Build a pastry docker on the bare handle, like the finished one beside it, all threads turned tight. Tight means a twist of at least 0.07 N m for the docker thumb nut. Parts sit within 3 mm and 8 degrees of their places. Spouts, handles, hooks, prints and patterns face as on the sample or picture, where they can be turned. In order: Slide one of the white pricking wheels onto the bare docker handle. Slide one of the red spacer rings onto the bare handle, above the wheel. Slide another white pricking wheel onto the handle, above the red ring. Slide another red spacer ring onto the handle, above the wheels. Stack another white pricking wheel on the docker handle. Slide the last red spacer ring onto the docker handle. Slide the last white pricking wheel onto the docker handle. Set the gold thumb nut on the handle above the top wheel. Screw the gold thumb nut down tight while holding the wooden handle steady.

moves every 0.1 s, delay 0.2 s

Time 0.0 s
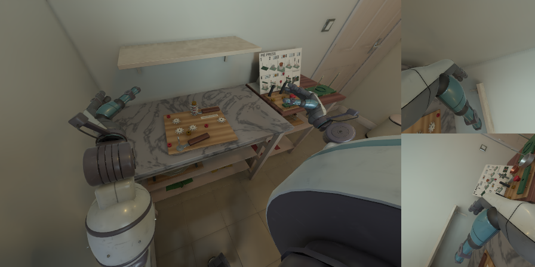C548 R604585392415483549550502587119t521486652i530630654m506630655e602651248 L433561347516485598594473481119t521513652i530370654m506370654e456656223 E466547

hold
R500496500e503496498 L500494500e529497504
R500486500501500501500e508486496 L500483499501500501500e572485510
R501477500e511477495 L502473498e594469514
R502473499501500501500e512473496 L502470498501499501500e593456515
R501474499e511474496 L500473499e578453513
R499479500e510476495 L498481500e547461504
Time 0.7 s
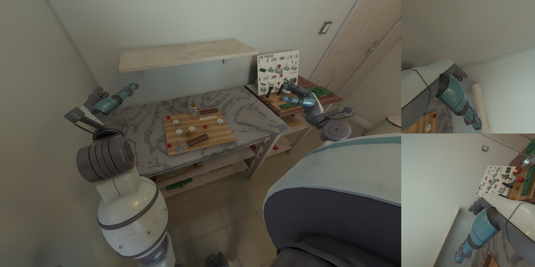C548 R601584396415481549550501587119t521486652i530630654m506630655e603651251 L431557351517484597595475480119t521514652i530370654m506370654e485652234 E466547

R499488500499500499500e507478494 L497492501499499499500e519473492
R498499500498500498500e507485493 L497505502498500498500e506487488
R499504500e506494494 L499508501e502497493
Re504499497 L500507502e502502499
Le500500503
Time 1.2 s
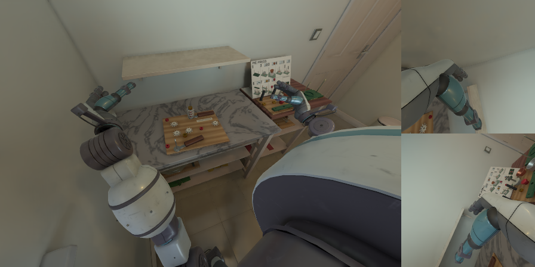C547 R596589404415483549550502587119t521486652i530630654m506630655e602652256 L425565359516485598594473480119t521514652i530370654m506370654e493650239 E466547

hold
hold
B499498500
B498495500
B497491500
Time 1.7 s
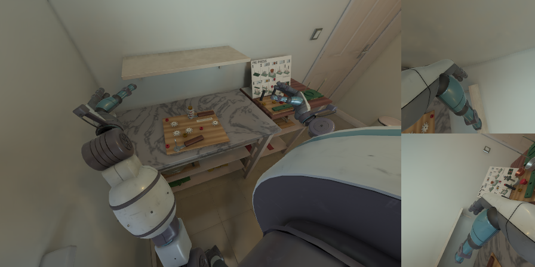C548 R596589404415483549550502587119t521486652i530630654m506630655e602652255 L425564359516485598594473480119t521514652i530370654m506370654e493650240 E466547

B496488500
R502501501 B495484500
L501499500 B493480500
B492476500
B491474500
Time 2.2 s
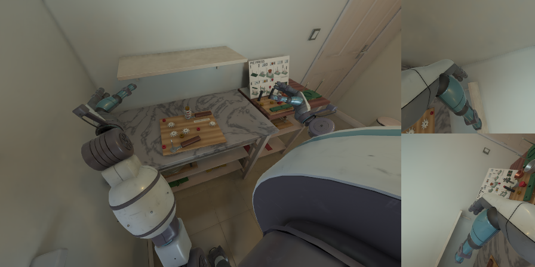C548 R596589404415483549550502587119t521486652i530630654m506630655e602652255 L425564359516485598594473480119t521514652i530370654m506370654e493650240 E466547

B490471500
B490469500
B489466500
B488464500
B487463501
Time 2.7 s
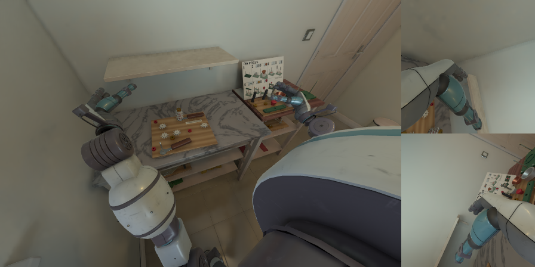C548 R596589404415483549550502587119t521486652i530630654m506630655e600652255 L425564358516485598594473480119t521514652i530370654m506370654e491650239 E466547

B487462501
B487461500
B487461500
B487461500
B487461500
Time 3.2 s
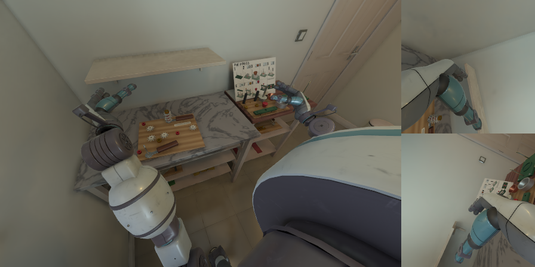C548 R596589404415483549550502587119t521486652i530630654m506630655e602652255 L425564358516485598594473480119t521514652i530370654m506370654e493650240 E466547

B487462500
B487464500
B488465500
B489467500
B490469500
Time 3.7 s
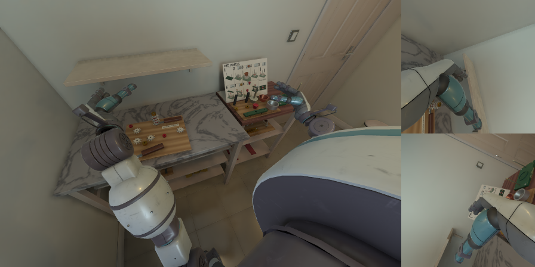C548 R596589404415483549550502587119t521486652i530630654m506630655e602652255 L425564358516485598594474480119t521514652i530370654m506370654e493650240 E466547

B490471500
B491474500
B492477500
B494480500
B495484500
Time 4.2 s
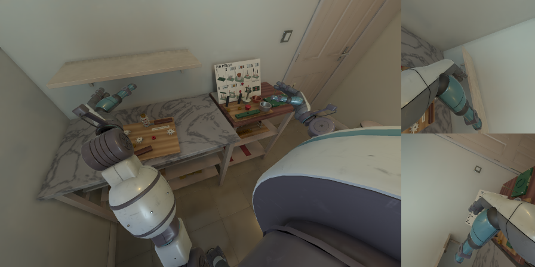C548 R596589404415483549550502587119t521486652i530630654m506630655e602652255 L425564358516485598594474480119t521514652i530370654m506370654e492650240 E466547

B496488500
B497492500
B498495500
hold
hold
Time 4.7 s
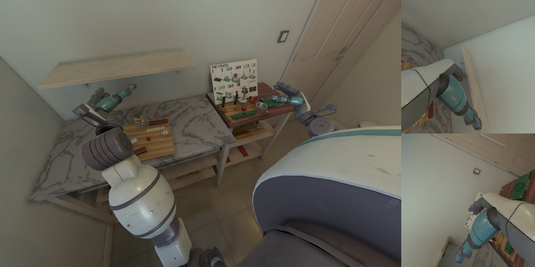C548 R596589404415483549550502587119t521486652i530630654m506630655e602652255 L425564358516485598594473480119t521514652i530370654m506370654e492650240 E466547

hold
E507499
E529496
E561492
E595487
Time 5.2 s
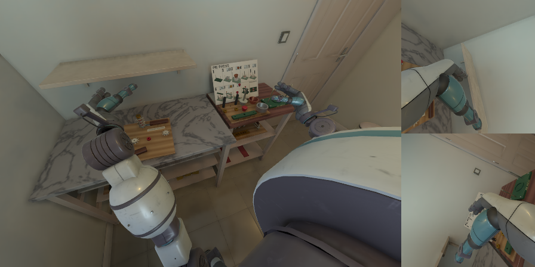C547 R606589398418483554555502584119t521486652i530630654m506630655e603652249 L433564363522485596593473475119t521514652i530370654m506370654e493650240 E469547

E618484
E625483
E613485
E584489
E549494
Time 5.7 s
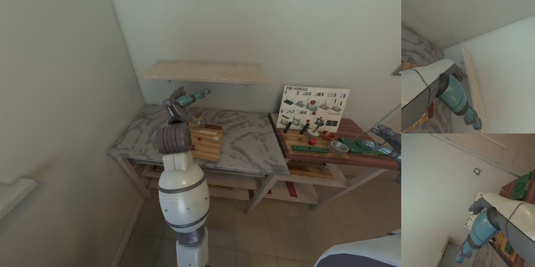C543 R677590320457483589590502543119t521486652i530630654m506630655e598653194 L511565379568485571567473430119t521514652i530370654m506370654e500652243 E500543

hold
hold
hold
hold
hold
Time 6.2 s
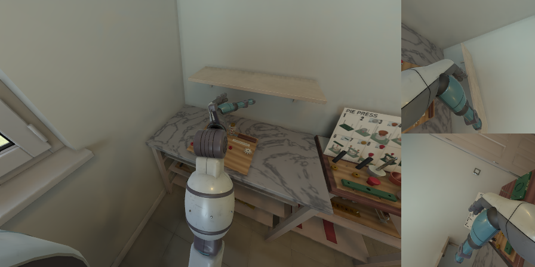C542 R690591288473483595596502527119t521486652i530630654m506630655e591654178 L536566375580485559554473420119t521514652i530370654m506370654e502652243 E510542

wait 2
Li498500500m500515500
Li495500500m500548488
Li493500499m502569459
Li494500499m503557442
Lm503529452
hold
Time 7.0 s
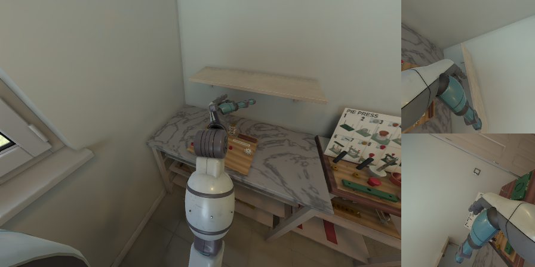C542 R690591288473483595596502527119t521486652i530630654m506630655e591654178 L536566375580485559554473420089t521514652i523371653m507438618e502652243 E510542

Lm500501492
Lm500500498
hold
L503502501500501501500
L510506503500502504500
L519512507499504509500
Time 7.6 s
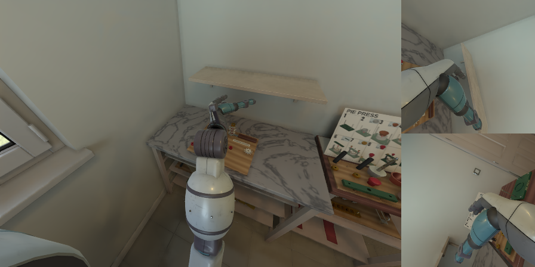C542 R690591288473483595596502527119t521486652i530630654m506630655e591654178 L536566375580485559554474420086t521514652i522371653m509445593e501652243 E510542

L529519511498507515500
L536528515498509520500
L539537517498511524500
L539546519498512528500
L535553522497513532500
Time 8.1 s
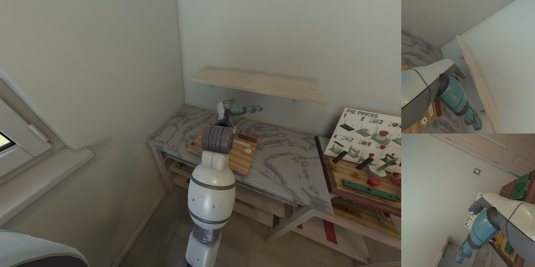C542 R690591288473483595596502527119t521486652i530630654m506630655e591654178 L550577380587508549550484415086t521514652i522371653m509445593e494654256 E510542

L527559524496513535500
L514564527496513536500
L501566529495513537500
L487563532495512536500e463485552
L475557532494511534500e463482550
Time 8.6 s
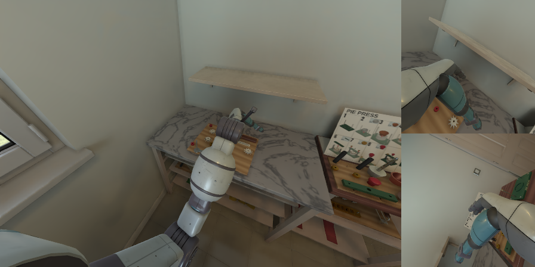C542 R690591288473483595596502527119t521486652i530630654m506630655e591654178 L563614394570566525530505405086t521514652i522371653m509446593e478650280 E510542

L464551532493509532500e466480545
L460541529493507529500e471480539
L459532526493505524500e475481533
L463524521494504519500e479484525
L470516516496503514500e484487519
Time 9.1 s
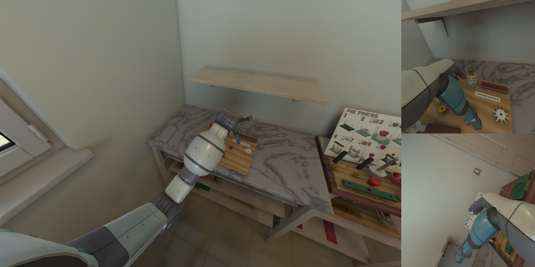C542 R690591288473483595596502527119t521486652i530630654m506630655e591654178 L545639407531595508513504401086t521514652i522371653m509446593e461641302 E510542

L479509510497502509500
L490504505498500505500
L497500501
hold
hold
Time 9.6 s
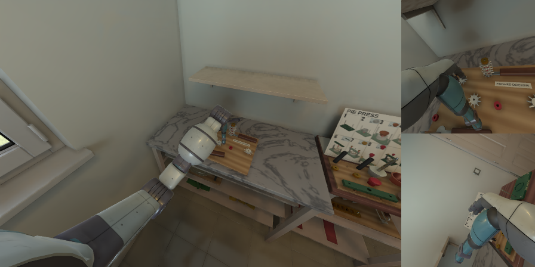C542 R690590288473483595596502527119t521486652i530630654m506630655e591654178 L532645413512599501510500400086t521514652i522371653m509446593e456637308 E510542

hold
hold
hold
L500506500t500498500i499509502e494500500
L500513500t500495501i499512502e489499501
L499521500500501500500t500492501i500514501e483499502
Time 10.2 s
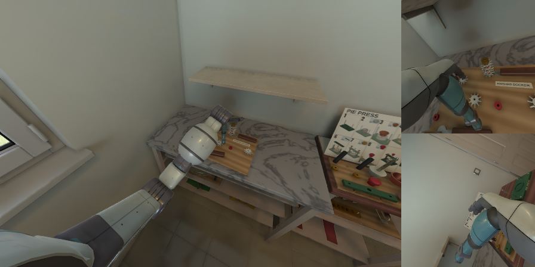C542 R690591288473483595596502527119t521486652i530630654m506630655e591654178 L532646413512599501510500401084t522513652i522372653m509446593e455637308 E510542

L499526500t500491501i500512500e480498503
L499529500t500489500i500511500e479498503
L500526500t500489500i500511498e481497504
L500521500500500499500t500489500i501511493e485497503
L500515500t500489500i501508492e489497502
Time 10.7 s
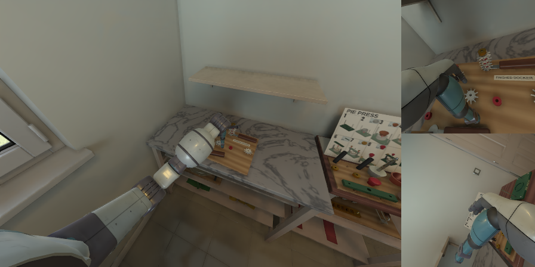C542 R690591288473483595596502528119t521486652i530630654m506630655e591654178 L532659413512599501509500400059t522499653i521393654m509446593e446635309 E510542

L500507500t500490497i501505492e494498501
Lt501489490i501504492
L500501499t502490486
Lt502490497i501506498m500500498
Lt499502501i500500498m500500499
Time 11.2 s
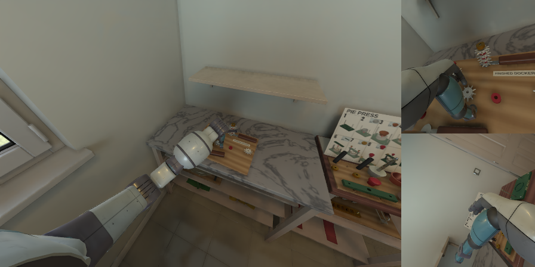C542 R690591288473483595596502527119t521486652i530630654m506630655e591654178 L532663413513599501509500400036t523481645i523405641m509446593e443635310 E510542

L500501502t500499495i500500498
L501502505500501500500t500494495i501504499m500500499
L502502507t501484494i502512498m500500496
L502501507t500501497i500499500m500500501
L502501505
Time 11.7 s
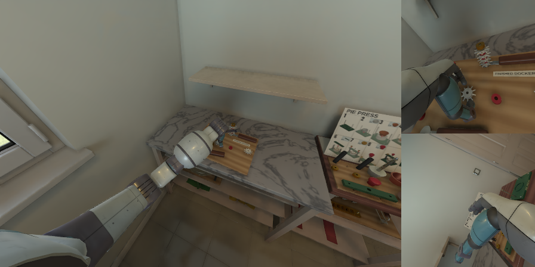C542 R690591288473483595596502527119t521486652i530630654m506630655e591654178 L532664415513599501508500400025t524473640i524411639m509445591e444634311 E510542

hold
L500500501
hold
hold
L500500501
L499501503
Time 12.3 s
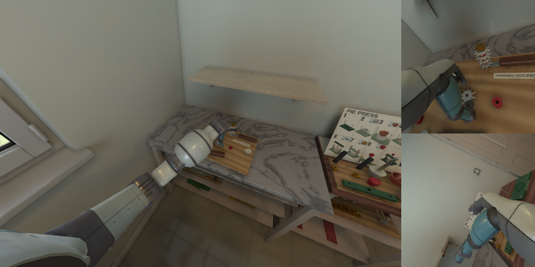C542 R690591288473483595596502527119t521486652i530630654m506630655e591654178 L532664417513599501508500400032t524478637i524406639m509445593e444633311 E510542

L498501505
L498501506
L498501505
L498503504
L499504503
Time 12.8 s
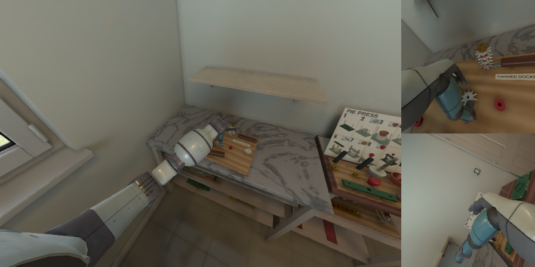C542 R690591288473483595596502527119t521486652i530630654m506630655e591654178 L532664419513599501508500400032t524478637i524406639m509445593e445633312 E510542

L500504501
L500504500
L500505500
L500505500
L500505500
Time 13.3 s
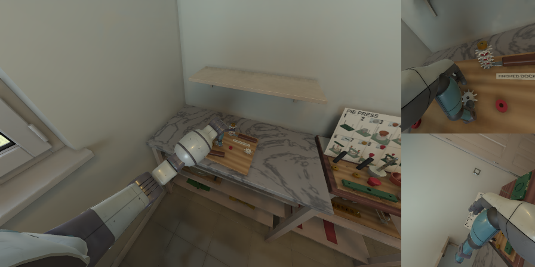C542 R690591288473483595596502527119t521486652i530630654m506630655e591654178 L531667419513599501508500400032t524478637i524406639m509445593e445633312 E510542

L500505500
L500505500
L500505500
L500500500
hold
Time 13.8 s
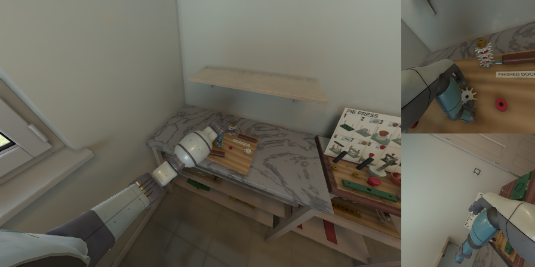C542 R690591289473483595596502527119t521486652i530630654m506630655e591654178 L531669420513599501508500400032t524478637i524406639m509445593e445634311 E510542

hold
hold
hold
hold
hold
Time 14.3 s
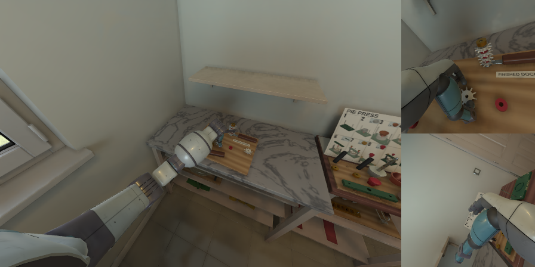C542 R690591288473483595596502527119t521486652i530630654m506630655e591654178 L531669419513599501508500400033t524479637i524406639m509445593e445634311 E510542

hold
L500497500
L500494499
L499493497
L497495494
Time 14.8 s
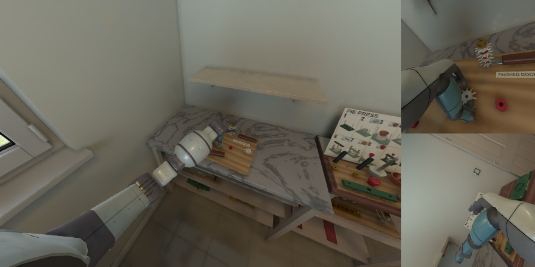C542 R690591288473483595596502527119t521486652i530630654m506630655e591654178 L531667419513599501508500400033t524479637i524406639m509445593e445633311 E510542

L496497493500499500500
L497499494
hold
hold
hold
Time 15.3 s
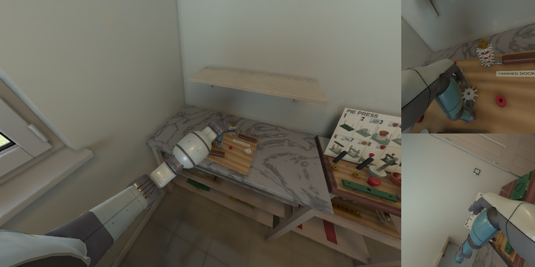C542 R690591288473483595596502527119t521486652i530630654m506630655e591654178 L530666417513599502509500400033t524479637i524406639m509445593e443635310 E510542

L499501500499499500500
L499501500500497500500
L500502500500497500500
L500504500500498501500
L500505501
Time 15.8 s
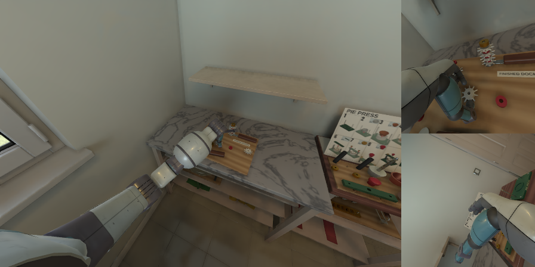C542 R690591288473483595596502527119t521486652i530630654m506630655e591654178 L530666417513599502512500401033t524479637i524406639m509445593e444635310 E510542

L500505500500499500500
L500505500
L500505500
L500504500
L500505500
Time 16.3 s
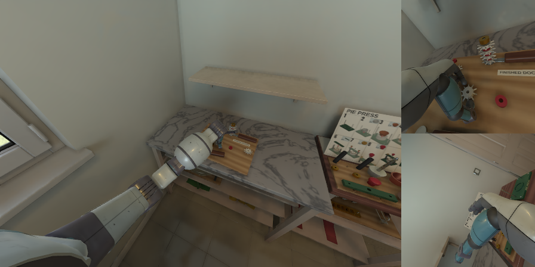C542 R690591288473483595596502527119t521486652i530630654m506630655e591654178 L530669417512599502514500401033t524479637i524406639m509445593e445635309 E510542

L500505500
L500500500
hold
Li500500499
hold
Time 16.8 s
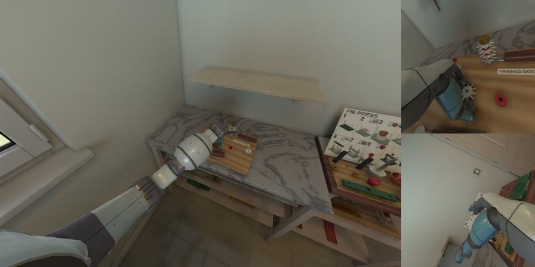C542 R690591288473483595596502527119t521486652i530630654m506630655e591654178 L530670417512599502514500401033t524478637i524406639m509445593e445636309 E510542

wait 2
L500500501i500500501
L500499501t500498497i501502497
L500500501t500495496i501505497
L501502500
L501503500t500496498i500504499
L500503500i500503500
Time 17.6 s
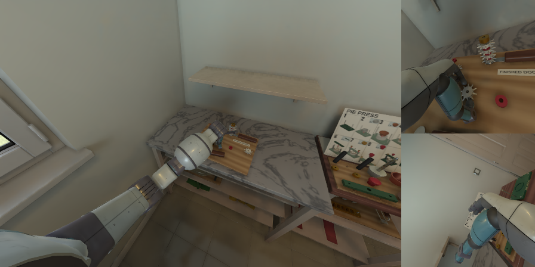C542 R690591288473483595596502527119t521486652i530630654m506630655e591654178 L530670417512599502514500401027t524475634i525410635m509445593e445636309 E510542

hold
L500502500t500498500i500502500
Lt501496500i501503499m500500498
Li501503499m500500496
Lt501496499i501504499
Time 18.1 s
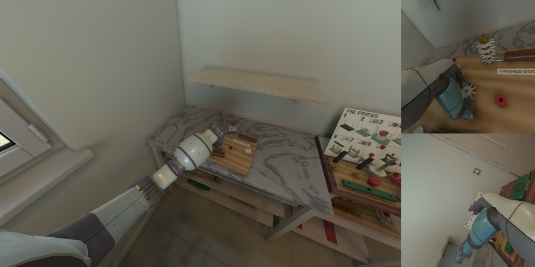C542 R690591289473483595596502527119t521486652i530630654m506630655e591654178 L530671417512599502514500401024t524473633i525412635m509445593e445636309 E510542

Lm500500496
L500500500t500496499i500504499m500500496
L499494500500501500500t500495499i500505499m500500496
L498487499m500500496
L493479498500503500500m500500496
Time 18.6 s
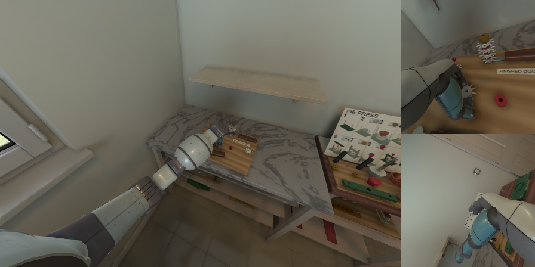C542 R690591288473483595596502527119t521486652i530630654m506630655e591654178 L530670417512599502513500401022t524471633i525413635m509445587e445636309 E510542

L487475496499505500500t500497499i500503499m500500496
L477472494499506500500
L469471491500508500500t501496499i501504499
L463472489500509500500t501495499i501505499m500499499e458494499
L460475488499510500500m500499498
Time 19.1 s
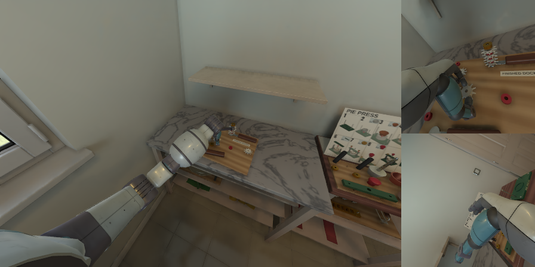C542 R690591288473483595596502528119t521486652i530630654m506630655e591654178 L522658415512599501506500400021t524471633i525413635m509445581e434634309 E510542

L458478488499510500500t501494498i501506498
L457481487499510500500t500493498i501507498
L457484487499510500500
L458487488499509500500
L462493489499507500500
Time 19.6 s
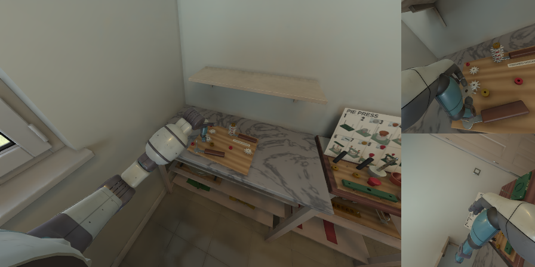C542 R690591288473483595596502528119t521486652i530630654m506630655e591654178 L501645408512599499488501401021t524471633i525414636m509444579e411631305 E510542

L468499490499506500500
L477503493499504500500i501506498m500500499
L485505495499503500500t501494498
L493504498t500496499i500503499m500500501
Lm500500502
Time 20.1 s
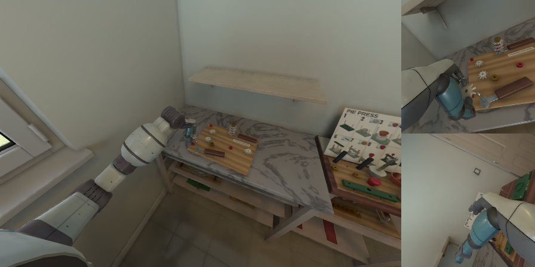C542 R690591288473483595596502528119t521486652i530630654m506630655e591654178 L485644402512599497477500403021t524471633i525414636m509444579e397629299 E510542

Lm500501503
hold
L501500500
L507500498500499500500
L513500496
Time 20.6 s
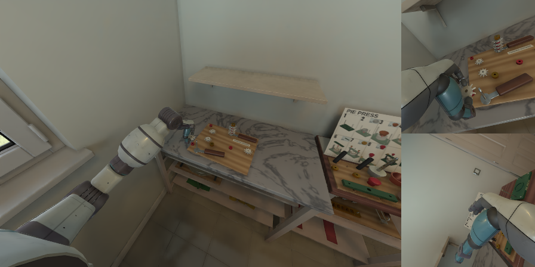C542 R690591288473483595596502527119t521486652i530630654m506630655e591654178 L483644402512599497476500403021t524470634i525414636m509445581e396628299 E510542

L517501495500499500500
L517501495e508502503
L513502496
L508502498
L504503499
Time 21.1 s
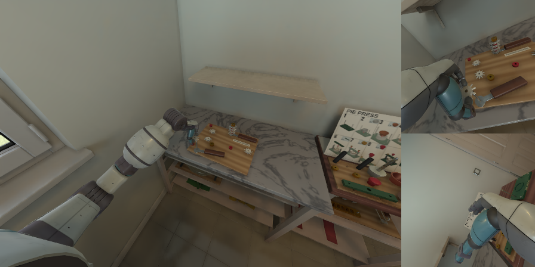C542 R690591289473483595596502527119t521486652i530630654m506630655e591654178 L491645400512599497477500403021t524470634i525414636m509445581e400630300 E510542

L501502500m500500501
hold
hold
hold
L500501500
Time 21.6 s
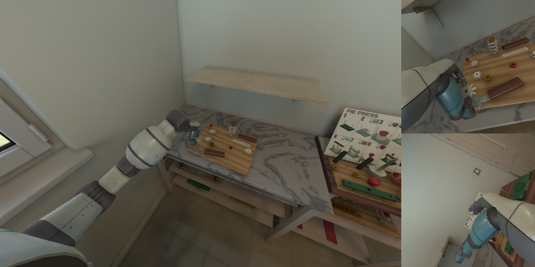C542 R690591289473483595596502527119t521486652i530630654m506630655e591654178 L492646400512599497477500403021t524470634i525414636m509445582e401630300 E510542

L500503500
L500504500
L500505500
L500505500
L500505499
L500505500
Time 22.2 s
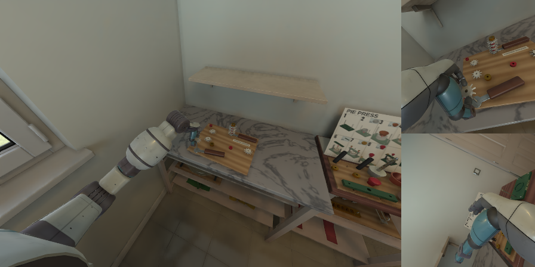C542 R690591289473483595596502527119t521486652i530630654m506630655e591654178 L492648400512599497477500403021t524470634i525414636m509445582e401631299 E510542

L500505500
hold
hold
L500500500
hold
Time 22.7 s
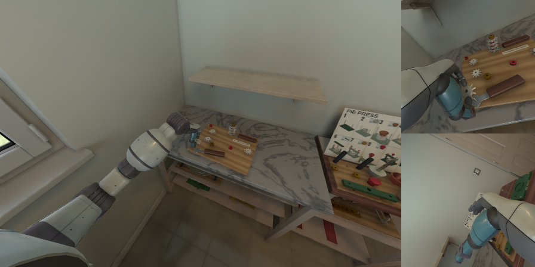C542 R690591289473483595596502527119t521486652i530630654m506630655e591654178 L492650400512599497477500403021t524470634i525414636m509445582e401632299 E510542

L500501500
L500505500
L500511500
L500517500
L500521500
L500525499
L500526500
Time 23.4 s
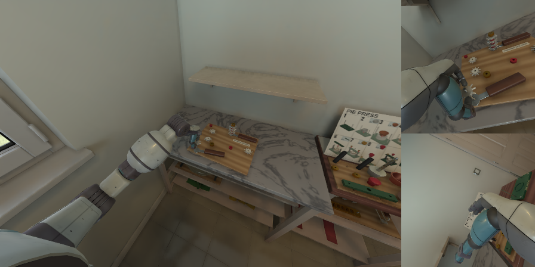C542 R690591289473483595596502527119t521486652i530630654m506630655e591654178 L492656400512599497477500403021t524470634i525414636m509445582e402633296 E510542

L500523500
L500519500
L500515500
L500510500t501497499m500500501
L500505500t501499500i500501499m500500503
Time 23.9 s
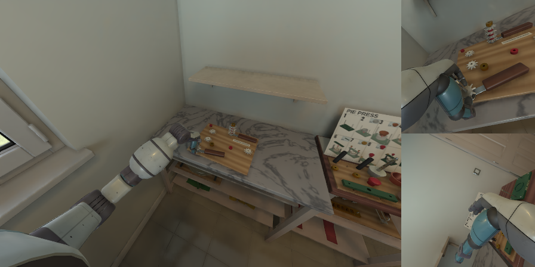C542 R690591288473483595596502527119t521486652i530630654m506630655e591654178 L492668400512599497477499403021t524470634i525414636m509445582e402637293 E510542

Lt500504501i499496501m500500507
L500502500500499500500t500507502i499493502m500500509
Li499492502
Li499494501m500500504
Li499496500
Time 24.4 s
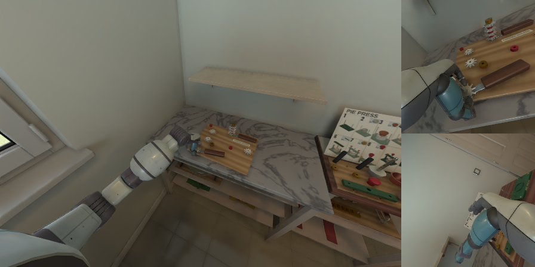C542 R690591289473483595596502527119t521486652i530630654m506630655e591654178 L492669400512599497478500402027t524475635i524409637m509446590e403637292 E510542

Li500499500
Li500501500
L500496500
L500491500
L498488502500501499500t500497498i501504498
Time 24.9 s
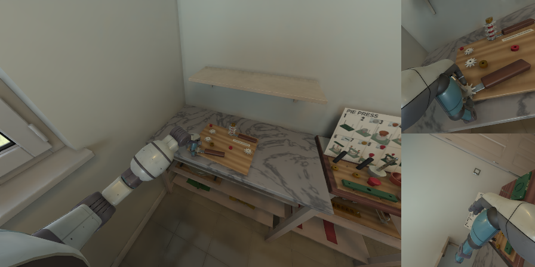C542 R690591288473483595596502527119t521486652i530630654m506630655e591654178 L492668400512599497478500402031t524477635i524406637m509446593e403637292 E510542

L496488504499501497500t500495498i501505498
L492491509498501493500
L488495515497502489500i500504499
L483499519496502487500i500503500
L482501520496502487500
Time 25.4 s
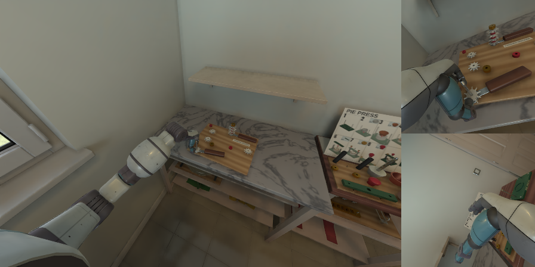C542 R690591289473483595596502527119t521486652i530630654m506630655e591654178 L489664403521598494476500403024t524473634i525411635m509446593e400635293 E510542

L484501518497502488500
L488500514498501491500t500498499i500502499m500500499e494495502
L493500508499500495500t500499500i500501500m500500501
L497500503m500500501
L499501501t500498500i500503500m500500499
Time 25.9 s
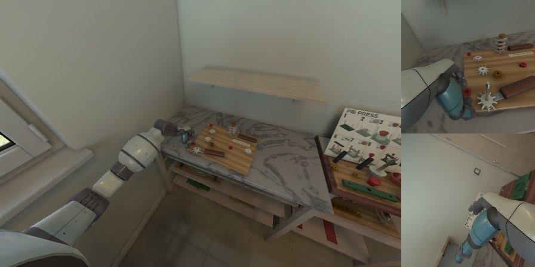C542 R690591289473483595596502527119t521486652i530630654m506630655e591654178 L483663411538592489473500404021t524471633i525414635m509446592e397632294 E510542

Lt500499500i500499500m500500499
L500500500i500499500m499500500
L502502502m500500501
L506505507
L508507508
L506509505
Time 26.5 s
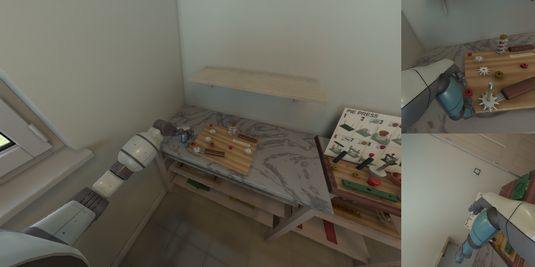C542 R690591289473483595596502527119t521486652i530630654m506630655e591654178 L483664412538592489473500404020t524470633i525414635m508446593e398633295 E510542

L502510502
L500510500
L499509500t500497500i500503500
L500508500t500495500i500505500
L501505500
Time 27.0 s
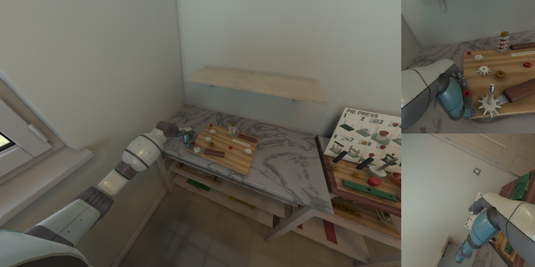C542 R690591289473483595596502527119t521486652i530630654m506630655e591654178 L485669414538592489473500404020t524470633i525414635m509446593e401634295 E510542

Li501505500
Li501505500
Lt500499500i501505500
Lt500498500i500505500
Lt500497500i500505500
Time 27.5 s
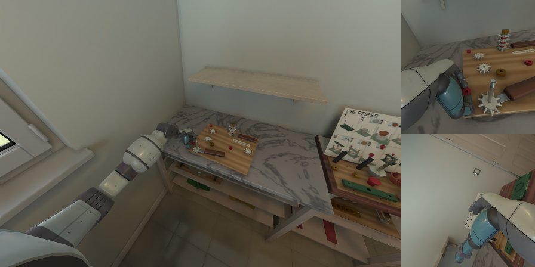C542 R690591289473483595596502527119t521486652i530630654m506630655e591654178 L485671414538592489473500404011t524465633i526421635m509446593e401634295 E510542

Lt500500499i500501499
Lt500498498i500502498m500500498
L500501500t501495498i501504497m500501496
Lt500497499i500503499
Lt500498500i500502500m500500496
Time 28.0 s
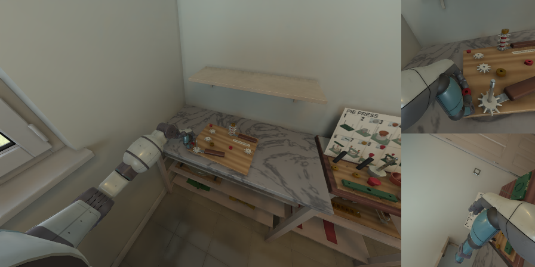C542 R690591289473483595596502527119t521486652i530630654m506630655e591654178 L485671414538592489473500404009t524464632i527424635m509446591e401634295 E510542

L500496500m500500496
L500490500500498500500m500500496
L500482497500494500500t500497499i501504499m500500496
L500476492500489500500
L500474489500485500500m500499498
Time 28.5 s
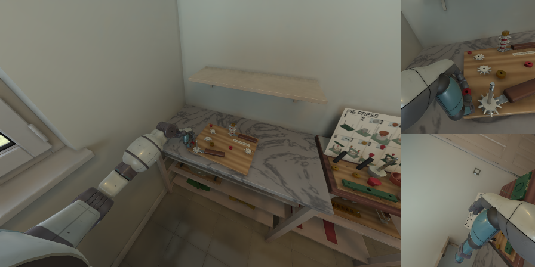C542 R690591288473483595596502527119t521486652i530630654m506630655e591654178 L485667413538592491477500403008t524464633i526424635m509446585e400634294 E510542

L500474487500484500500t500496499i500504498m500499498
L501475485500483500500t500495499i500505498m500499497
L501477484500483500500t500495498m500499497
L501478483500483501500t500494498i501506498m500499497
L501478481500483501500i501507497
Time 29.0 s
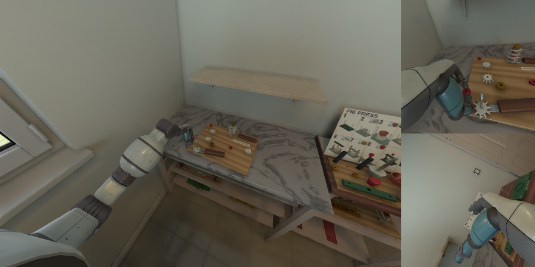C542 R690591289473483595596502527119t521486652i530630654m506630655e591654178 L485653407540591503507500400009t524464633i526424635m509445581e401638288 E510542

L501481482500486500500
L501488484499490500500t501494498
L500494489499494501500
hold
Lt500495498i501505497m500500499
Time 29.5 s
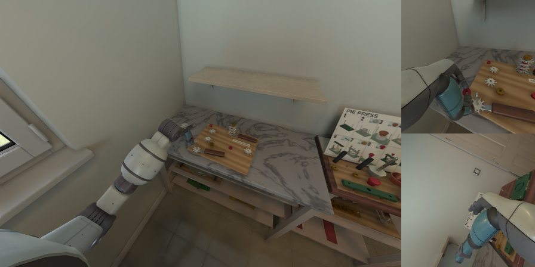C542 R690591289473483595596502527119t521486652i530630654m506630655e591654178 L485645399538592512529500404009t524463633i526425636m509444579e405643284 E510542

Lt500497499i501504498
Li501503498m500501501
L504500500m500501503
L509500501
L513500503m500500502
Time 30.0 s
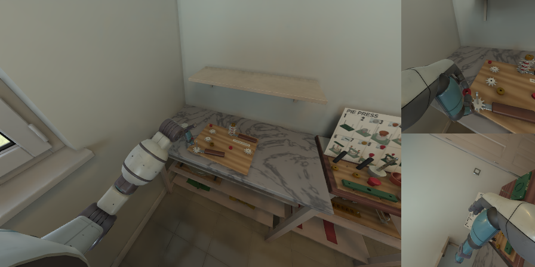C542 R690591289473483595596502527119t521486652i530630654m506630655e591654178 L486645399538592512529500404009t524464633i527424635m509445580e405643285 E510542

L515501504
L513502503e508500506
L509503502
L504502501
L502502500
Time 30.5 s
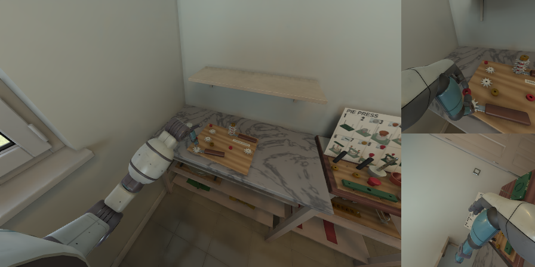C542 R690591288473483595596502527119t521486652i530630654m506630655e591654178 L492646400538592512529500404009t524464633i527424635m509445582e410643287 E510542

hold
L500501500
hold
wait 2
L500502500
L500503501
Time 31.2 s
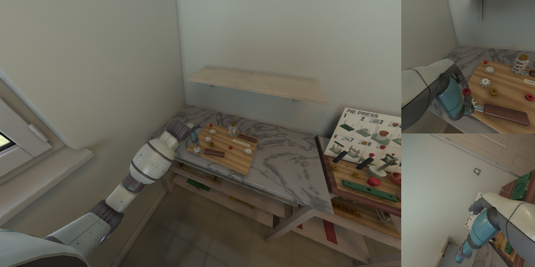C542 R690591288473483595596502527119t521486652i530630654m506630655e591654178 L493646400538592512529500404009t524464633i527424635m509445582e410643287 E510542

L500504500
L500504500
L500505500
L500505500
L500506500
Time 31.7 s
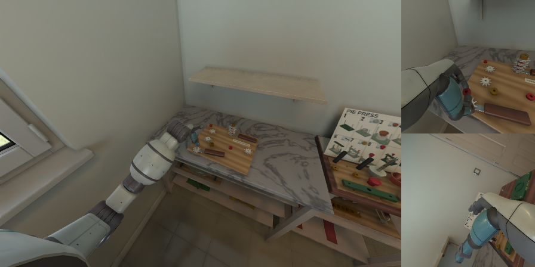C542 R690591288473483595596502527119t521486652i530630654m506630655e591654178 L493648400538592512529500404009t524464633i527424635m509445582e410644287 E510542

L500505500
hold
hold
hold
L500507500
L500514500
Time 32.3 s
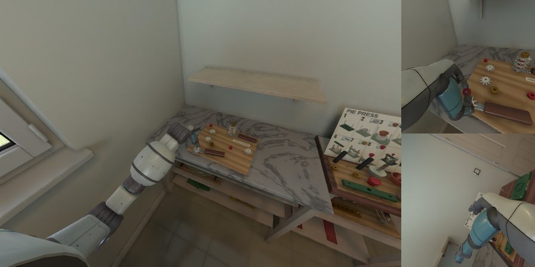C542 R690591288473483595596502527119t521486652i530630654m506630655e591654178 L493650400538592512529500404009t524464633i527424635m509445582e410644286 E510542

L500522500
L500525500
L500526500
L500524500e498503492
L500518500
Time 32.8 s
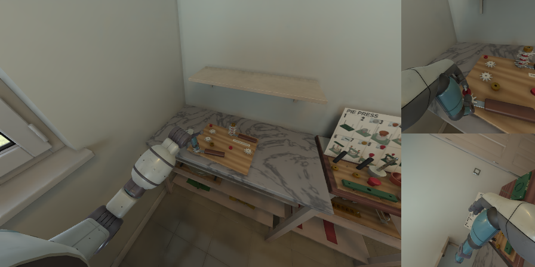C542 R690591288473483595596502527119t521486652i530630654m506630655e591654178 L493660400538592511529500404009t524464633i527424635m509445582e411647281 E510542

L500512500t500498499i500503499m500500501
Lt500499500i500501500
Lt500501500i500499500m500500499
Lm500500499
Lt500501500i500499500
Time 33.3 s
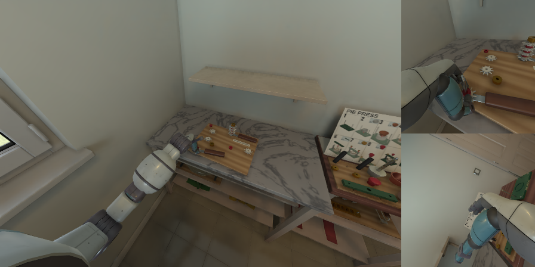C542 R690591289473483595596502527119t521486652i530630654m506630655e591654178 L493667400538592512529500404009t524464633i527424636m509445582e411647280 E510542

Lt500501500i500499500
Lt500504500i500497500
Lt500506500i499493500m500501504
Lt500504500m500501507
Lt501500500m500501509
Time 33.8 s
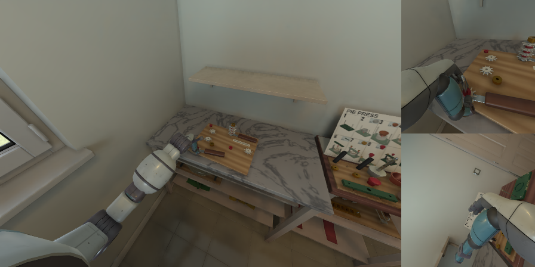C542 R690591289473483595596502527119t521486652i530630654m506630655e591654178 L493667400538592512529500404016t524468633i527420636m509445582e411648280 E510542

Lt500498500m500500507
hold
Lm500499502
hold
Lm500500501
L499499500
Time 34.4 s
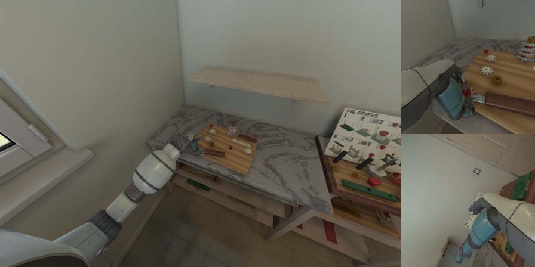C542 R690591289473483595596502527119t521486652i530630654m506630655e591654178 L493667400538592512529500404018t524468633i526416636m509445592e411648280 E510542

L499494500
L500486500
L500477500
L500470500t500501500i499498500
L501466501t500505500i499495500
L503467503499499501500t500508501i499492500e503491520
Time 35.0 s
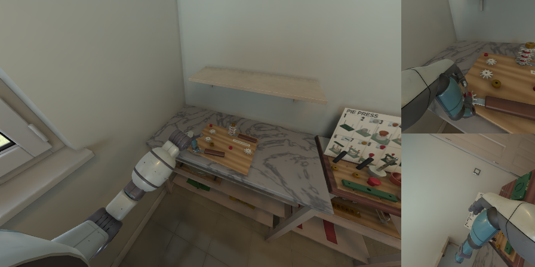C542 R690591289473483595596502527119t521486652i530630654m506630655e591654178 L493658400538592512529500404018t524468633i526415636m509446593e410646283 E510542

L507473509499499503500t499509504i498491503e509490524
L512481517499499504500i499494503e517489527
L519491526498499504500
L524499532498499505500t500501501
L527506536498498506500
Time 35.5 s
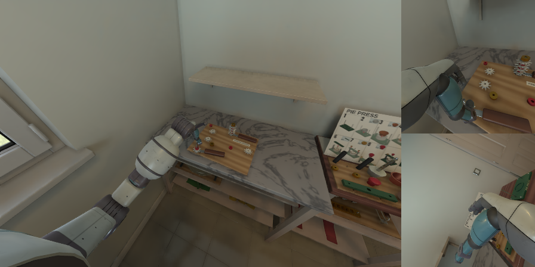C542 R690591289473483595596502527119t521486652i530630654m506630655e591654178 L497645407534594511531500405032t523478637i524405639m509446593e417641295 E510542

L529511538498498507500
L529515539499498507500
L528517538499498507500e538481528
L527520536499498507500e537480526
L526520535499498506500e538479523
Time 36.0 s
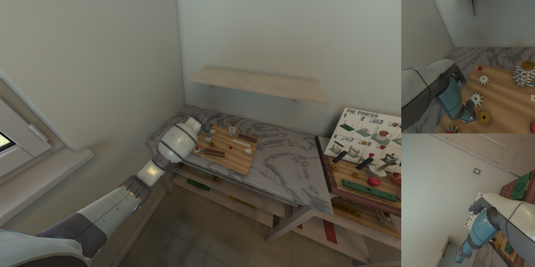C542 R690591289473483595596502527119t521486652i530630654m506630655e591654178 L511652427522597507534499406033t523478637i524405639m509446593e438632312 E510542

L523520530499498505500e535481518
L519516525500498504500
L513514518501499503500
L509511512501500502500
L504506506
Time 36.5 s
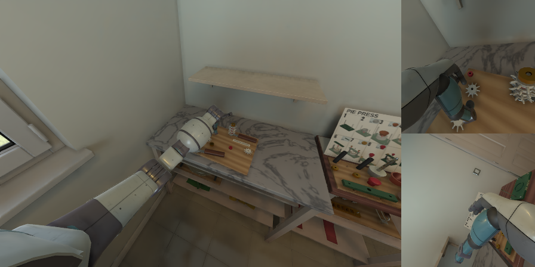C542 R690591289473483595596502527119t521486652i530630654m506630655e591654178 L522661442513599504537499407033t523478637i524405639m509446593e455622322 E510542

hold
hold
hold
L497504505
L494507510
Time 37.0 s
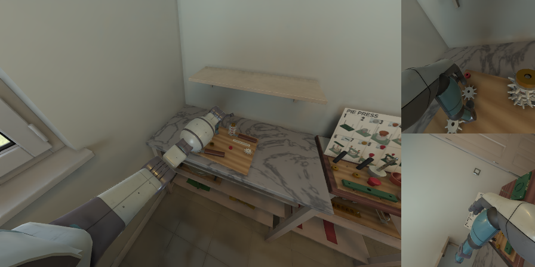C542 R690591289473483595596502527119t521486652i530630654m506630655e591654178 L523662444512599505537500407033t523478637i524405639m509446593e457621323 E510542

L495509509
L498509504
L500510501
L500509500
L500507500
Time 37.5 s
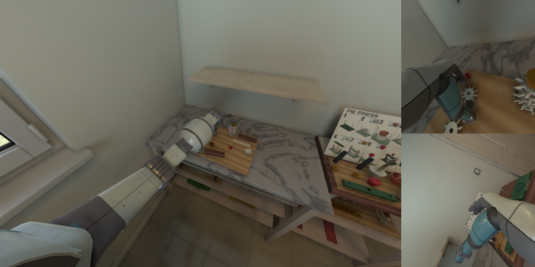C542 R690591288473483595596502527119t521486652i530630654m506630655e591654178 L521667447512599505537500407033t523478637i524405639m509446593e458620323 E510542

L500505500t501498496i501502497
L500504500t501495496i501505497
L500504500i501505497
L500503500t500496499i501504499
L500503500i501503499
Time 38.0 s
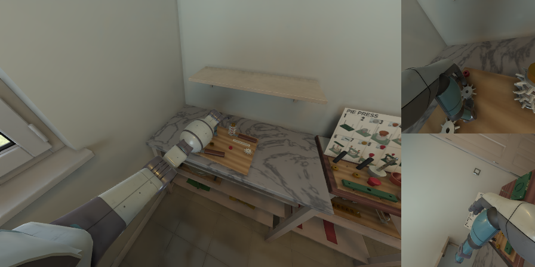C542 R690591289473483595596502527119t521486652i530630654m506630655e591654178 L521670447512599505537500407027t524474634i525409636m509446593e458621323 E510542

Li500502500
Lt500501499i500503499
Lt500497498i500507498m500500497
Lt501492498i502511497m500501496
hold
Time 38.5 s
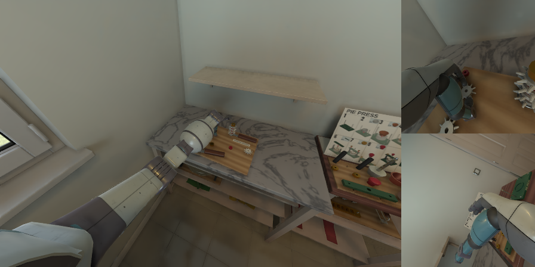C542 R690591289473483595596502527119t521486652i530630654m506630655e591654178 L521671447512599505537500407024t524473633i525413634m509446592e458621323 E510542

L500501500i501507498m500500496
L500500500t501494499i501506499m500500496
L500495499m500500496
L498489498t501494498i501507499m500500496
L494483493t500496498i500506498m500500496
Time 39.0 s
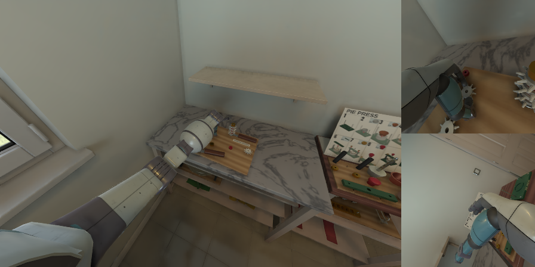C542 R690591288473483595596502527119t521486652i530630654m506630655e591654178 L521670446512599505537500407021t524472634i526415635m509446586e458621323 E510542

L489480486t500497499i500504499m500500496
L483478477i501505499m500499498e473512492
L478476471t500496498i501506498e467513489
L475477467499499500500t500495498m500498499e466515486
L473477465i501507497m500499498e468514485
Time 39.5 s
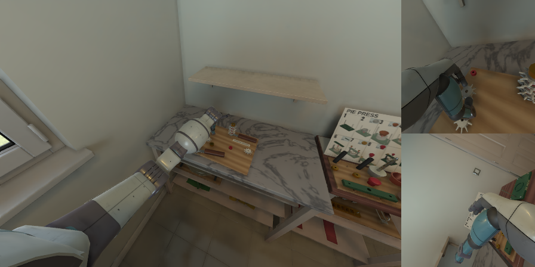C542 R690591288473483595596502528119t521486652i530630654m506630655e591654178 L514659437512599506537501407021t524471634i526415636m509445581e447626319 E510542

L473480464t500494498i501508497e468513484
L472479464t500493498i501509497e468511484
L472483463e469510483
L471485462499499500500e469510482
L471486463e470508481
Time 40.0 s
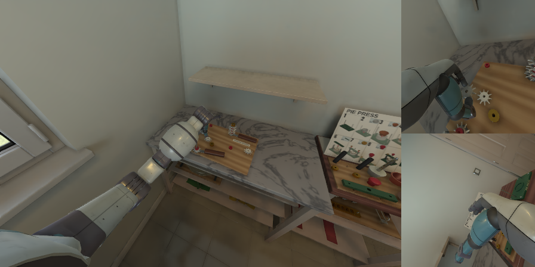C542 R690591288473483595596502528119t521486652i530630654m506630655e591654178 L500648418512599506538501407021t524471634i525415636m509444579e429634309 E510542

L472489463e471508481
L475493467e474506482
L479499472e478505483
L484502480
L490504487
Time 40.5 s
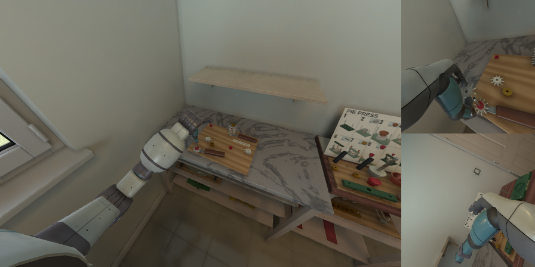C542 R690591288473483595596502528119t521486652i530630654m506630655e591654178 L487643400512599506538501408021t524471634i525415636m509444579e414638298 E510542

L495504494t501494497i501508497
Lt501496498i501506498
L500501500499499501500t501497498i501505498m500500501
Lm500500502
Lm500500503
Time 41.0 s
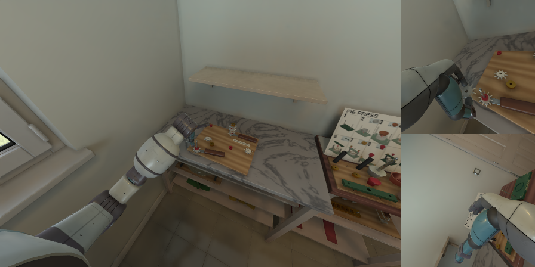C542 R690591289473483595596502527119t521486652i530630654m506630655e591654178 L484644396512599505539500408021t524471634i525415636m509444579e412639295 E510542

L501499501
L507499502502500502500
L514500504504500504500
L519501505505499505500
L519501506506499505500
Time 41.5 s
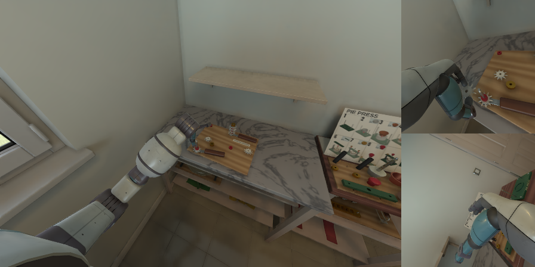C542 R690591289473483595596502527119t521486652i530630654m506630655e591654178 L488644397508599509539505408021t524471634i525415636m509444582e414639297 E510542

L514502504505499503500
L508503503503499502500
L503502501
L501501500
L500501500
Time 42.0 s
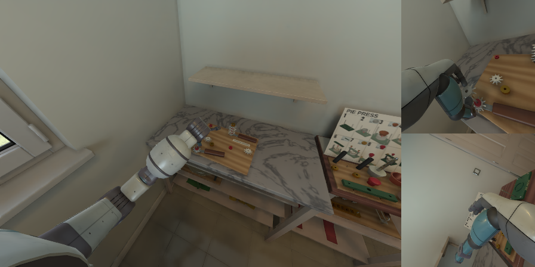C542 R690591289473483595596502527119t521486652i530630654m506630655e591654178 L493645399503599514540512409021t524471634i525415636m509444582e419639299 E510542

hold
L500500500
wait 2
L500501500
L500502500
L500504500
L500505500
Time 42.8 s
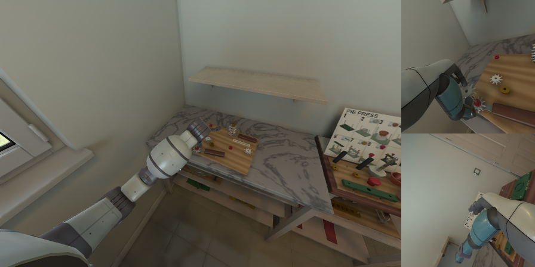C542 R690591289473483595596502527119t521486652i530630654m506630655e591654178 L493646399503599514540512409021t524471634i525415636m509444582e419639298 E510542

L500505500
L500506500t500497499i501506498
L500506500m500501501
L500505500
hold
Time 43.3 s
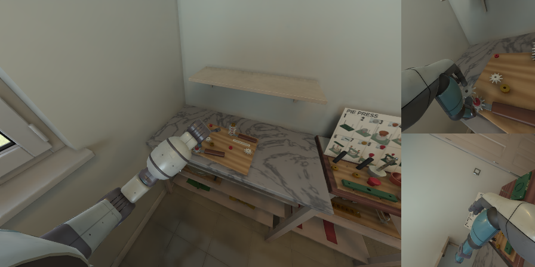C542 R690591289473483595596502527119t521486652i530630654m506630655e591654178 L492648399503599514540512409021t524471634i525415636m509444582e419640297 E510542

hold
hold
L501506499e497500500
L501513499
L500519500
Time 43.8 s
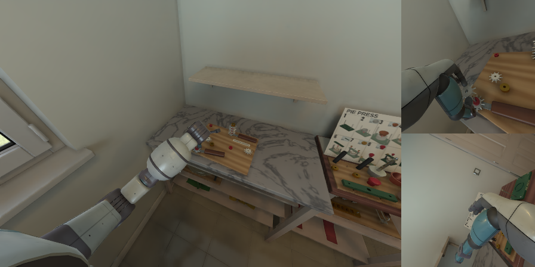C542 R690591289473483595596502527119t521486652i530630654m506630655e591654178 L492649399503599515540512409021t524471634i525415636m509445583e418640297 E510542

L500520501
L500521500
L500520500
L500515500
L500510500i501505498
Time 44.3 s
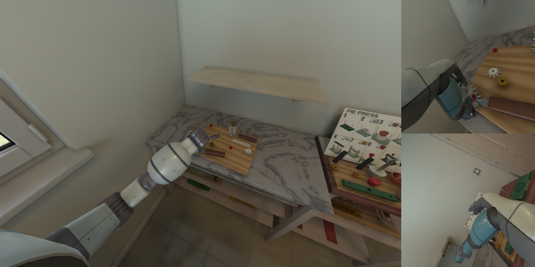C542 R690591288473483595596502527119t521486652i530630654m506630655e591654178 L493660399503599514540512409021t524471634i525415636m509445583e418643293 E510542

L500505500t500499499i500502499m500500502
L500503500t500503501i499496501m500500507
Lt500506501i499492501m500500509
Lt500507502i499491501
Lm500500504
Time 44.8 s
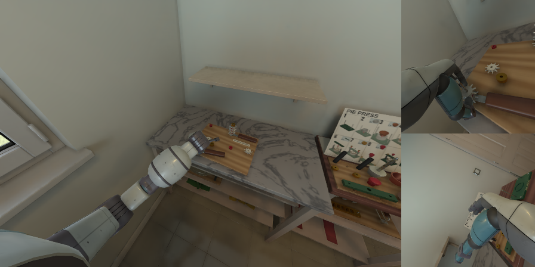C542 R690591288473483595596502527119t521486652i530630654m506630655e591654178 L493663399503599515540512409022t524472634i525413636m509446587e418643292 E510542

Li499498501
L499499500
L499493500i500501500
L500486500e498495506
L501478500500501500500t500499500
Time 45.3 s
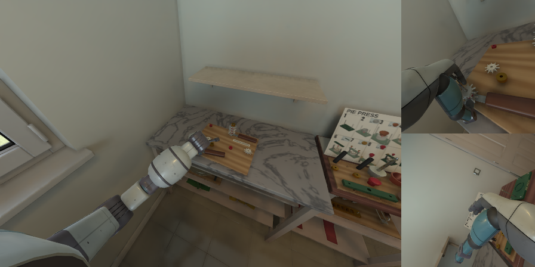C542 R690591288473483595596502527119t521486652i530630654m506630655e591654178 L492663399503599514540512409032t524478636i524406638m509446593e418643292 E510542

L502475500t500498498i500501498
L508479500499502498500t500495498i501505498
L516483501499504496500
L528490502499506495500t500496499
L538496502499507494500i500503500e518500507
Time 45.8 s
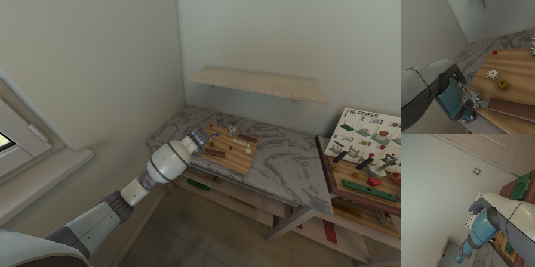C542 R690591289473483595596502527119t521486652i530630654m506630655e591654178 L495653399505599514538511408027t524475634i525409635m509446593e420641296 E510542

L546503502499509492500i500503500e519502505
L548507503499510490500t500497500e520503503
L549511503499511490500t500499499i500502499m500500499e521504500
L549512503499511489500t501500500i500501500m499500500e520504499
L548515502499511489500e519503499
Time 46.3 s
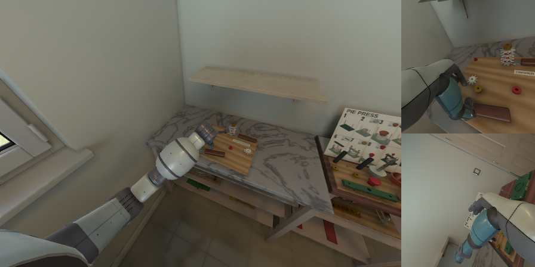C542 R690591288473483595596502527119t521486652i530630654m506630655e591654178 L520653401522597509522504403021t524471633i525414635m509446593e431642299 E510542

L546517502499510490500t500498500i500503500m500500499
L540516502500509492500t500499500i500499500m501500500
L533515501500507493500
L524513501500505495500m500500501e504497505
L516510501500503496500e494492511
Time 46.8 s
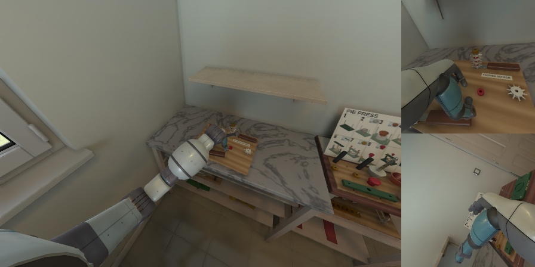C542 R690591289473483595596502527119t521486652i530630654m506630655e591654178 L542661402536593503507500400019t525470633i525415635m509446592e441643300 E510542

L507505501e493494508
L501503500
hold
hold
L503503506
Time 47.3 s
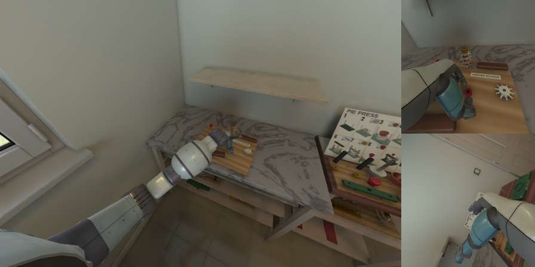C542 R690591288473483595596502527119t521486652i530630654m506630655e591654178 L548664402541591501503500400020t525470633i525413635m509446593e439640302 E510542

L505506511
L505508509
L502510504
L500510501
L499510500t499498500i500502500
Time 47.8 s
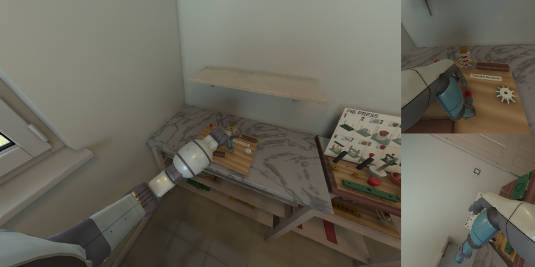C542 R690591288473483595596502527119t521486652i530630654m506630655e591654178 L550666406541591501503500400020t525470633i525413635m509446593e442640303 E510542

L500507500t500495500i501505500
L500506500
L500504500i500505500
L500502500t500498500i500505500
Li500505500
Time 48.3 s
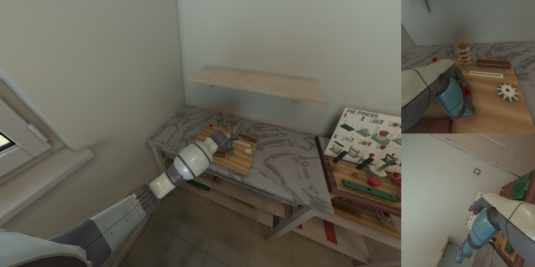C542 R690591288473483595596502527119t521486652i530630654m506630655e591654178 L550671406541591501503500400014t525466633i526418635m509446593e442641302 E510542

Lt500498500i501505500
Lt499500500i500502500
Lt500500499i500501499m500500499
Lt500497498i500503498m500500496
Lt501495498i501505498
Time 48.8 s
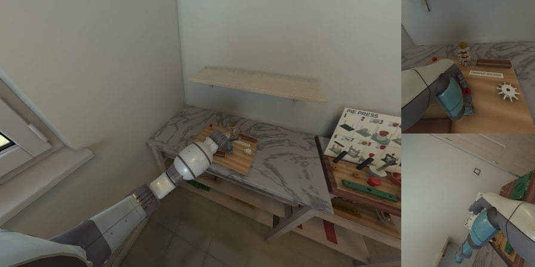C542 R690591288473483595596502527119t521486652i530630654m506630655e591654178 L550671406541591501503500400010t524465633i526423635m509446593e442641302 E510542

Lm500500496
Lt500494499i501506498m500500496
L500499500m500500496
L499494500i501506498m500500496
L497488500t500494498m500500496
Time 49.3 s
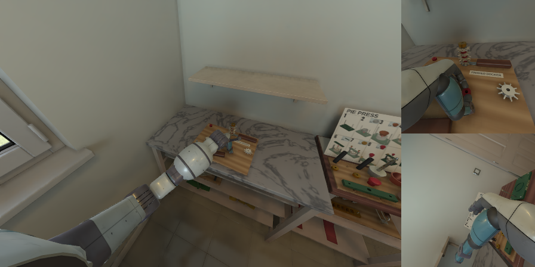C542 R690591288473483595596502527119t521486652i530630654m506630655e591654178 L550671406541591501503500400008t525464633i527424635m509446586e442641302 E510542

L490483499500498500500m500500496
L481480498500497500500e485497501
L471478496500497500500m500500497e476497500
L463476496500496500500
L458478495499495500500m500499498
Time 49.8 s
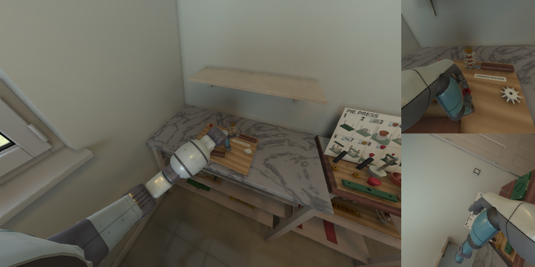C542 R690591289473483595596502528119t521486652i530630654m506630655e591654178 L542661405541591503507501400008t524463633i527424635m509446581e436640303 E510542

L456478495499494500500
L454479495499494501500
L454482495499495501500e466496493
L453482495500494500500e465495492
L452483495500494500500
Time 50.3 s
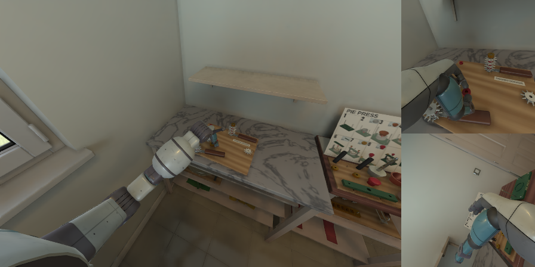C542 R690591288473483595596502528119t521486652i530630654m506630655e591654178 L516649402540591508518500402009t524463633i527424635m509445579e419640298 E510542

L452487495499495501500
L453490496499495501500
L459494496499495500500
L466498496500497500500
L475502497500498500500e480496490
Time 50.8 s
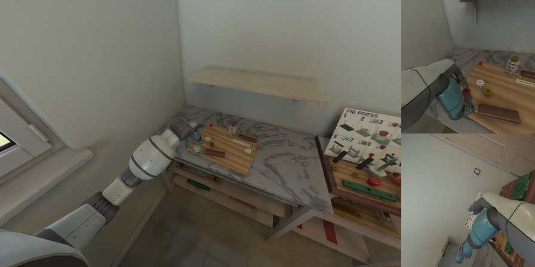C542 R690591289473483595596502528119t521486652i530630654m506630655e591654178 L494643399540591511527500404009t524463633i527424635m509445579e403638291 E510542

L483505498
L491504500
hold
L501500500500499501500
hold
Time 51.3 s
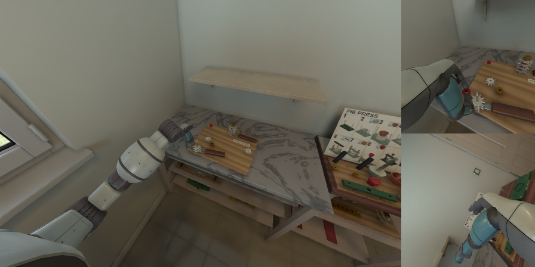C542 R690591289473483595596502527119t521486652i530630654m506630655e591654178 L486644398539591512529500404009t524463633i527424635m509445579e396637287 E510542

hold
L505500502
L511500503
L516501504
L516501504
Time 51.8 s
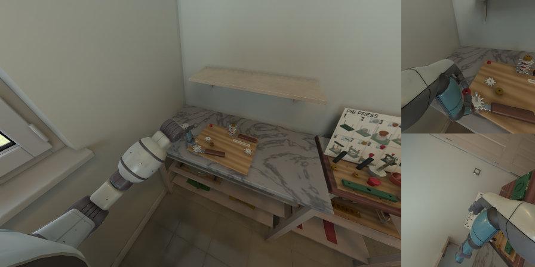C542 R690591289473483595596502527119t521486652i530630654m506630655e591654178 L488645399539591512530500404009t524463633i527424635m509445579e399637289 E510542

L512501503
L507502501
L503503500
L501503500
hold
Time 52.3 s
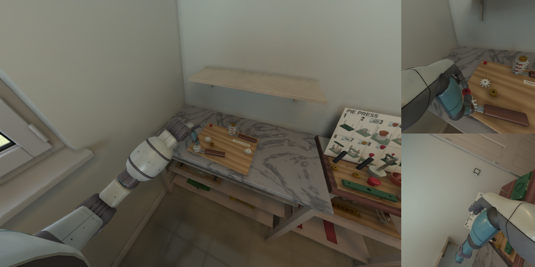C542 R690591289473483595596502527119t521486652i530630654m506630655e591654178 L493646400538592512530500404009t524463633i527424635m509445579e404638291 E510542

hold
L500500500
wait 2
L500501500
L500502500t502494498
L500504500
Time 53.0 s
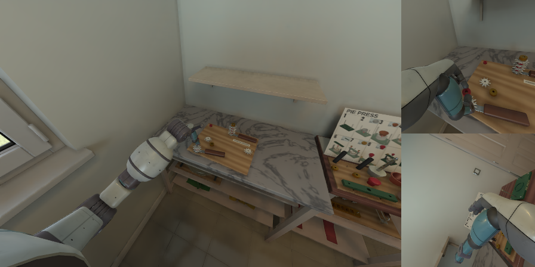C542 R690591289473483595596502527119t521486652i530630654m506630655e591654178 L493646400539591512530500404009t524463633i527424635m509445579e404639291 E510542

L500504500
L500505500
L500505500
L500505500
L500504500
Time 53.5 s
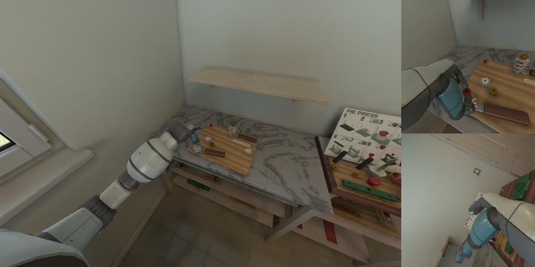C542 R690591289473483595596502527119t521486652i530630654m506630655e591654178 L493649400539591512530500404009t526463633i527424635m509445579e404639290 E510542

L500503500
hold
hold
hold
L500505500
L500511500
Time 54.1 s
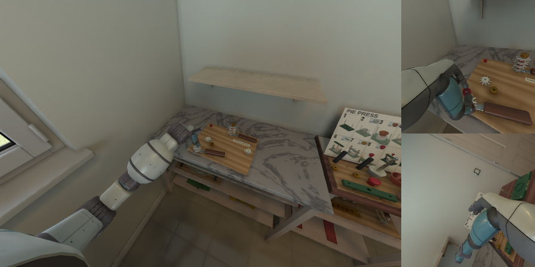C542 R690591289473483595596502527119t521486652i530630654m506630655e591654178 L493650400539591512530500404009t526463633i527424635m509445579e404640289 E510542

L500516500
L500518500e497502495
L500517500
L500515500
L501512500
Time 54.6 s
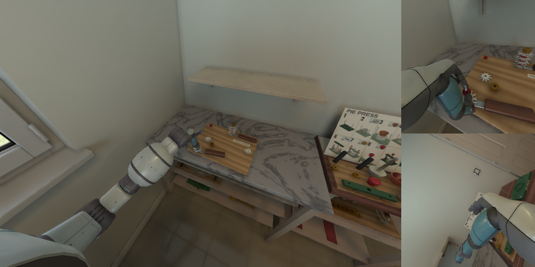C542 R690591288473483595596502527119t521486652i530630654m506630655e591654178 L493658400538591512530500404009t526463633i527424635m509445579e403641287 E510542

L500509500t500496499i501505498
L500504500t500498499i500502499
Lt500501500i500499500
hold
Lt500501500i500499500
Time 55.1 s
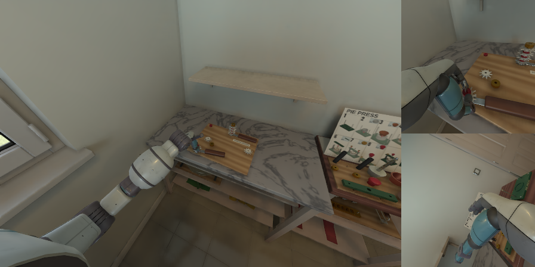C542 R690591289473483595596502527119t521486652i530630654m506630655e591654178 L493661400539591512530500404010t526464633i526423635m509445579e404642285 E510542

Lt500501500i500499500
Lt500504500i499497500
Lt500506500i499492499m500501504
Lt499504500i499494500m500500507
Lt499501500m500500507
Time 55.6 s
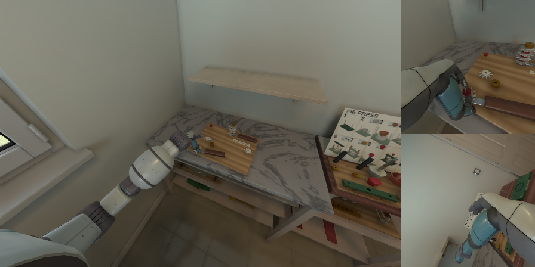C542 R690591289473483595596502527119t521486652i530630654m506630655e591654178 L493661400538591512530500404016t526468633i526419635m509445580e404642285 E510542

Lt499498500m500500508
Lm500500507
hold
Lm500500503
hold
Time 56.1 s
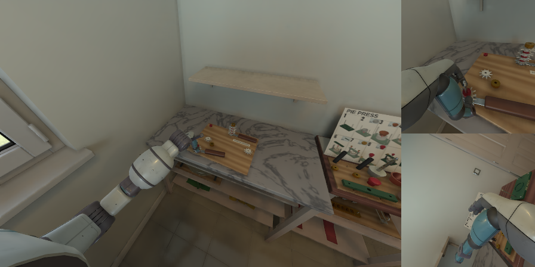C542 R690591288473483595596502527119t521486652i530630654m506630655e591654178 L493661400538591512530500404018t525468633i525415636m509445591e404642285 E510542

L500499500
L500493500
L500485500t500502500i500498500
L500476500500502500500t499505500i499495500
L501471501500504502500t499509501i499492500
L504472506500507503500t499509504i498492503
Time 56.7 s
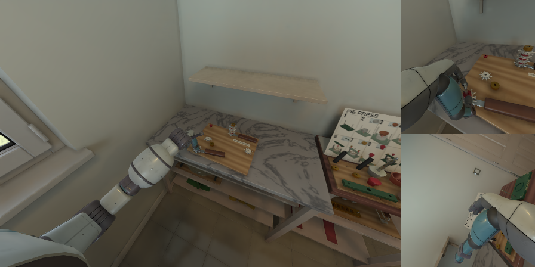C542 R690591288473483595596502527119t521486652i530630654m506630655e591654178 L493656400539591512529500404020t524470633i525414636m509446593e403641287 E510542

L508479510500510505500
L512492516499512506500
L516502520500513506500i500499501e507484526
L517511522500515507500
L517515522500516507500
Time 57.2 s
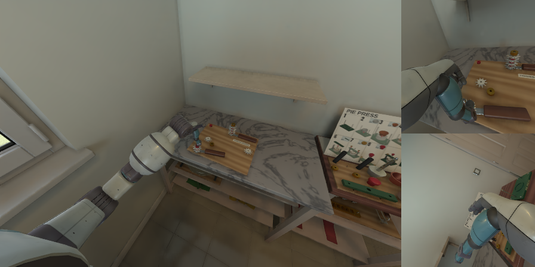C542 R690591288473483595596502527119t521486652i530630654m506630655e591654178 L499648407530595504508502400033t524479637i524405639m509446593e405633299 E510542

L517518521501516507500
L517519520501516507500
L517520520501515507500
L516520519501514507500
L514517515500511505500
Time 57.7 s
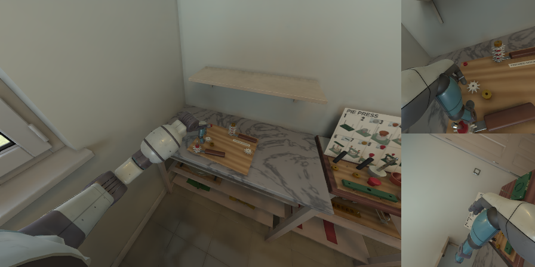C542 R690591289473483595596502527119t521486652i530630654m506630655e591654178 L507658418516599497478501402033t524479637i524405639m509445593e412626311 E510542

L510511512500507503500
L505505507501503501500
hold
L500500499
hold
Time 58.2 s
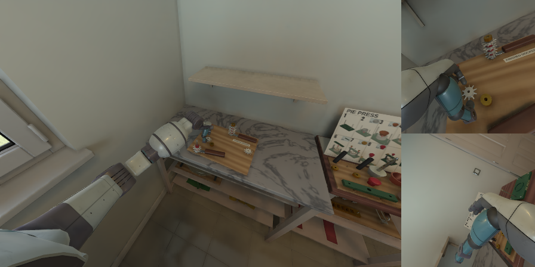C542 R690591288473483595596502527119t521486652i530630654m506630655e591654178 L510662423512599496470500405033t524479637i524405639m509445593e418624316 E510542

hold
hold
L501504507
L502507512
L502509510
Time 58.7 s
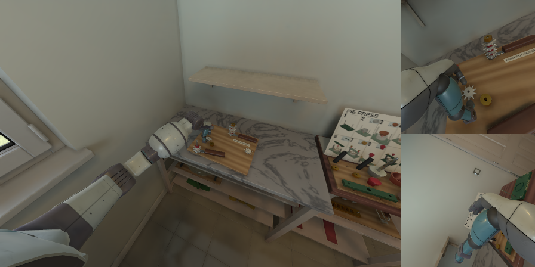C542 R690591289473483595596502527119t521486652i530630654m506630655e591654178 L510663424512599496470500405033t524479637i524405639m509445593e419624316 E510542

L501509505
L500510501
L500509500
L500507500
L500505500t500498496i500502497
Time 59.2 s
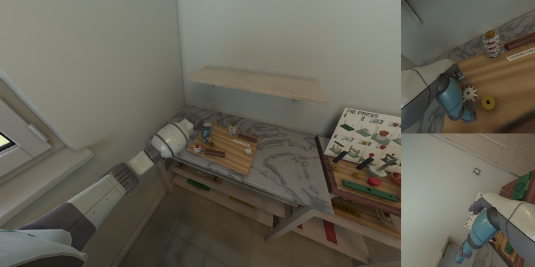C542 R690591288473483595596502527119t521486652i530630654m506630655e591654178 L511668426512599496470500405033t524479637i524405639m509445593e421624316 E510542

L500504500t501495496i501505496
L500504500
L500503500t501496499i501504499
L500503500t500498500i501503500
L500502500i500503500
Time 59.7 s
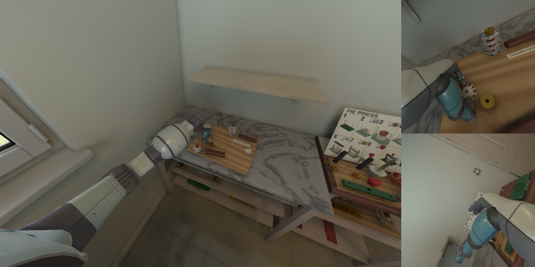C542 R690591288473483595596502527119t521486652i530630654m506630655e591654178 L511670426512599496470500405026t524474633i525410635m509445593e422625316 E510542

Lt500500499i500504499
Lt500496498i501507498m500500497
Lt500498499i501504499m500501496
Lt500497499
L500501500t500496499i500503499m500500496
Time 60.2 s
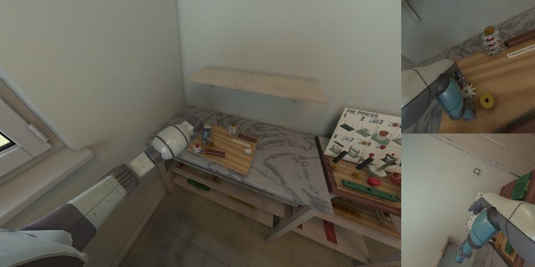C542 R690591288473483595596502527119t521486652i530630654m506630655e591654178 L511671426512599496470500405023t524473633i525414635m509446590e422625316 E510542

L500500500t500498500i500504500m500500496
L500494500t500498499m500500496
L499487500500498500500t500497499i501505499m500500496
L497478497500494500500i501505499m500500496
L494471493500490500500i501504499m500499497e492496501
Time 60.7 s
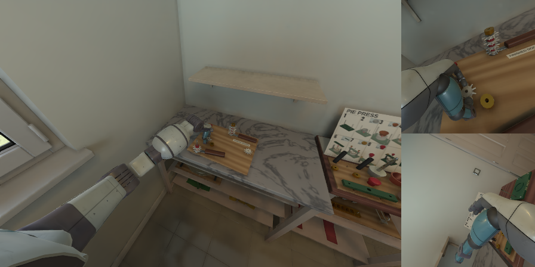C542 R690591288473483595596502527119t521486652i530630654m506630655e591654178 L511668426512599497471500404021t524472633i525414635m509446584e421624316 E510542

L489468487500487500500i501505499
L484467482499485501500t500497499i501506498
L480472478499484501500t500496499m500499499
L479475477500483501500t500495499i501507498m500499498
L478480476499483501500t500494498i501508497
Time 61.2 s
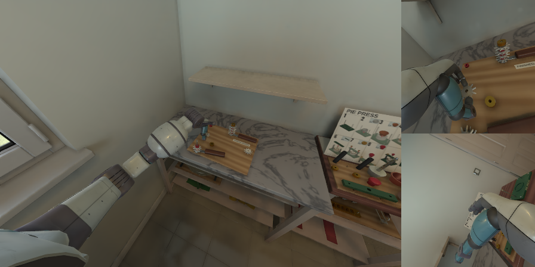C542 R690591288473483595596502528119t521486652i530630654m506630655e591654178 L504652419513599500495500400021t524471634i526414636m509445581e415625313 E510542

L476482474499483500500m500500498
L475485472499484500500t500493498i501509497
L474489471499484501500
L475495473499486501500e487505488
L478500476499488501500e487505488
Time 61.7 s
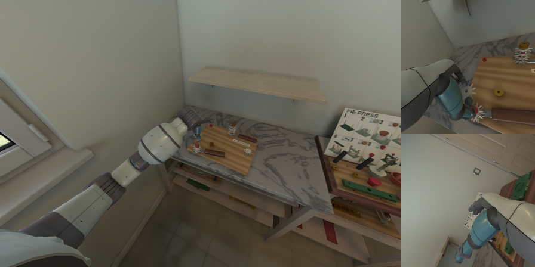C542 R690591288473483595596502528119t521486652i530630654m506630655e591654178 L492643404513599504525500403021t524471634i525415636m509444579e408629306 E510542

L484505483499491501500
L490506489499494501500
L496505494
Lt500495498i501507498
L500501500t501497498i501505498m500500501
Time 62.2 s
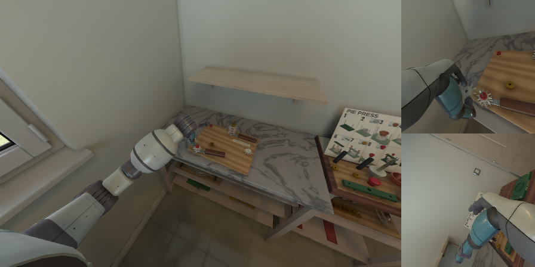C542 R690590288473483595596502527119t521486652i530630654m506630655e591653178 L484644396512599505539500408021t524471634i525415636m509444579e404631300 E510542

Lm500500502
Lt500497499m500500503
hold
L503500502
L510500504501500501500
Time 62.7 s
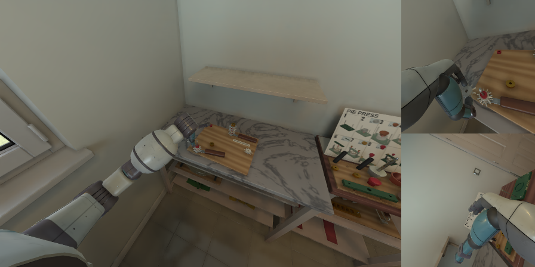C542 R690590288473483595596502527119t521486652i530630654m506630655e591654178 L484644396512599505539500408021t524471634i525415636m509444581e404631300 E510542

L516500506502500501500
L519501506502501501500
L516501505
L510502503
L505502502501500500500
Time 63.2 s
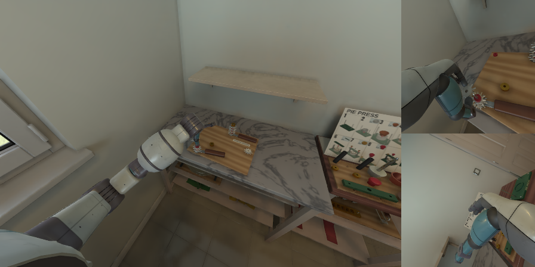C542 R690591288473483595596502527119t521486652i530630654m506630655e591653178 L491645398510599507538502408021t524471634i525415636m509444582e410632303 E510542

L502502501
hold
hold
L500501500
hold
L500502499
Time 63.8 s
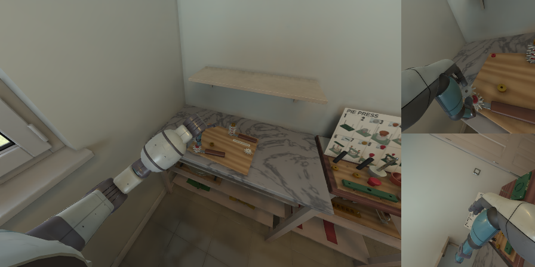C542 R690591288473483595596502527119t521486652i530630654m506630655e591654178 L493645399510599508538503408021t524471634i525415636m509444582e411632304 E510542

L500504500
L500505500
L500505500
L500505500
L500506500
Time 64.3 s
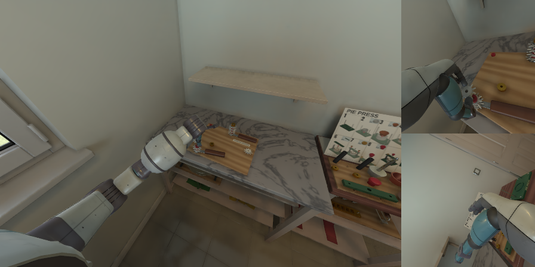C542 R690590288473483595596502527119t521486652i530630654m506630655e591654178 L493647399510599508538503408021t524471634i525415636m509444582e411633303 E510542

L501505500
hold
hold
hold
L500506500e497499499
L500513500
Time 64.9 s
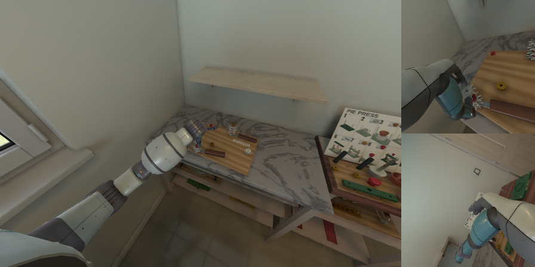C542 R690590288473483595596502527119t521486652i530630654m506630655e591654178 L493649399510599508538503408021t524471634i525415636m509444582e411633302 E510542

L500517500
L500523499t501496499i501506499
L500527500m500500499
L499529500t500496500i501508500
L499530500t500499501i500505501m500501502
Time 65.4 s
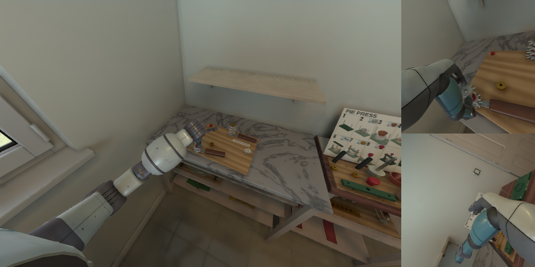C541 R690591289473483595596502527119t521486652i530630654m506630655e591654180 L493651401510599509538505408021t524470632i525413634m509444582e411634303 E510542

Lt499504504i499499504m500501507
L500529501t499507505i498494505m500500507
Lt499508505i498494505m500499508
Lt500506503i499494503m500500506
Lt500502500i499495502
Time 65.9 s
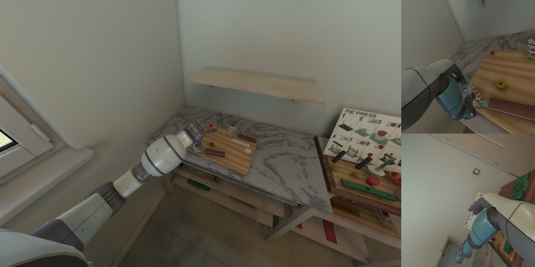C542 R690592288473484595596502527119t521486652i530630654m506630655e591653178 L493659398509599507538503408027t524474635i524409636m509445588e410636299 E510542

hold
hold
L500500500
L500501499i500501500
hold
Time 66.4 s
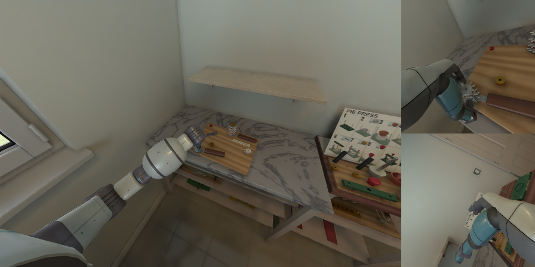C542 R690590288473483595596502527119t521486652i530630654m506630655e591654178 L493658399510599508538503408033t524478635i523404638m509445593e411635300 E510542

hold
Li500502499
hold
L500502500t499502504i499500503
L500503500i499498505
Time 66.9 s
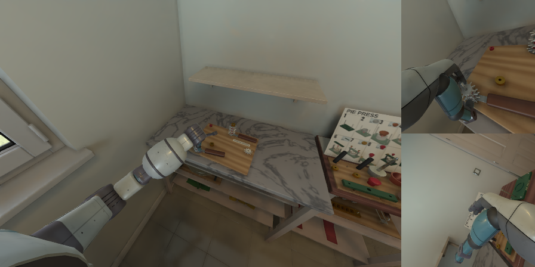C542 R690590288473483595596502527119t521486652i530630654m506630655e591654178 L493658399510599508538503408032t524478635i524405638m509445593e411636299 E510542

Li499498505
Lt499501502i499498503
Lt499501502i499498502
Lt500501501
hold
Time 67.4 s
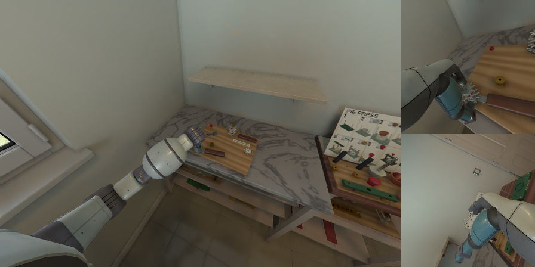C542 R690590289473483595596502527119t521486652i530630654m506630655e591654178 L493658399510599508538504408035t523480640i523404643m509445593e411636299 E510542

hold
hold
Li500499499
hold
L500501501
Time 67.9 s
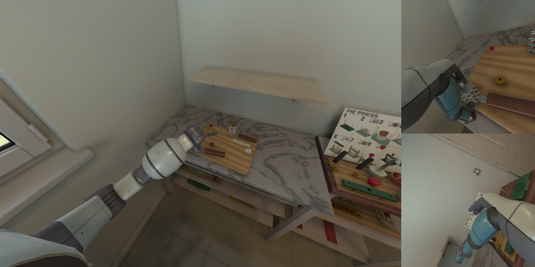C542 R690591288473483595596502527119t521486652i530630654m506630655e591654178 L493659399510599508538503408036t523481640i522402644m509445593e411636299 E510542

L500502501i500501499
hold
hold
hold
L500493500
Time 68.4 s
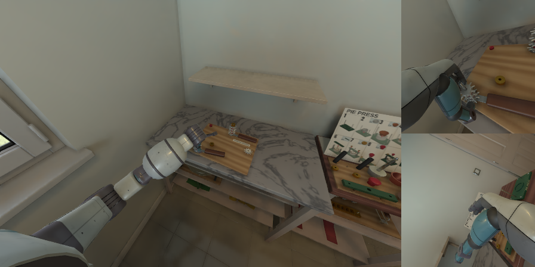C542 R690591288473483595596502527119t521486652i530630654m506630655e591654178 L493659399510599508538503408036t523481640i523403642m509445593e411636299 E510542

L500485500t501498497i501502497
L500478501t501494493i502505493e499493509
L500476502t501491494i502508494e500491510
L503478509500501499500t501496496i501504496e504492511
L507483518500501497500t500498499i500503499e509493513
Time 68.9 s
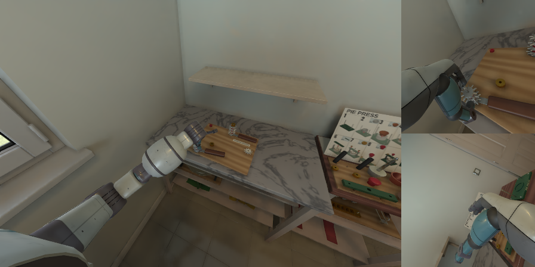C542 R690591288473483595596502527119t521486652i530630654m506630655e591654178 L493652399510599508538503408030t524477636i524407637m509445593e411633302 E510542

L512492529500501496500i500504499e514493515
L515495539501502495500i500503500e518492517
L518500546502503494500t500498500e521491517
L518507548502503494500t500499499e522492516
L519508548502503493500t501496499i501503499m500500498e523492516
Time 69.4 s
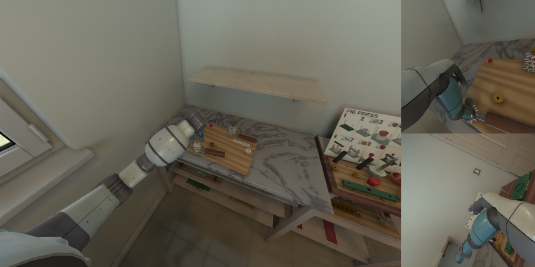C542 R690591289473483595596502527119t521486652i530630654m506630655e591654178 L499646414517598508536501407024t524473634i525413635m509445593e419629311 E510542

L518511548503502492500t500498500i500501500m500500501e524492515
L519514548503503492500t500498500i500502500m500500499
L518515548503503493500i500499500m500500501
L518518546503502493500i500499500
L517520543503502493500
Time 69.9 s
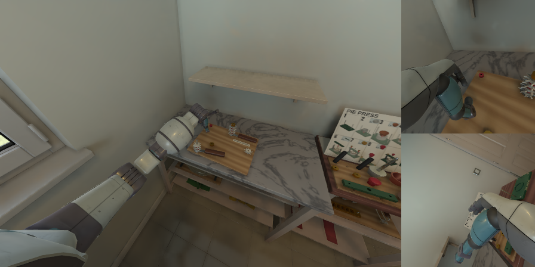C542 R690590288473483595596502527119t521486652i530630654m506630655e591654178 L509651440529595509530499405020t524470633i525415635m509445592e433623320 E510542

L514521537503502494500
L511520531503501496500
L508517522502500497500
L506513514502500498500
L502508507
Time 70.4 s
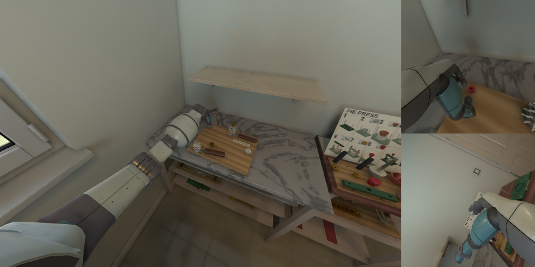C542 R690591288473483595596502527119t521486652i530630654m506630655e591654178 L517662460539592510526499404020t524470633i525414635m509445593e447616327 E510542

hold
L499500500
hold
L501501501
L502503506
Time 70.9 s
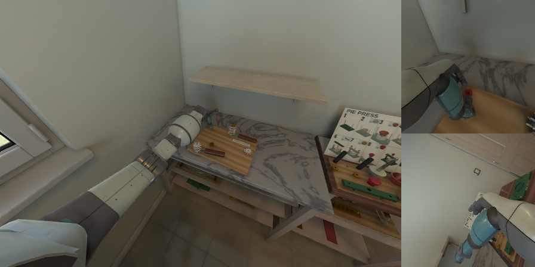C542 R690591288473483595596502527119t521486652i530630654m506630655e591654178 L518664462540591511526500404020t524470633i525414635m509445593e449615327 E510542

L503506511
L502509509
L502510504
L500511501500500500500
L499510500t500499500i500501500
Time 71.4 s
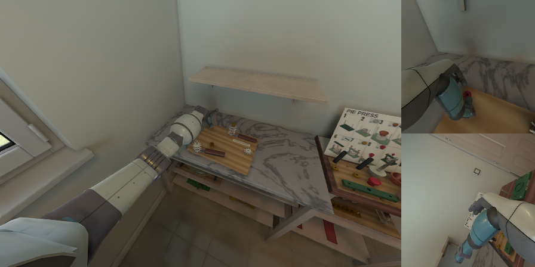C542 R690591288473483595596502527119t521486652i530630654m506630655e591654178 L518666465540591511526500404020t524470633i525414635m509445593e453612329 E510542

L499507500t500495500i500505500
L500506500
L501504500i500505500
Li500505500
Lt500499500i500505500
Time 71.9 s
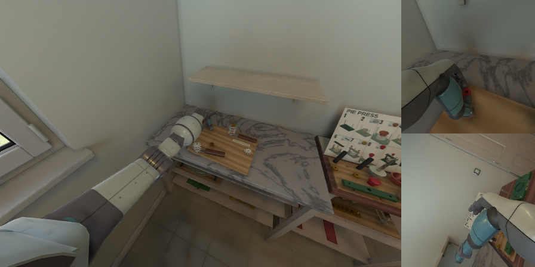C542 R690591288473483595596502527119t521486652i530630654m506630655e591654178 L518671466540591511526500403014t524466633i526418635m509445593e455613329 E510542

L500501500t500498500i500505500
Lt500497500i500505500
Lt501500500i500501500
Lt501498499i501502498m500500497
Lt501496498i501504497m500501496
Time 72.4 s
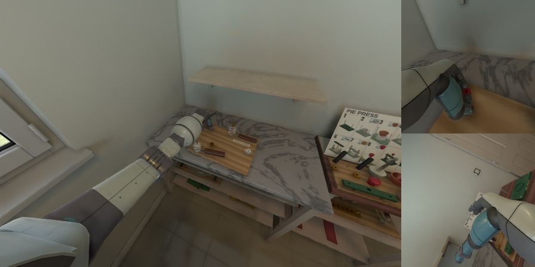C542 R690591289473483595596502527119t521486652i530630654m506630655e591654178 L518671465540591511526500403009t524464633i526424636m509445593e455613329 E510542

hold
Lt500495499i501505499m500500496
Lt499497500i500503500m500500496
Lt500498500i500502500m500500496
Lm500500496
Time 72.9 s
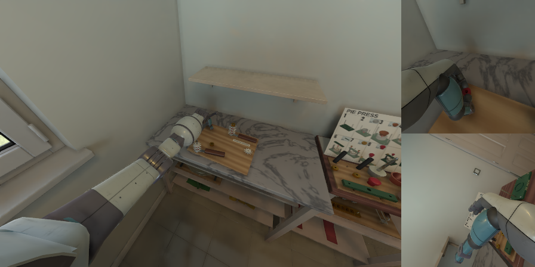C542 R690591288473483595596502527119t521486652i530630654m506630655e591654178 L518671465540591511526500403008t524463633i527424635m509446587e455613329 E510542

L500500501
Lm500499498
hold
hold
L499494499e494499501
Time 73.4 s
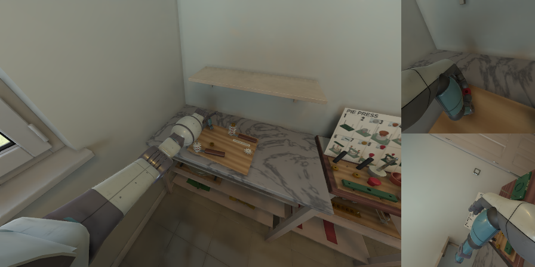C542 R690591288473483595596502527119t521486652i530630654m506630655e591654178 L518671466540591511526500404009t524464633i526424636m509445583e455612329 E510542

L498488497e489501500
L495483491
L491484483
L487481474i500503498
L483478467t500497499i501504498m500500499
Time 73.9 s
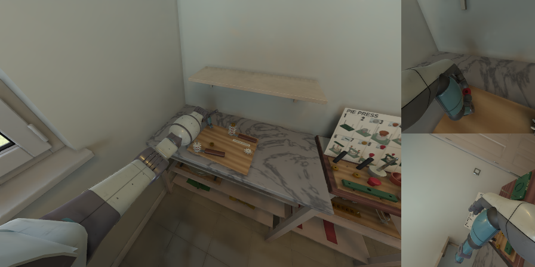C542 R690591288473483595596502528119t521486652i530630654m506630655e591654178 L516665462540591511526500404009t524464633i526424636m509445583e448616327 E510542

L481479461m500500498
L479480459499500499500t500496498i501504498m500499497e460518479
L479481458499499499500t501495498i501505498e460515479
L479482458
L479485458i501506498m500500499
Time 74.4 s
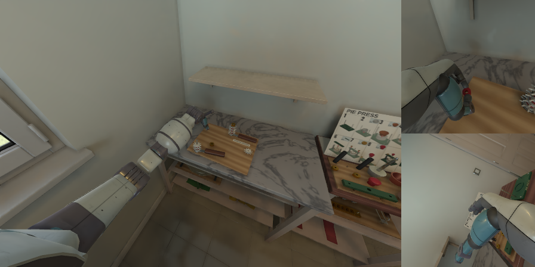C542 R690591288473483595596502528119t521486652i530630654m506630655e591654178 L507653442540591513528501404009t524463633i527424635m509444580e427627316 E510542

L479485458t501494499
L478486457
L478487456499500500500e466506477
L478490456e467504477
L479492458e469503476
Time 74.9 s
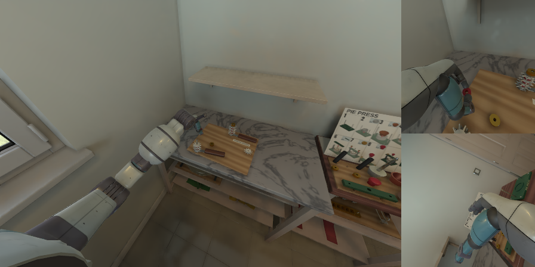C542 R690591288473483595596502528119t521486652i530630654m506630655e591654178 L496645419540591513528501404009t524463633i527424635m509444579e409633302 E510542

L481496463e473503477
L484500469499500500500e477502480
L488504477
L492504485
L496503493t501495498
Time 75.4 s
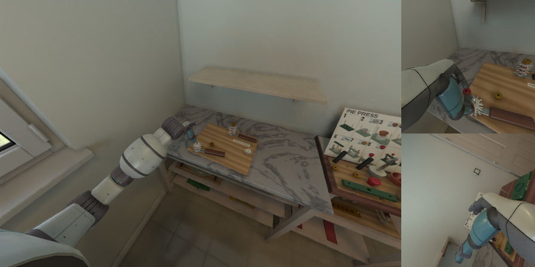C542 R690591288473483595596502528119t521486652i530630654m506630655e591654178 L487644400540591513529501404009t524463633i527424635m509444579e396635290 E510542

L499502498499500500500t500497499i500504499
L500501500i500503499m500500501
Lm500501502
L501500501t501497499m500501503
L506500502
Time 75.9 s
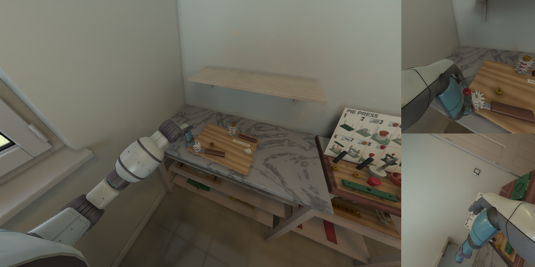C542 R690591288473483595596502527119t521486652i530630654m506630655e591654178 L486645398540591512529500404009t524463633i526424636m509445580e394635288 E510542

L511500504
L514500505
L514501505
L510502504
L506503503
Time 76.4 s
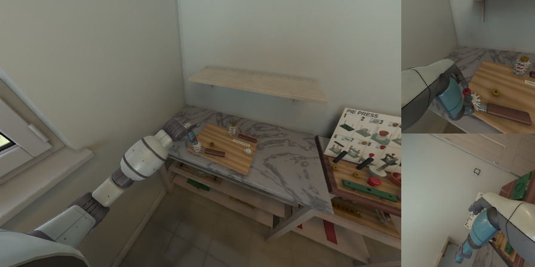C542 R690591288473483595596502527119t521486652i530630654m506630655e591654178 L492645401540591512529500404008t524463633i526424636m509445582e399636291 E510542

L503502501
L501502500
hold
hold
hold
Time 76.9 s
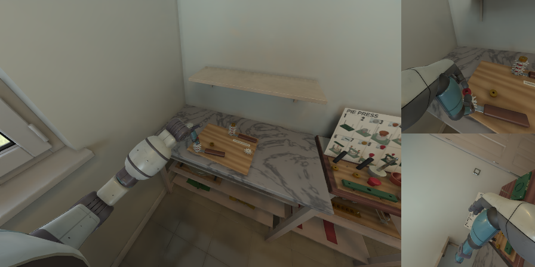C542 R690591288473483595596502527119t521486652i530630654m506630655e591654178 L493646401540591512529500404008t524463633i526424636m509445582e401636292 E510542

L500501500
L500502500
L500503500
L500504500
L500505500
L500505499
L500505499
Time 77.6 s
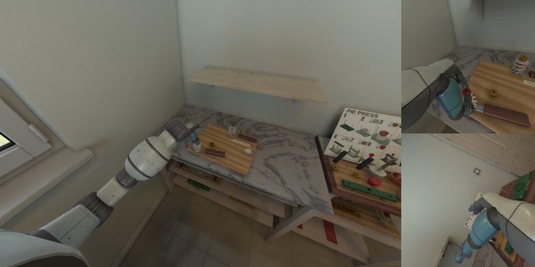C542 R690591288473483595596502527119t521486652i530630654m506630655e591654178 L493647401540591512529500404008t524463633i526424636m509445582e401637291 E510542

L500506500
hold
L500502500
hold
hold
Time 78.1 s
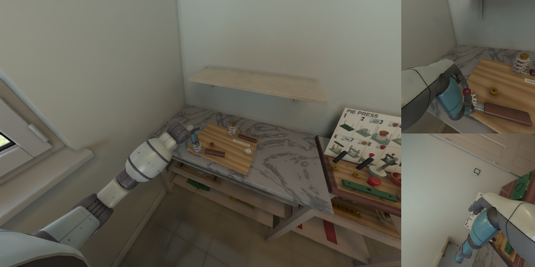C542 R690591288473483595596502527119t521486652i530630654m506630655e591654178 L493650401540591512529500404008t524463633i526424636m509445582e401637290 E510542

L500504500
L500509500
L500512500
L500512500
L500510500
L500507500t500498499m500500501e498500499
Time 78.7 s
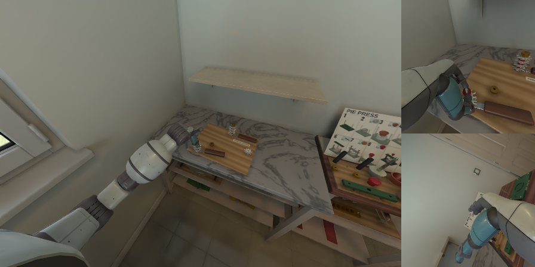C542 R690591288473483595596502527119t521486652i530630654m506630655e591654178 L493654401540591512529500404008t524463633i526424636m509445582e401639289 E510542

L500503500t500499500i500501500m500500501
Lt500501500i500499500m500500499
Lm500500499
Lt500501500i500499500
Lt500501500i500499500
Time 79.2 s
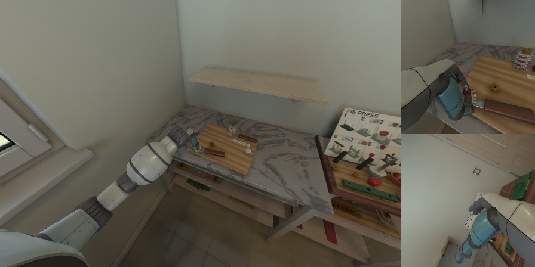C542 R690591288473483595596502527119t521486652i530630654m506630655e591654178 L493656401540591512529500404010t524464634i526423636m509445582e401639288 E510542

Lt500503500i499497500
Lt500507500i499492499m500500504
Lt500504500i499493499m500500507
Lt500501500i500496499m500500508
Lt500498500m500500507
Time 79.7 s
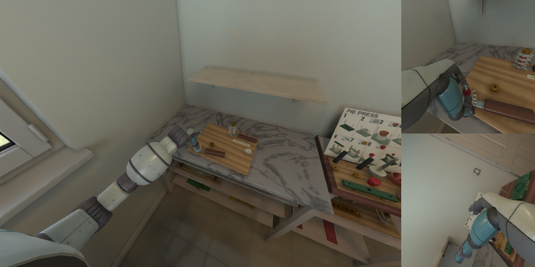C542 R690591288473483595596502527119t521486652i530630654m506630655e591654178 L493656401540591512529500404018t524469633i526418636m509445584e401639288 E510542

hold
Lm500500503
hold
hold
L500493500
L501487500t500502500i499498500
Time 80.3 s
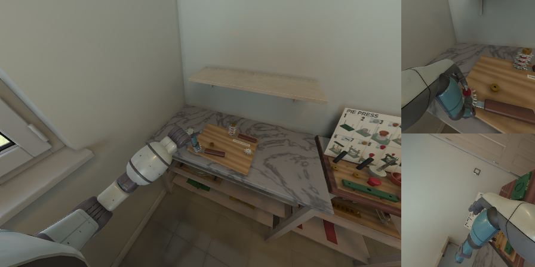C542 R690591288473483595596502527119t521486652i530630654m506630655e591654178 L493656401540591512529500404018t524469633i526415635m509446593e401639288 E510542

L506483500500501501500t500505500i499494500
L513483499500502502500t500509502i499491502
L525485498500502503500t499508504i498492504
L535491497499503503500
L545495496499504504500i499498502e531498520
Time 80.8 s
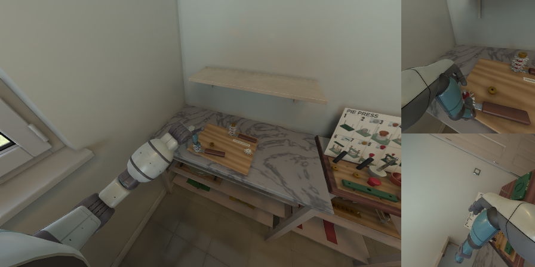C542 R690590288473483595596502527119t521486652i530630654m506630655e591654178 L497649401538592512527501404028t524475634i525408636m509446593e405637293 E510542

L548497496499504505500e535497521
L550500496499505505500e538498520
L551504495499505505500e539499517
L551504495500505505500e539497516
L550504496500505505500
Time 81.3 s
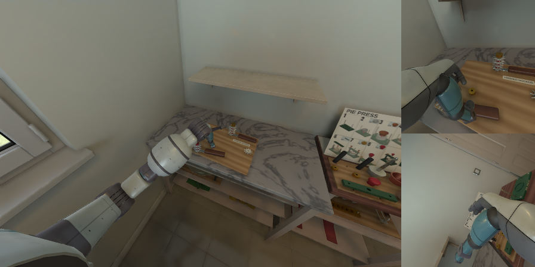C542 R690591288473483595596502527119t521486652i530630654m506630655e591654178 L521648399532595507520500402033t523478637i524405639m509446593e424637304 E510542

L550507495500506505500
L550509495500506505500
L550510495499505505500e540493511
L549511496499505505500e540491511
L548513496500505505500e540492507
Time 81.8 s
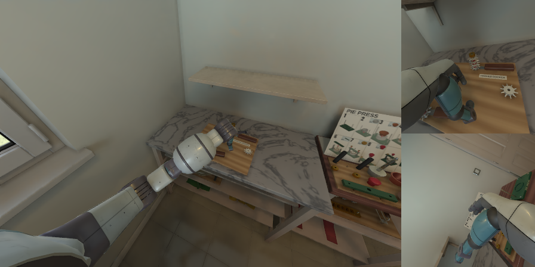C542 R690591289473483595596502527119t521486652i530630654m506630655e591654178 L548652397523597503510501400033t523478637i524405639m509446593e446634311 E510542

L546515496500504504500e539493504
L540515496500503503500e534493502
L532514497500503503500
L523512498
L515510499500501501500
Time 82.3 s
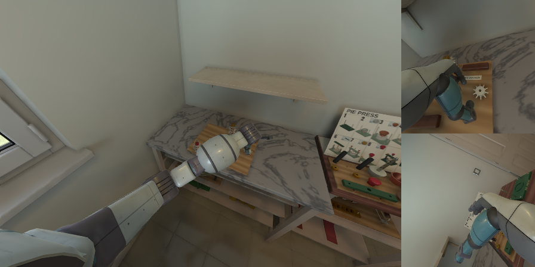C542 R690591289473483595596502527119t521486652i530630654m506630655e591654178 L571659395514599500502500400033t523478637i524405639m509446593e465629314 E510542

L507506499
hold
hold
hold
L499503506
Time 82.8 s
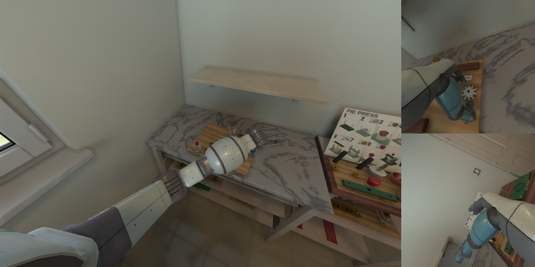C542 R690591289473483595596502527119t521486652i530630654m506630655e591654178 L577663395513599500501500400033t523478637i524405639m509446593e470629313 E510542

L499506512500501500500
L499509511
L500510505
L500511501
L500509499
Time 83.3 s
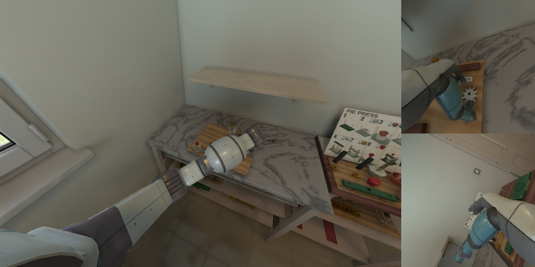C542 R690591289473483595596502527119t521486652i530630654m506630655e591654178 L577666398512599499500499400033t523478637i524405639m509446593e470629314 E510542

L500507499
L500505500t501498496i501502497
L500503501t501495496i501505496
L500503501
L500503500i500504499
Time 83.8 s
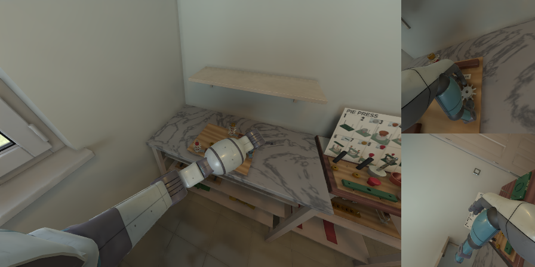C542 R690591289473483595596502527119t521486652i530630654m506630655e591654178 L577670398513599499500500400031t524477636i524406637m509446593e470629313 E510542

L500503500i500503500
Lt500499500
Lt500497500i500502500
Lt501496499i501504499m500500499
Lt501492498i501507498m500501496
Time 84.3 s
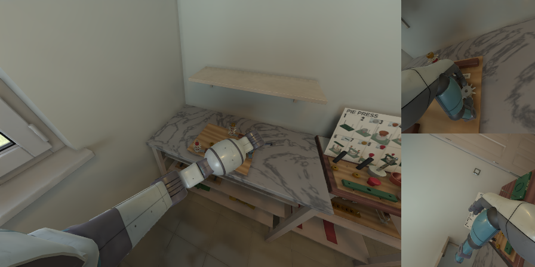C542 R690591289473483595596502527119t521486652i530630654m506630655e591654178 L577671398513599500500500400025t524473633i525411635m509446593e470630313 E510542

Lt501492498i501508497
L500501500t500494499i500506499m500500496
L500501500m500500496
L499495500t500495499m500500496
L496490500500499500500t501494498i501505498m500500496e495498504
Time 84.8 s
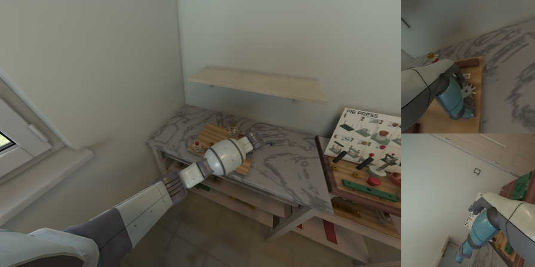C542 R690591289473483595596502527119t521486652i530630654m506630655e591654178 L577671399513599500500500400021t524471633i525414635m509446588e470630313 E510542

L488484501500498500500t500495498i501505498m500500496e488498505
L478482500500498500500t500497499i500504499m500500496e482501503
L467481500500497500500m500499497e474503501
L459481500500495500500m500499499e469504501
L453481501499494500500t501496499e466504500
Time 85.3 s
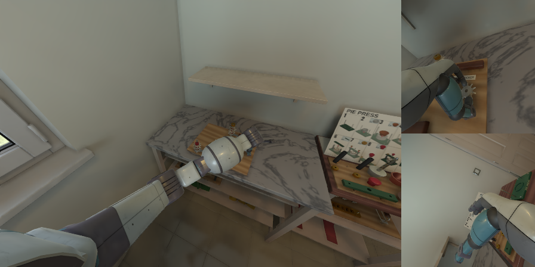C542 R690591289473483595596502528119t521486652i530630654m506630655e591654178 L568663398513599501503500400021t524471633i525414636m509446581e462630314 E510542

L451483500499494500500t501495498i501505498m500499499e465504499
L450483500499494500500t500494498i501506498m500499498e464503498
L450483500499494501500e465502498
L449485500500493501500t500493498i501507497e466502497
L449486500500493501500m500500499e466501495
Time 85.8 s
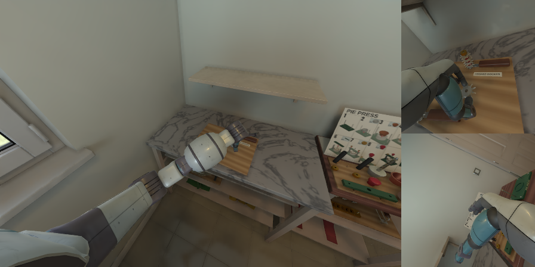C542 R690591288473483595596502528119t521486652i530630654m506630655e591654178 L545654398514599502513500401021t524470633i525414636m509444580e443632313 E510542

L449487501499493501500e466500495
L449487501499493500500e466498495
L448491500499493500500
L448490501499494501500
L449491501499494501500
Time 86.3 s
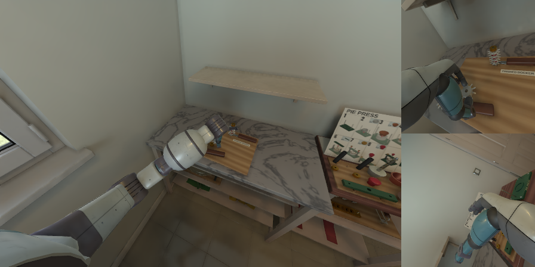C542 R690591288473483595596502528119t521486652i530630654m506630655e591654178 L517646397513599504526500403021t524470633i525414635m509444579e424633308 E510542

L450494500500494501500e465496490
L455497500500495501500
L461500500500496500500t501494498i501506498
L472504500499497500500t501496499i501504499
L481504501t500497499m500500501
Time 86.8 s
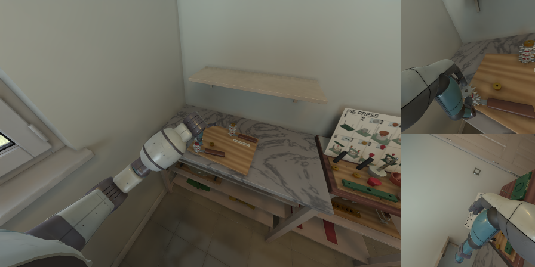C542 R690590288473483595596502528119t521486652i530630654m506630655e591654178 L491643397512599505536500407021t524470633i525414635m509444579e407632302 E510542

L491503501m500501502
Lm500501503
L500500500
hold
L501500500501499501500
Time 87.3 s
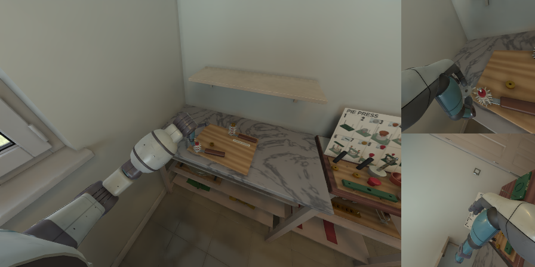C542 R690591288473483595596502527119t521486652i530630654m506630655e591654178 L484644397512599505537500407021t524470633i525414636m509445581e404631300 E510542

L507500502503499503500
L515500503505498506500
L519500504506498507500
L520501504506498508500m500500501e517498511
L514502504505498506500
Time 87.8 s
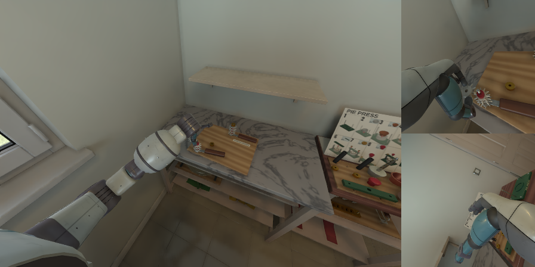C542 R690590288473483595596502527119t521486652i530630654m506630655e591654178 L488644398506599510539507408021t524470633i525414636m509445582e409632303 E510542

L509503503503499503500
hold
L500502500
hold
L500501500
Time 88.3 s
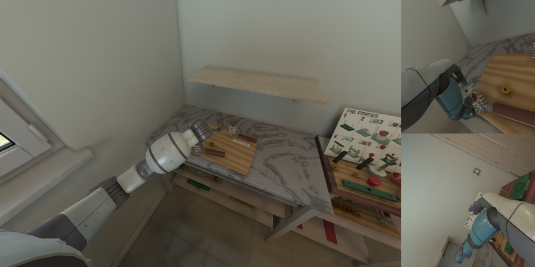C542 R690591288473483595596502527119t521486652i530630654m506630655e591654178 L493645400499599516540515410021t524470633i525414636m509445583e413631305 E510542

hold
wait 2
L500501500
L500503500
L500505500
L500505500
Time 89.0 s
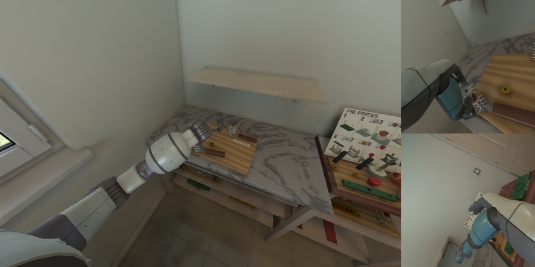C542 R690591289473483595596502527119t521486652i530630654m506630655e591654178 L493646400499599515540515410021t524470633i525414636m509445583e413632305 E510542

L500505500
L500505500
L500506499
L500506500
L500505500
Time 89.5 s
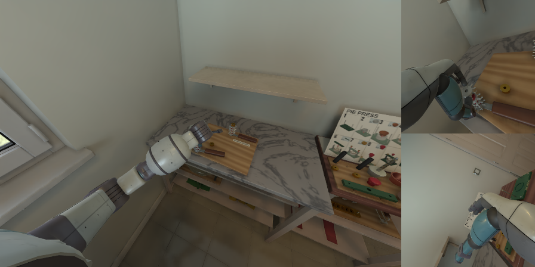C542 R690591289473483595596502527119t521486652i530630654m506630655e591654178 L493649400499599515540515410021t524470633i525414636m509445583e413633304 E510542

L500505500
L500505500
L500505500
L500505500
L500505500
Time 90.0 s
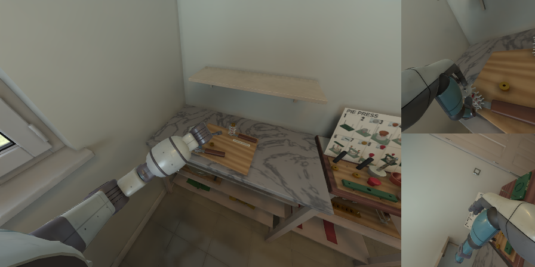C542 R690591289473483595596502527119t521486652i530630654m506630655e591654178 L493652400499599515540515410021t524470633i525414636m509445583e413633303 E510542

L500503500
hold
hold
hold
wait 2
L500502500t501499500i500501499m500500503
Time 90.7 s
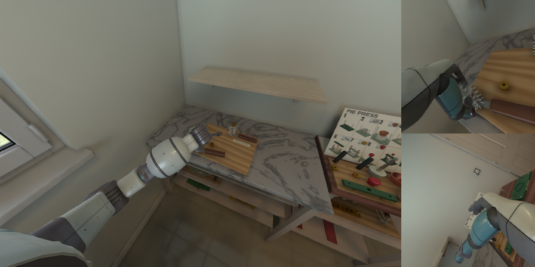C542 R690591289473483595596502527119t521486652i530630654m506630655e591654178 L493653400499599515540515410021t524470633i525413636m509445583e413634303 E510542

Lt500504502i499496501m500500507
Lt500507502i499493501m500500508
Lt499508503i498493502m500500507
Lt500505501i499495501
Lt500502500i500498500m500500502
L500499500
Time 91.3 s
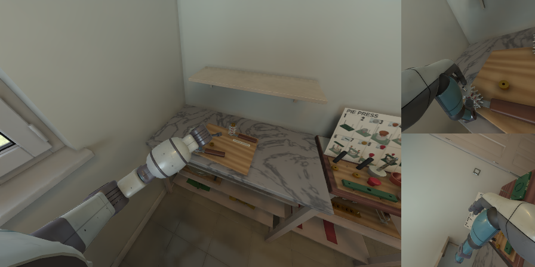C542 R690591288473483595596502527119t521486652i530630654m506630655e591654178 L493654400499599515540515410032t524478636i524406637m509445592e413634302 E510542

L500495500
L500489500e500495506
L501481500e500493509
L501476501i500501500
L502476501500500501500
L504479502
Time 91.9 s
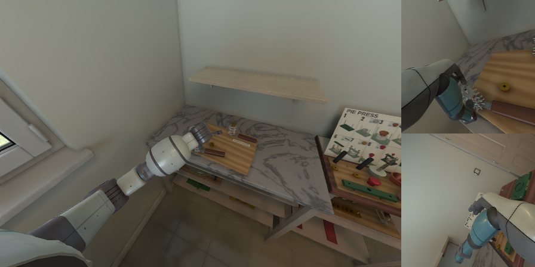C542 R690591288473483595596502527119t521486652i530630654m506630655e591654178 L493647400499599516540515410032t524478635i524406637m509445593e413632305 E510542

L506485503
L507491503
L505497501
hold
L500500500
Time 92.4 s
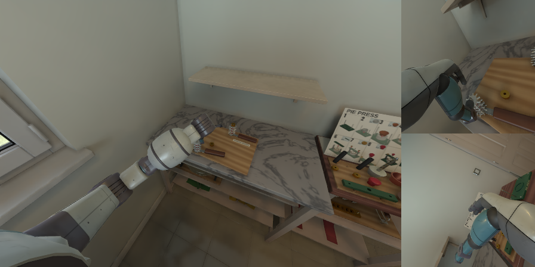C542 R690591288473483595596502527119t521486652i530630654m506630655e591654178 L496639401498599516540515410032t524478635i524407637m509445593e416630309 E510542

hold
hold
Le508509493
Le519519485
L500500500e525523481
Le527523481
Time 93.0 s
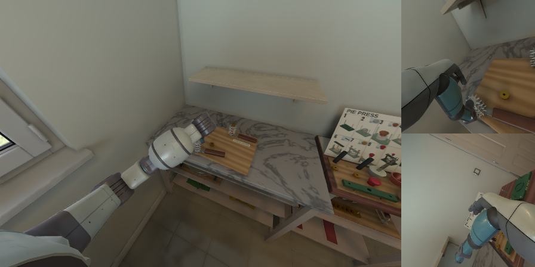C542 R690590288473483595596502527119t521486652i530630654m506630655e591654178 L496639401498599515540515410032t524478635i524407637m509445593e420634306 E510542

L500500500501499500500e528521481
L500501500e530520480
L500499501e529517482
Le518510489
hold
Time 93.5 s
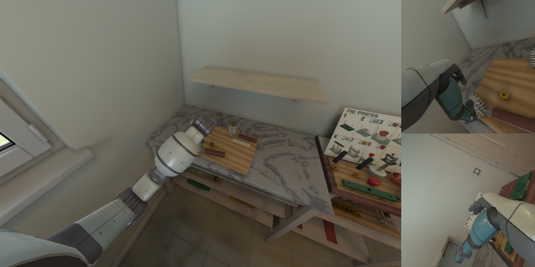C542 R690591289473483595596502527119t521486652i530630654m506630655e591654178 L496639401499599515541515410032t524478635i524407637m509445593e436644296 E510542

hold
hold
hold
L500500500
Lt500502504i500496505m500500504
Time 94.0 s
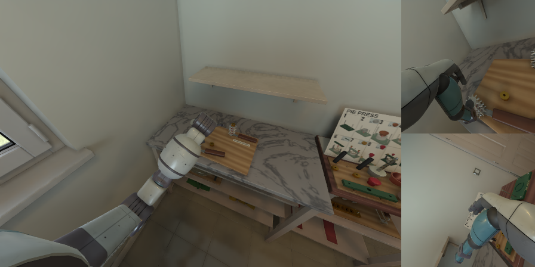C542 R690591288473483595596502527119t521486652i530630654m506630655e591654178 L496639401498599516541515410032t524478635i524407637m509445593e437645295 E510542

Lt501510512i501485514m499495524
Lt500523517i502473517m498469551
Lt499531513i508472511m499441555
Li508481503m500431537
Lt498513500i507492500m503453513
Lt498505499i503497500m502476501
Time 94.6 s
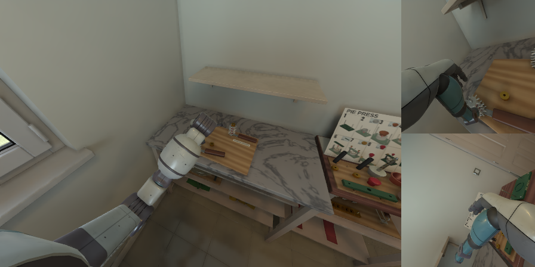C542 R690591288473483595596502527119t521486652i530630654m506630655e591654178 L496639401498599516541515410094t523505653i529376654m506406650e437645295 E510542

Li501499500
Lt499499500i500501500m500500499
L505502501499501500500t500495501i500504500m500506499
L512506503498501500500t500491501i500508501m500509500
L521510506497501500500t500490501i501507499m500510500
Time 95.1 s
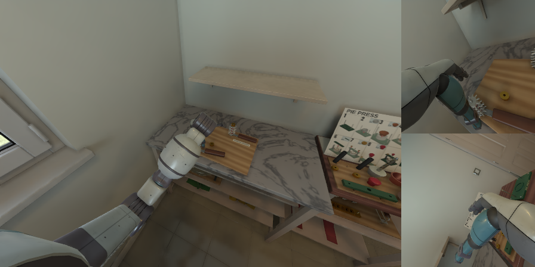C542 R690591288473483595596502527119t521486652i530630654m506630655e591654178 L496639401498599516540515410119t521512652i533373655m509372655e437645296 E510542

L528513507496502500500t500489500i501505498m500511500
L534519509494503500500t500489500m500511500
L535524510493503499500t500489500i500503499m500511500
L530526508494503499500t500489500i500506500m500511500
L522527506495503499500t500489500i500509500m500511500
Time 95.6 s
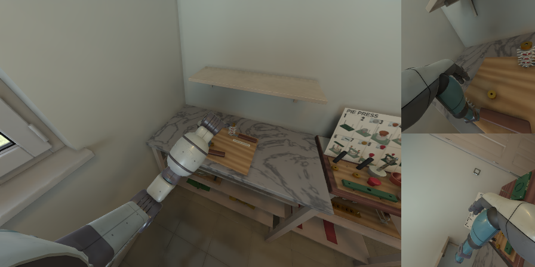C542 R690591289473483595596502527119t521486652i530630654m506630655e591654178 L510647405499600507537507407090t522496653i534385655m509388654e450643300 E510542

L513522504497502499500t500490500i500511500m500511500e506499502
L508516502499501499500t500491500i500511500m500512500e496497504
L503509500t500491500i500511500m500505500e493497504
L500504500500500500500i500511500m500505500
Lt500498500i500505500
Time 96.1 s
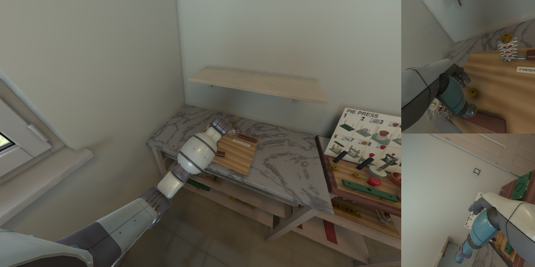C542 R690591288473483595596502527119t521486652i530630654m506630655e591654178 L518658407500600500534500406059t521481653i534399655m509405655e453641302 E510542

L500500500t500498500i500505500
Li500501500m500502500
Lt500501500i500501500m501500500
L500502503t500499500i500501500
L499504508
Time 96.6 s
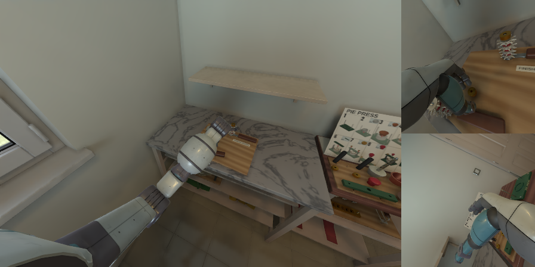C542 R690591289473483595596502527119t521486652i530630654m506630655e591654178 L518659407500600500534500406048t522476653i534407655m509409655e452641302 E510542

L499507510t500499500
L499509508e496496506
L500510505e492496506
L499509503e490496505
L500508500t500497500i500503500m500503500e492498503
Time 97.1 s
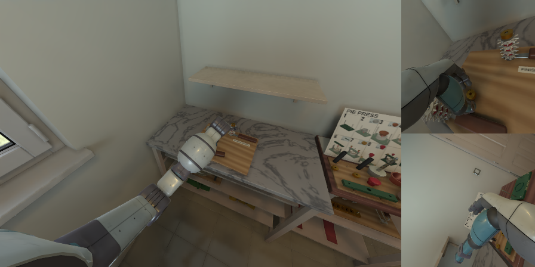C542 R690591288473483595596502527119t521486652i530630654m506630655e591654178 L518662411500600500534500406047t522476653i534408655m510408655e451640304 E510542

L500506499t500495500i500505500m500505500
L500504500t500495500i500505500
Lt500495500i500505500m500505500
Lt500495500i500505500m500505500
Lt500495500i500505500m500505500
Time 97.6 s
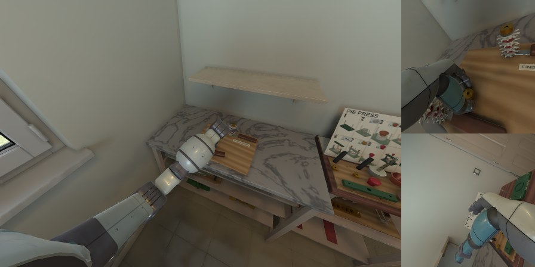C542 R690591288473483595596502527119t521486652i530630654m506630655e591654178 L518665411500600500534500406038t522471653i534413655m509413655e449639305 E510542

Lt500495500i500505500m500505500
Lt500495500i500505500m500505500
Lt500495500i500505500m500505500
Lt499500500i500501500m500505500
Lt500497499i500502499m499501499
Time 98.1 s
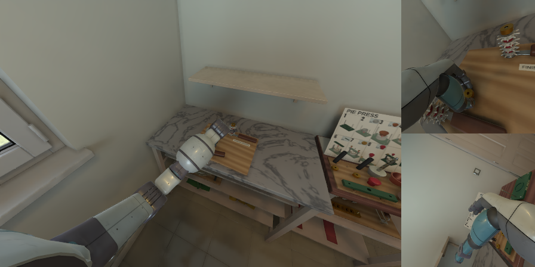C542 R690591288473483595596502527119t521486652i530630654m506630655e591654178 L518665411500600500534500406025t522465654i534420655m510421655e449639305 E510542

Lt500493498i499503499m499502499
Lt501489497i499504499m499502498
R497501502t500503501i500497501m500497500 L500497500t500491498
R492503505499499499500t500506501i500494501m500493500 L500491500i500505499m500504499
R485505510497498497500t500509501i500491501m500490500 L497484499500501500500
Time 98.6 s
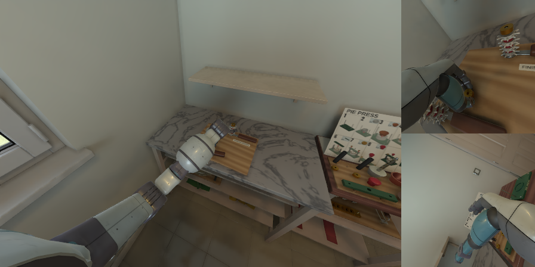C542 R689591289473483595596502528119t521487652i530629654m506630654e591654178 L518665411500600500534500406023t522464653i533420655m509421654e449639305 E510542

R477508515496497496500t500511501i500490500m500489500 L493477497500502500500
R469510519495496495500t500511500i500490500m500489500 L486471495500502500500t501491498e480492509
R463512523494495493500t500511500i500490500m500489500 L478467493499503500500t501490497i499505498m500504498e466487513
R461513526493495492500t500510500i500489500m500489500 L470467491499504500500t501489497i499506498m500505498e463489509
R460513527492495492500t500510500i500489500m500489500 L466470488499505500500e465495501
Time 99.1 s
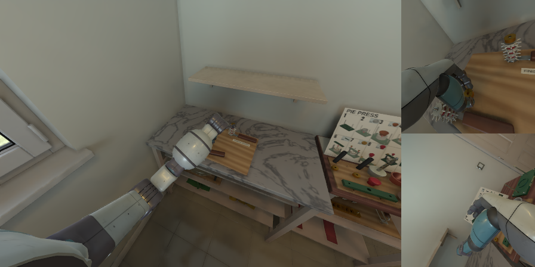C542 R676596297467493594594496533091t522503653i530613655m506614654e587654177 L512652409500600501531501405022t522464653i534421655m509422655e441636308 E510542

R460513527492494492500t500511500i500489500m500489500 L464473486499504500500e466498496
R460513526492493492500t500510500i500490500m500489500 L462475486499504500500
R460513527492493492500t500509500i500495500m500495500 L463481487499504500500
R460513527491493491500t500502500i500495500m500495500 L467490488499503500500
R460513527491494491500t500502500i500496500m500497500 L474498491499502500500
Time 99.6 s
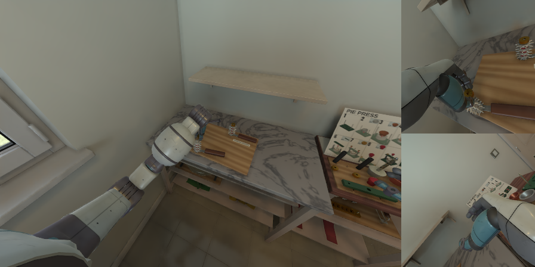C542 R653604312457512590589488544060t522518653i530598655m506598655e585655176 L494638402500600500523500403022t522464653i534421654m509422654e423634306 E510542

R460513527491494491500t500503500m500497500e504501507 L482503494
R460513528491493491500t500502500m500499500e506502511 L489504496500501500500
R460512528491493491500t500506499i500496499m500498499e508502513
R460513528491493491500t500501500i500500499m500499500e509502515
R459513527491493490500i500501500e510501517
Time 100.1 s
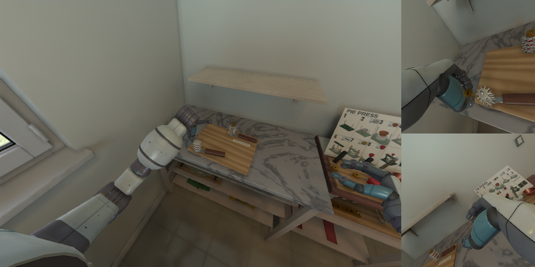C542 R631612326451534580580482557053t522521653i530593655m506595654e587655179 L485639399500600500521500402022t522464653i534421654m509422654e415636301 E510542

R459513528490492490500e510502520
R459513528490492491500e510502524
R459513528491493491500e510503526
R459515527491493490500e509503528 L500502500
R459513528491493490500
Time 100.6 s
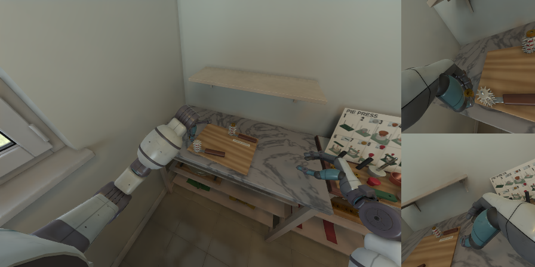C542 R609620341449555566569479570053t521522653i530594655m506594654e592657191 L485639399500600500521500402022t522464653i534421654m509422654e415635302 E510542

R459512528491493490500
R459515528490493490500
R459515528490493491500
R459514528491493491500
R459516528491493491500
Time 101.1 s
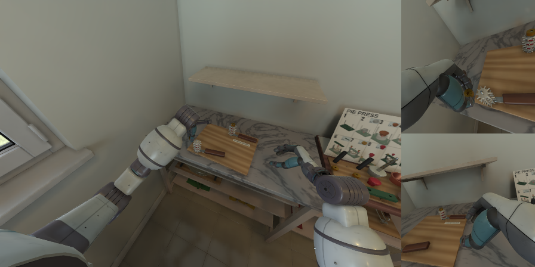C542 R587629355454574549555481581053t521522653i530594655m506594654e595658210 L485638399500600500521500402022t522464653i534421654m509422654e415635302 E510542

R458516528491493491500
R458516529491493491500
R459516528492494491500
R459517528492494491500
R458518528492494492500
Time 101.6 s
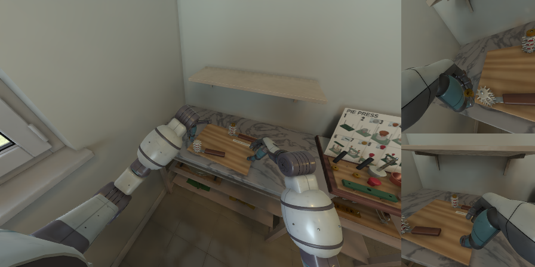C542 R564638369463588530542487590053t521522653i530594655m506594654e592657233 L485638399500600500521500402022t522464653i534421654m509422654e415635301 E510542

R459518528493494492500
R459519527493494492500
R460520526493494493500
R462520525493495494500e497486537
R467519521495496494500e503485532
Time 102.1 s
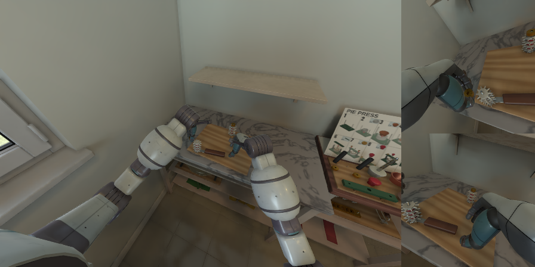C542 R543649383474596513530495595053t521522653i530594655m506594654e583654255 L485638399500600500521500402022t522464653i534421654m509422654e415635302 E510542

R475516517496497495500e501488525
R480514512497497497500e504490520
R488509508e509490514
R495504504500499500500e507494506
hold
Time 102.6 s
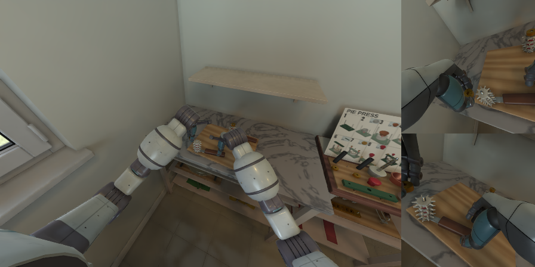C542 R530658391482598505525500597052t522522653i530594655m506594654e585647268 L485639399500600500521500402022t522464653i534421654m509422654e415635301 E510542

R501500499
hold
hold
R501501500500501500500 L506500501
R502503499 L513500502501500500500
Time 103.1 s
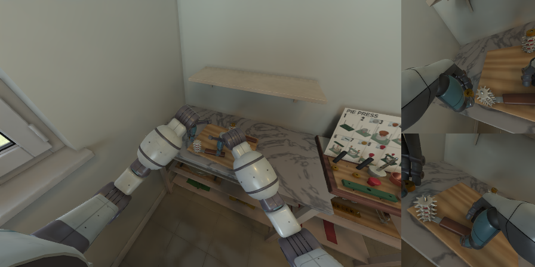C542 R530658391481598505524500597053t522522653i530594655m506594654e586647268 L485639399500600500521500402022t522464653i534421654m509422654e415635302 E510542

R502506499500501500500 L517500503
R501508499 L517501503501500500500
R500509499 L513503502
R500509500 L508504501501500499500
R500507500 L503502500
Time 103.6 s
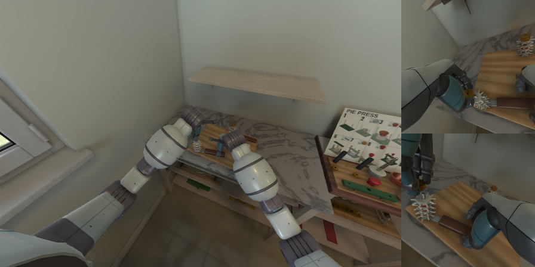C542 R530661391482598505526500597053t522522653i530594655m506594654e585648267 L492639400500600501521501402022t522464653i534421654m509422654e421636304 E510542

R500505500 L501502500
L500501500
hold
hold
hold
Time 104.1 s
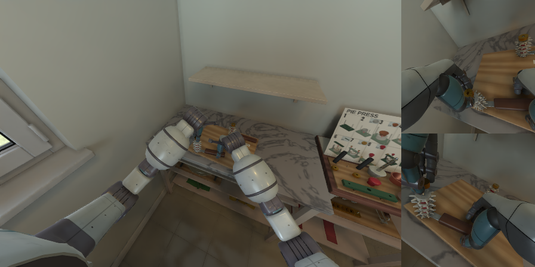C542 R530663391482598505525500597053t522522653i530594655m506594654e585648266 L493640401501600502521502402022t522464653i534421654m509422654e421636303 E510542

L500501500
L500503500
L500504500
L500505499
L500505499t502490498i498507498m500505498e496499500
L500506500e496499500
L500505501e499501499
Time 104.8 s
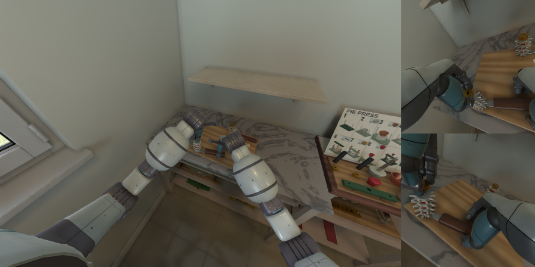C542 R530663391482598505525500597053t522522653i530594655m506594654e585648266 L493642400501600502521502402022t522464653i534421654m509422654e420637302 E510542

L500506500
L500504500
L500499500
hold
hold
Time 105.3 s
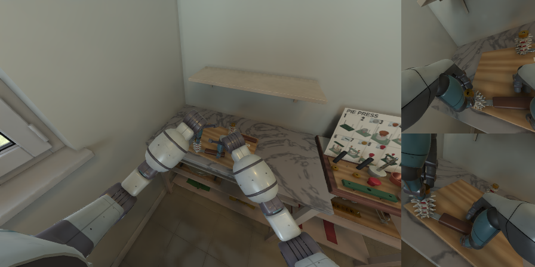C542 R530663391482598505525500597053t522522653i530594655m506594654e585648266 L493644401501600502521502402022t523464653i533421654m509422654e420637302 E510542

hold
hold
L500500500
L500500500500505500500t500487497m500505498
R500503500 L500500500499524501500t500484496i499509498m500506498
R500505500t500503500i500498500m500498500 L500500500498543502500t500483496
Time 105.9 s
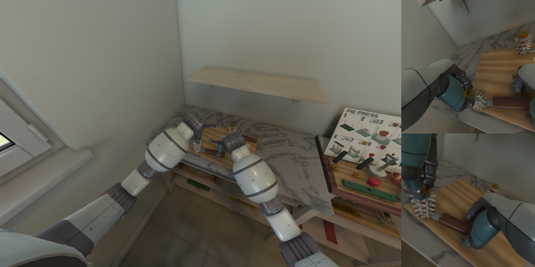C542 R530663391482598505525500597053t522522653i530594655m506594654e585648266 L493644400501600502520502402022t523464653i533421654m509422654e419637302 E510542

R499504500t500505500i500495500m500495500 L498500500499551501500m500507497
R499502500t500505500i500495500 L498501500499552499500
Rt500505500i500495500m500495500 L498501501499551499500
Rt500504500i500495500m500495500 L499501501499549499500
Rt500504500i500495500m500495500 L499501501499548498500
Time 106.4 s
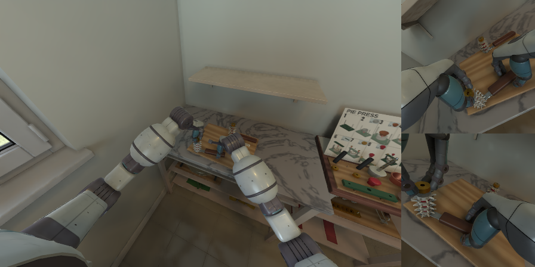C542 R530665390482598505525500597044t522526653i530590655m506589654e585649265 L493644400498600500444499417021t522463653i534421655m510422654e401626305 E510542

Rt500505500i500495500m500495500 L499501501499548498500
Rt500505500i500495500m500495500 L499501501499549499500
Rt500505500i500495500m500495500 L499501502499550500500
Rt500501500i500499500m500499500 L499501501499551500500
Rt500508498i500496499m500499499 L500501501499552500500t501485495m499506497
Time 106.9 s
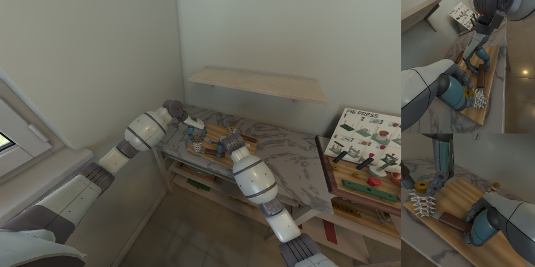C542 R530665390482598505525500597031t522531654i530583655m506583655e585649265 L493644401499600501400500492021t522463653i534422655m510422654e403614317 E510542

Rt500514496i500493497m500497498 L500501501499539500500t500493498i499504499m500503499
Rt501518495i500490497m500495498 L500501501499518501500t500501500i500499500m501500500
Rt501516496i500490497 L499501500499505501500m500499500
Rt501516496i500489497m500494498 L499501500i500499500m500499500
Lt500501500i500499500m500499500
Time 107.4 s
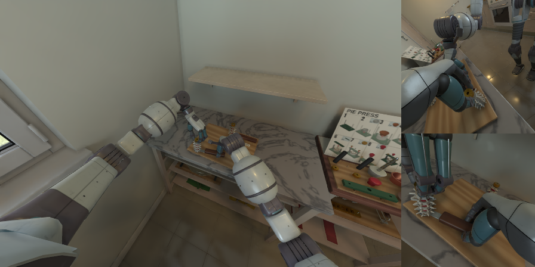C542 R530665390482598505525500597029t522533653i530582654m506582654e585649265 L493644401500600501415500553024t522465653i534421655m510421654e414607327 E510542

Li500498500m500499500
Lt500505500i500494500m500495500
Lt500505500i500493500m500492500
R500499500 Li500496500
Lm500497500
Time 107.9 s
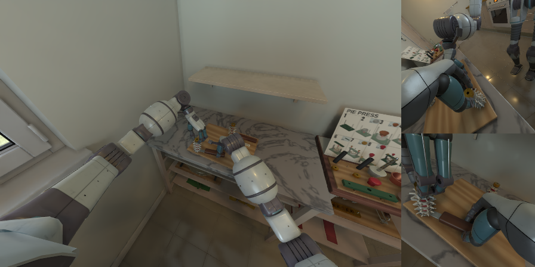C542 R530665390482598505525500597029t522533653i530582654m506582654e585649265 L493644401500600500415500553030t522468654i534416655m510418654e414607327 E510542

hold
Lm499501501
L500500500500485500500
L500501499500463500500m500501500
L498501498500450500500t500499500
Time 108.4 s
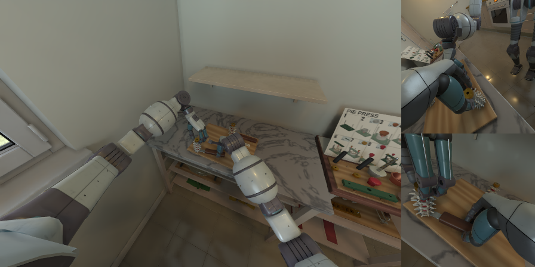C542 R530665390482598505525500597029t522533653i530582654m506582654e585649265 L493644401500600500411500546037t522471653i534414655m509413655e413608326 E510542

L498500498500447500500e468525465
L500499499501448499500e484533464
L501500500501450499500e494534466
L501501500501450500500
L500498500502450500500
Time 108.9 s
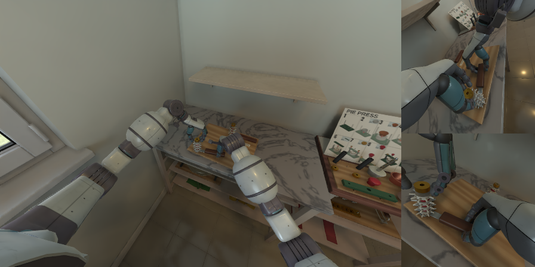C542 R530665390482598505525500597029t522533653i530582654m506582654e585649265 L493645400499600498410499457036t522470653i534414655m509414654e402623309 E510542

L500499500502451500500e515524482
L501500499501449500500
L502500500501445501500t500499500i500502500m500501500
L501499500501443502500t500495500i500506500m500505500
L501499500501445502500i500506500
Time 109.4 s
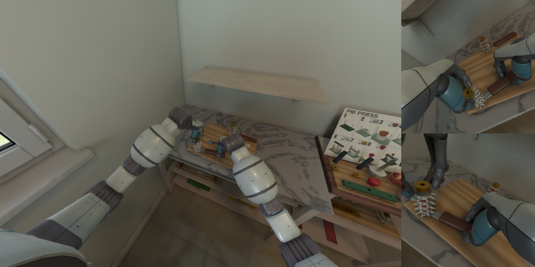C542 R530665391482598505525500597029t522533653i530582654m506582654e585649265 L493645400501600499482499402035t522470653i534414655m509414654e412635301 E510542

L501499500501462502500t500495500i500506500m500505500
L501499500501484502500t499496500i500506500m500505500
Lt499500500i500501500m500505500
L499500500500501501500m500505500
L500501500500518500500t501493498i499505498m499502499
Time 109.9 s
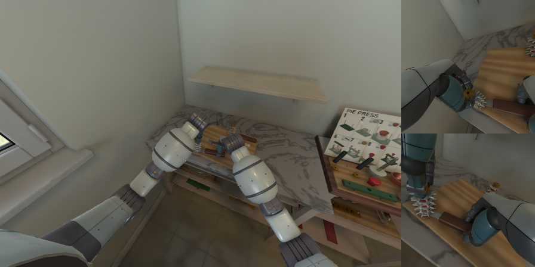C542 R530665391482598505525500597029t522533653i530582654m506582654e585649265 L493644400500600500536500407024t521466654i534421655m509421655e428639302 E510542

L500501500500541500500t501487497i499508498m499503498e455490497
L499501499500554500500t502483496i499509498m499504498
L498501500500556499500t502483496i499509498m500506498
L499501500499554498500t502482495i498510497m500506497
L499501500499551498500
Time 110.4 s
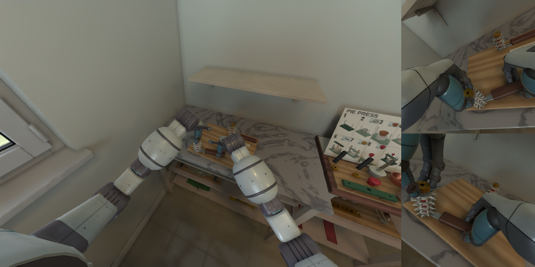C542 R530665391482598505526500597029t522533653i530582654m506582654e586649265 L494644401498600500467499406021t521464653i534422655m509422654e410633302 E510542

L500501501499550498500
L499501501499549498500m500506498
L499501501499549498500e497471527
L500501501499550499500
L500501501499552500500
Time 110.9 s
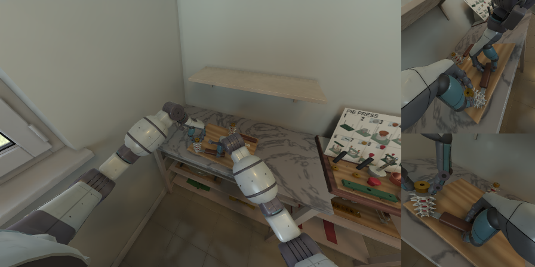C542 R530665391482598505525500597029t522533653i530582654m506582654e585649265 L493644401499600501405499469021t521463653i534422655m509423654e400619311 E510542

L500501501499554500500
L501501501498552500500
L501501501498533500500
L500501500499512500500
L499500499
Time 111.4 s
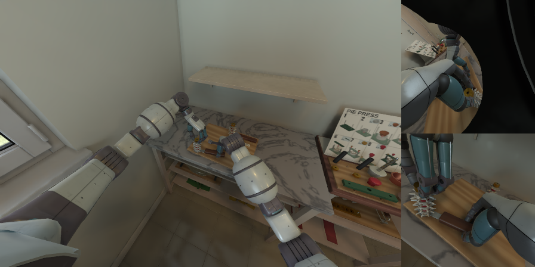C542 R530665390482598505525500597029t522533653i530582654m506582654e585649265 L493644401500600500414500551021t521463653i534421655m509422654e414607326 E510542

hold
hold
Lt501489497i499509498m500504499
Lt500494499i499504499m500502499
Lt500499500i499500500m500501500
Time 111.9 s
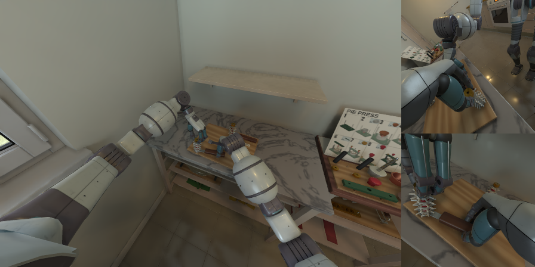C542 R530665390482598505525500597029t522533653i530582654m506582654e585649265 L493644401500600500415500553021t521463653i534421655m509422654e414607327 E510542

Lt500501500i500499500m500499500
hold
Li500499500m500499500
Lt500501500i500499500m500499500
Lt500504500i500494500m500494500
Lt500506500i500493499m500492500
Li500495499
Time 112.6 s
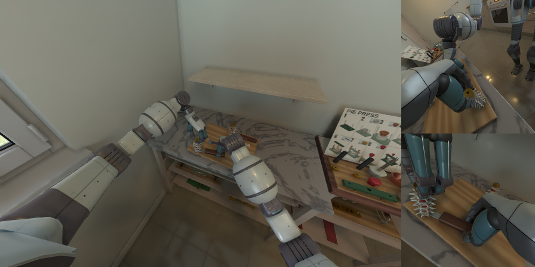C542 R530665390482598505525500597029t522533653i530582654m506582654e585649265 L493644401500600500415500553026t521466653i534419655m509420654e414607327 E510542

Lt501502500i500499500m500498500
hold
Li500501500
L500500500500488500500t500499500
L500501500500466501500e472513480
L499501499500451500500
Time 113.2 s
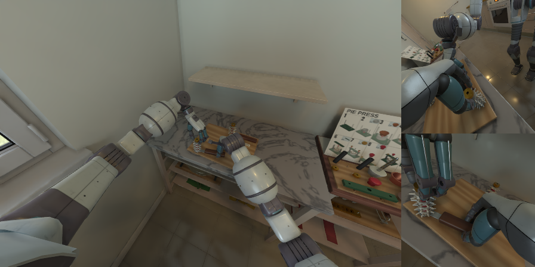C542 R530665390482598505525500597029t522533653i530582654m506582654e585649265 L493644401500600500414500551036t522471653i534414655m509414654e413608326 E510542

L499499498501448499500e466524465
L500499498501448499500e488539461
L501499500501448499500e503545461
L501501500501448500500e506538467
L500499500501448500500
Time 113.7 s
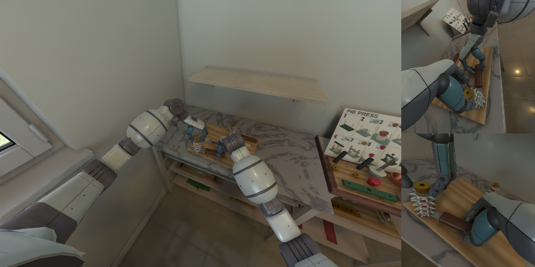C542 R530665391482598505525500597029t522533653i530582654m506582654e586649265 L494645401499600499406499467036t521470653i534414654m509414654e404624309 E510542

L500499499502448500500
L500500499501447501500
L501499500501445501500t500498500i500501500m500501500
L502499501501444501500t500495500i500505500m500504500
L502500500501446502500t500495500m500505500
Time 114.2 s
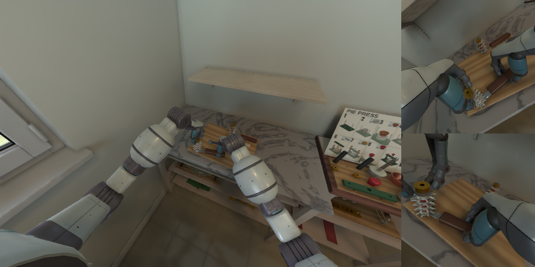C542 R530665390482598505525500597029t522533653i530582654m506582654e585649265 L493644400501600499474499404036t521470653i534414654m509414654e415637300 E510542

L501499499501464502500t500495500i500505500
L501499499501485502500t500501500i500505500m500505500
Li500505500m500505500
L499500500500503501500i499500500
L500501500500521501500i500498500m500505500
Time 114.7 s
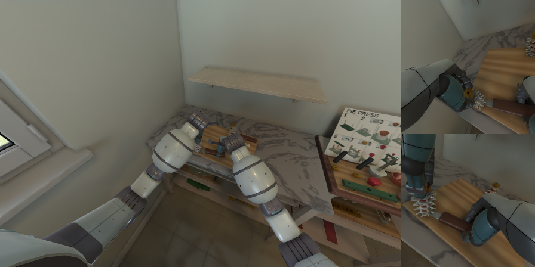C542 R530665390482598505526500597029t522533653i530582654m506582654e585649265 L493644400501600500536500407026t521466654i534421655m509420654e430641300 E510542

L501501500500542501500t501493498i499503499m500501499
L499501500500554500500t501487497i499507498m500503498
L498500500499557499500t501482496i499510498m500505497
L498500500499555498500m499507497
L499500500499553498500
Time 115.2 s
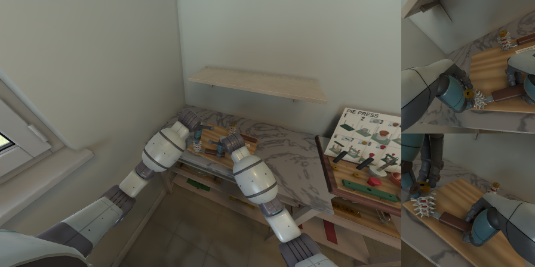C542 R530665390482598505525500597029t522533653i530582654m506582654e585649265 L493645400498600500475499403023t522465653i533422654m509423654e411635301 E510542

L500500500499551498500
L500501501499551498500m500506498
L499501501499551498500e508478526
L499501501499551499500
L500501502499552499500
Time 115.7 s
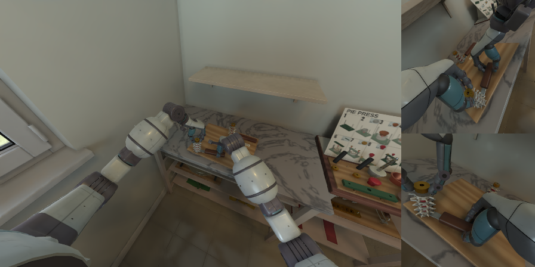C542 R530665390482598505525500597029t522533653i530582654m506582654e585649265 L493645401499600501406499465021t521464653i534422655m509424654e404622311 E510542

L500501502498555500500
L500501501498548500500t501491498i499505499m500504499
L500500501499526500500t500499500i500501500m500501500
L500500501499508501500t500501500i500499500m500499500
hold
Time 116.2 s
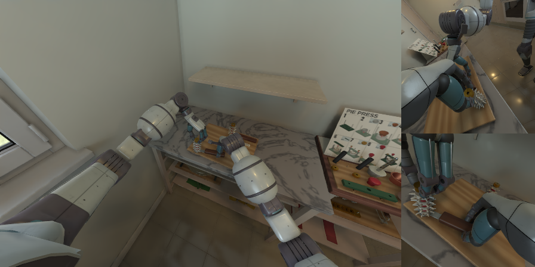C542 R530665390482598505525500597029t522533653i530582654m506582654e585649265 L493645401501600500414501551022t522464653i534422655m509423654e416610326 E510542

L499501500t500501500
Lt500501500i500499500m500499500
Lt500504500i500496500m500496500
Lt500506500i499492499m500492500
Lt500504500i499494499m500492500
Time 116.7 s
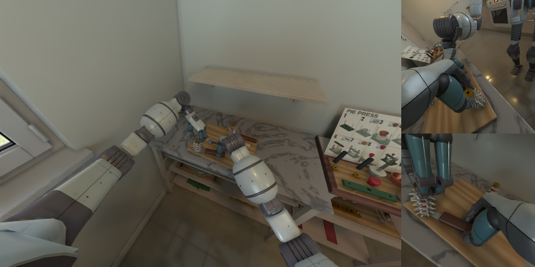C542 R530665390482598505525500597029t522533653i530582654m506582654e585649265 L493645401500600500415500553026t521466653i534419655m509421654e417610326 E510542

Lt500501500i500497499m500496500
hold
Li500501500
L500500500501492500500
L500500500501470500500
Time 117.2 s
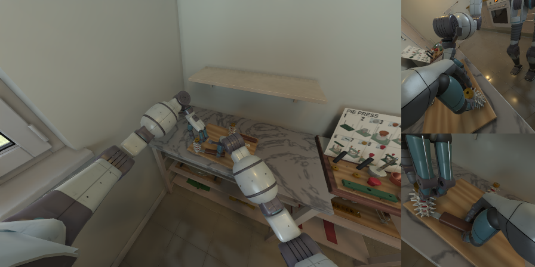C542 R530665391482598505525500597029t522533653i530582654m506582654e585649265 L493645401500600500415500553036t521470653i534414654m509414654e417609326 E510542

L499500499500452500500
L499500498500446499500
L500499499501446499500e483535462
L501499499501448499500e496538462
L501500499501448499500
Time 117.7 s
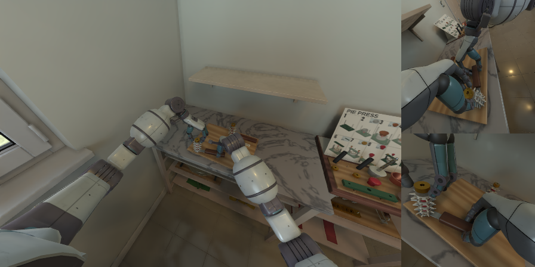C542 R530665391482598505525500597029t522533653i530582654m506582654e586649265 L493645401499600499403499478036t521470653i533414654m509414654e406622312 E510542

L500499500501448500500e507526474
L501499500501449500500
L502500499501447501500
L501499500501445501500t500499500
L501499500501444501500t500495500i500503500m500504500
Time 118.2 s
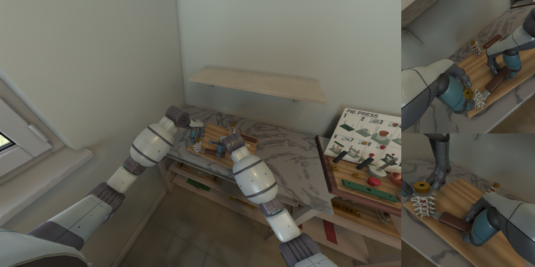C542 R530665391482598505525500597029t522533653i530582654m506582654e585649265 L493645400501600498472499404036t521470653i533414654m509414654e413636299 E510542

L501499500501445502500i500504500
L502500500501461502500t500495500m500504500
L502500500t500496500i500504500m500504500
L500500500500497502500t500501500i500504500m500504500
L499500500500501501500m500504501
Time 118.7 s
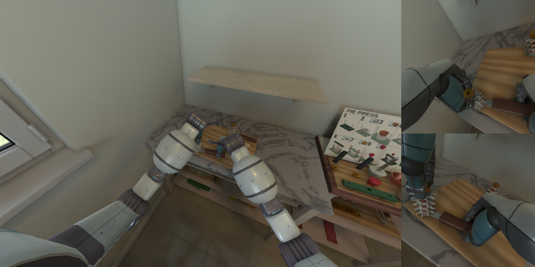C542 R530665391482598505525500597029t522533653i530582654m506582654e585649265 L493645400501600500536500407027t521465653i533418654m509419654e433643298 E510542

L500500500500519501500i500499500m500504500
L501500500500541501500t501493499i500501500m500500499
L499500500500553500500t501487497i500504499m500503498
L498501499500556498500t502481495i499507498m500505497
L498500500499555498500t501484496i499507498m500507497
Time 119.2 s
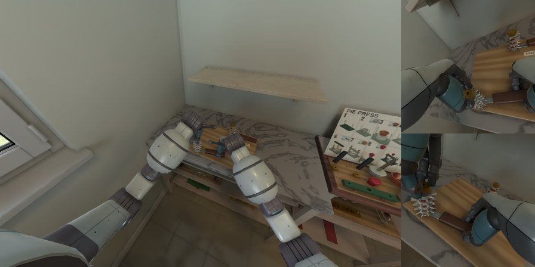C542 R530665391482598505526500597029t522533653i530582654m506582654e585649265 L493645401498600500488499401024t522464653i534420654m509421654e420639299 E510542

L499500501499553498500i499507498m500508497
L500500501499552498500
L500500500499552498500i499507498
Rt502517496i499489498 L500500501499552498500
L500500501499553499500e516476531
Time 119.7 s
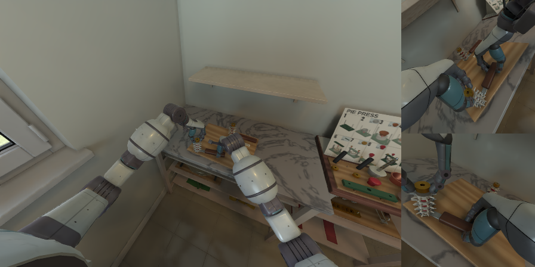C542 R530665391482598505526500597029t522533653i530582654m506582654e585649265 L493645401498600501411499455022t521463653i534421654m509421654e405626307 E510542

L500500501499554499500
L501501501498555500500
L501500501498547500500
L501500500499527500500
hold
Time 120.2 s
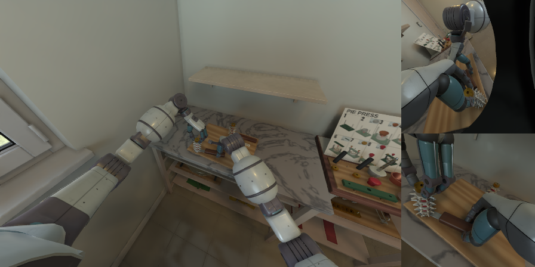C542 R530665390482598505525500597029t522533653i529582655m506582654e585649265 L493645401500600501411500546022t522463653i534421654m509422654e416612324 E510542

hold
hold
Lt500491498i499504499m500504499
Lt500498500i500501500m500501500
Lt500501500i500499500m500499500
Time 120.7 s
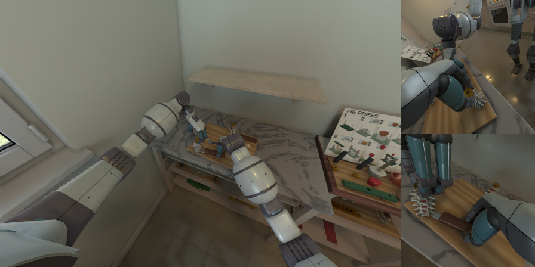C542 R530665390482598505525500597029t522533653i529582655m506582654e585649265 L493645401500600500415500553022t522464653i533421654m509421654e418611326 E510542

hold
Lt500501500i500499500m500499500
Li500499500m500499500
Lt500504500i500496500m500496500
Lt500505500i500495500m500495500
Li500497500
Lt500502500
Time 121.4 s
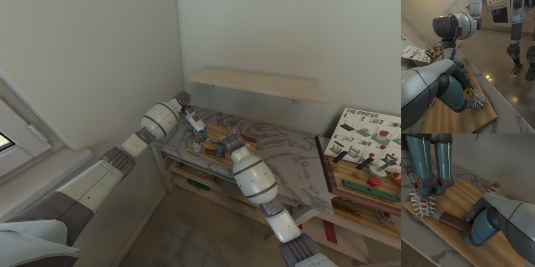C542 R530665390482598505525500597029t522533653i529582655m506582654e585649265 L493645401500600500415500553031t521468653i534416654m509417654e418611326 E510542

L500500500500492500500m500499500
L500500500500470500500i500499500
L499500499500452500500
L498500498500446500500
L500499499501447499500e485535461
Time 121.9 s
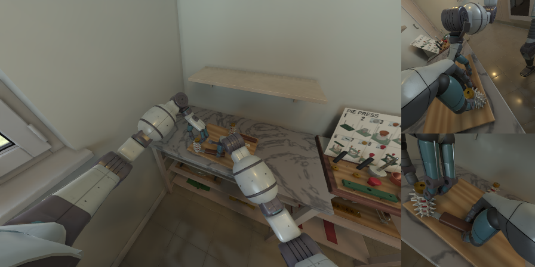C542 R530665390481598505525500597029t522533653i529582655m506582654e585649265 L493645401499600500401499517036t521470653i534414654m509415654e411617318 E510542

L501499499501448499500e498538461
L501500499501448499500
L500500500501447500500e508528472
L500500499501446500500
L501500498501445501500
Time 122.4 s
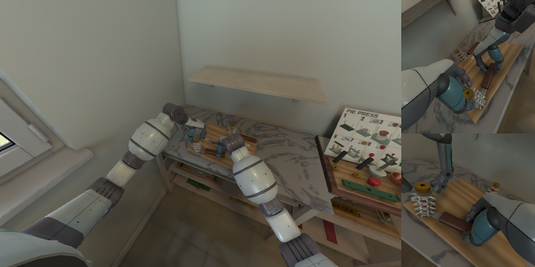C542 R530665391481598505525500597029t522533653i529582655m506582654e585649265 L493645401500600499431499428036t521470653i534414654m509415654e410633302 E510542

L501499500501444501500t500498500
L502500500501444501500t500495500i500504500m500504500
L502501500501446502500t500494500
L502499500501464502500t500495500i500504500
L501499500500486502500t500499500i500504500m500504500
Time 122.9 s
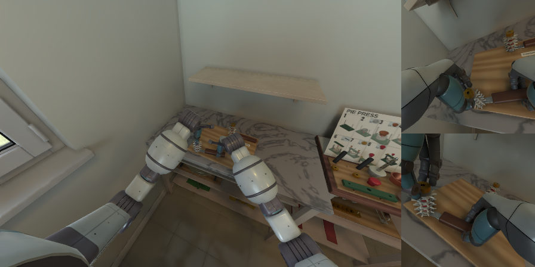C542 R530665391482598505525500597029t522533653i529582655m506582654e585649265 L493645401502600500524499403029t521467653i534417654m509417654e432644297 E510542

L499500499500497502500t500501500i500504501m500504501
L499500499500502501500i500504500m500504500
L500501500500521501500i500505500m500499500
L500501500500543501500m500499500
L499501500500554500500t501493498i499503499m500503499
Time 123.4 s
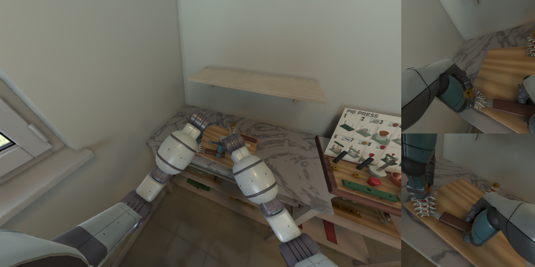C542 R530665391482598505525500597029t522533653i529582655m506582654e585649265 L494645401500600500525500403025t521467654i534422655m509421655e433643297 E510542

L498500500499557499500t501486497i499505498m499507498
L498500500499556498500t502481495i499507497m499509497
L499500500499554498500t501483496i499508498
L499500501499554498500
L499500501499554498500
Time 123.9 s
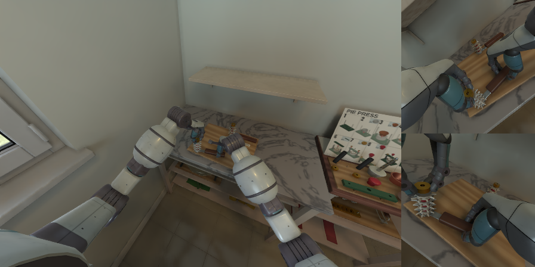C542 R530665391482598505525499597029t522533653i529582655m506582654e585649265 L494645400498600500432499427021t522464653i534423654m509422654e410633302 E510542

L499500501499554498500e506474530
L500501501499554499500
L500501502499555499500
L500501502498555500500t501485496
L500500501498542500500t500493499i499504499m500504499
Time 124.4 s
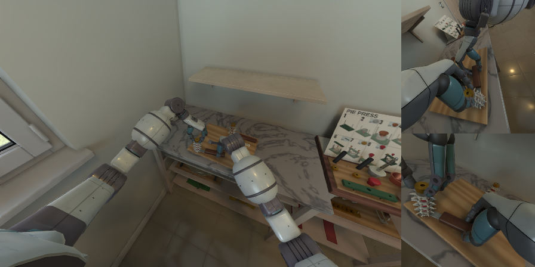C542 R530665391482598505525499597029t522533653i529582655m506582654e585649265 L493645401500600501402499518021t522464653i534423655m509422654e413619318 E510542

L500500501499520500500t500501500i500499500m500500501
Lm500499500
Li500499500
Rt501516496i500489497 Lt500501500i500499500m500499499
Li500499500m500499500
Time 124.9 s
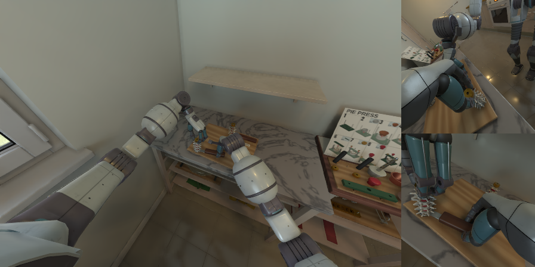C542 R530665391482598505525500597029t522533653i529582655m506582654e585649265 L493645401500600500415500553025t521466653i534421655m509420655e419612325 E510542

Lt500505500i500494500m500494500
Lt500505500i500491500m500493500
Lt500504500i500493500m500495500
Lt500501500i500497500
Li500501500
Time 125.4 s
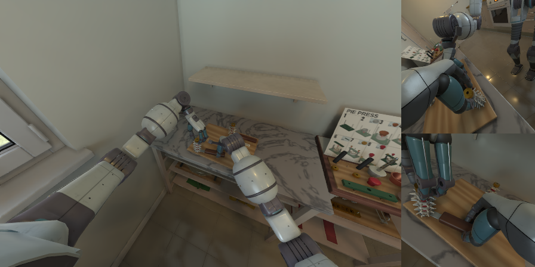C542 R530665391482598505525500597029t522533653i529582655m506582654e585649265 L493645401500600500415500553037t521471653i534413655m509413654e419612325 E510542

Lt500499500m500501500
L500500500500486500500
L500500500500463501500
L499501499500449500500
L499500498501446499500
L499499499501446499500e479530464
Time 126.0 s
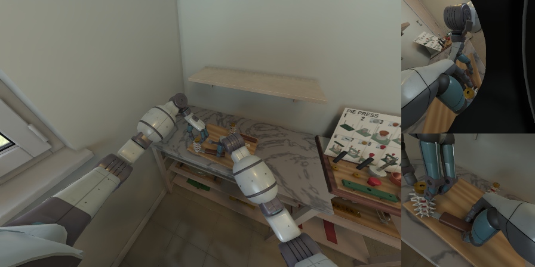C542 R530665391482598505525500597029t522533653i529582655m506582654e585649265 L493645401499600499400499501035t521470653i534414655m509414654e412619317 E510542

L501499499501447499500
L502500499501448499500
L501499500501449500500e509524476
L501500500501448500500
L501500500501446501500
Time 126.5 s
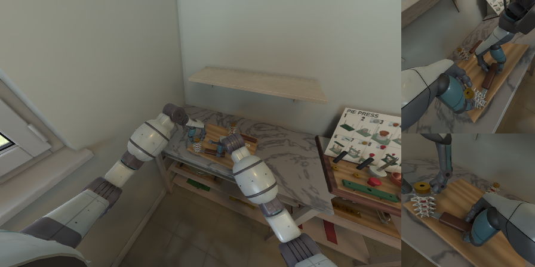C542 R530665390482598505525500597029t522533653i529582655m506582654e585649265 L493645401500600499434499425035t521470653i534414655m509414654e408632302 E510542

L501500500501444501500t500498500i500503500m500502500
L501499500501444501500t500495500i500506500m500505500
L501499500501449502500i500506500
L501499499501468502500t500495500i500506500m500505500
Lt500501500i500506500m500505500
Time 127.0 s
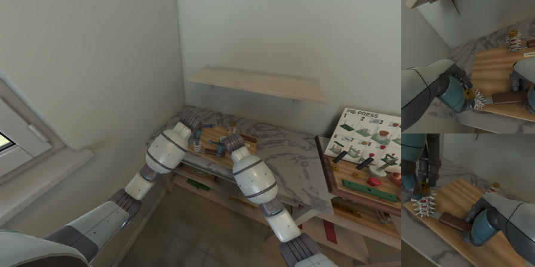C542 R530665391482598505525500597029t522533653i529582655m506582654e585649265 L493645400502600499526499403028t521467653i534419655m509418654e431642298 E510542

L499500500i500506500m500505500
L500500500500505501500t500496499i499502499m500501499
L500501500500525501500t501488497i499503498m500502498
L501501500500546500500t502481496i499505498m500504498
L498500500500555499500t502482496i499507498m500506498
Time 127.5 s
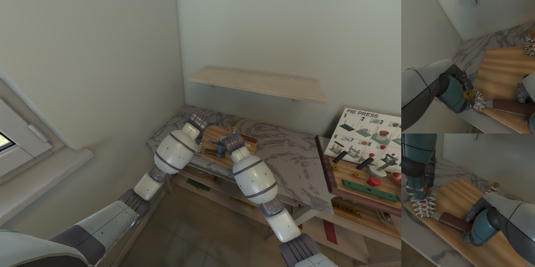C542 R530665390482598505525500597029t521533653i529582655m506582654e585649265 L494645400499600500521500402023t521465653i534423655m509421654e430642298 E510542

L498500500500556499500t502484496m500507498
L498501501500555499500i498509497m500508497
L499501501499554498500
L499501501498553498500
L499501501499552498500
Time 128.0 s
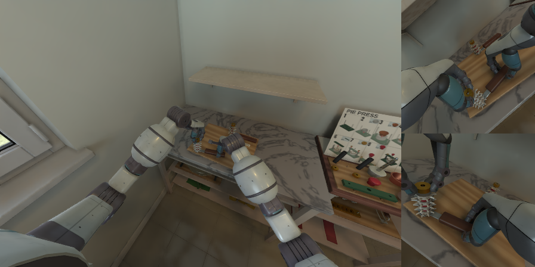C542 R530665391482598505526500597029t522533653i529582655m506582654e585649265 L493645401498600501429499430021t521463653i534423654m509421654e407631303 E510542

L499501502499552498500e509476529
L499501501499553499500
L500501501499555500500
L501501502499555500500
L500501502498540500500
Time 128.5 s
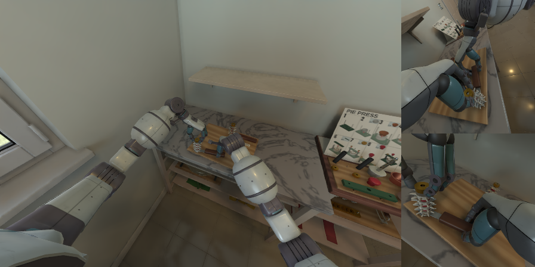C542 R530665391482598505526500597029t522533653i529582655m506582654e585649265 L493645401500600501402499520021t521463653i534423654m509421654e411617319 E510542

L500500501498518500500
hold
hold
Lt501486496i499507498m499507497
Lt501494498i500503499m500503499
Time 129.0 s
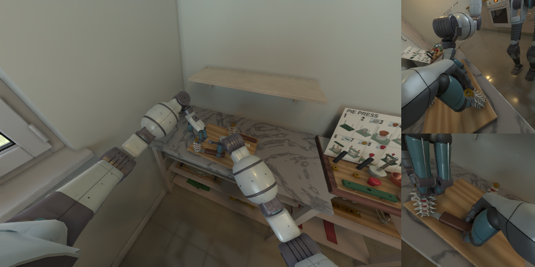C542 R530665391482598505526500597029t522533653i529582655m506582654e585649265 L493645401500600500415500553021t521463653i534423654m509421654e419611326 E510542

Lt500501500i500499500m501500500
Lm500499500
Lm500499500
Lt500501500i500499500m500499500
Lt500502500i500498500m500498500
Lt500506500i500493500m500494500
Li499491500m500493500
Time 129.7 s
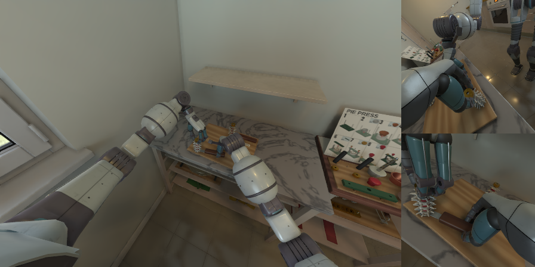C542 R530665391482598505526500597029t522533653i529582655m506582654e585649265 L493645401500600500415500553026t521466653i534421655m509419654e419611326 E510542

Lt500503500i499494500m500496500
Li500498500
L500500500500484501500m500501500
L500501499500461501500
L499501498501448500500
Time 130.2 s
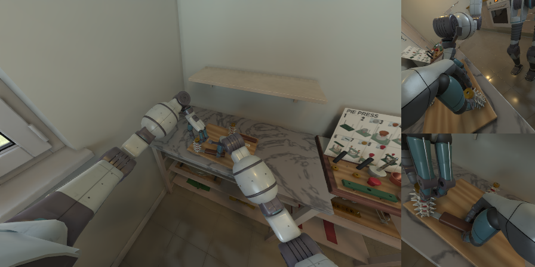C542 R530665390482598505525500597029t522533653i529582655m506582654e585649265 L493645401499600500411500545037t521470653i534413655m509413654e417612324 E510542

L499500498501445499500e473533461
L500498499501446499500e492539460
L501500499501446499500e502538462
L502500500501446500500
L501499500501446500500e514527474
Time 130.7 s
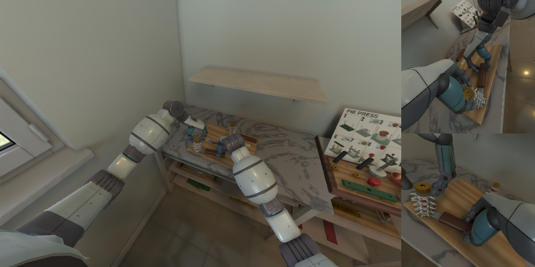C542 R530665390482598505525500597029t522533653i529582655m506582654e585649265 L493645401499600499412499452036t521470653i534414655m509414654e409629306 E510542

L501500499501446500500
L500500499501444501500
Rt501516496i500488496m501495499 L501499500502443501500t500497500i500503500m500503500
L502500500501443502500t500496500i500505500m500505500
L502500499501454502500t500496500i500505500
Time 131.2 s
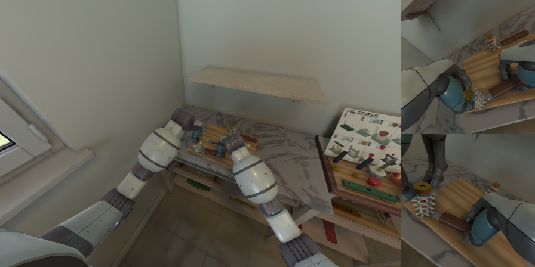C542 R530665391482598505525500597029t522533653i529581655m506582654e585649265 L493645401501600499494499400035t521470653i534414655m509414654e424642297 E510542

L502498499501476502500t500496500i500505500m500505500
Lt500496500i500505500m500505500
L499500500500499501500t500501500i500505500m500505500
Li500505500m499500500
Li500505500m500499500
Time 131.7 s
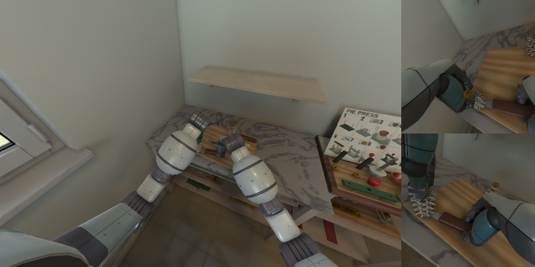C542 R530665391482598505526500597029t522533653i529581654m507582655e585649265 L494645400500600500536500407024t521466653i534422655m509421655e437644297 E510542

Li500506500
Lt500498500i500501500m500501500
L499500499500501500500t501494499i499501499m500503499
L499501499500511500500t501492499i499501499
L500501500500523500500i499503499m500503499
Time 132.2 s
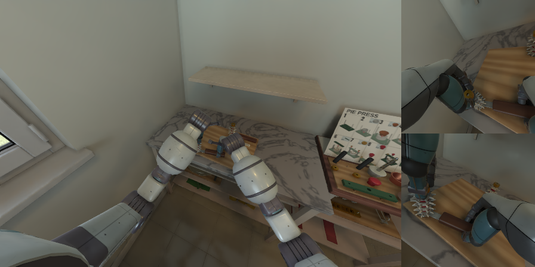C542 R530665391482598505525500597029t521533653i529581654m507582655e585649265 L494645400500600500535500406024t521467653i534426655m509421655e437644297 E510542

L499500500500529500500t500493499i499504499m500504499
L499501500500531500500t500492499i499505499
L499501501500531499500t500490498m500505499
L499501501500531499500t500489497i499506498m500505498
L498501500500531499500t500488497
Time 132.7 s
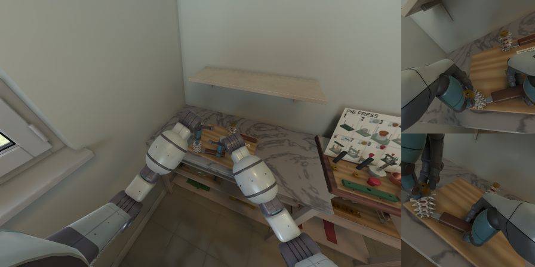C542 R530665391482598505525500597029t521533653i529581654m507582655e585649265 L494645401499600500486500401022t522466653i533426655m509422654e423642297 E510542

L498501501500531499500t500487497i499506498m499506498
L498501501499531499500
L498501501499531499500
L498501502499531499500
L499501502500531499500
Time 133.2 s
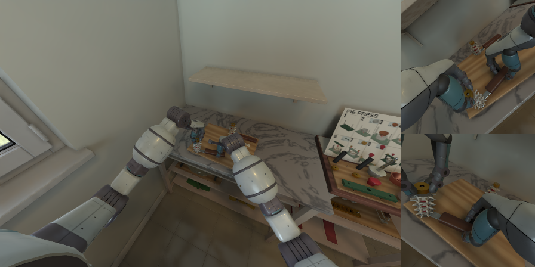C542 R530665391482598505525500597029t522533653i529581654m507582655e585649265 L494645401499600500435499424021t522465653i533426655m509422654e411635301 E510542

L499501502500531499500
L500500500500495500500e501503498
hold
R500500499 L500500499
hold
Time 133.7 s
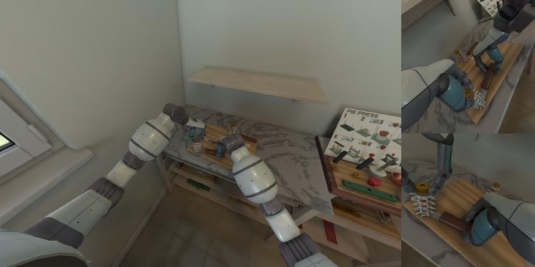C542 R530665390482598505525500597028t522533653i530581654m507582654e585649265 L494645400499600500422500438021t521465653i533426655m508422655e409632303 E510542

hold
L499501501499500500500t500491498i499505498m500504498
L499501500499500499500t500497499i500502499m500502499
L499501500t500501500i500499500m500499500
L498501501
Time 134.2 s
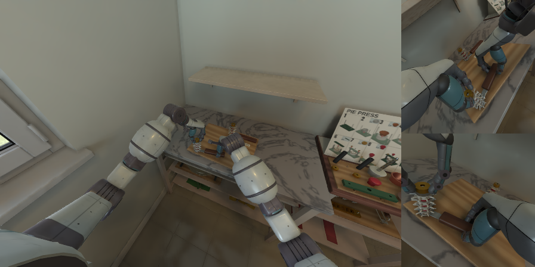C542 R530665390482598505526500597028t522533653i529581654m507582655e585649265 L494645401500600500422500437021t521465653i534426655m508422655e409632303 E510542

Lt500501500i500499500m500499500
Lt500501500i500499500m500499500
L499501501t500503500i500497500m500497500
Lt500506500i499491500m500493500
Li499488499m500494500
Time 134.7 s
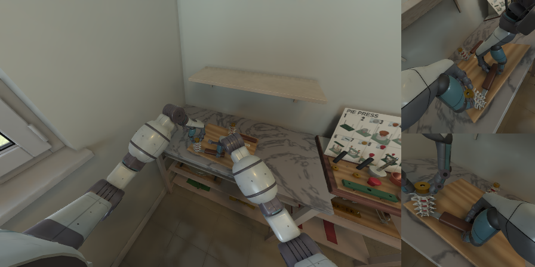C542 R530665390482598505526500597028t522533653i529581654m507582655e585649265 L493645401500600500422500437026t521467653i534423655m509419655e409632303 E510542

Lt500502500
Lt500499500i500497500
Li501501501
hold
Lt500499500i500502500
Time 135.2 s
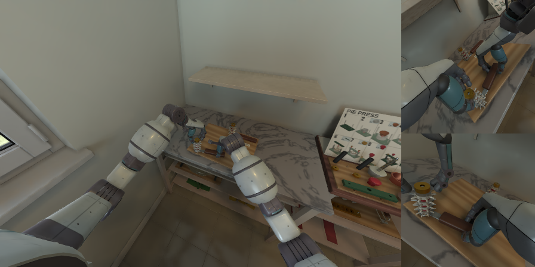C542 R530665390482598505526500597028t522533653i529581654m507582655e585649265 L493645401500600500422500437038t521471653i533412655m509414655e409632303 E510542

L500500499500490500500
L500501499500474500500
L501501499500462500500
L501499499500457501500
L501499500500457501500
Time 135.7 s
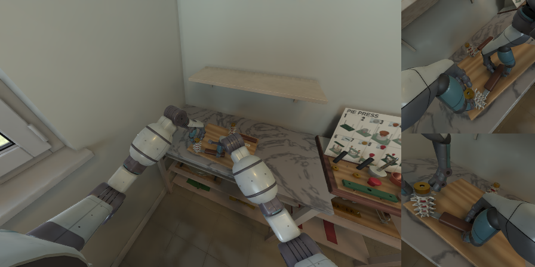C542 R530665390482598505525500597028t522533653i529581654m507582655e585649265 L493645401500600499446499416036t521470653i533414655m509414655e412636299 E510542

L501499500501457501500
L500500500501457501500t500496500i500504500m501504500
L501499500500457501500t500495500i500505500m501505500
L501499500500466502500t500495500i500505500m500506500
L501499500500483502500t500499500i500505500m500506500
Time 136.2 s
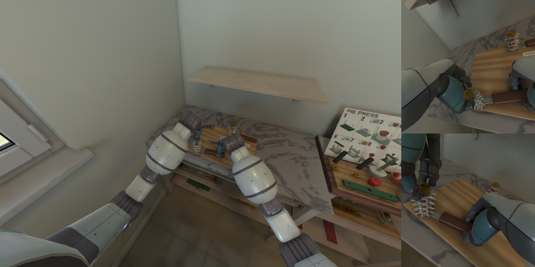C542 R530665390482598505526500597028t522533653i529581654m507582655e585649265 L493645401502600499522499402031t521468653i533417655m509416655e432644297 E510542

R500500500 Lt500501500i500505500m500506500
Li500505500m500506500
Li500501500m500506500
Lt501495499i500501499m500501499
Lt501490498i500503499m500502498
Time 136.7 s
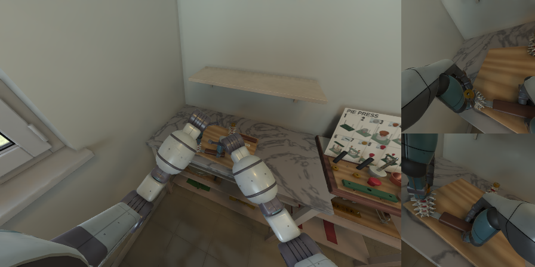C542 R530665390482598505526500597029t522533653i529581654m507582655e585649265 L493645401500600499536499407025t521469654i534423655m509424655e437644297 E510542

Lt501488498i500504499m500502498
L500500500500502500500t501491498
L500500500501512500500t501491498m499504498
L500500500500524500500i499505498
Rt502516496i500489497m499495498 L499500500500530500500t501491498m499505498
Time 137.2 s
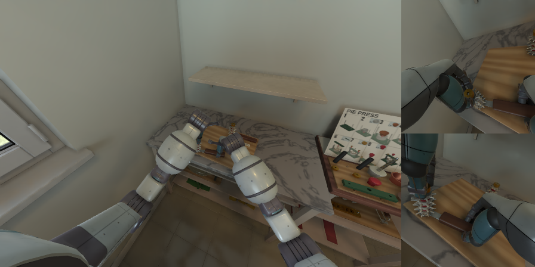C542 R530665390482598505526500597028t522533653i529581654m507582655e585649265 L493645401500600500529500404022t521466653i534422655m509423655e434644297 E510542

L499500500500531499500t501490497i499506498m500505498
L499500500500531499500t501488497
L499500500500531499500m500505498
L499500500500530499500
L499500500500530499500
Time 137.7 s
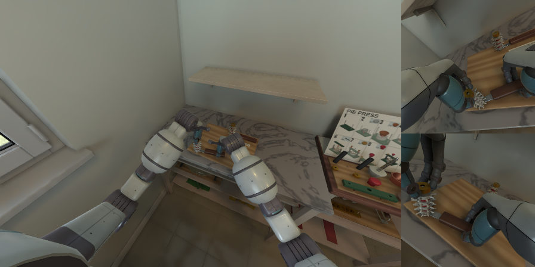C542 R530665390482598505525500597028t522533653i530581654m506582654e585649265 L493645401499600500474500404022t521465653i534423654m509424654e419640297 E510542

L499500500499531499500
L499500501499531499500
L499500501499531499500
L499500501500531499500
L499500501500531499500
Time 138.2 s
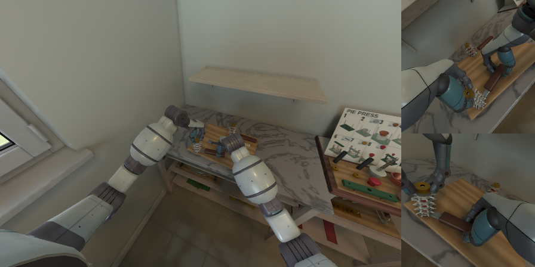C542 R530665390482598505525500597028t522533653i530581654m506581654e585649265 L493645401499600500426499433022t522465653i534423654m509424654e409632302 E510542

L499501501499531499500
L499501501499530499500
L499500501499529500500
L499500501499523500500
L499501501499515500500
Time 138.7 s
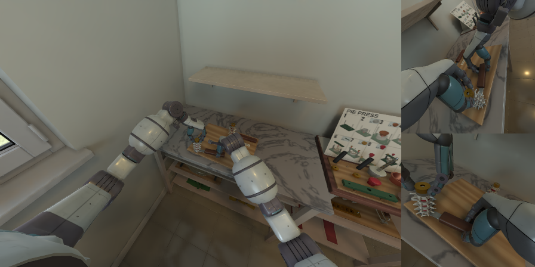C542 R530665390482598505525500597028t522533653i530581654m506581654e585649265 L493645401500600500401500486021t522465653i534422654m509424654e408624311 E510542

L499501500500511500500
R500500500 L500500500500497500500
hold
hold
hold
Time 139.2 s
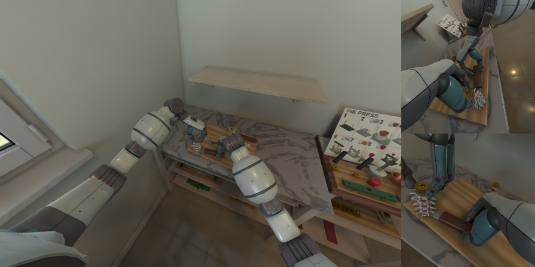C542 R530665390482598505525500597028t522533653i530581654m506581654e585649265 L493645401500600500400500491021t522465653i534422654m509424654e409623313 E510542

hold
L499500500t500493499i499505499m500503499
Lt500498500i500501500m500501500
Lt500501500i500499500m500499500
hold
Lt500501500i500499500
Lt500501500m500499500
Lt500504500i500496500m500496500
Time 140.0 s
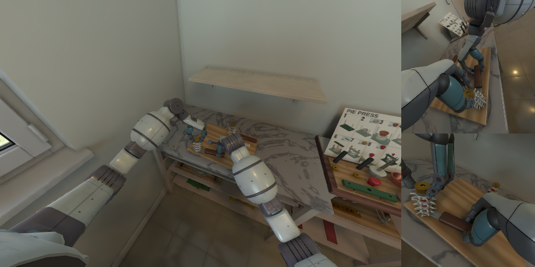C542 R530665390482598505525500597028t522533653i530581654m506581654e585649265 L493645401500600500400500491025t522467653i534420655m509422655e409623313 E510542

Lt500505500i499493500m500491500
Lt500504500i499493500
L500499500t500501500i499497500m500495500
Lt500499500m500499500
Li500501500
Rt500516496m501495498 L500500500500497500500
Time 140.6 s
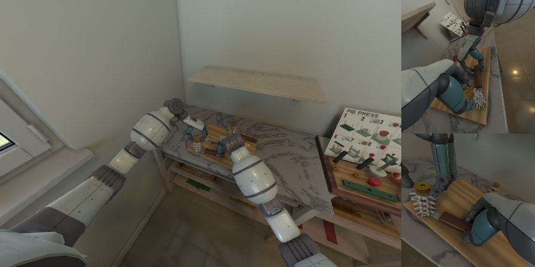C542 R530665390482598505525500597028t522533653i530581654m506581654e585649265 L493645401500600500400500491037t521471653i533414655m509413655e409623313 E510542

L500501500500480500500
L500501499500461500500
L500500498501452500500e494524472
L501498499501450500500
L502499499501450500500
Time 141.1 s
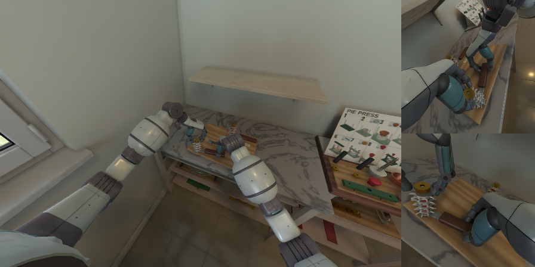C542 R530665390482598505526500597029t522533653i530581654m506582654e585649265 L493645401500600499415499447036t521470653i533414655m509413655e407629305 E510542

L501499501501449500500
L501499500501449501500
L501499500501450501500t500499500i500502500m500502500
L502499500501450501500t500495500i500505500m500505500
L502500500500453501500i500505500m500505500
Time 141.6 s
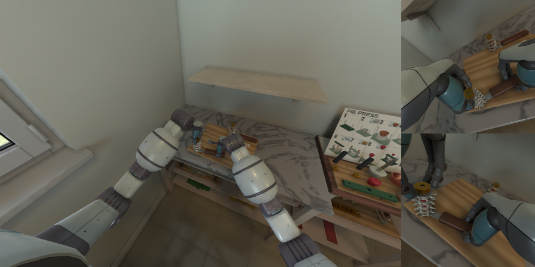C542 R530665390482598505526500597029t522533653i530581654m506582654e585649265 L493645401501600499491499400035t522470653i533415655m509414655e420640297 E510542

L502499500500470502500t500496500i500506500m500505500
L501499500t500501500i500506500m500505500
L499500500501498502500i500506500m500505500
L499500500i500501500m500505500
L500500500500500500500m500505500
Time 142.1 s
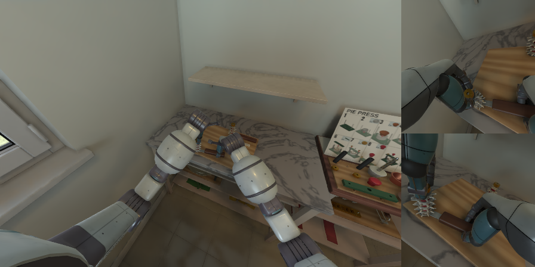C542 R530665390482598505526500597029t522533653i530581654m506582654e585649265 L493645400500600500535500406026t521468653i534422655m509422655e434643298 E510542

Lt500498500i500502500m500501500
L501500500500502500500t501493499i500505499m500502499
L500500500500512500500t501491498i499506498m500502498
L500501500500524500500t501492498
L499500500500530500500t501492498m500503498
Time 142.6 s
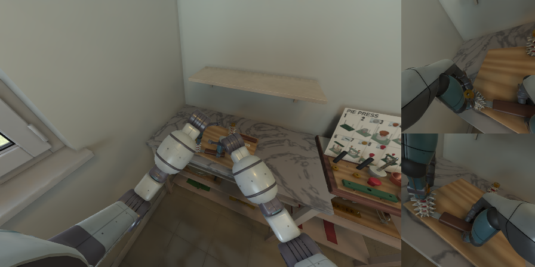C542 R530665390482598505526500597029t522533653i530581654m506582654e585649265 L493645401500600500529500404023t521467653i534424655m509424655e432643298 E510542

L499500499500531499500t501491498m500504499
L499500500500531499500t501490498i499506499
L499500500500531499500t501489498
L499500500500531499500t501488497i499507498m500505497
L499500500500530499500m499505498
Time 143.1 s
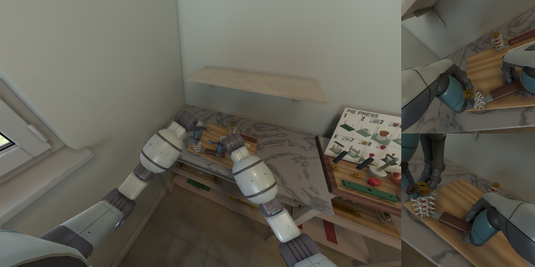C542 R530665390482598505526500597029t522533653i530581654m506582654e585649265 L493645401499600500473500404023t522467653i533424655m509424655e417639298 E510542

L499501501499530499500
L499500501499531499500
L499500501500531499500
L499500501500531499500
L498501501499531499500
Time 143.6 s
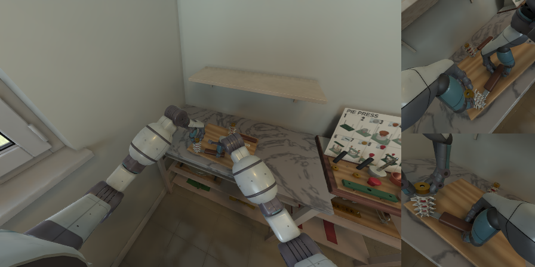C542 R530665390482598505526500597029t522533653i530581654m506582654e585649265 L493645401499600501426500433022t522466653i534424655m508424654e407631302 E510542

L499501501499531500500
L499501501499530500500
L499501501499529500500
R500500500 L500500500500493500500t499489498i499508498
hold
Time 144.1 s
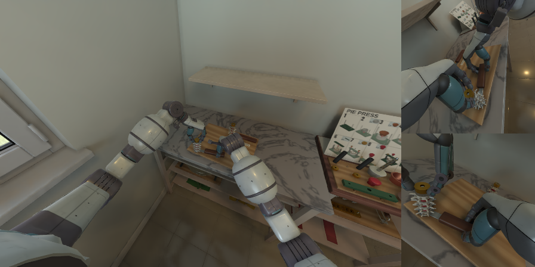C542 R530665390482598505526500597029t522533653i530581654m506582654e585649265 L493645401500600500402500482022t522466653i534424655m508424654e407623311 E510542

hold
hold
hold
L500501502t500492499i499504499m500503499
Lt500498500i500501500m500501500
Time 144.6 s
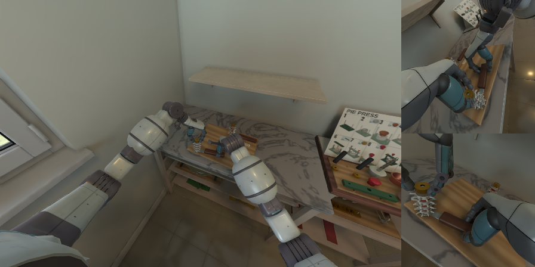C542 R530665390482598505526500597028t522533653i530581654m506581654e585649265 L493645400500600500406500466022t521467653i534424655m508424654e405625308 E510542

L499501501t500501500i500499500m500499500
L499501502
Lt500501500i500499500m500499500
Lt500501500i500499500m500499500
Lt500504500i500497500m500496500
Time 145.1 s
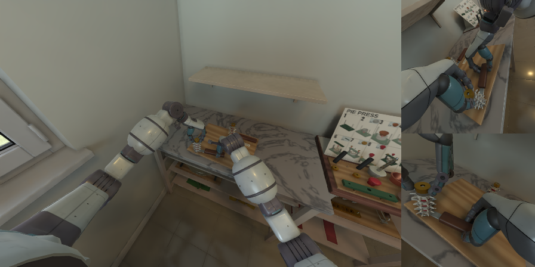C542 R530665390482598505526500597029t522533653i530581654m506581654e585649265 L493645401500600500406500466025t521468653i534422655m508423655e405625309 E510542

Lt500505500i499491499m500492500
Lt500503500i499490499m500492500
Lt501500500i500494500
Lt501498500i500499500m501498500
hold
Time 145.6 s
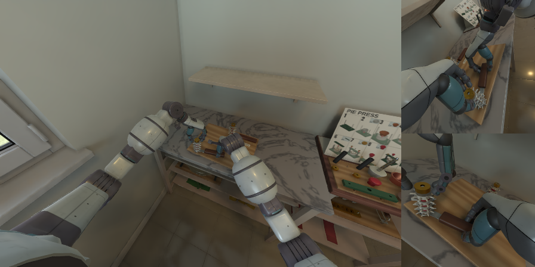C542 R530665390482598505526500597029t522533653i530581654m506582654e585649265 L493645401500600500406500466038t521471653i534413655m509414655e405625309 E510542

hold
hold
hold
L500501499
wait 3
L500500500499479500500e500512488
Rt501517496m500495499 L500500500499457500500
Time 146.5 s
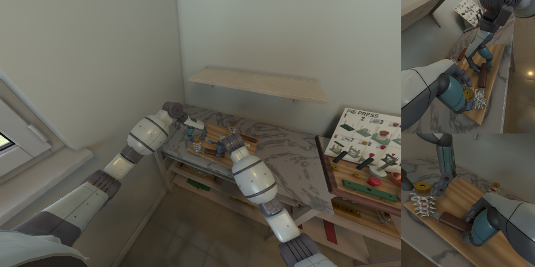C542 R530665390482598505526500597029t522533653i530581654m506582654e585649265 L493645401500600500406500466036t521470653i534414654m509414655e405625309 E510542

L501500498500449500500
L502497499502448500500e520525480
L502499499501447501500
L502500500501447501500t500498500m500501500
L501500500501446501500t500495500i500504500m500505500
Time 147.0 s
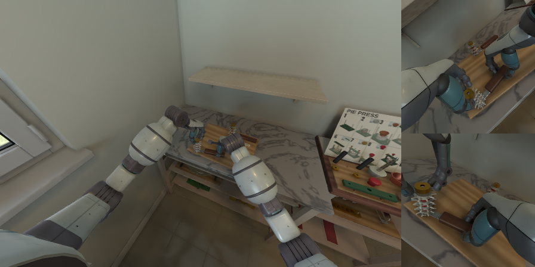C542 R530665390482598505526500597029t522533653i530581654m506582654e585649265 L493645401501600499457499410036t521470653i534414654m509414655e414637299 E510542

L501500500501447501500t500494500
L502499499501463502500t500495500i500504500m500505500
L502499500t500501500i500504500m500505500
L500500500500497502500i500504500m500501500
L499500500i500504500
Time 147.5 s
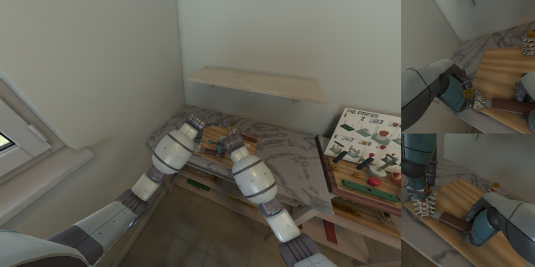C542 R530665390482598505526500597028t522533653i530581654m506582654e584649265 L493645400501600500536500407027t521466654i534418654m509419655e433643298 E510542

Li500505500
Li500504500
Li500505500
L500500500500510500500i500505500
L500501500500523500500t500496499i500501499m500502499
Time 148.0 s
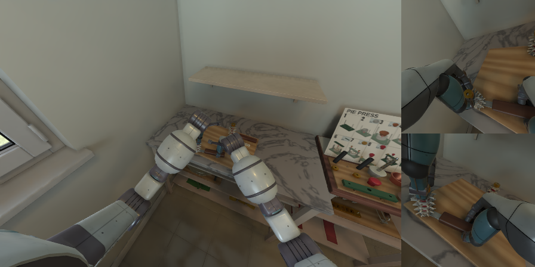C542 R530665390482598505525500597029t522533653i530581654m506582654e585649265 L493645401500600500536500407026t521468653i534424655m509420655e434642299 E510542

L499501500500529500500t501492499i499501499m500504499
L499500499500531499500t501488497i499503498m499506498e466492499
L499500500500531499500t501487497i499505498m499506498
L499500500500531499500
L499500500500531499500i499506499m500506498
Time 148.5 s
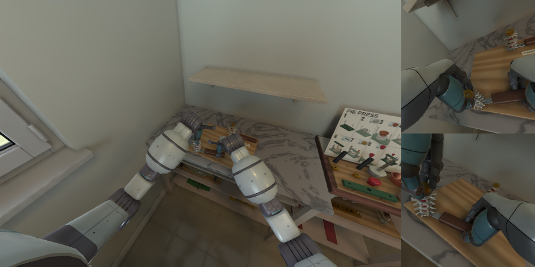C542 R530665391482598505525500597029t522533653i530581654m506582654e585649265 L494645401499600500493500400022t522465653i533425654m509421654e419639298 E510542

L498500500500531499500t499489498
L499500501499531499500
L499500501499531499500
L499501501499530499500
L498501501500530499500
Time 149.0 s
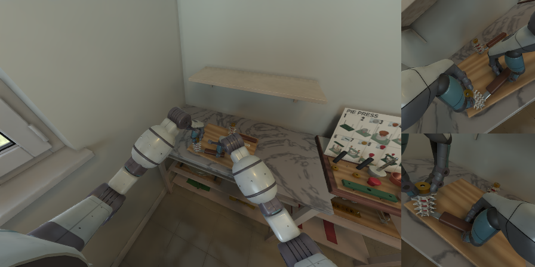C542 R530665391482598505526500597029t522533653i530581654m506582654e585649265 L494645401499600500440499420021t522465653i533426655m509421654e407632302 E510542

L498501501500531499500
L499501501499531499500
L499501502499531499500
L499501502499530500500
L499501502500524500500
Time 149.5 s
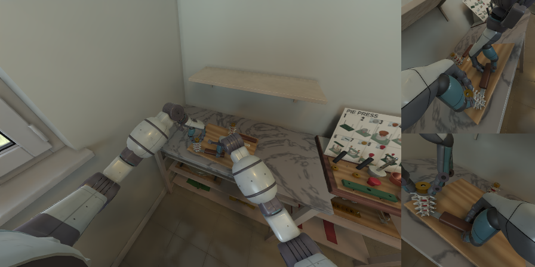C542 R530665391482598505526500597028t522533653i530582654m506581654e585649266 L493645401499600500407500464021t522465653i533426655m509421654e405624310 E510542

L500501501500516500500
L499501500499512500500
L500500500500497500500
hold
hold
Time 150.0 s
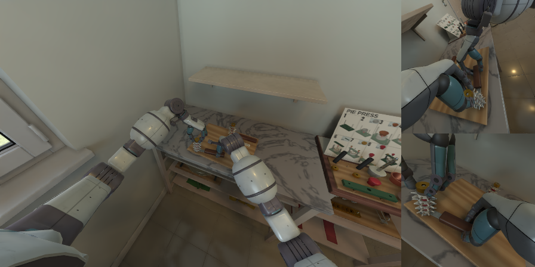C542 R530665391482598505526500597028t523533653i530582654m506581654e585649265 L493645401500600500400500496021t522465653i533426655m509421655e407620314 E510542

hold
hold
L499500501t499493498i500503499m500504498
Lt500499500i500501500m500501500
L498500501499500500500t500501500i500499500m500499500
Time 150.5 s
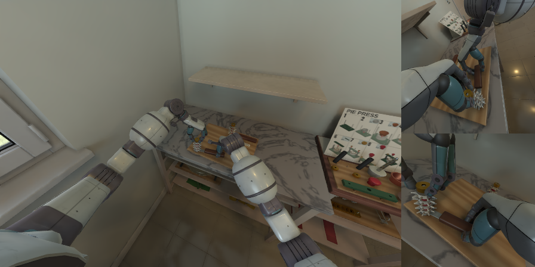C542 R530665391482598505526500597028t523533653i530582654m506581654e585649265 L493645401500600501401500490021t521465653i534426655m509421655e407621313 E510542

hold
Lt500501500i500499500m500499500
R500500500 Lt500502500
Lt500504500i499496500m500496500
L500501500t500506500i499490499m500493499
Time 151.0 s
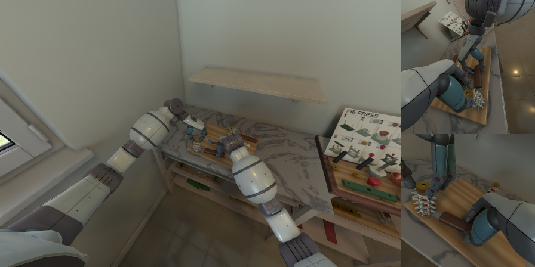C542 R530665391482598505526500597028t523533653i530582654m506581654e585649265 L493645401500600500401500490025t521466653i534423655m509418655e407621313 E510542

Lt500503500i499488499m500493499
Lm500498500
Lt500499500i501498500
Lm500502500
L500500500500496500500
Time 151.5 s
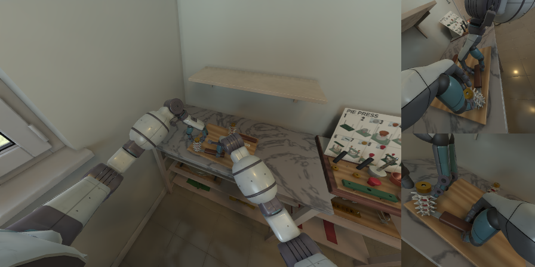C542 R530665391482598505526500597028t523533653i530582654m506581654e585649265 L493645401500600500401500490038t521471653i533412654m509413655e407621313 E510542

L500500500500479500500
L500500499500461500500i500501500
L500500498501453500500e493523473
L501499498501451500500
L502500499501450500500
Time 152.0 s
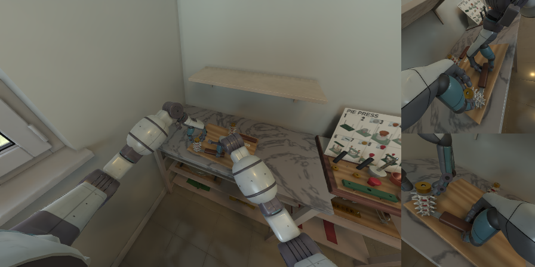C542 R530665391482598505526500597028t522533653i530582654m506581654e585649265 L493645401499600499416499446036t521470654i534414654m509414654e404627306 E510542

L501500500501450500500
L501500500501450500500
L501499500501450501500t500497499m500501500
L502500499500450501500t500494499i500504500m500505500
L502500500500453502500t500495500
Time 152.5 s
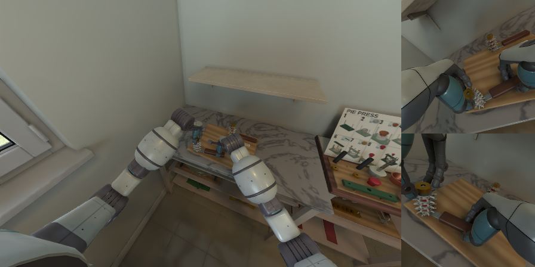C542 R530665391482598505526500597028t522533653i530582654m506581654e585649265 L493645401501600499492499400036t521470653i534414654m509414654e417638299 E510542

Rt499516496m500495498 L501500500501470502500i500504500m500505500
L501499500501489502500t500501500i500504500m500505500
Lt500502500i500504500m500505500
Li500504500m500505500
Li500504500m500499500
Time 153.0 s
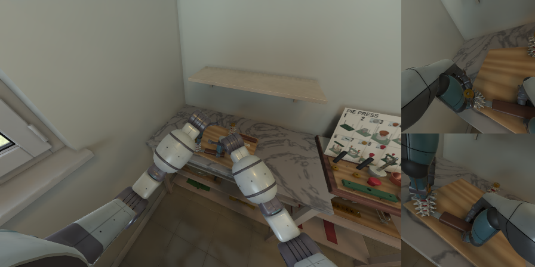C542 R530665391482598505526500597028t522533653i530582654m506581654e585649265 L493645401500600500536500407026t521467653i534420654m509421655e431641300 E510542

Li500504500m500499500
L501501499500502500500i500501500
L500501499500513500500t501494499m500504499
L500501500500524500500t501491498i499502499m500505498
L499500500500529500500t501493499m500504499
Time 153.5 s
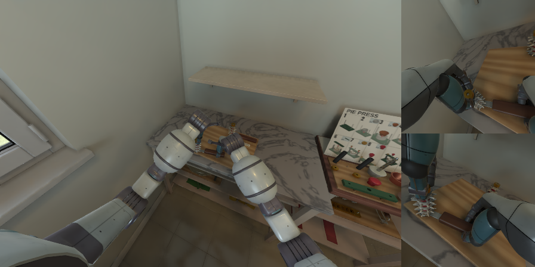C542 R530665391482598505526500597028t521533653i530581654m506582654e585649265 L493645401500600500529500404025t521468653i534423655m509421655e429641300 E510542

L499500500500531499500t500493499i499503499m500504499
L499500500500531499500t500492498
L499500500500531499500t500490498i499504499m499505499
L499500501500531499500t500489497m499505498
L499500501499531499500i499505499m499506498
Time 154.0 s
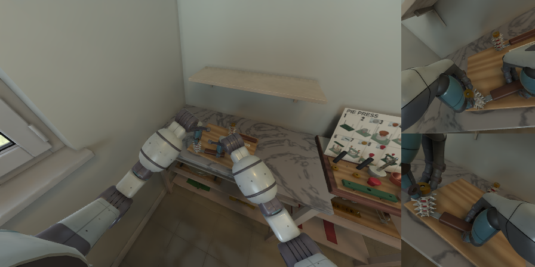C542 R530665391482598505526500597029t521533653i530581654m506582654e585649265 L493645401499600500474500403023t522466653i533423654m509423654e414637299 E510542

L499500501499531499500t499489498
L499500501500531499500t499489497
L499500501500531499500
L499501501499530499500
L499501501499530499500
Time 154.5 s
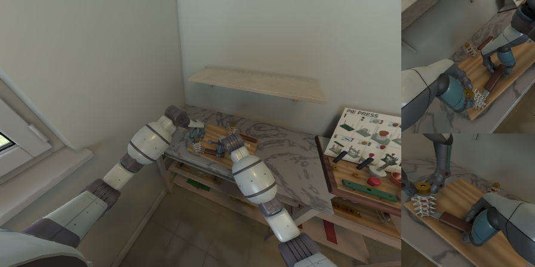C542 R530665391482598505526500597028t521533653i530582654m506582654e585649265 L493645401499600501426500433022t522465653i533423654m508423654e404629304 E510542

L499501501499531499500
L499501501499531500500t497489497
L500500500500496500500
hold
hold
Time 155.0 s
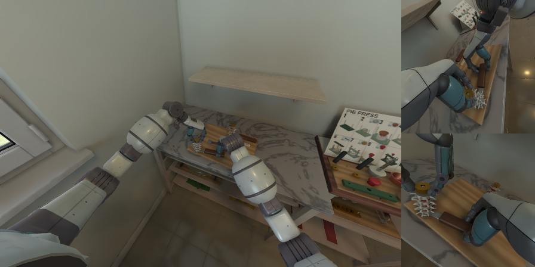C542 R530665390482598505526500597028t522533653i530581654m506581654e585649265 L493645401499600500407500464021t523465653i533423655m508424654e403623309 E510542

hold
hold
L500501502t499492498i500504498m500505498
L499501502499500500500t499497499i500501499m500502499
Lt500501500i500499500m500499500
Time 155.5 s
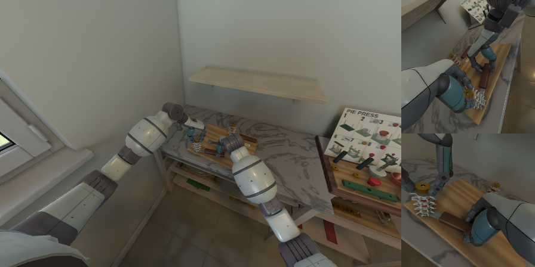C542 R530665391482598505526500597028t522533653i530582654m506582654e585649265 L493645401500600501409500457021t521465652i533424654m508423654e402624308 E510542

hold
Lt500501500i499499500m500499500
Lm500499500
Rt501516496m500494498 Lt500503500i500497500m500497500
Lt500505500i500493500m500492500
Li500491500
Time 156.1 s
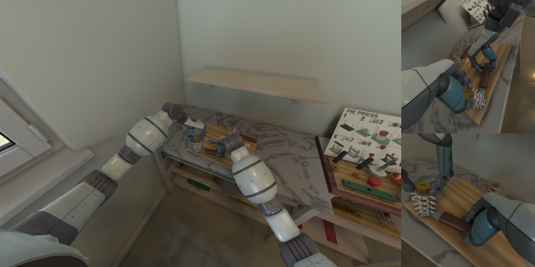C542 R530665391482598505526500597028t522533653i530582654m506582654e585649266 L493646401500600500409500458026t521467653i533421654m508421654e403624308 E510542

Li500494500m501495500
Lt500500501i500498500
Lt500499501
L500500500500497500500
L500500500500479500500e502511489
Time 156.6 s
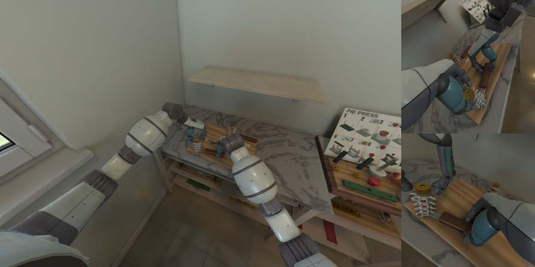C542 R530665391482598505525500597028t522533653i530581654m506582654e585649265 L493646401500600500409500457037t521471653i533413654m509414654e403624308 E510542

L500500499500460501500
L501500498500451501500
L501499499501449500500
L501500500501449500500
L501500500501449501500t500497500m500502500
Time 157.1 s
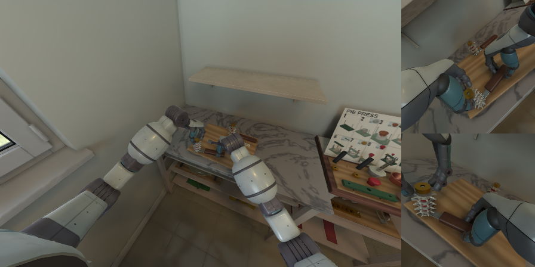C542 R530665391482598505525500597028t522533653i530581654m506581654e585649265 L493646401501600499464499407037t521470654i533414654m509414654e408633301 E510542

L502500500501449502500t500494500i500504500m500505500
L502500499500452502500
L501500499500470502500t500499500m500505500
L501499500501489502500i500504500m500505500
Lm500505500
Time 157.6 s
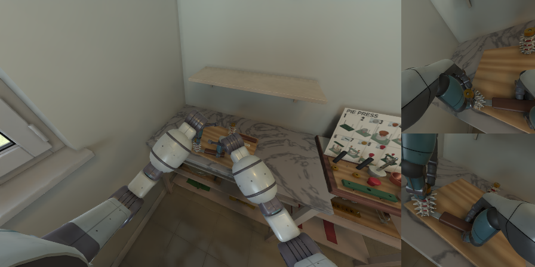C542 R529665391482598505526500597028t522533653i530581654m506581654e584649265 L493645401501600500534499406028t521466654i533417654m509418655e429640300 E510542

Li500504501m500502500
Li500504500m500500499
R500500500 Li500505500
L500501500500502500500i500506500m500499500
L500501500500512500500i500505500
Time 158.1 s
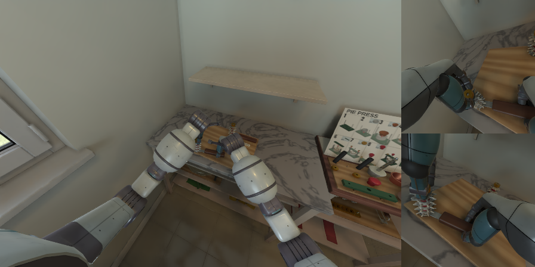C542 R530665391482598505525500597028t522533653i530581654m506581654e585649265 L493645401500600500536500407026t521468654i533423655m509421654e430640301 E510542

L499501500500524500500t501496499i500501499m500501500
L499500499500530500500t501491499i500502499m500503499
L499500499500531499500t501487497i499504498m500505498
L499500500499531499500t499487497i499506498m499505498
L499500501499531499500t497488497i499508498m499506498
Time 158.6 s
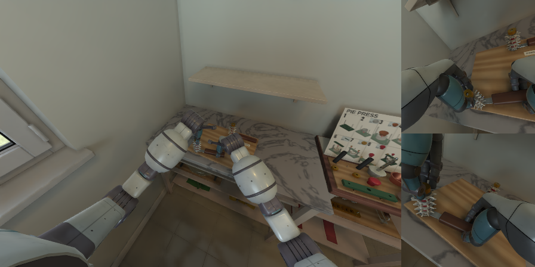C542 R530665391482598505525500597028t522533653i530581654m506581654e585649265 L494646401499600500496500400021t524465653i534424655m509421654e418638300 E510542

L499500501500531499500
L499500500500530499500t493489497i499509497
L499500500500523499500t490490497m501504499
R500500500 L500500500500499500500
Lt486490497
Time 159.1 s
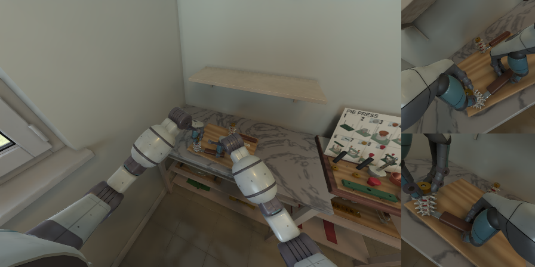C542 R530665391482598505526500597028t522532653i529581654m506581654e585649265 L493646401499600500448500415018t530463653i534424655m508424653e407632302 E510542

hold
hold
hold
L500500499500501499500t493491497i498507498
Lt495496499i499503499m500502499
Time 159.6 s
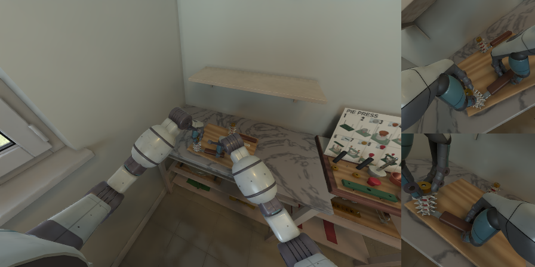C542 R530665391482598505526500597028t523532653i530581654m506581654e585649265 L493646401499600500456500410019t528463653i534425654m508423654e409633301 E510542

L500500499499501499500t499500500i501500500m500499500
L500500499t499501500i500499500
L500499499t499501500
Lt498502500i499499500m500499500
Lt499502500i500499499m500497500
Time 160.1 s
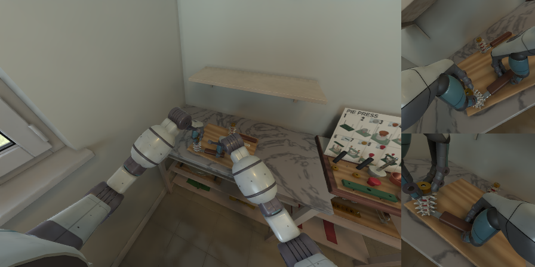C542 R530665390482598505526500597028t522532653i530581654m506581654e585649265 L493646401500600500456500410022t530464653i535422655m508422654e408633301 E510542

Lt498506500i500494499m500493500
Rt499517496i500490497 Lt495506500i499491499m501491500
Lt494504500i499492500m502492500
L500501500t495501500i499497501m501497501
Lt497500500m501501501
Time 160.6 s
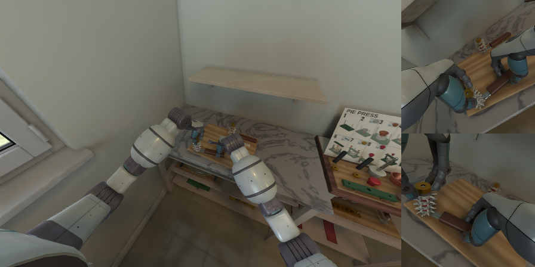C542 R530665391482598505526500597028t522533653i530581654m506581654e585649265 L493645401500600500455500411036t525470653i534414654m508413654e408633301 E510542

Lm500502500
hold
Rt500509498i500495499m500497499 L500496500t499502500i500498500m500498500
Rt501500500i500499500m500499500 L500489500
Rt500499500i500501500m500501500 L498481499501499499500m500498500
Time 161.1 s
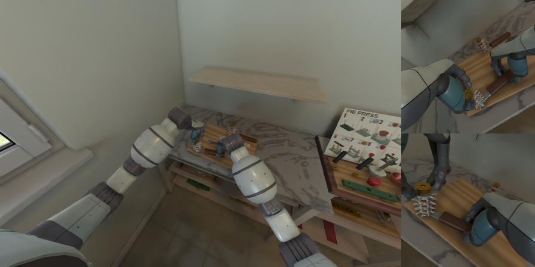C542 R530665391482598505526500597029t522532653i530581654m506581654e585649265 L493645401500600499455499411037t522471653i533414655m509414654e408633301 E510542

L496475496501497497500
R500497500t499500500i500501500m500501500 L490472491502494494500
R500491500t500499500i500501500m500502500 L481471484503491491500
R500483499t500496500i500505500m500505500 L476475478503490490500
R501476497501498500500t500492499i500509500m500509500 L475481476502491490500
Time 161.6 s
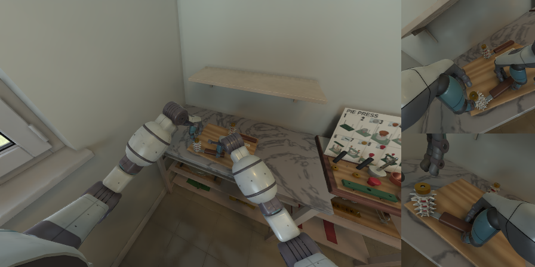C542 R529664391481598505525500597033t522530654i530583654m506583654e585648266 L489632397508600503463506407040t522472653i534412655m509412654e404633298 E510542

R504472492502495499500t500492500i500510500m500510500 L479489479502492492500
R508468486504493499500 L485497485501495495500
R512466481505491499500t500498500 L491501491500497497500
R515467477505490499500
R515470477505491498500
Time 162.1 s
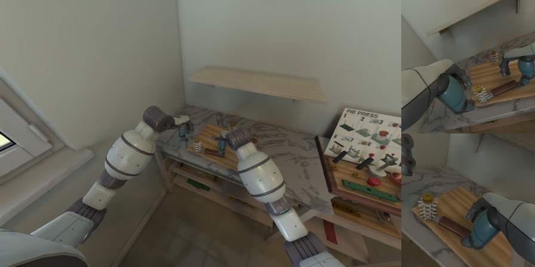C542 R533648385482598509516494598052t521522653i530594654m506594654e592646265 L480627388520597509476514404040t522472653i534412655m509412654e396638286 E510542

R514476478504492499500e528494487
R511484482503494500500
R509491486501496500500
R506496491500497500500 L500500500
R502499496500499500500
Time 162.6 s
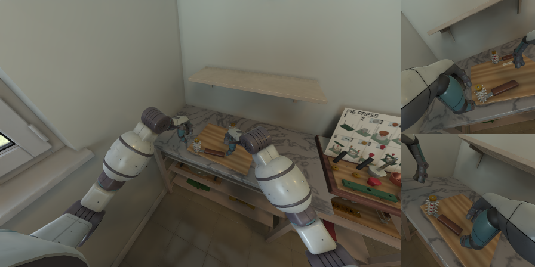C542 R539636375483597514503486599052t521522653i530594654m506594654e604644258 L480627388521597509476513404040t522472653i534412655m509412654e396638285 E510542

hold
hold
hold
hold
hold
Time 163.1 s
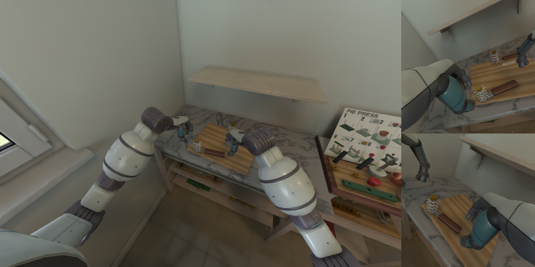C542 R540636374483597514502486599052t521522653i530594654m506594654e605644257 L480627387520598509476513404040t522472653i534412655m509412654e396638285 E510542

hold
hold
hold
hold
hold
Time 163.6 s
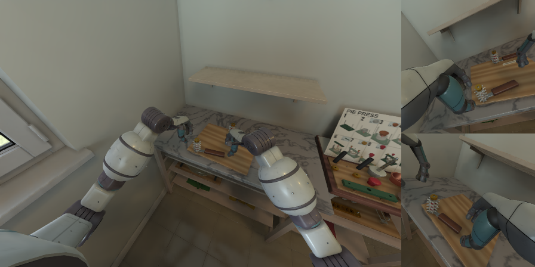C542 R540636374483597514502486599052t521522653i530594654m506594654e605644257 L480627387520598509476513404040t522472653i534412655m509412654e396638285 E510542

done
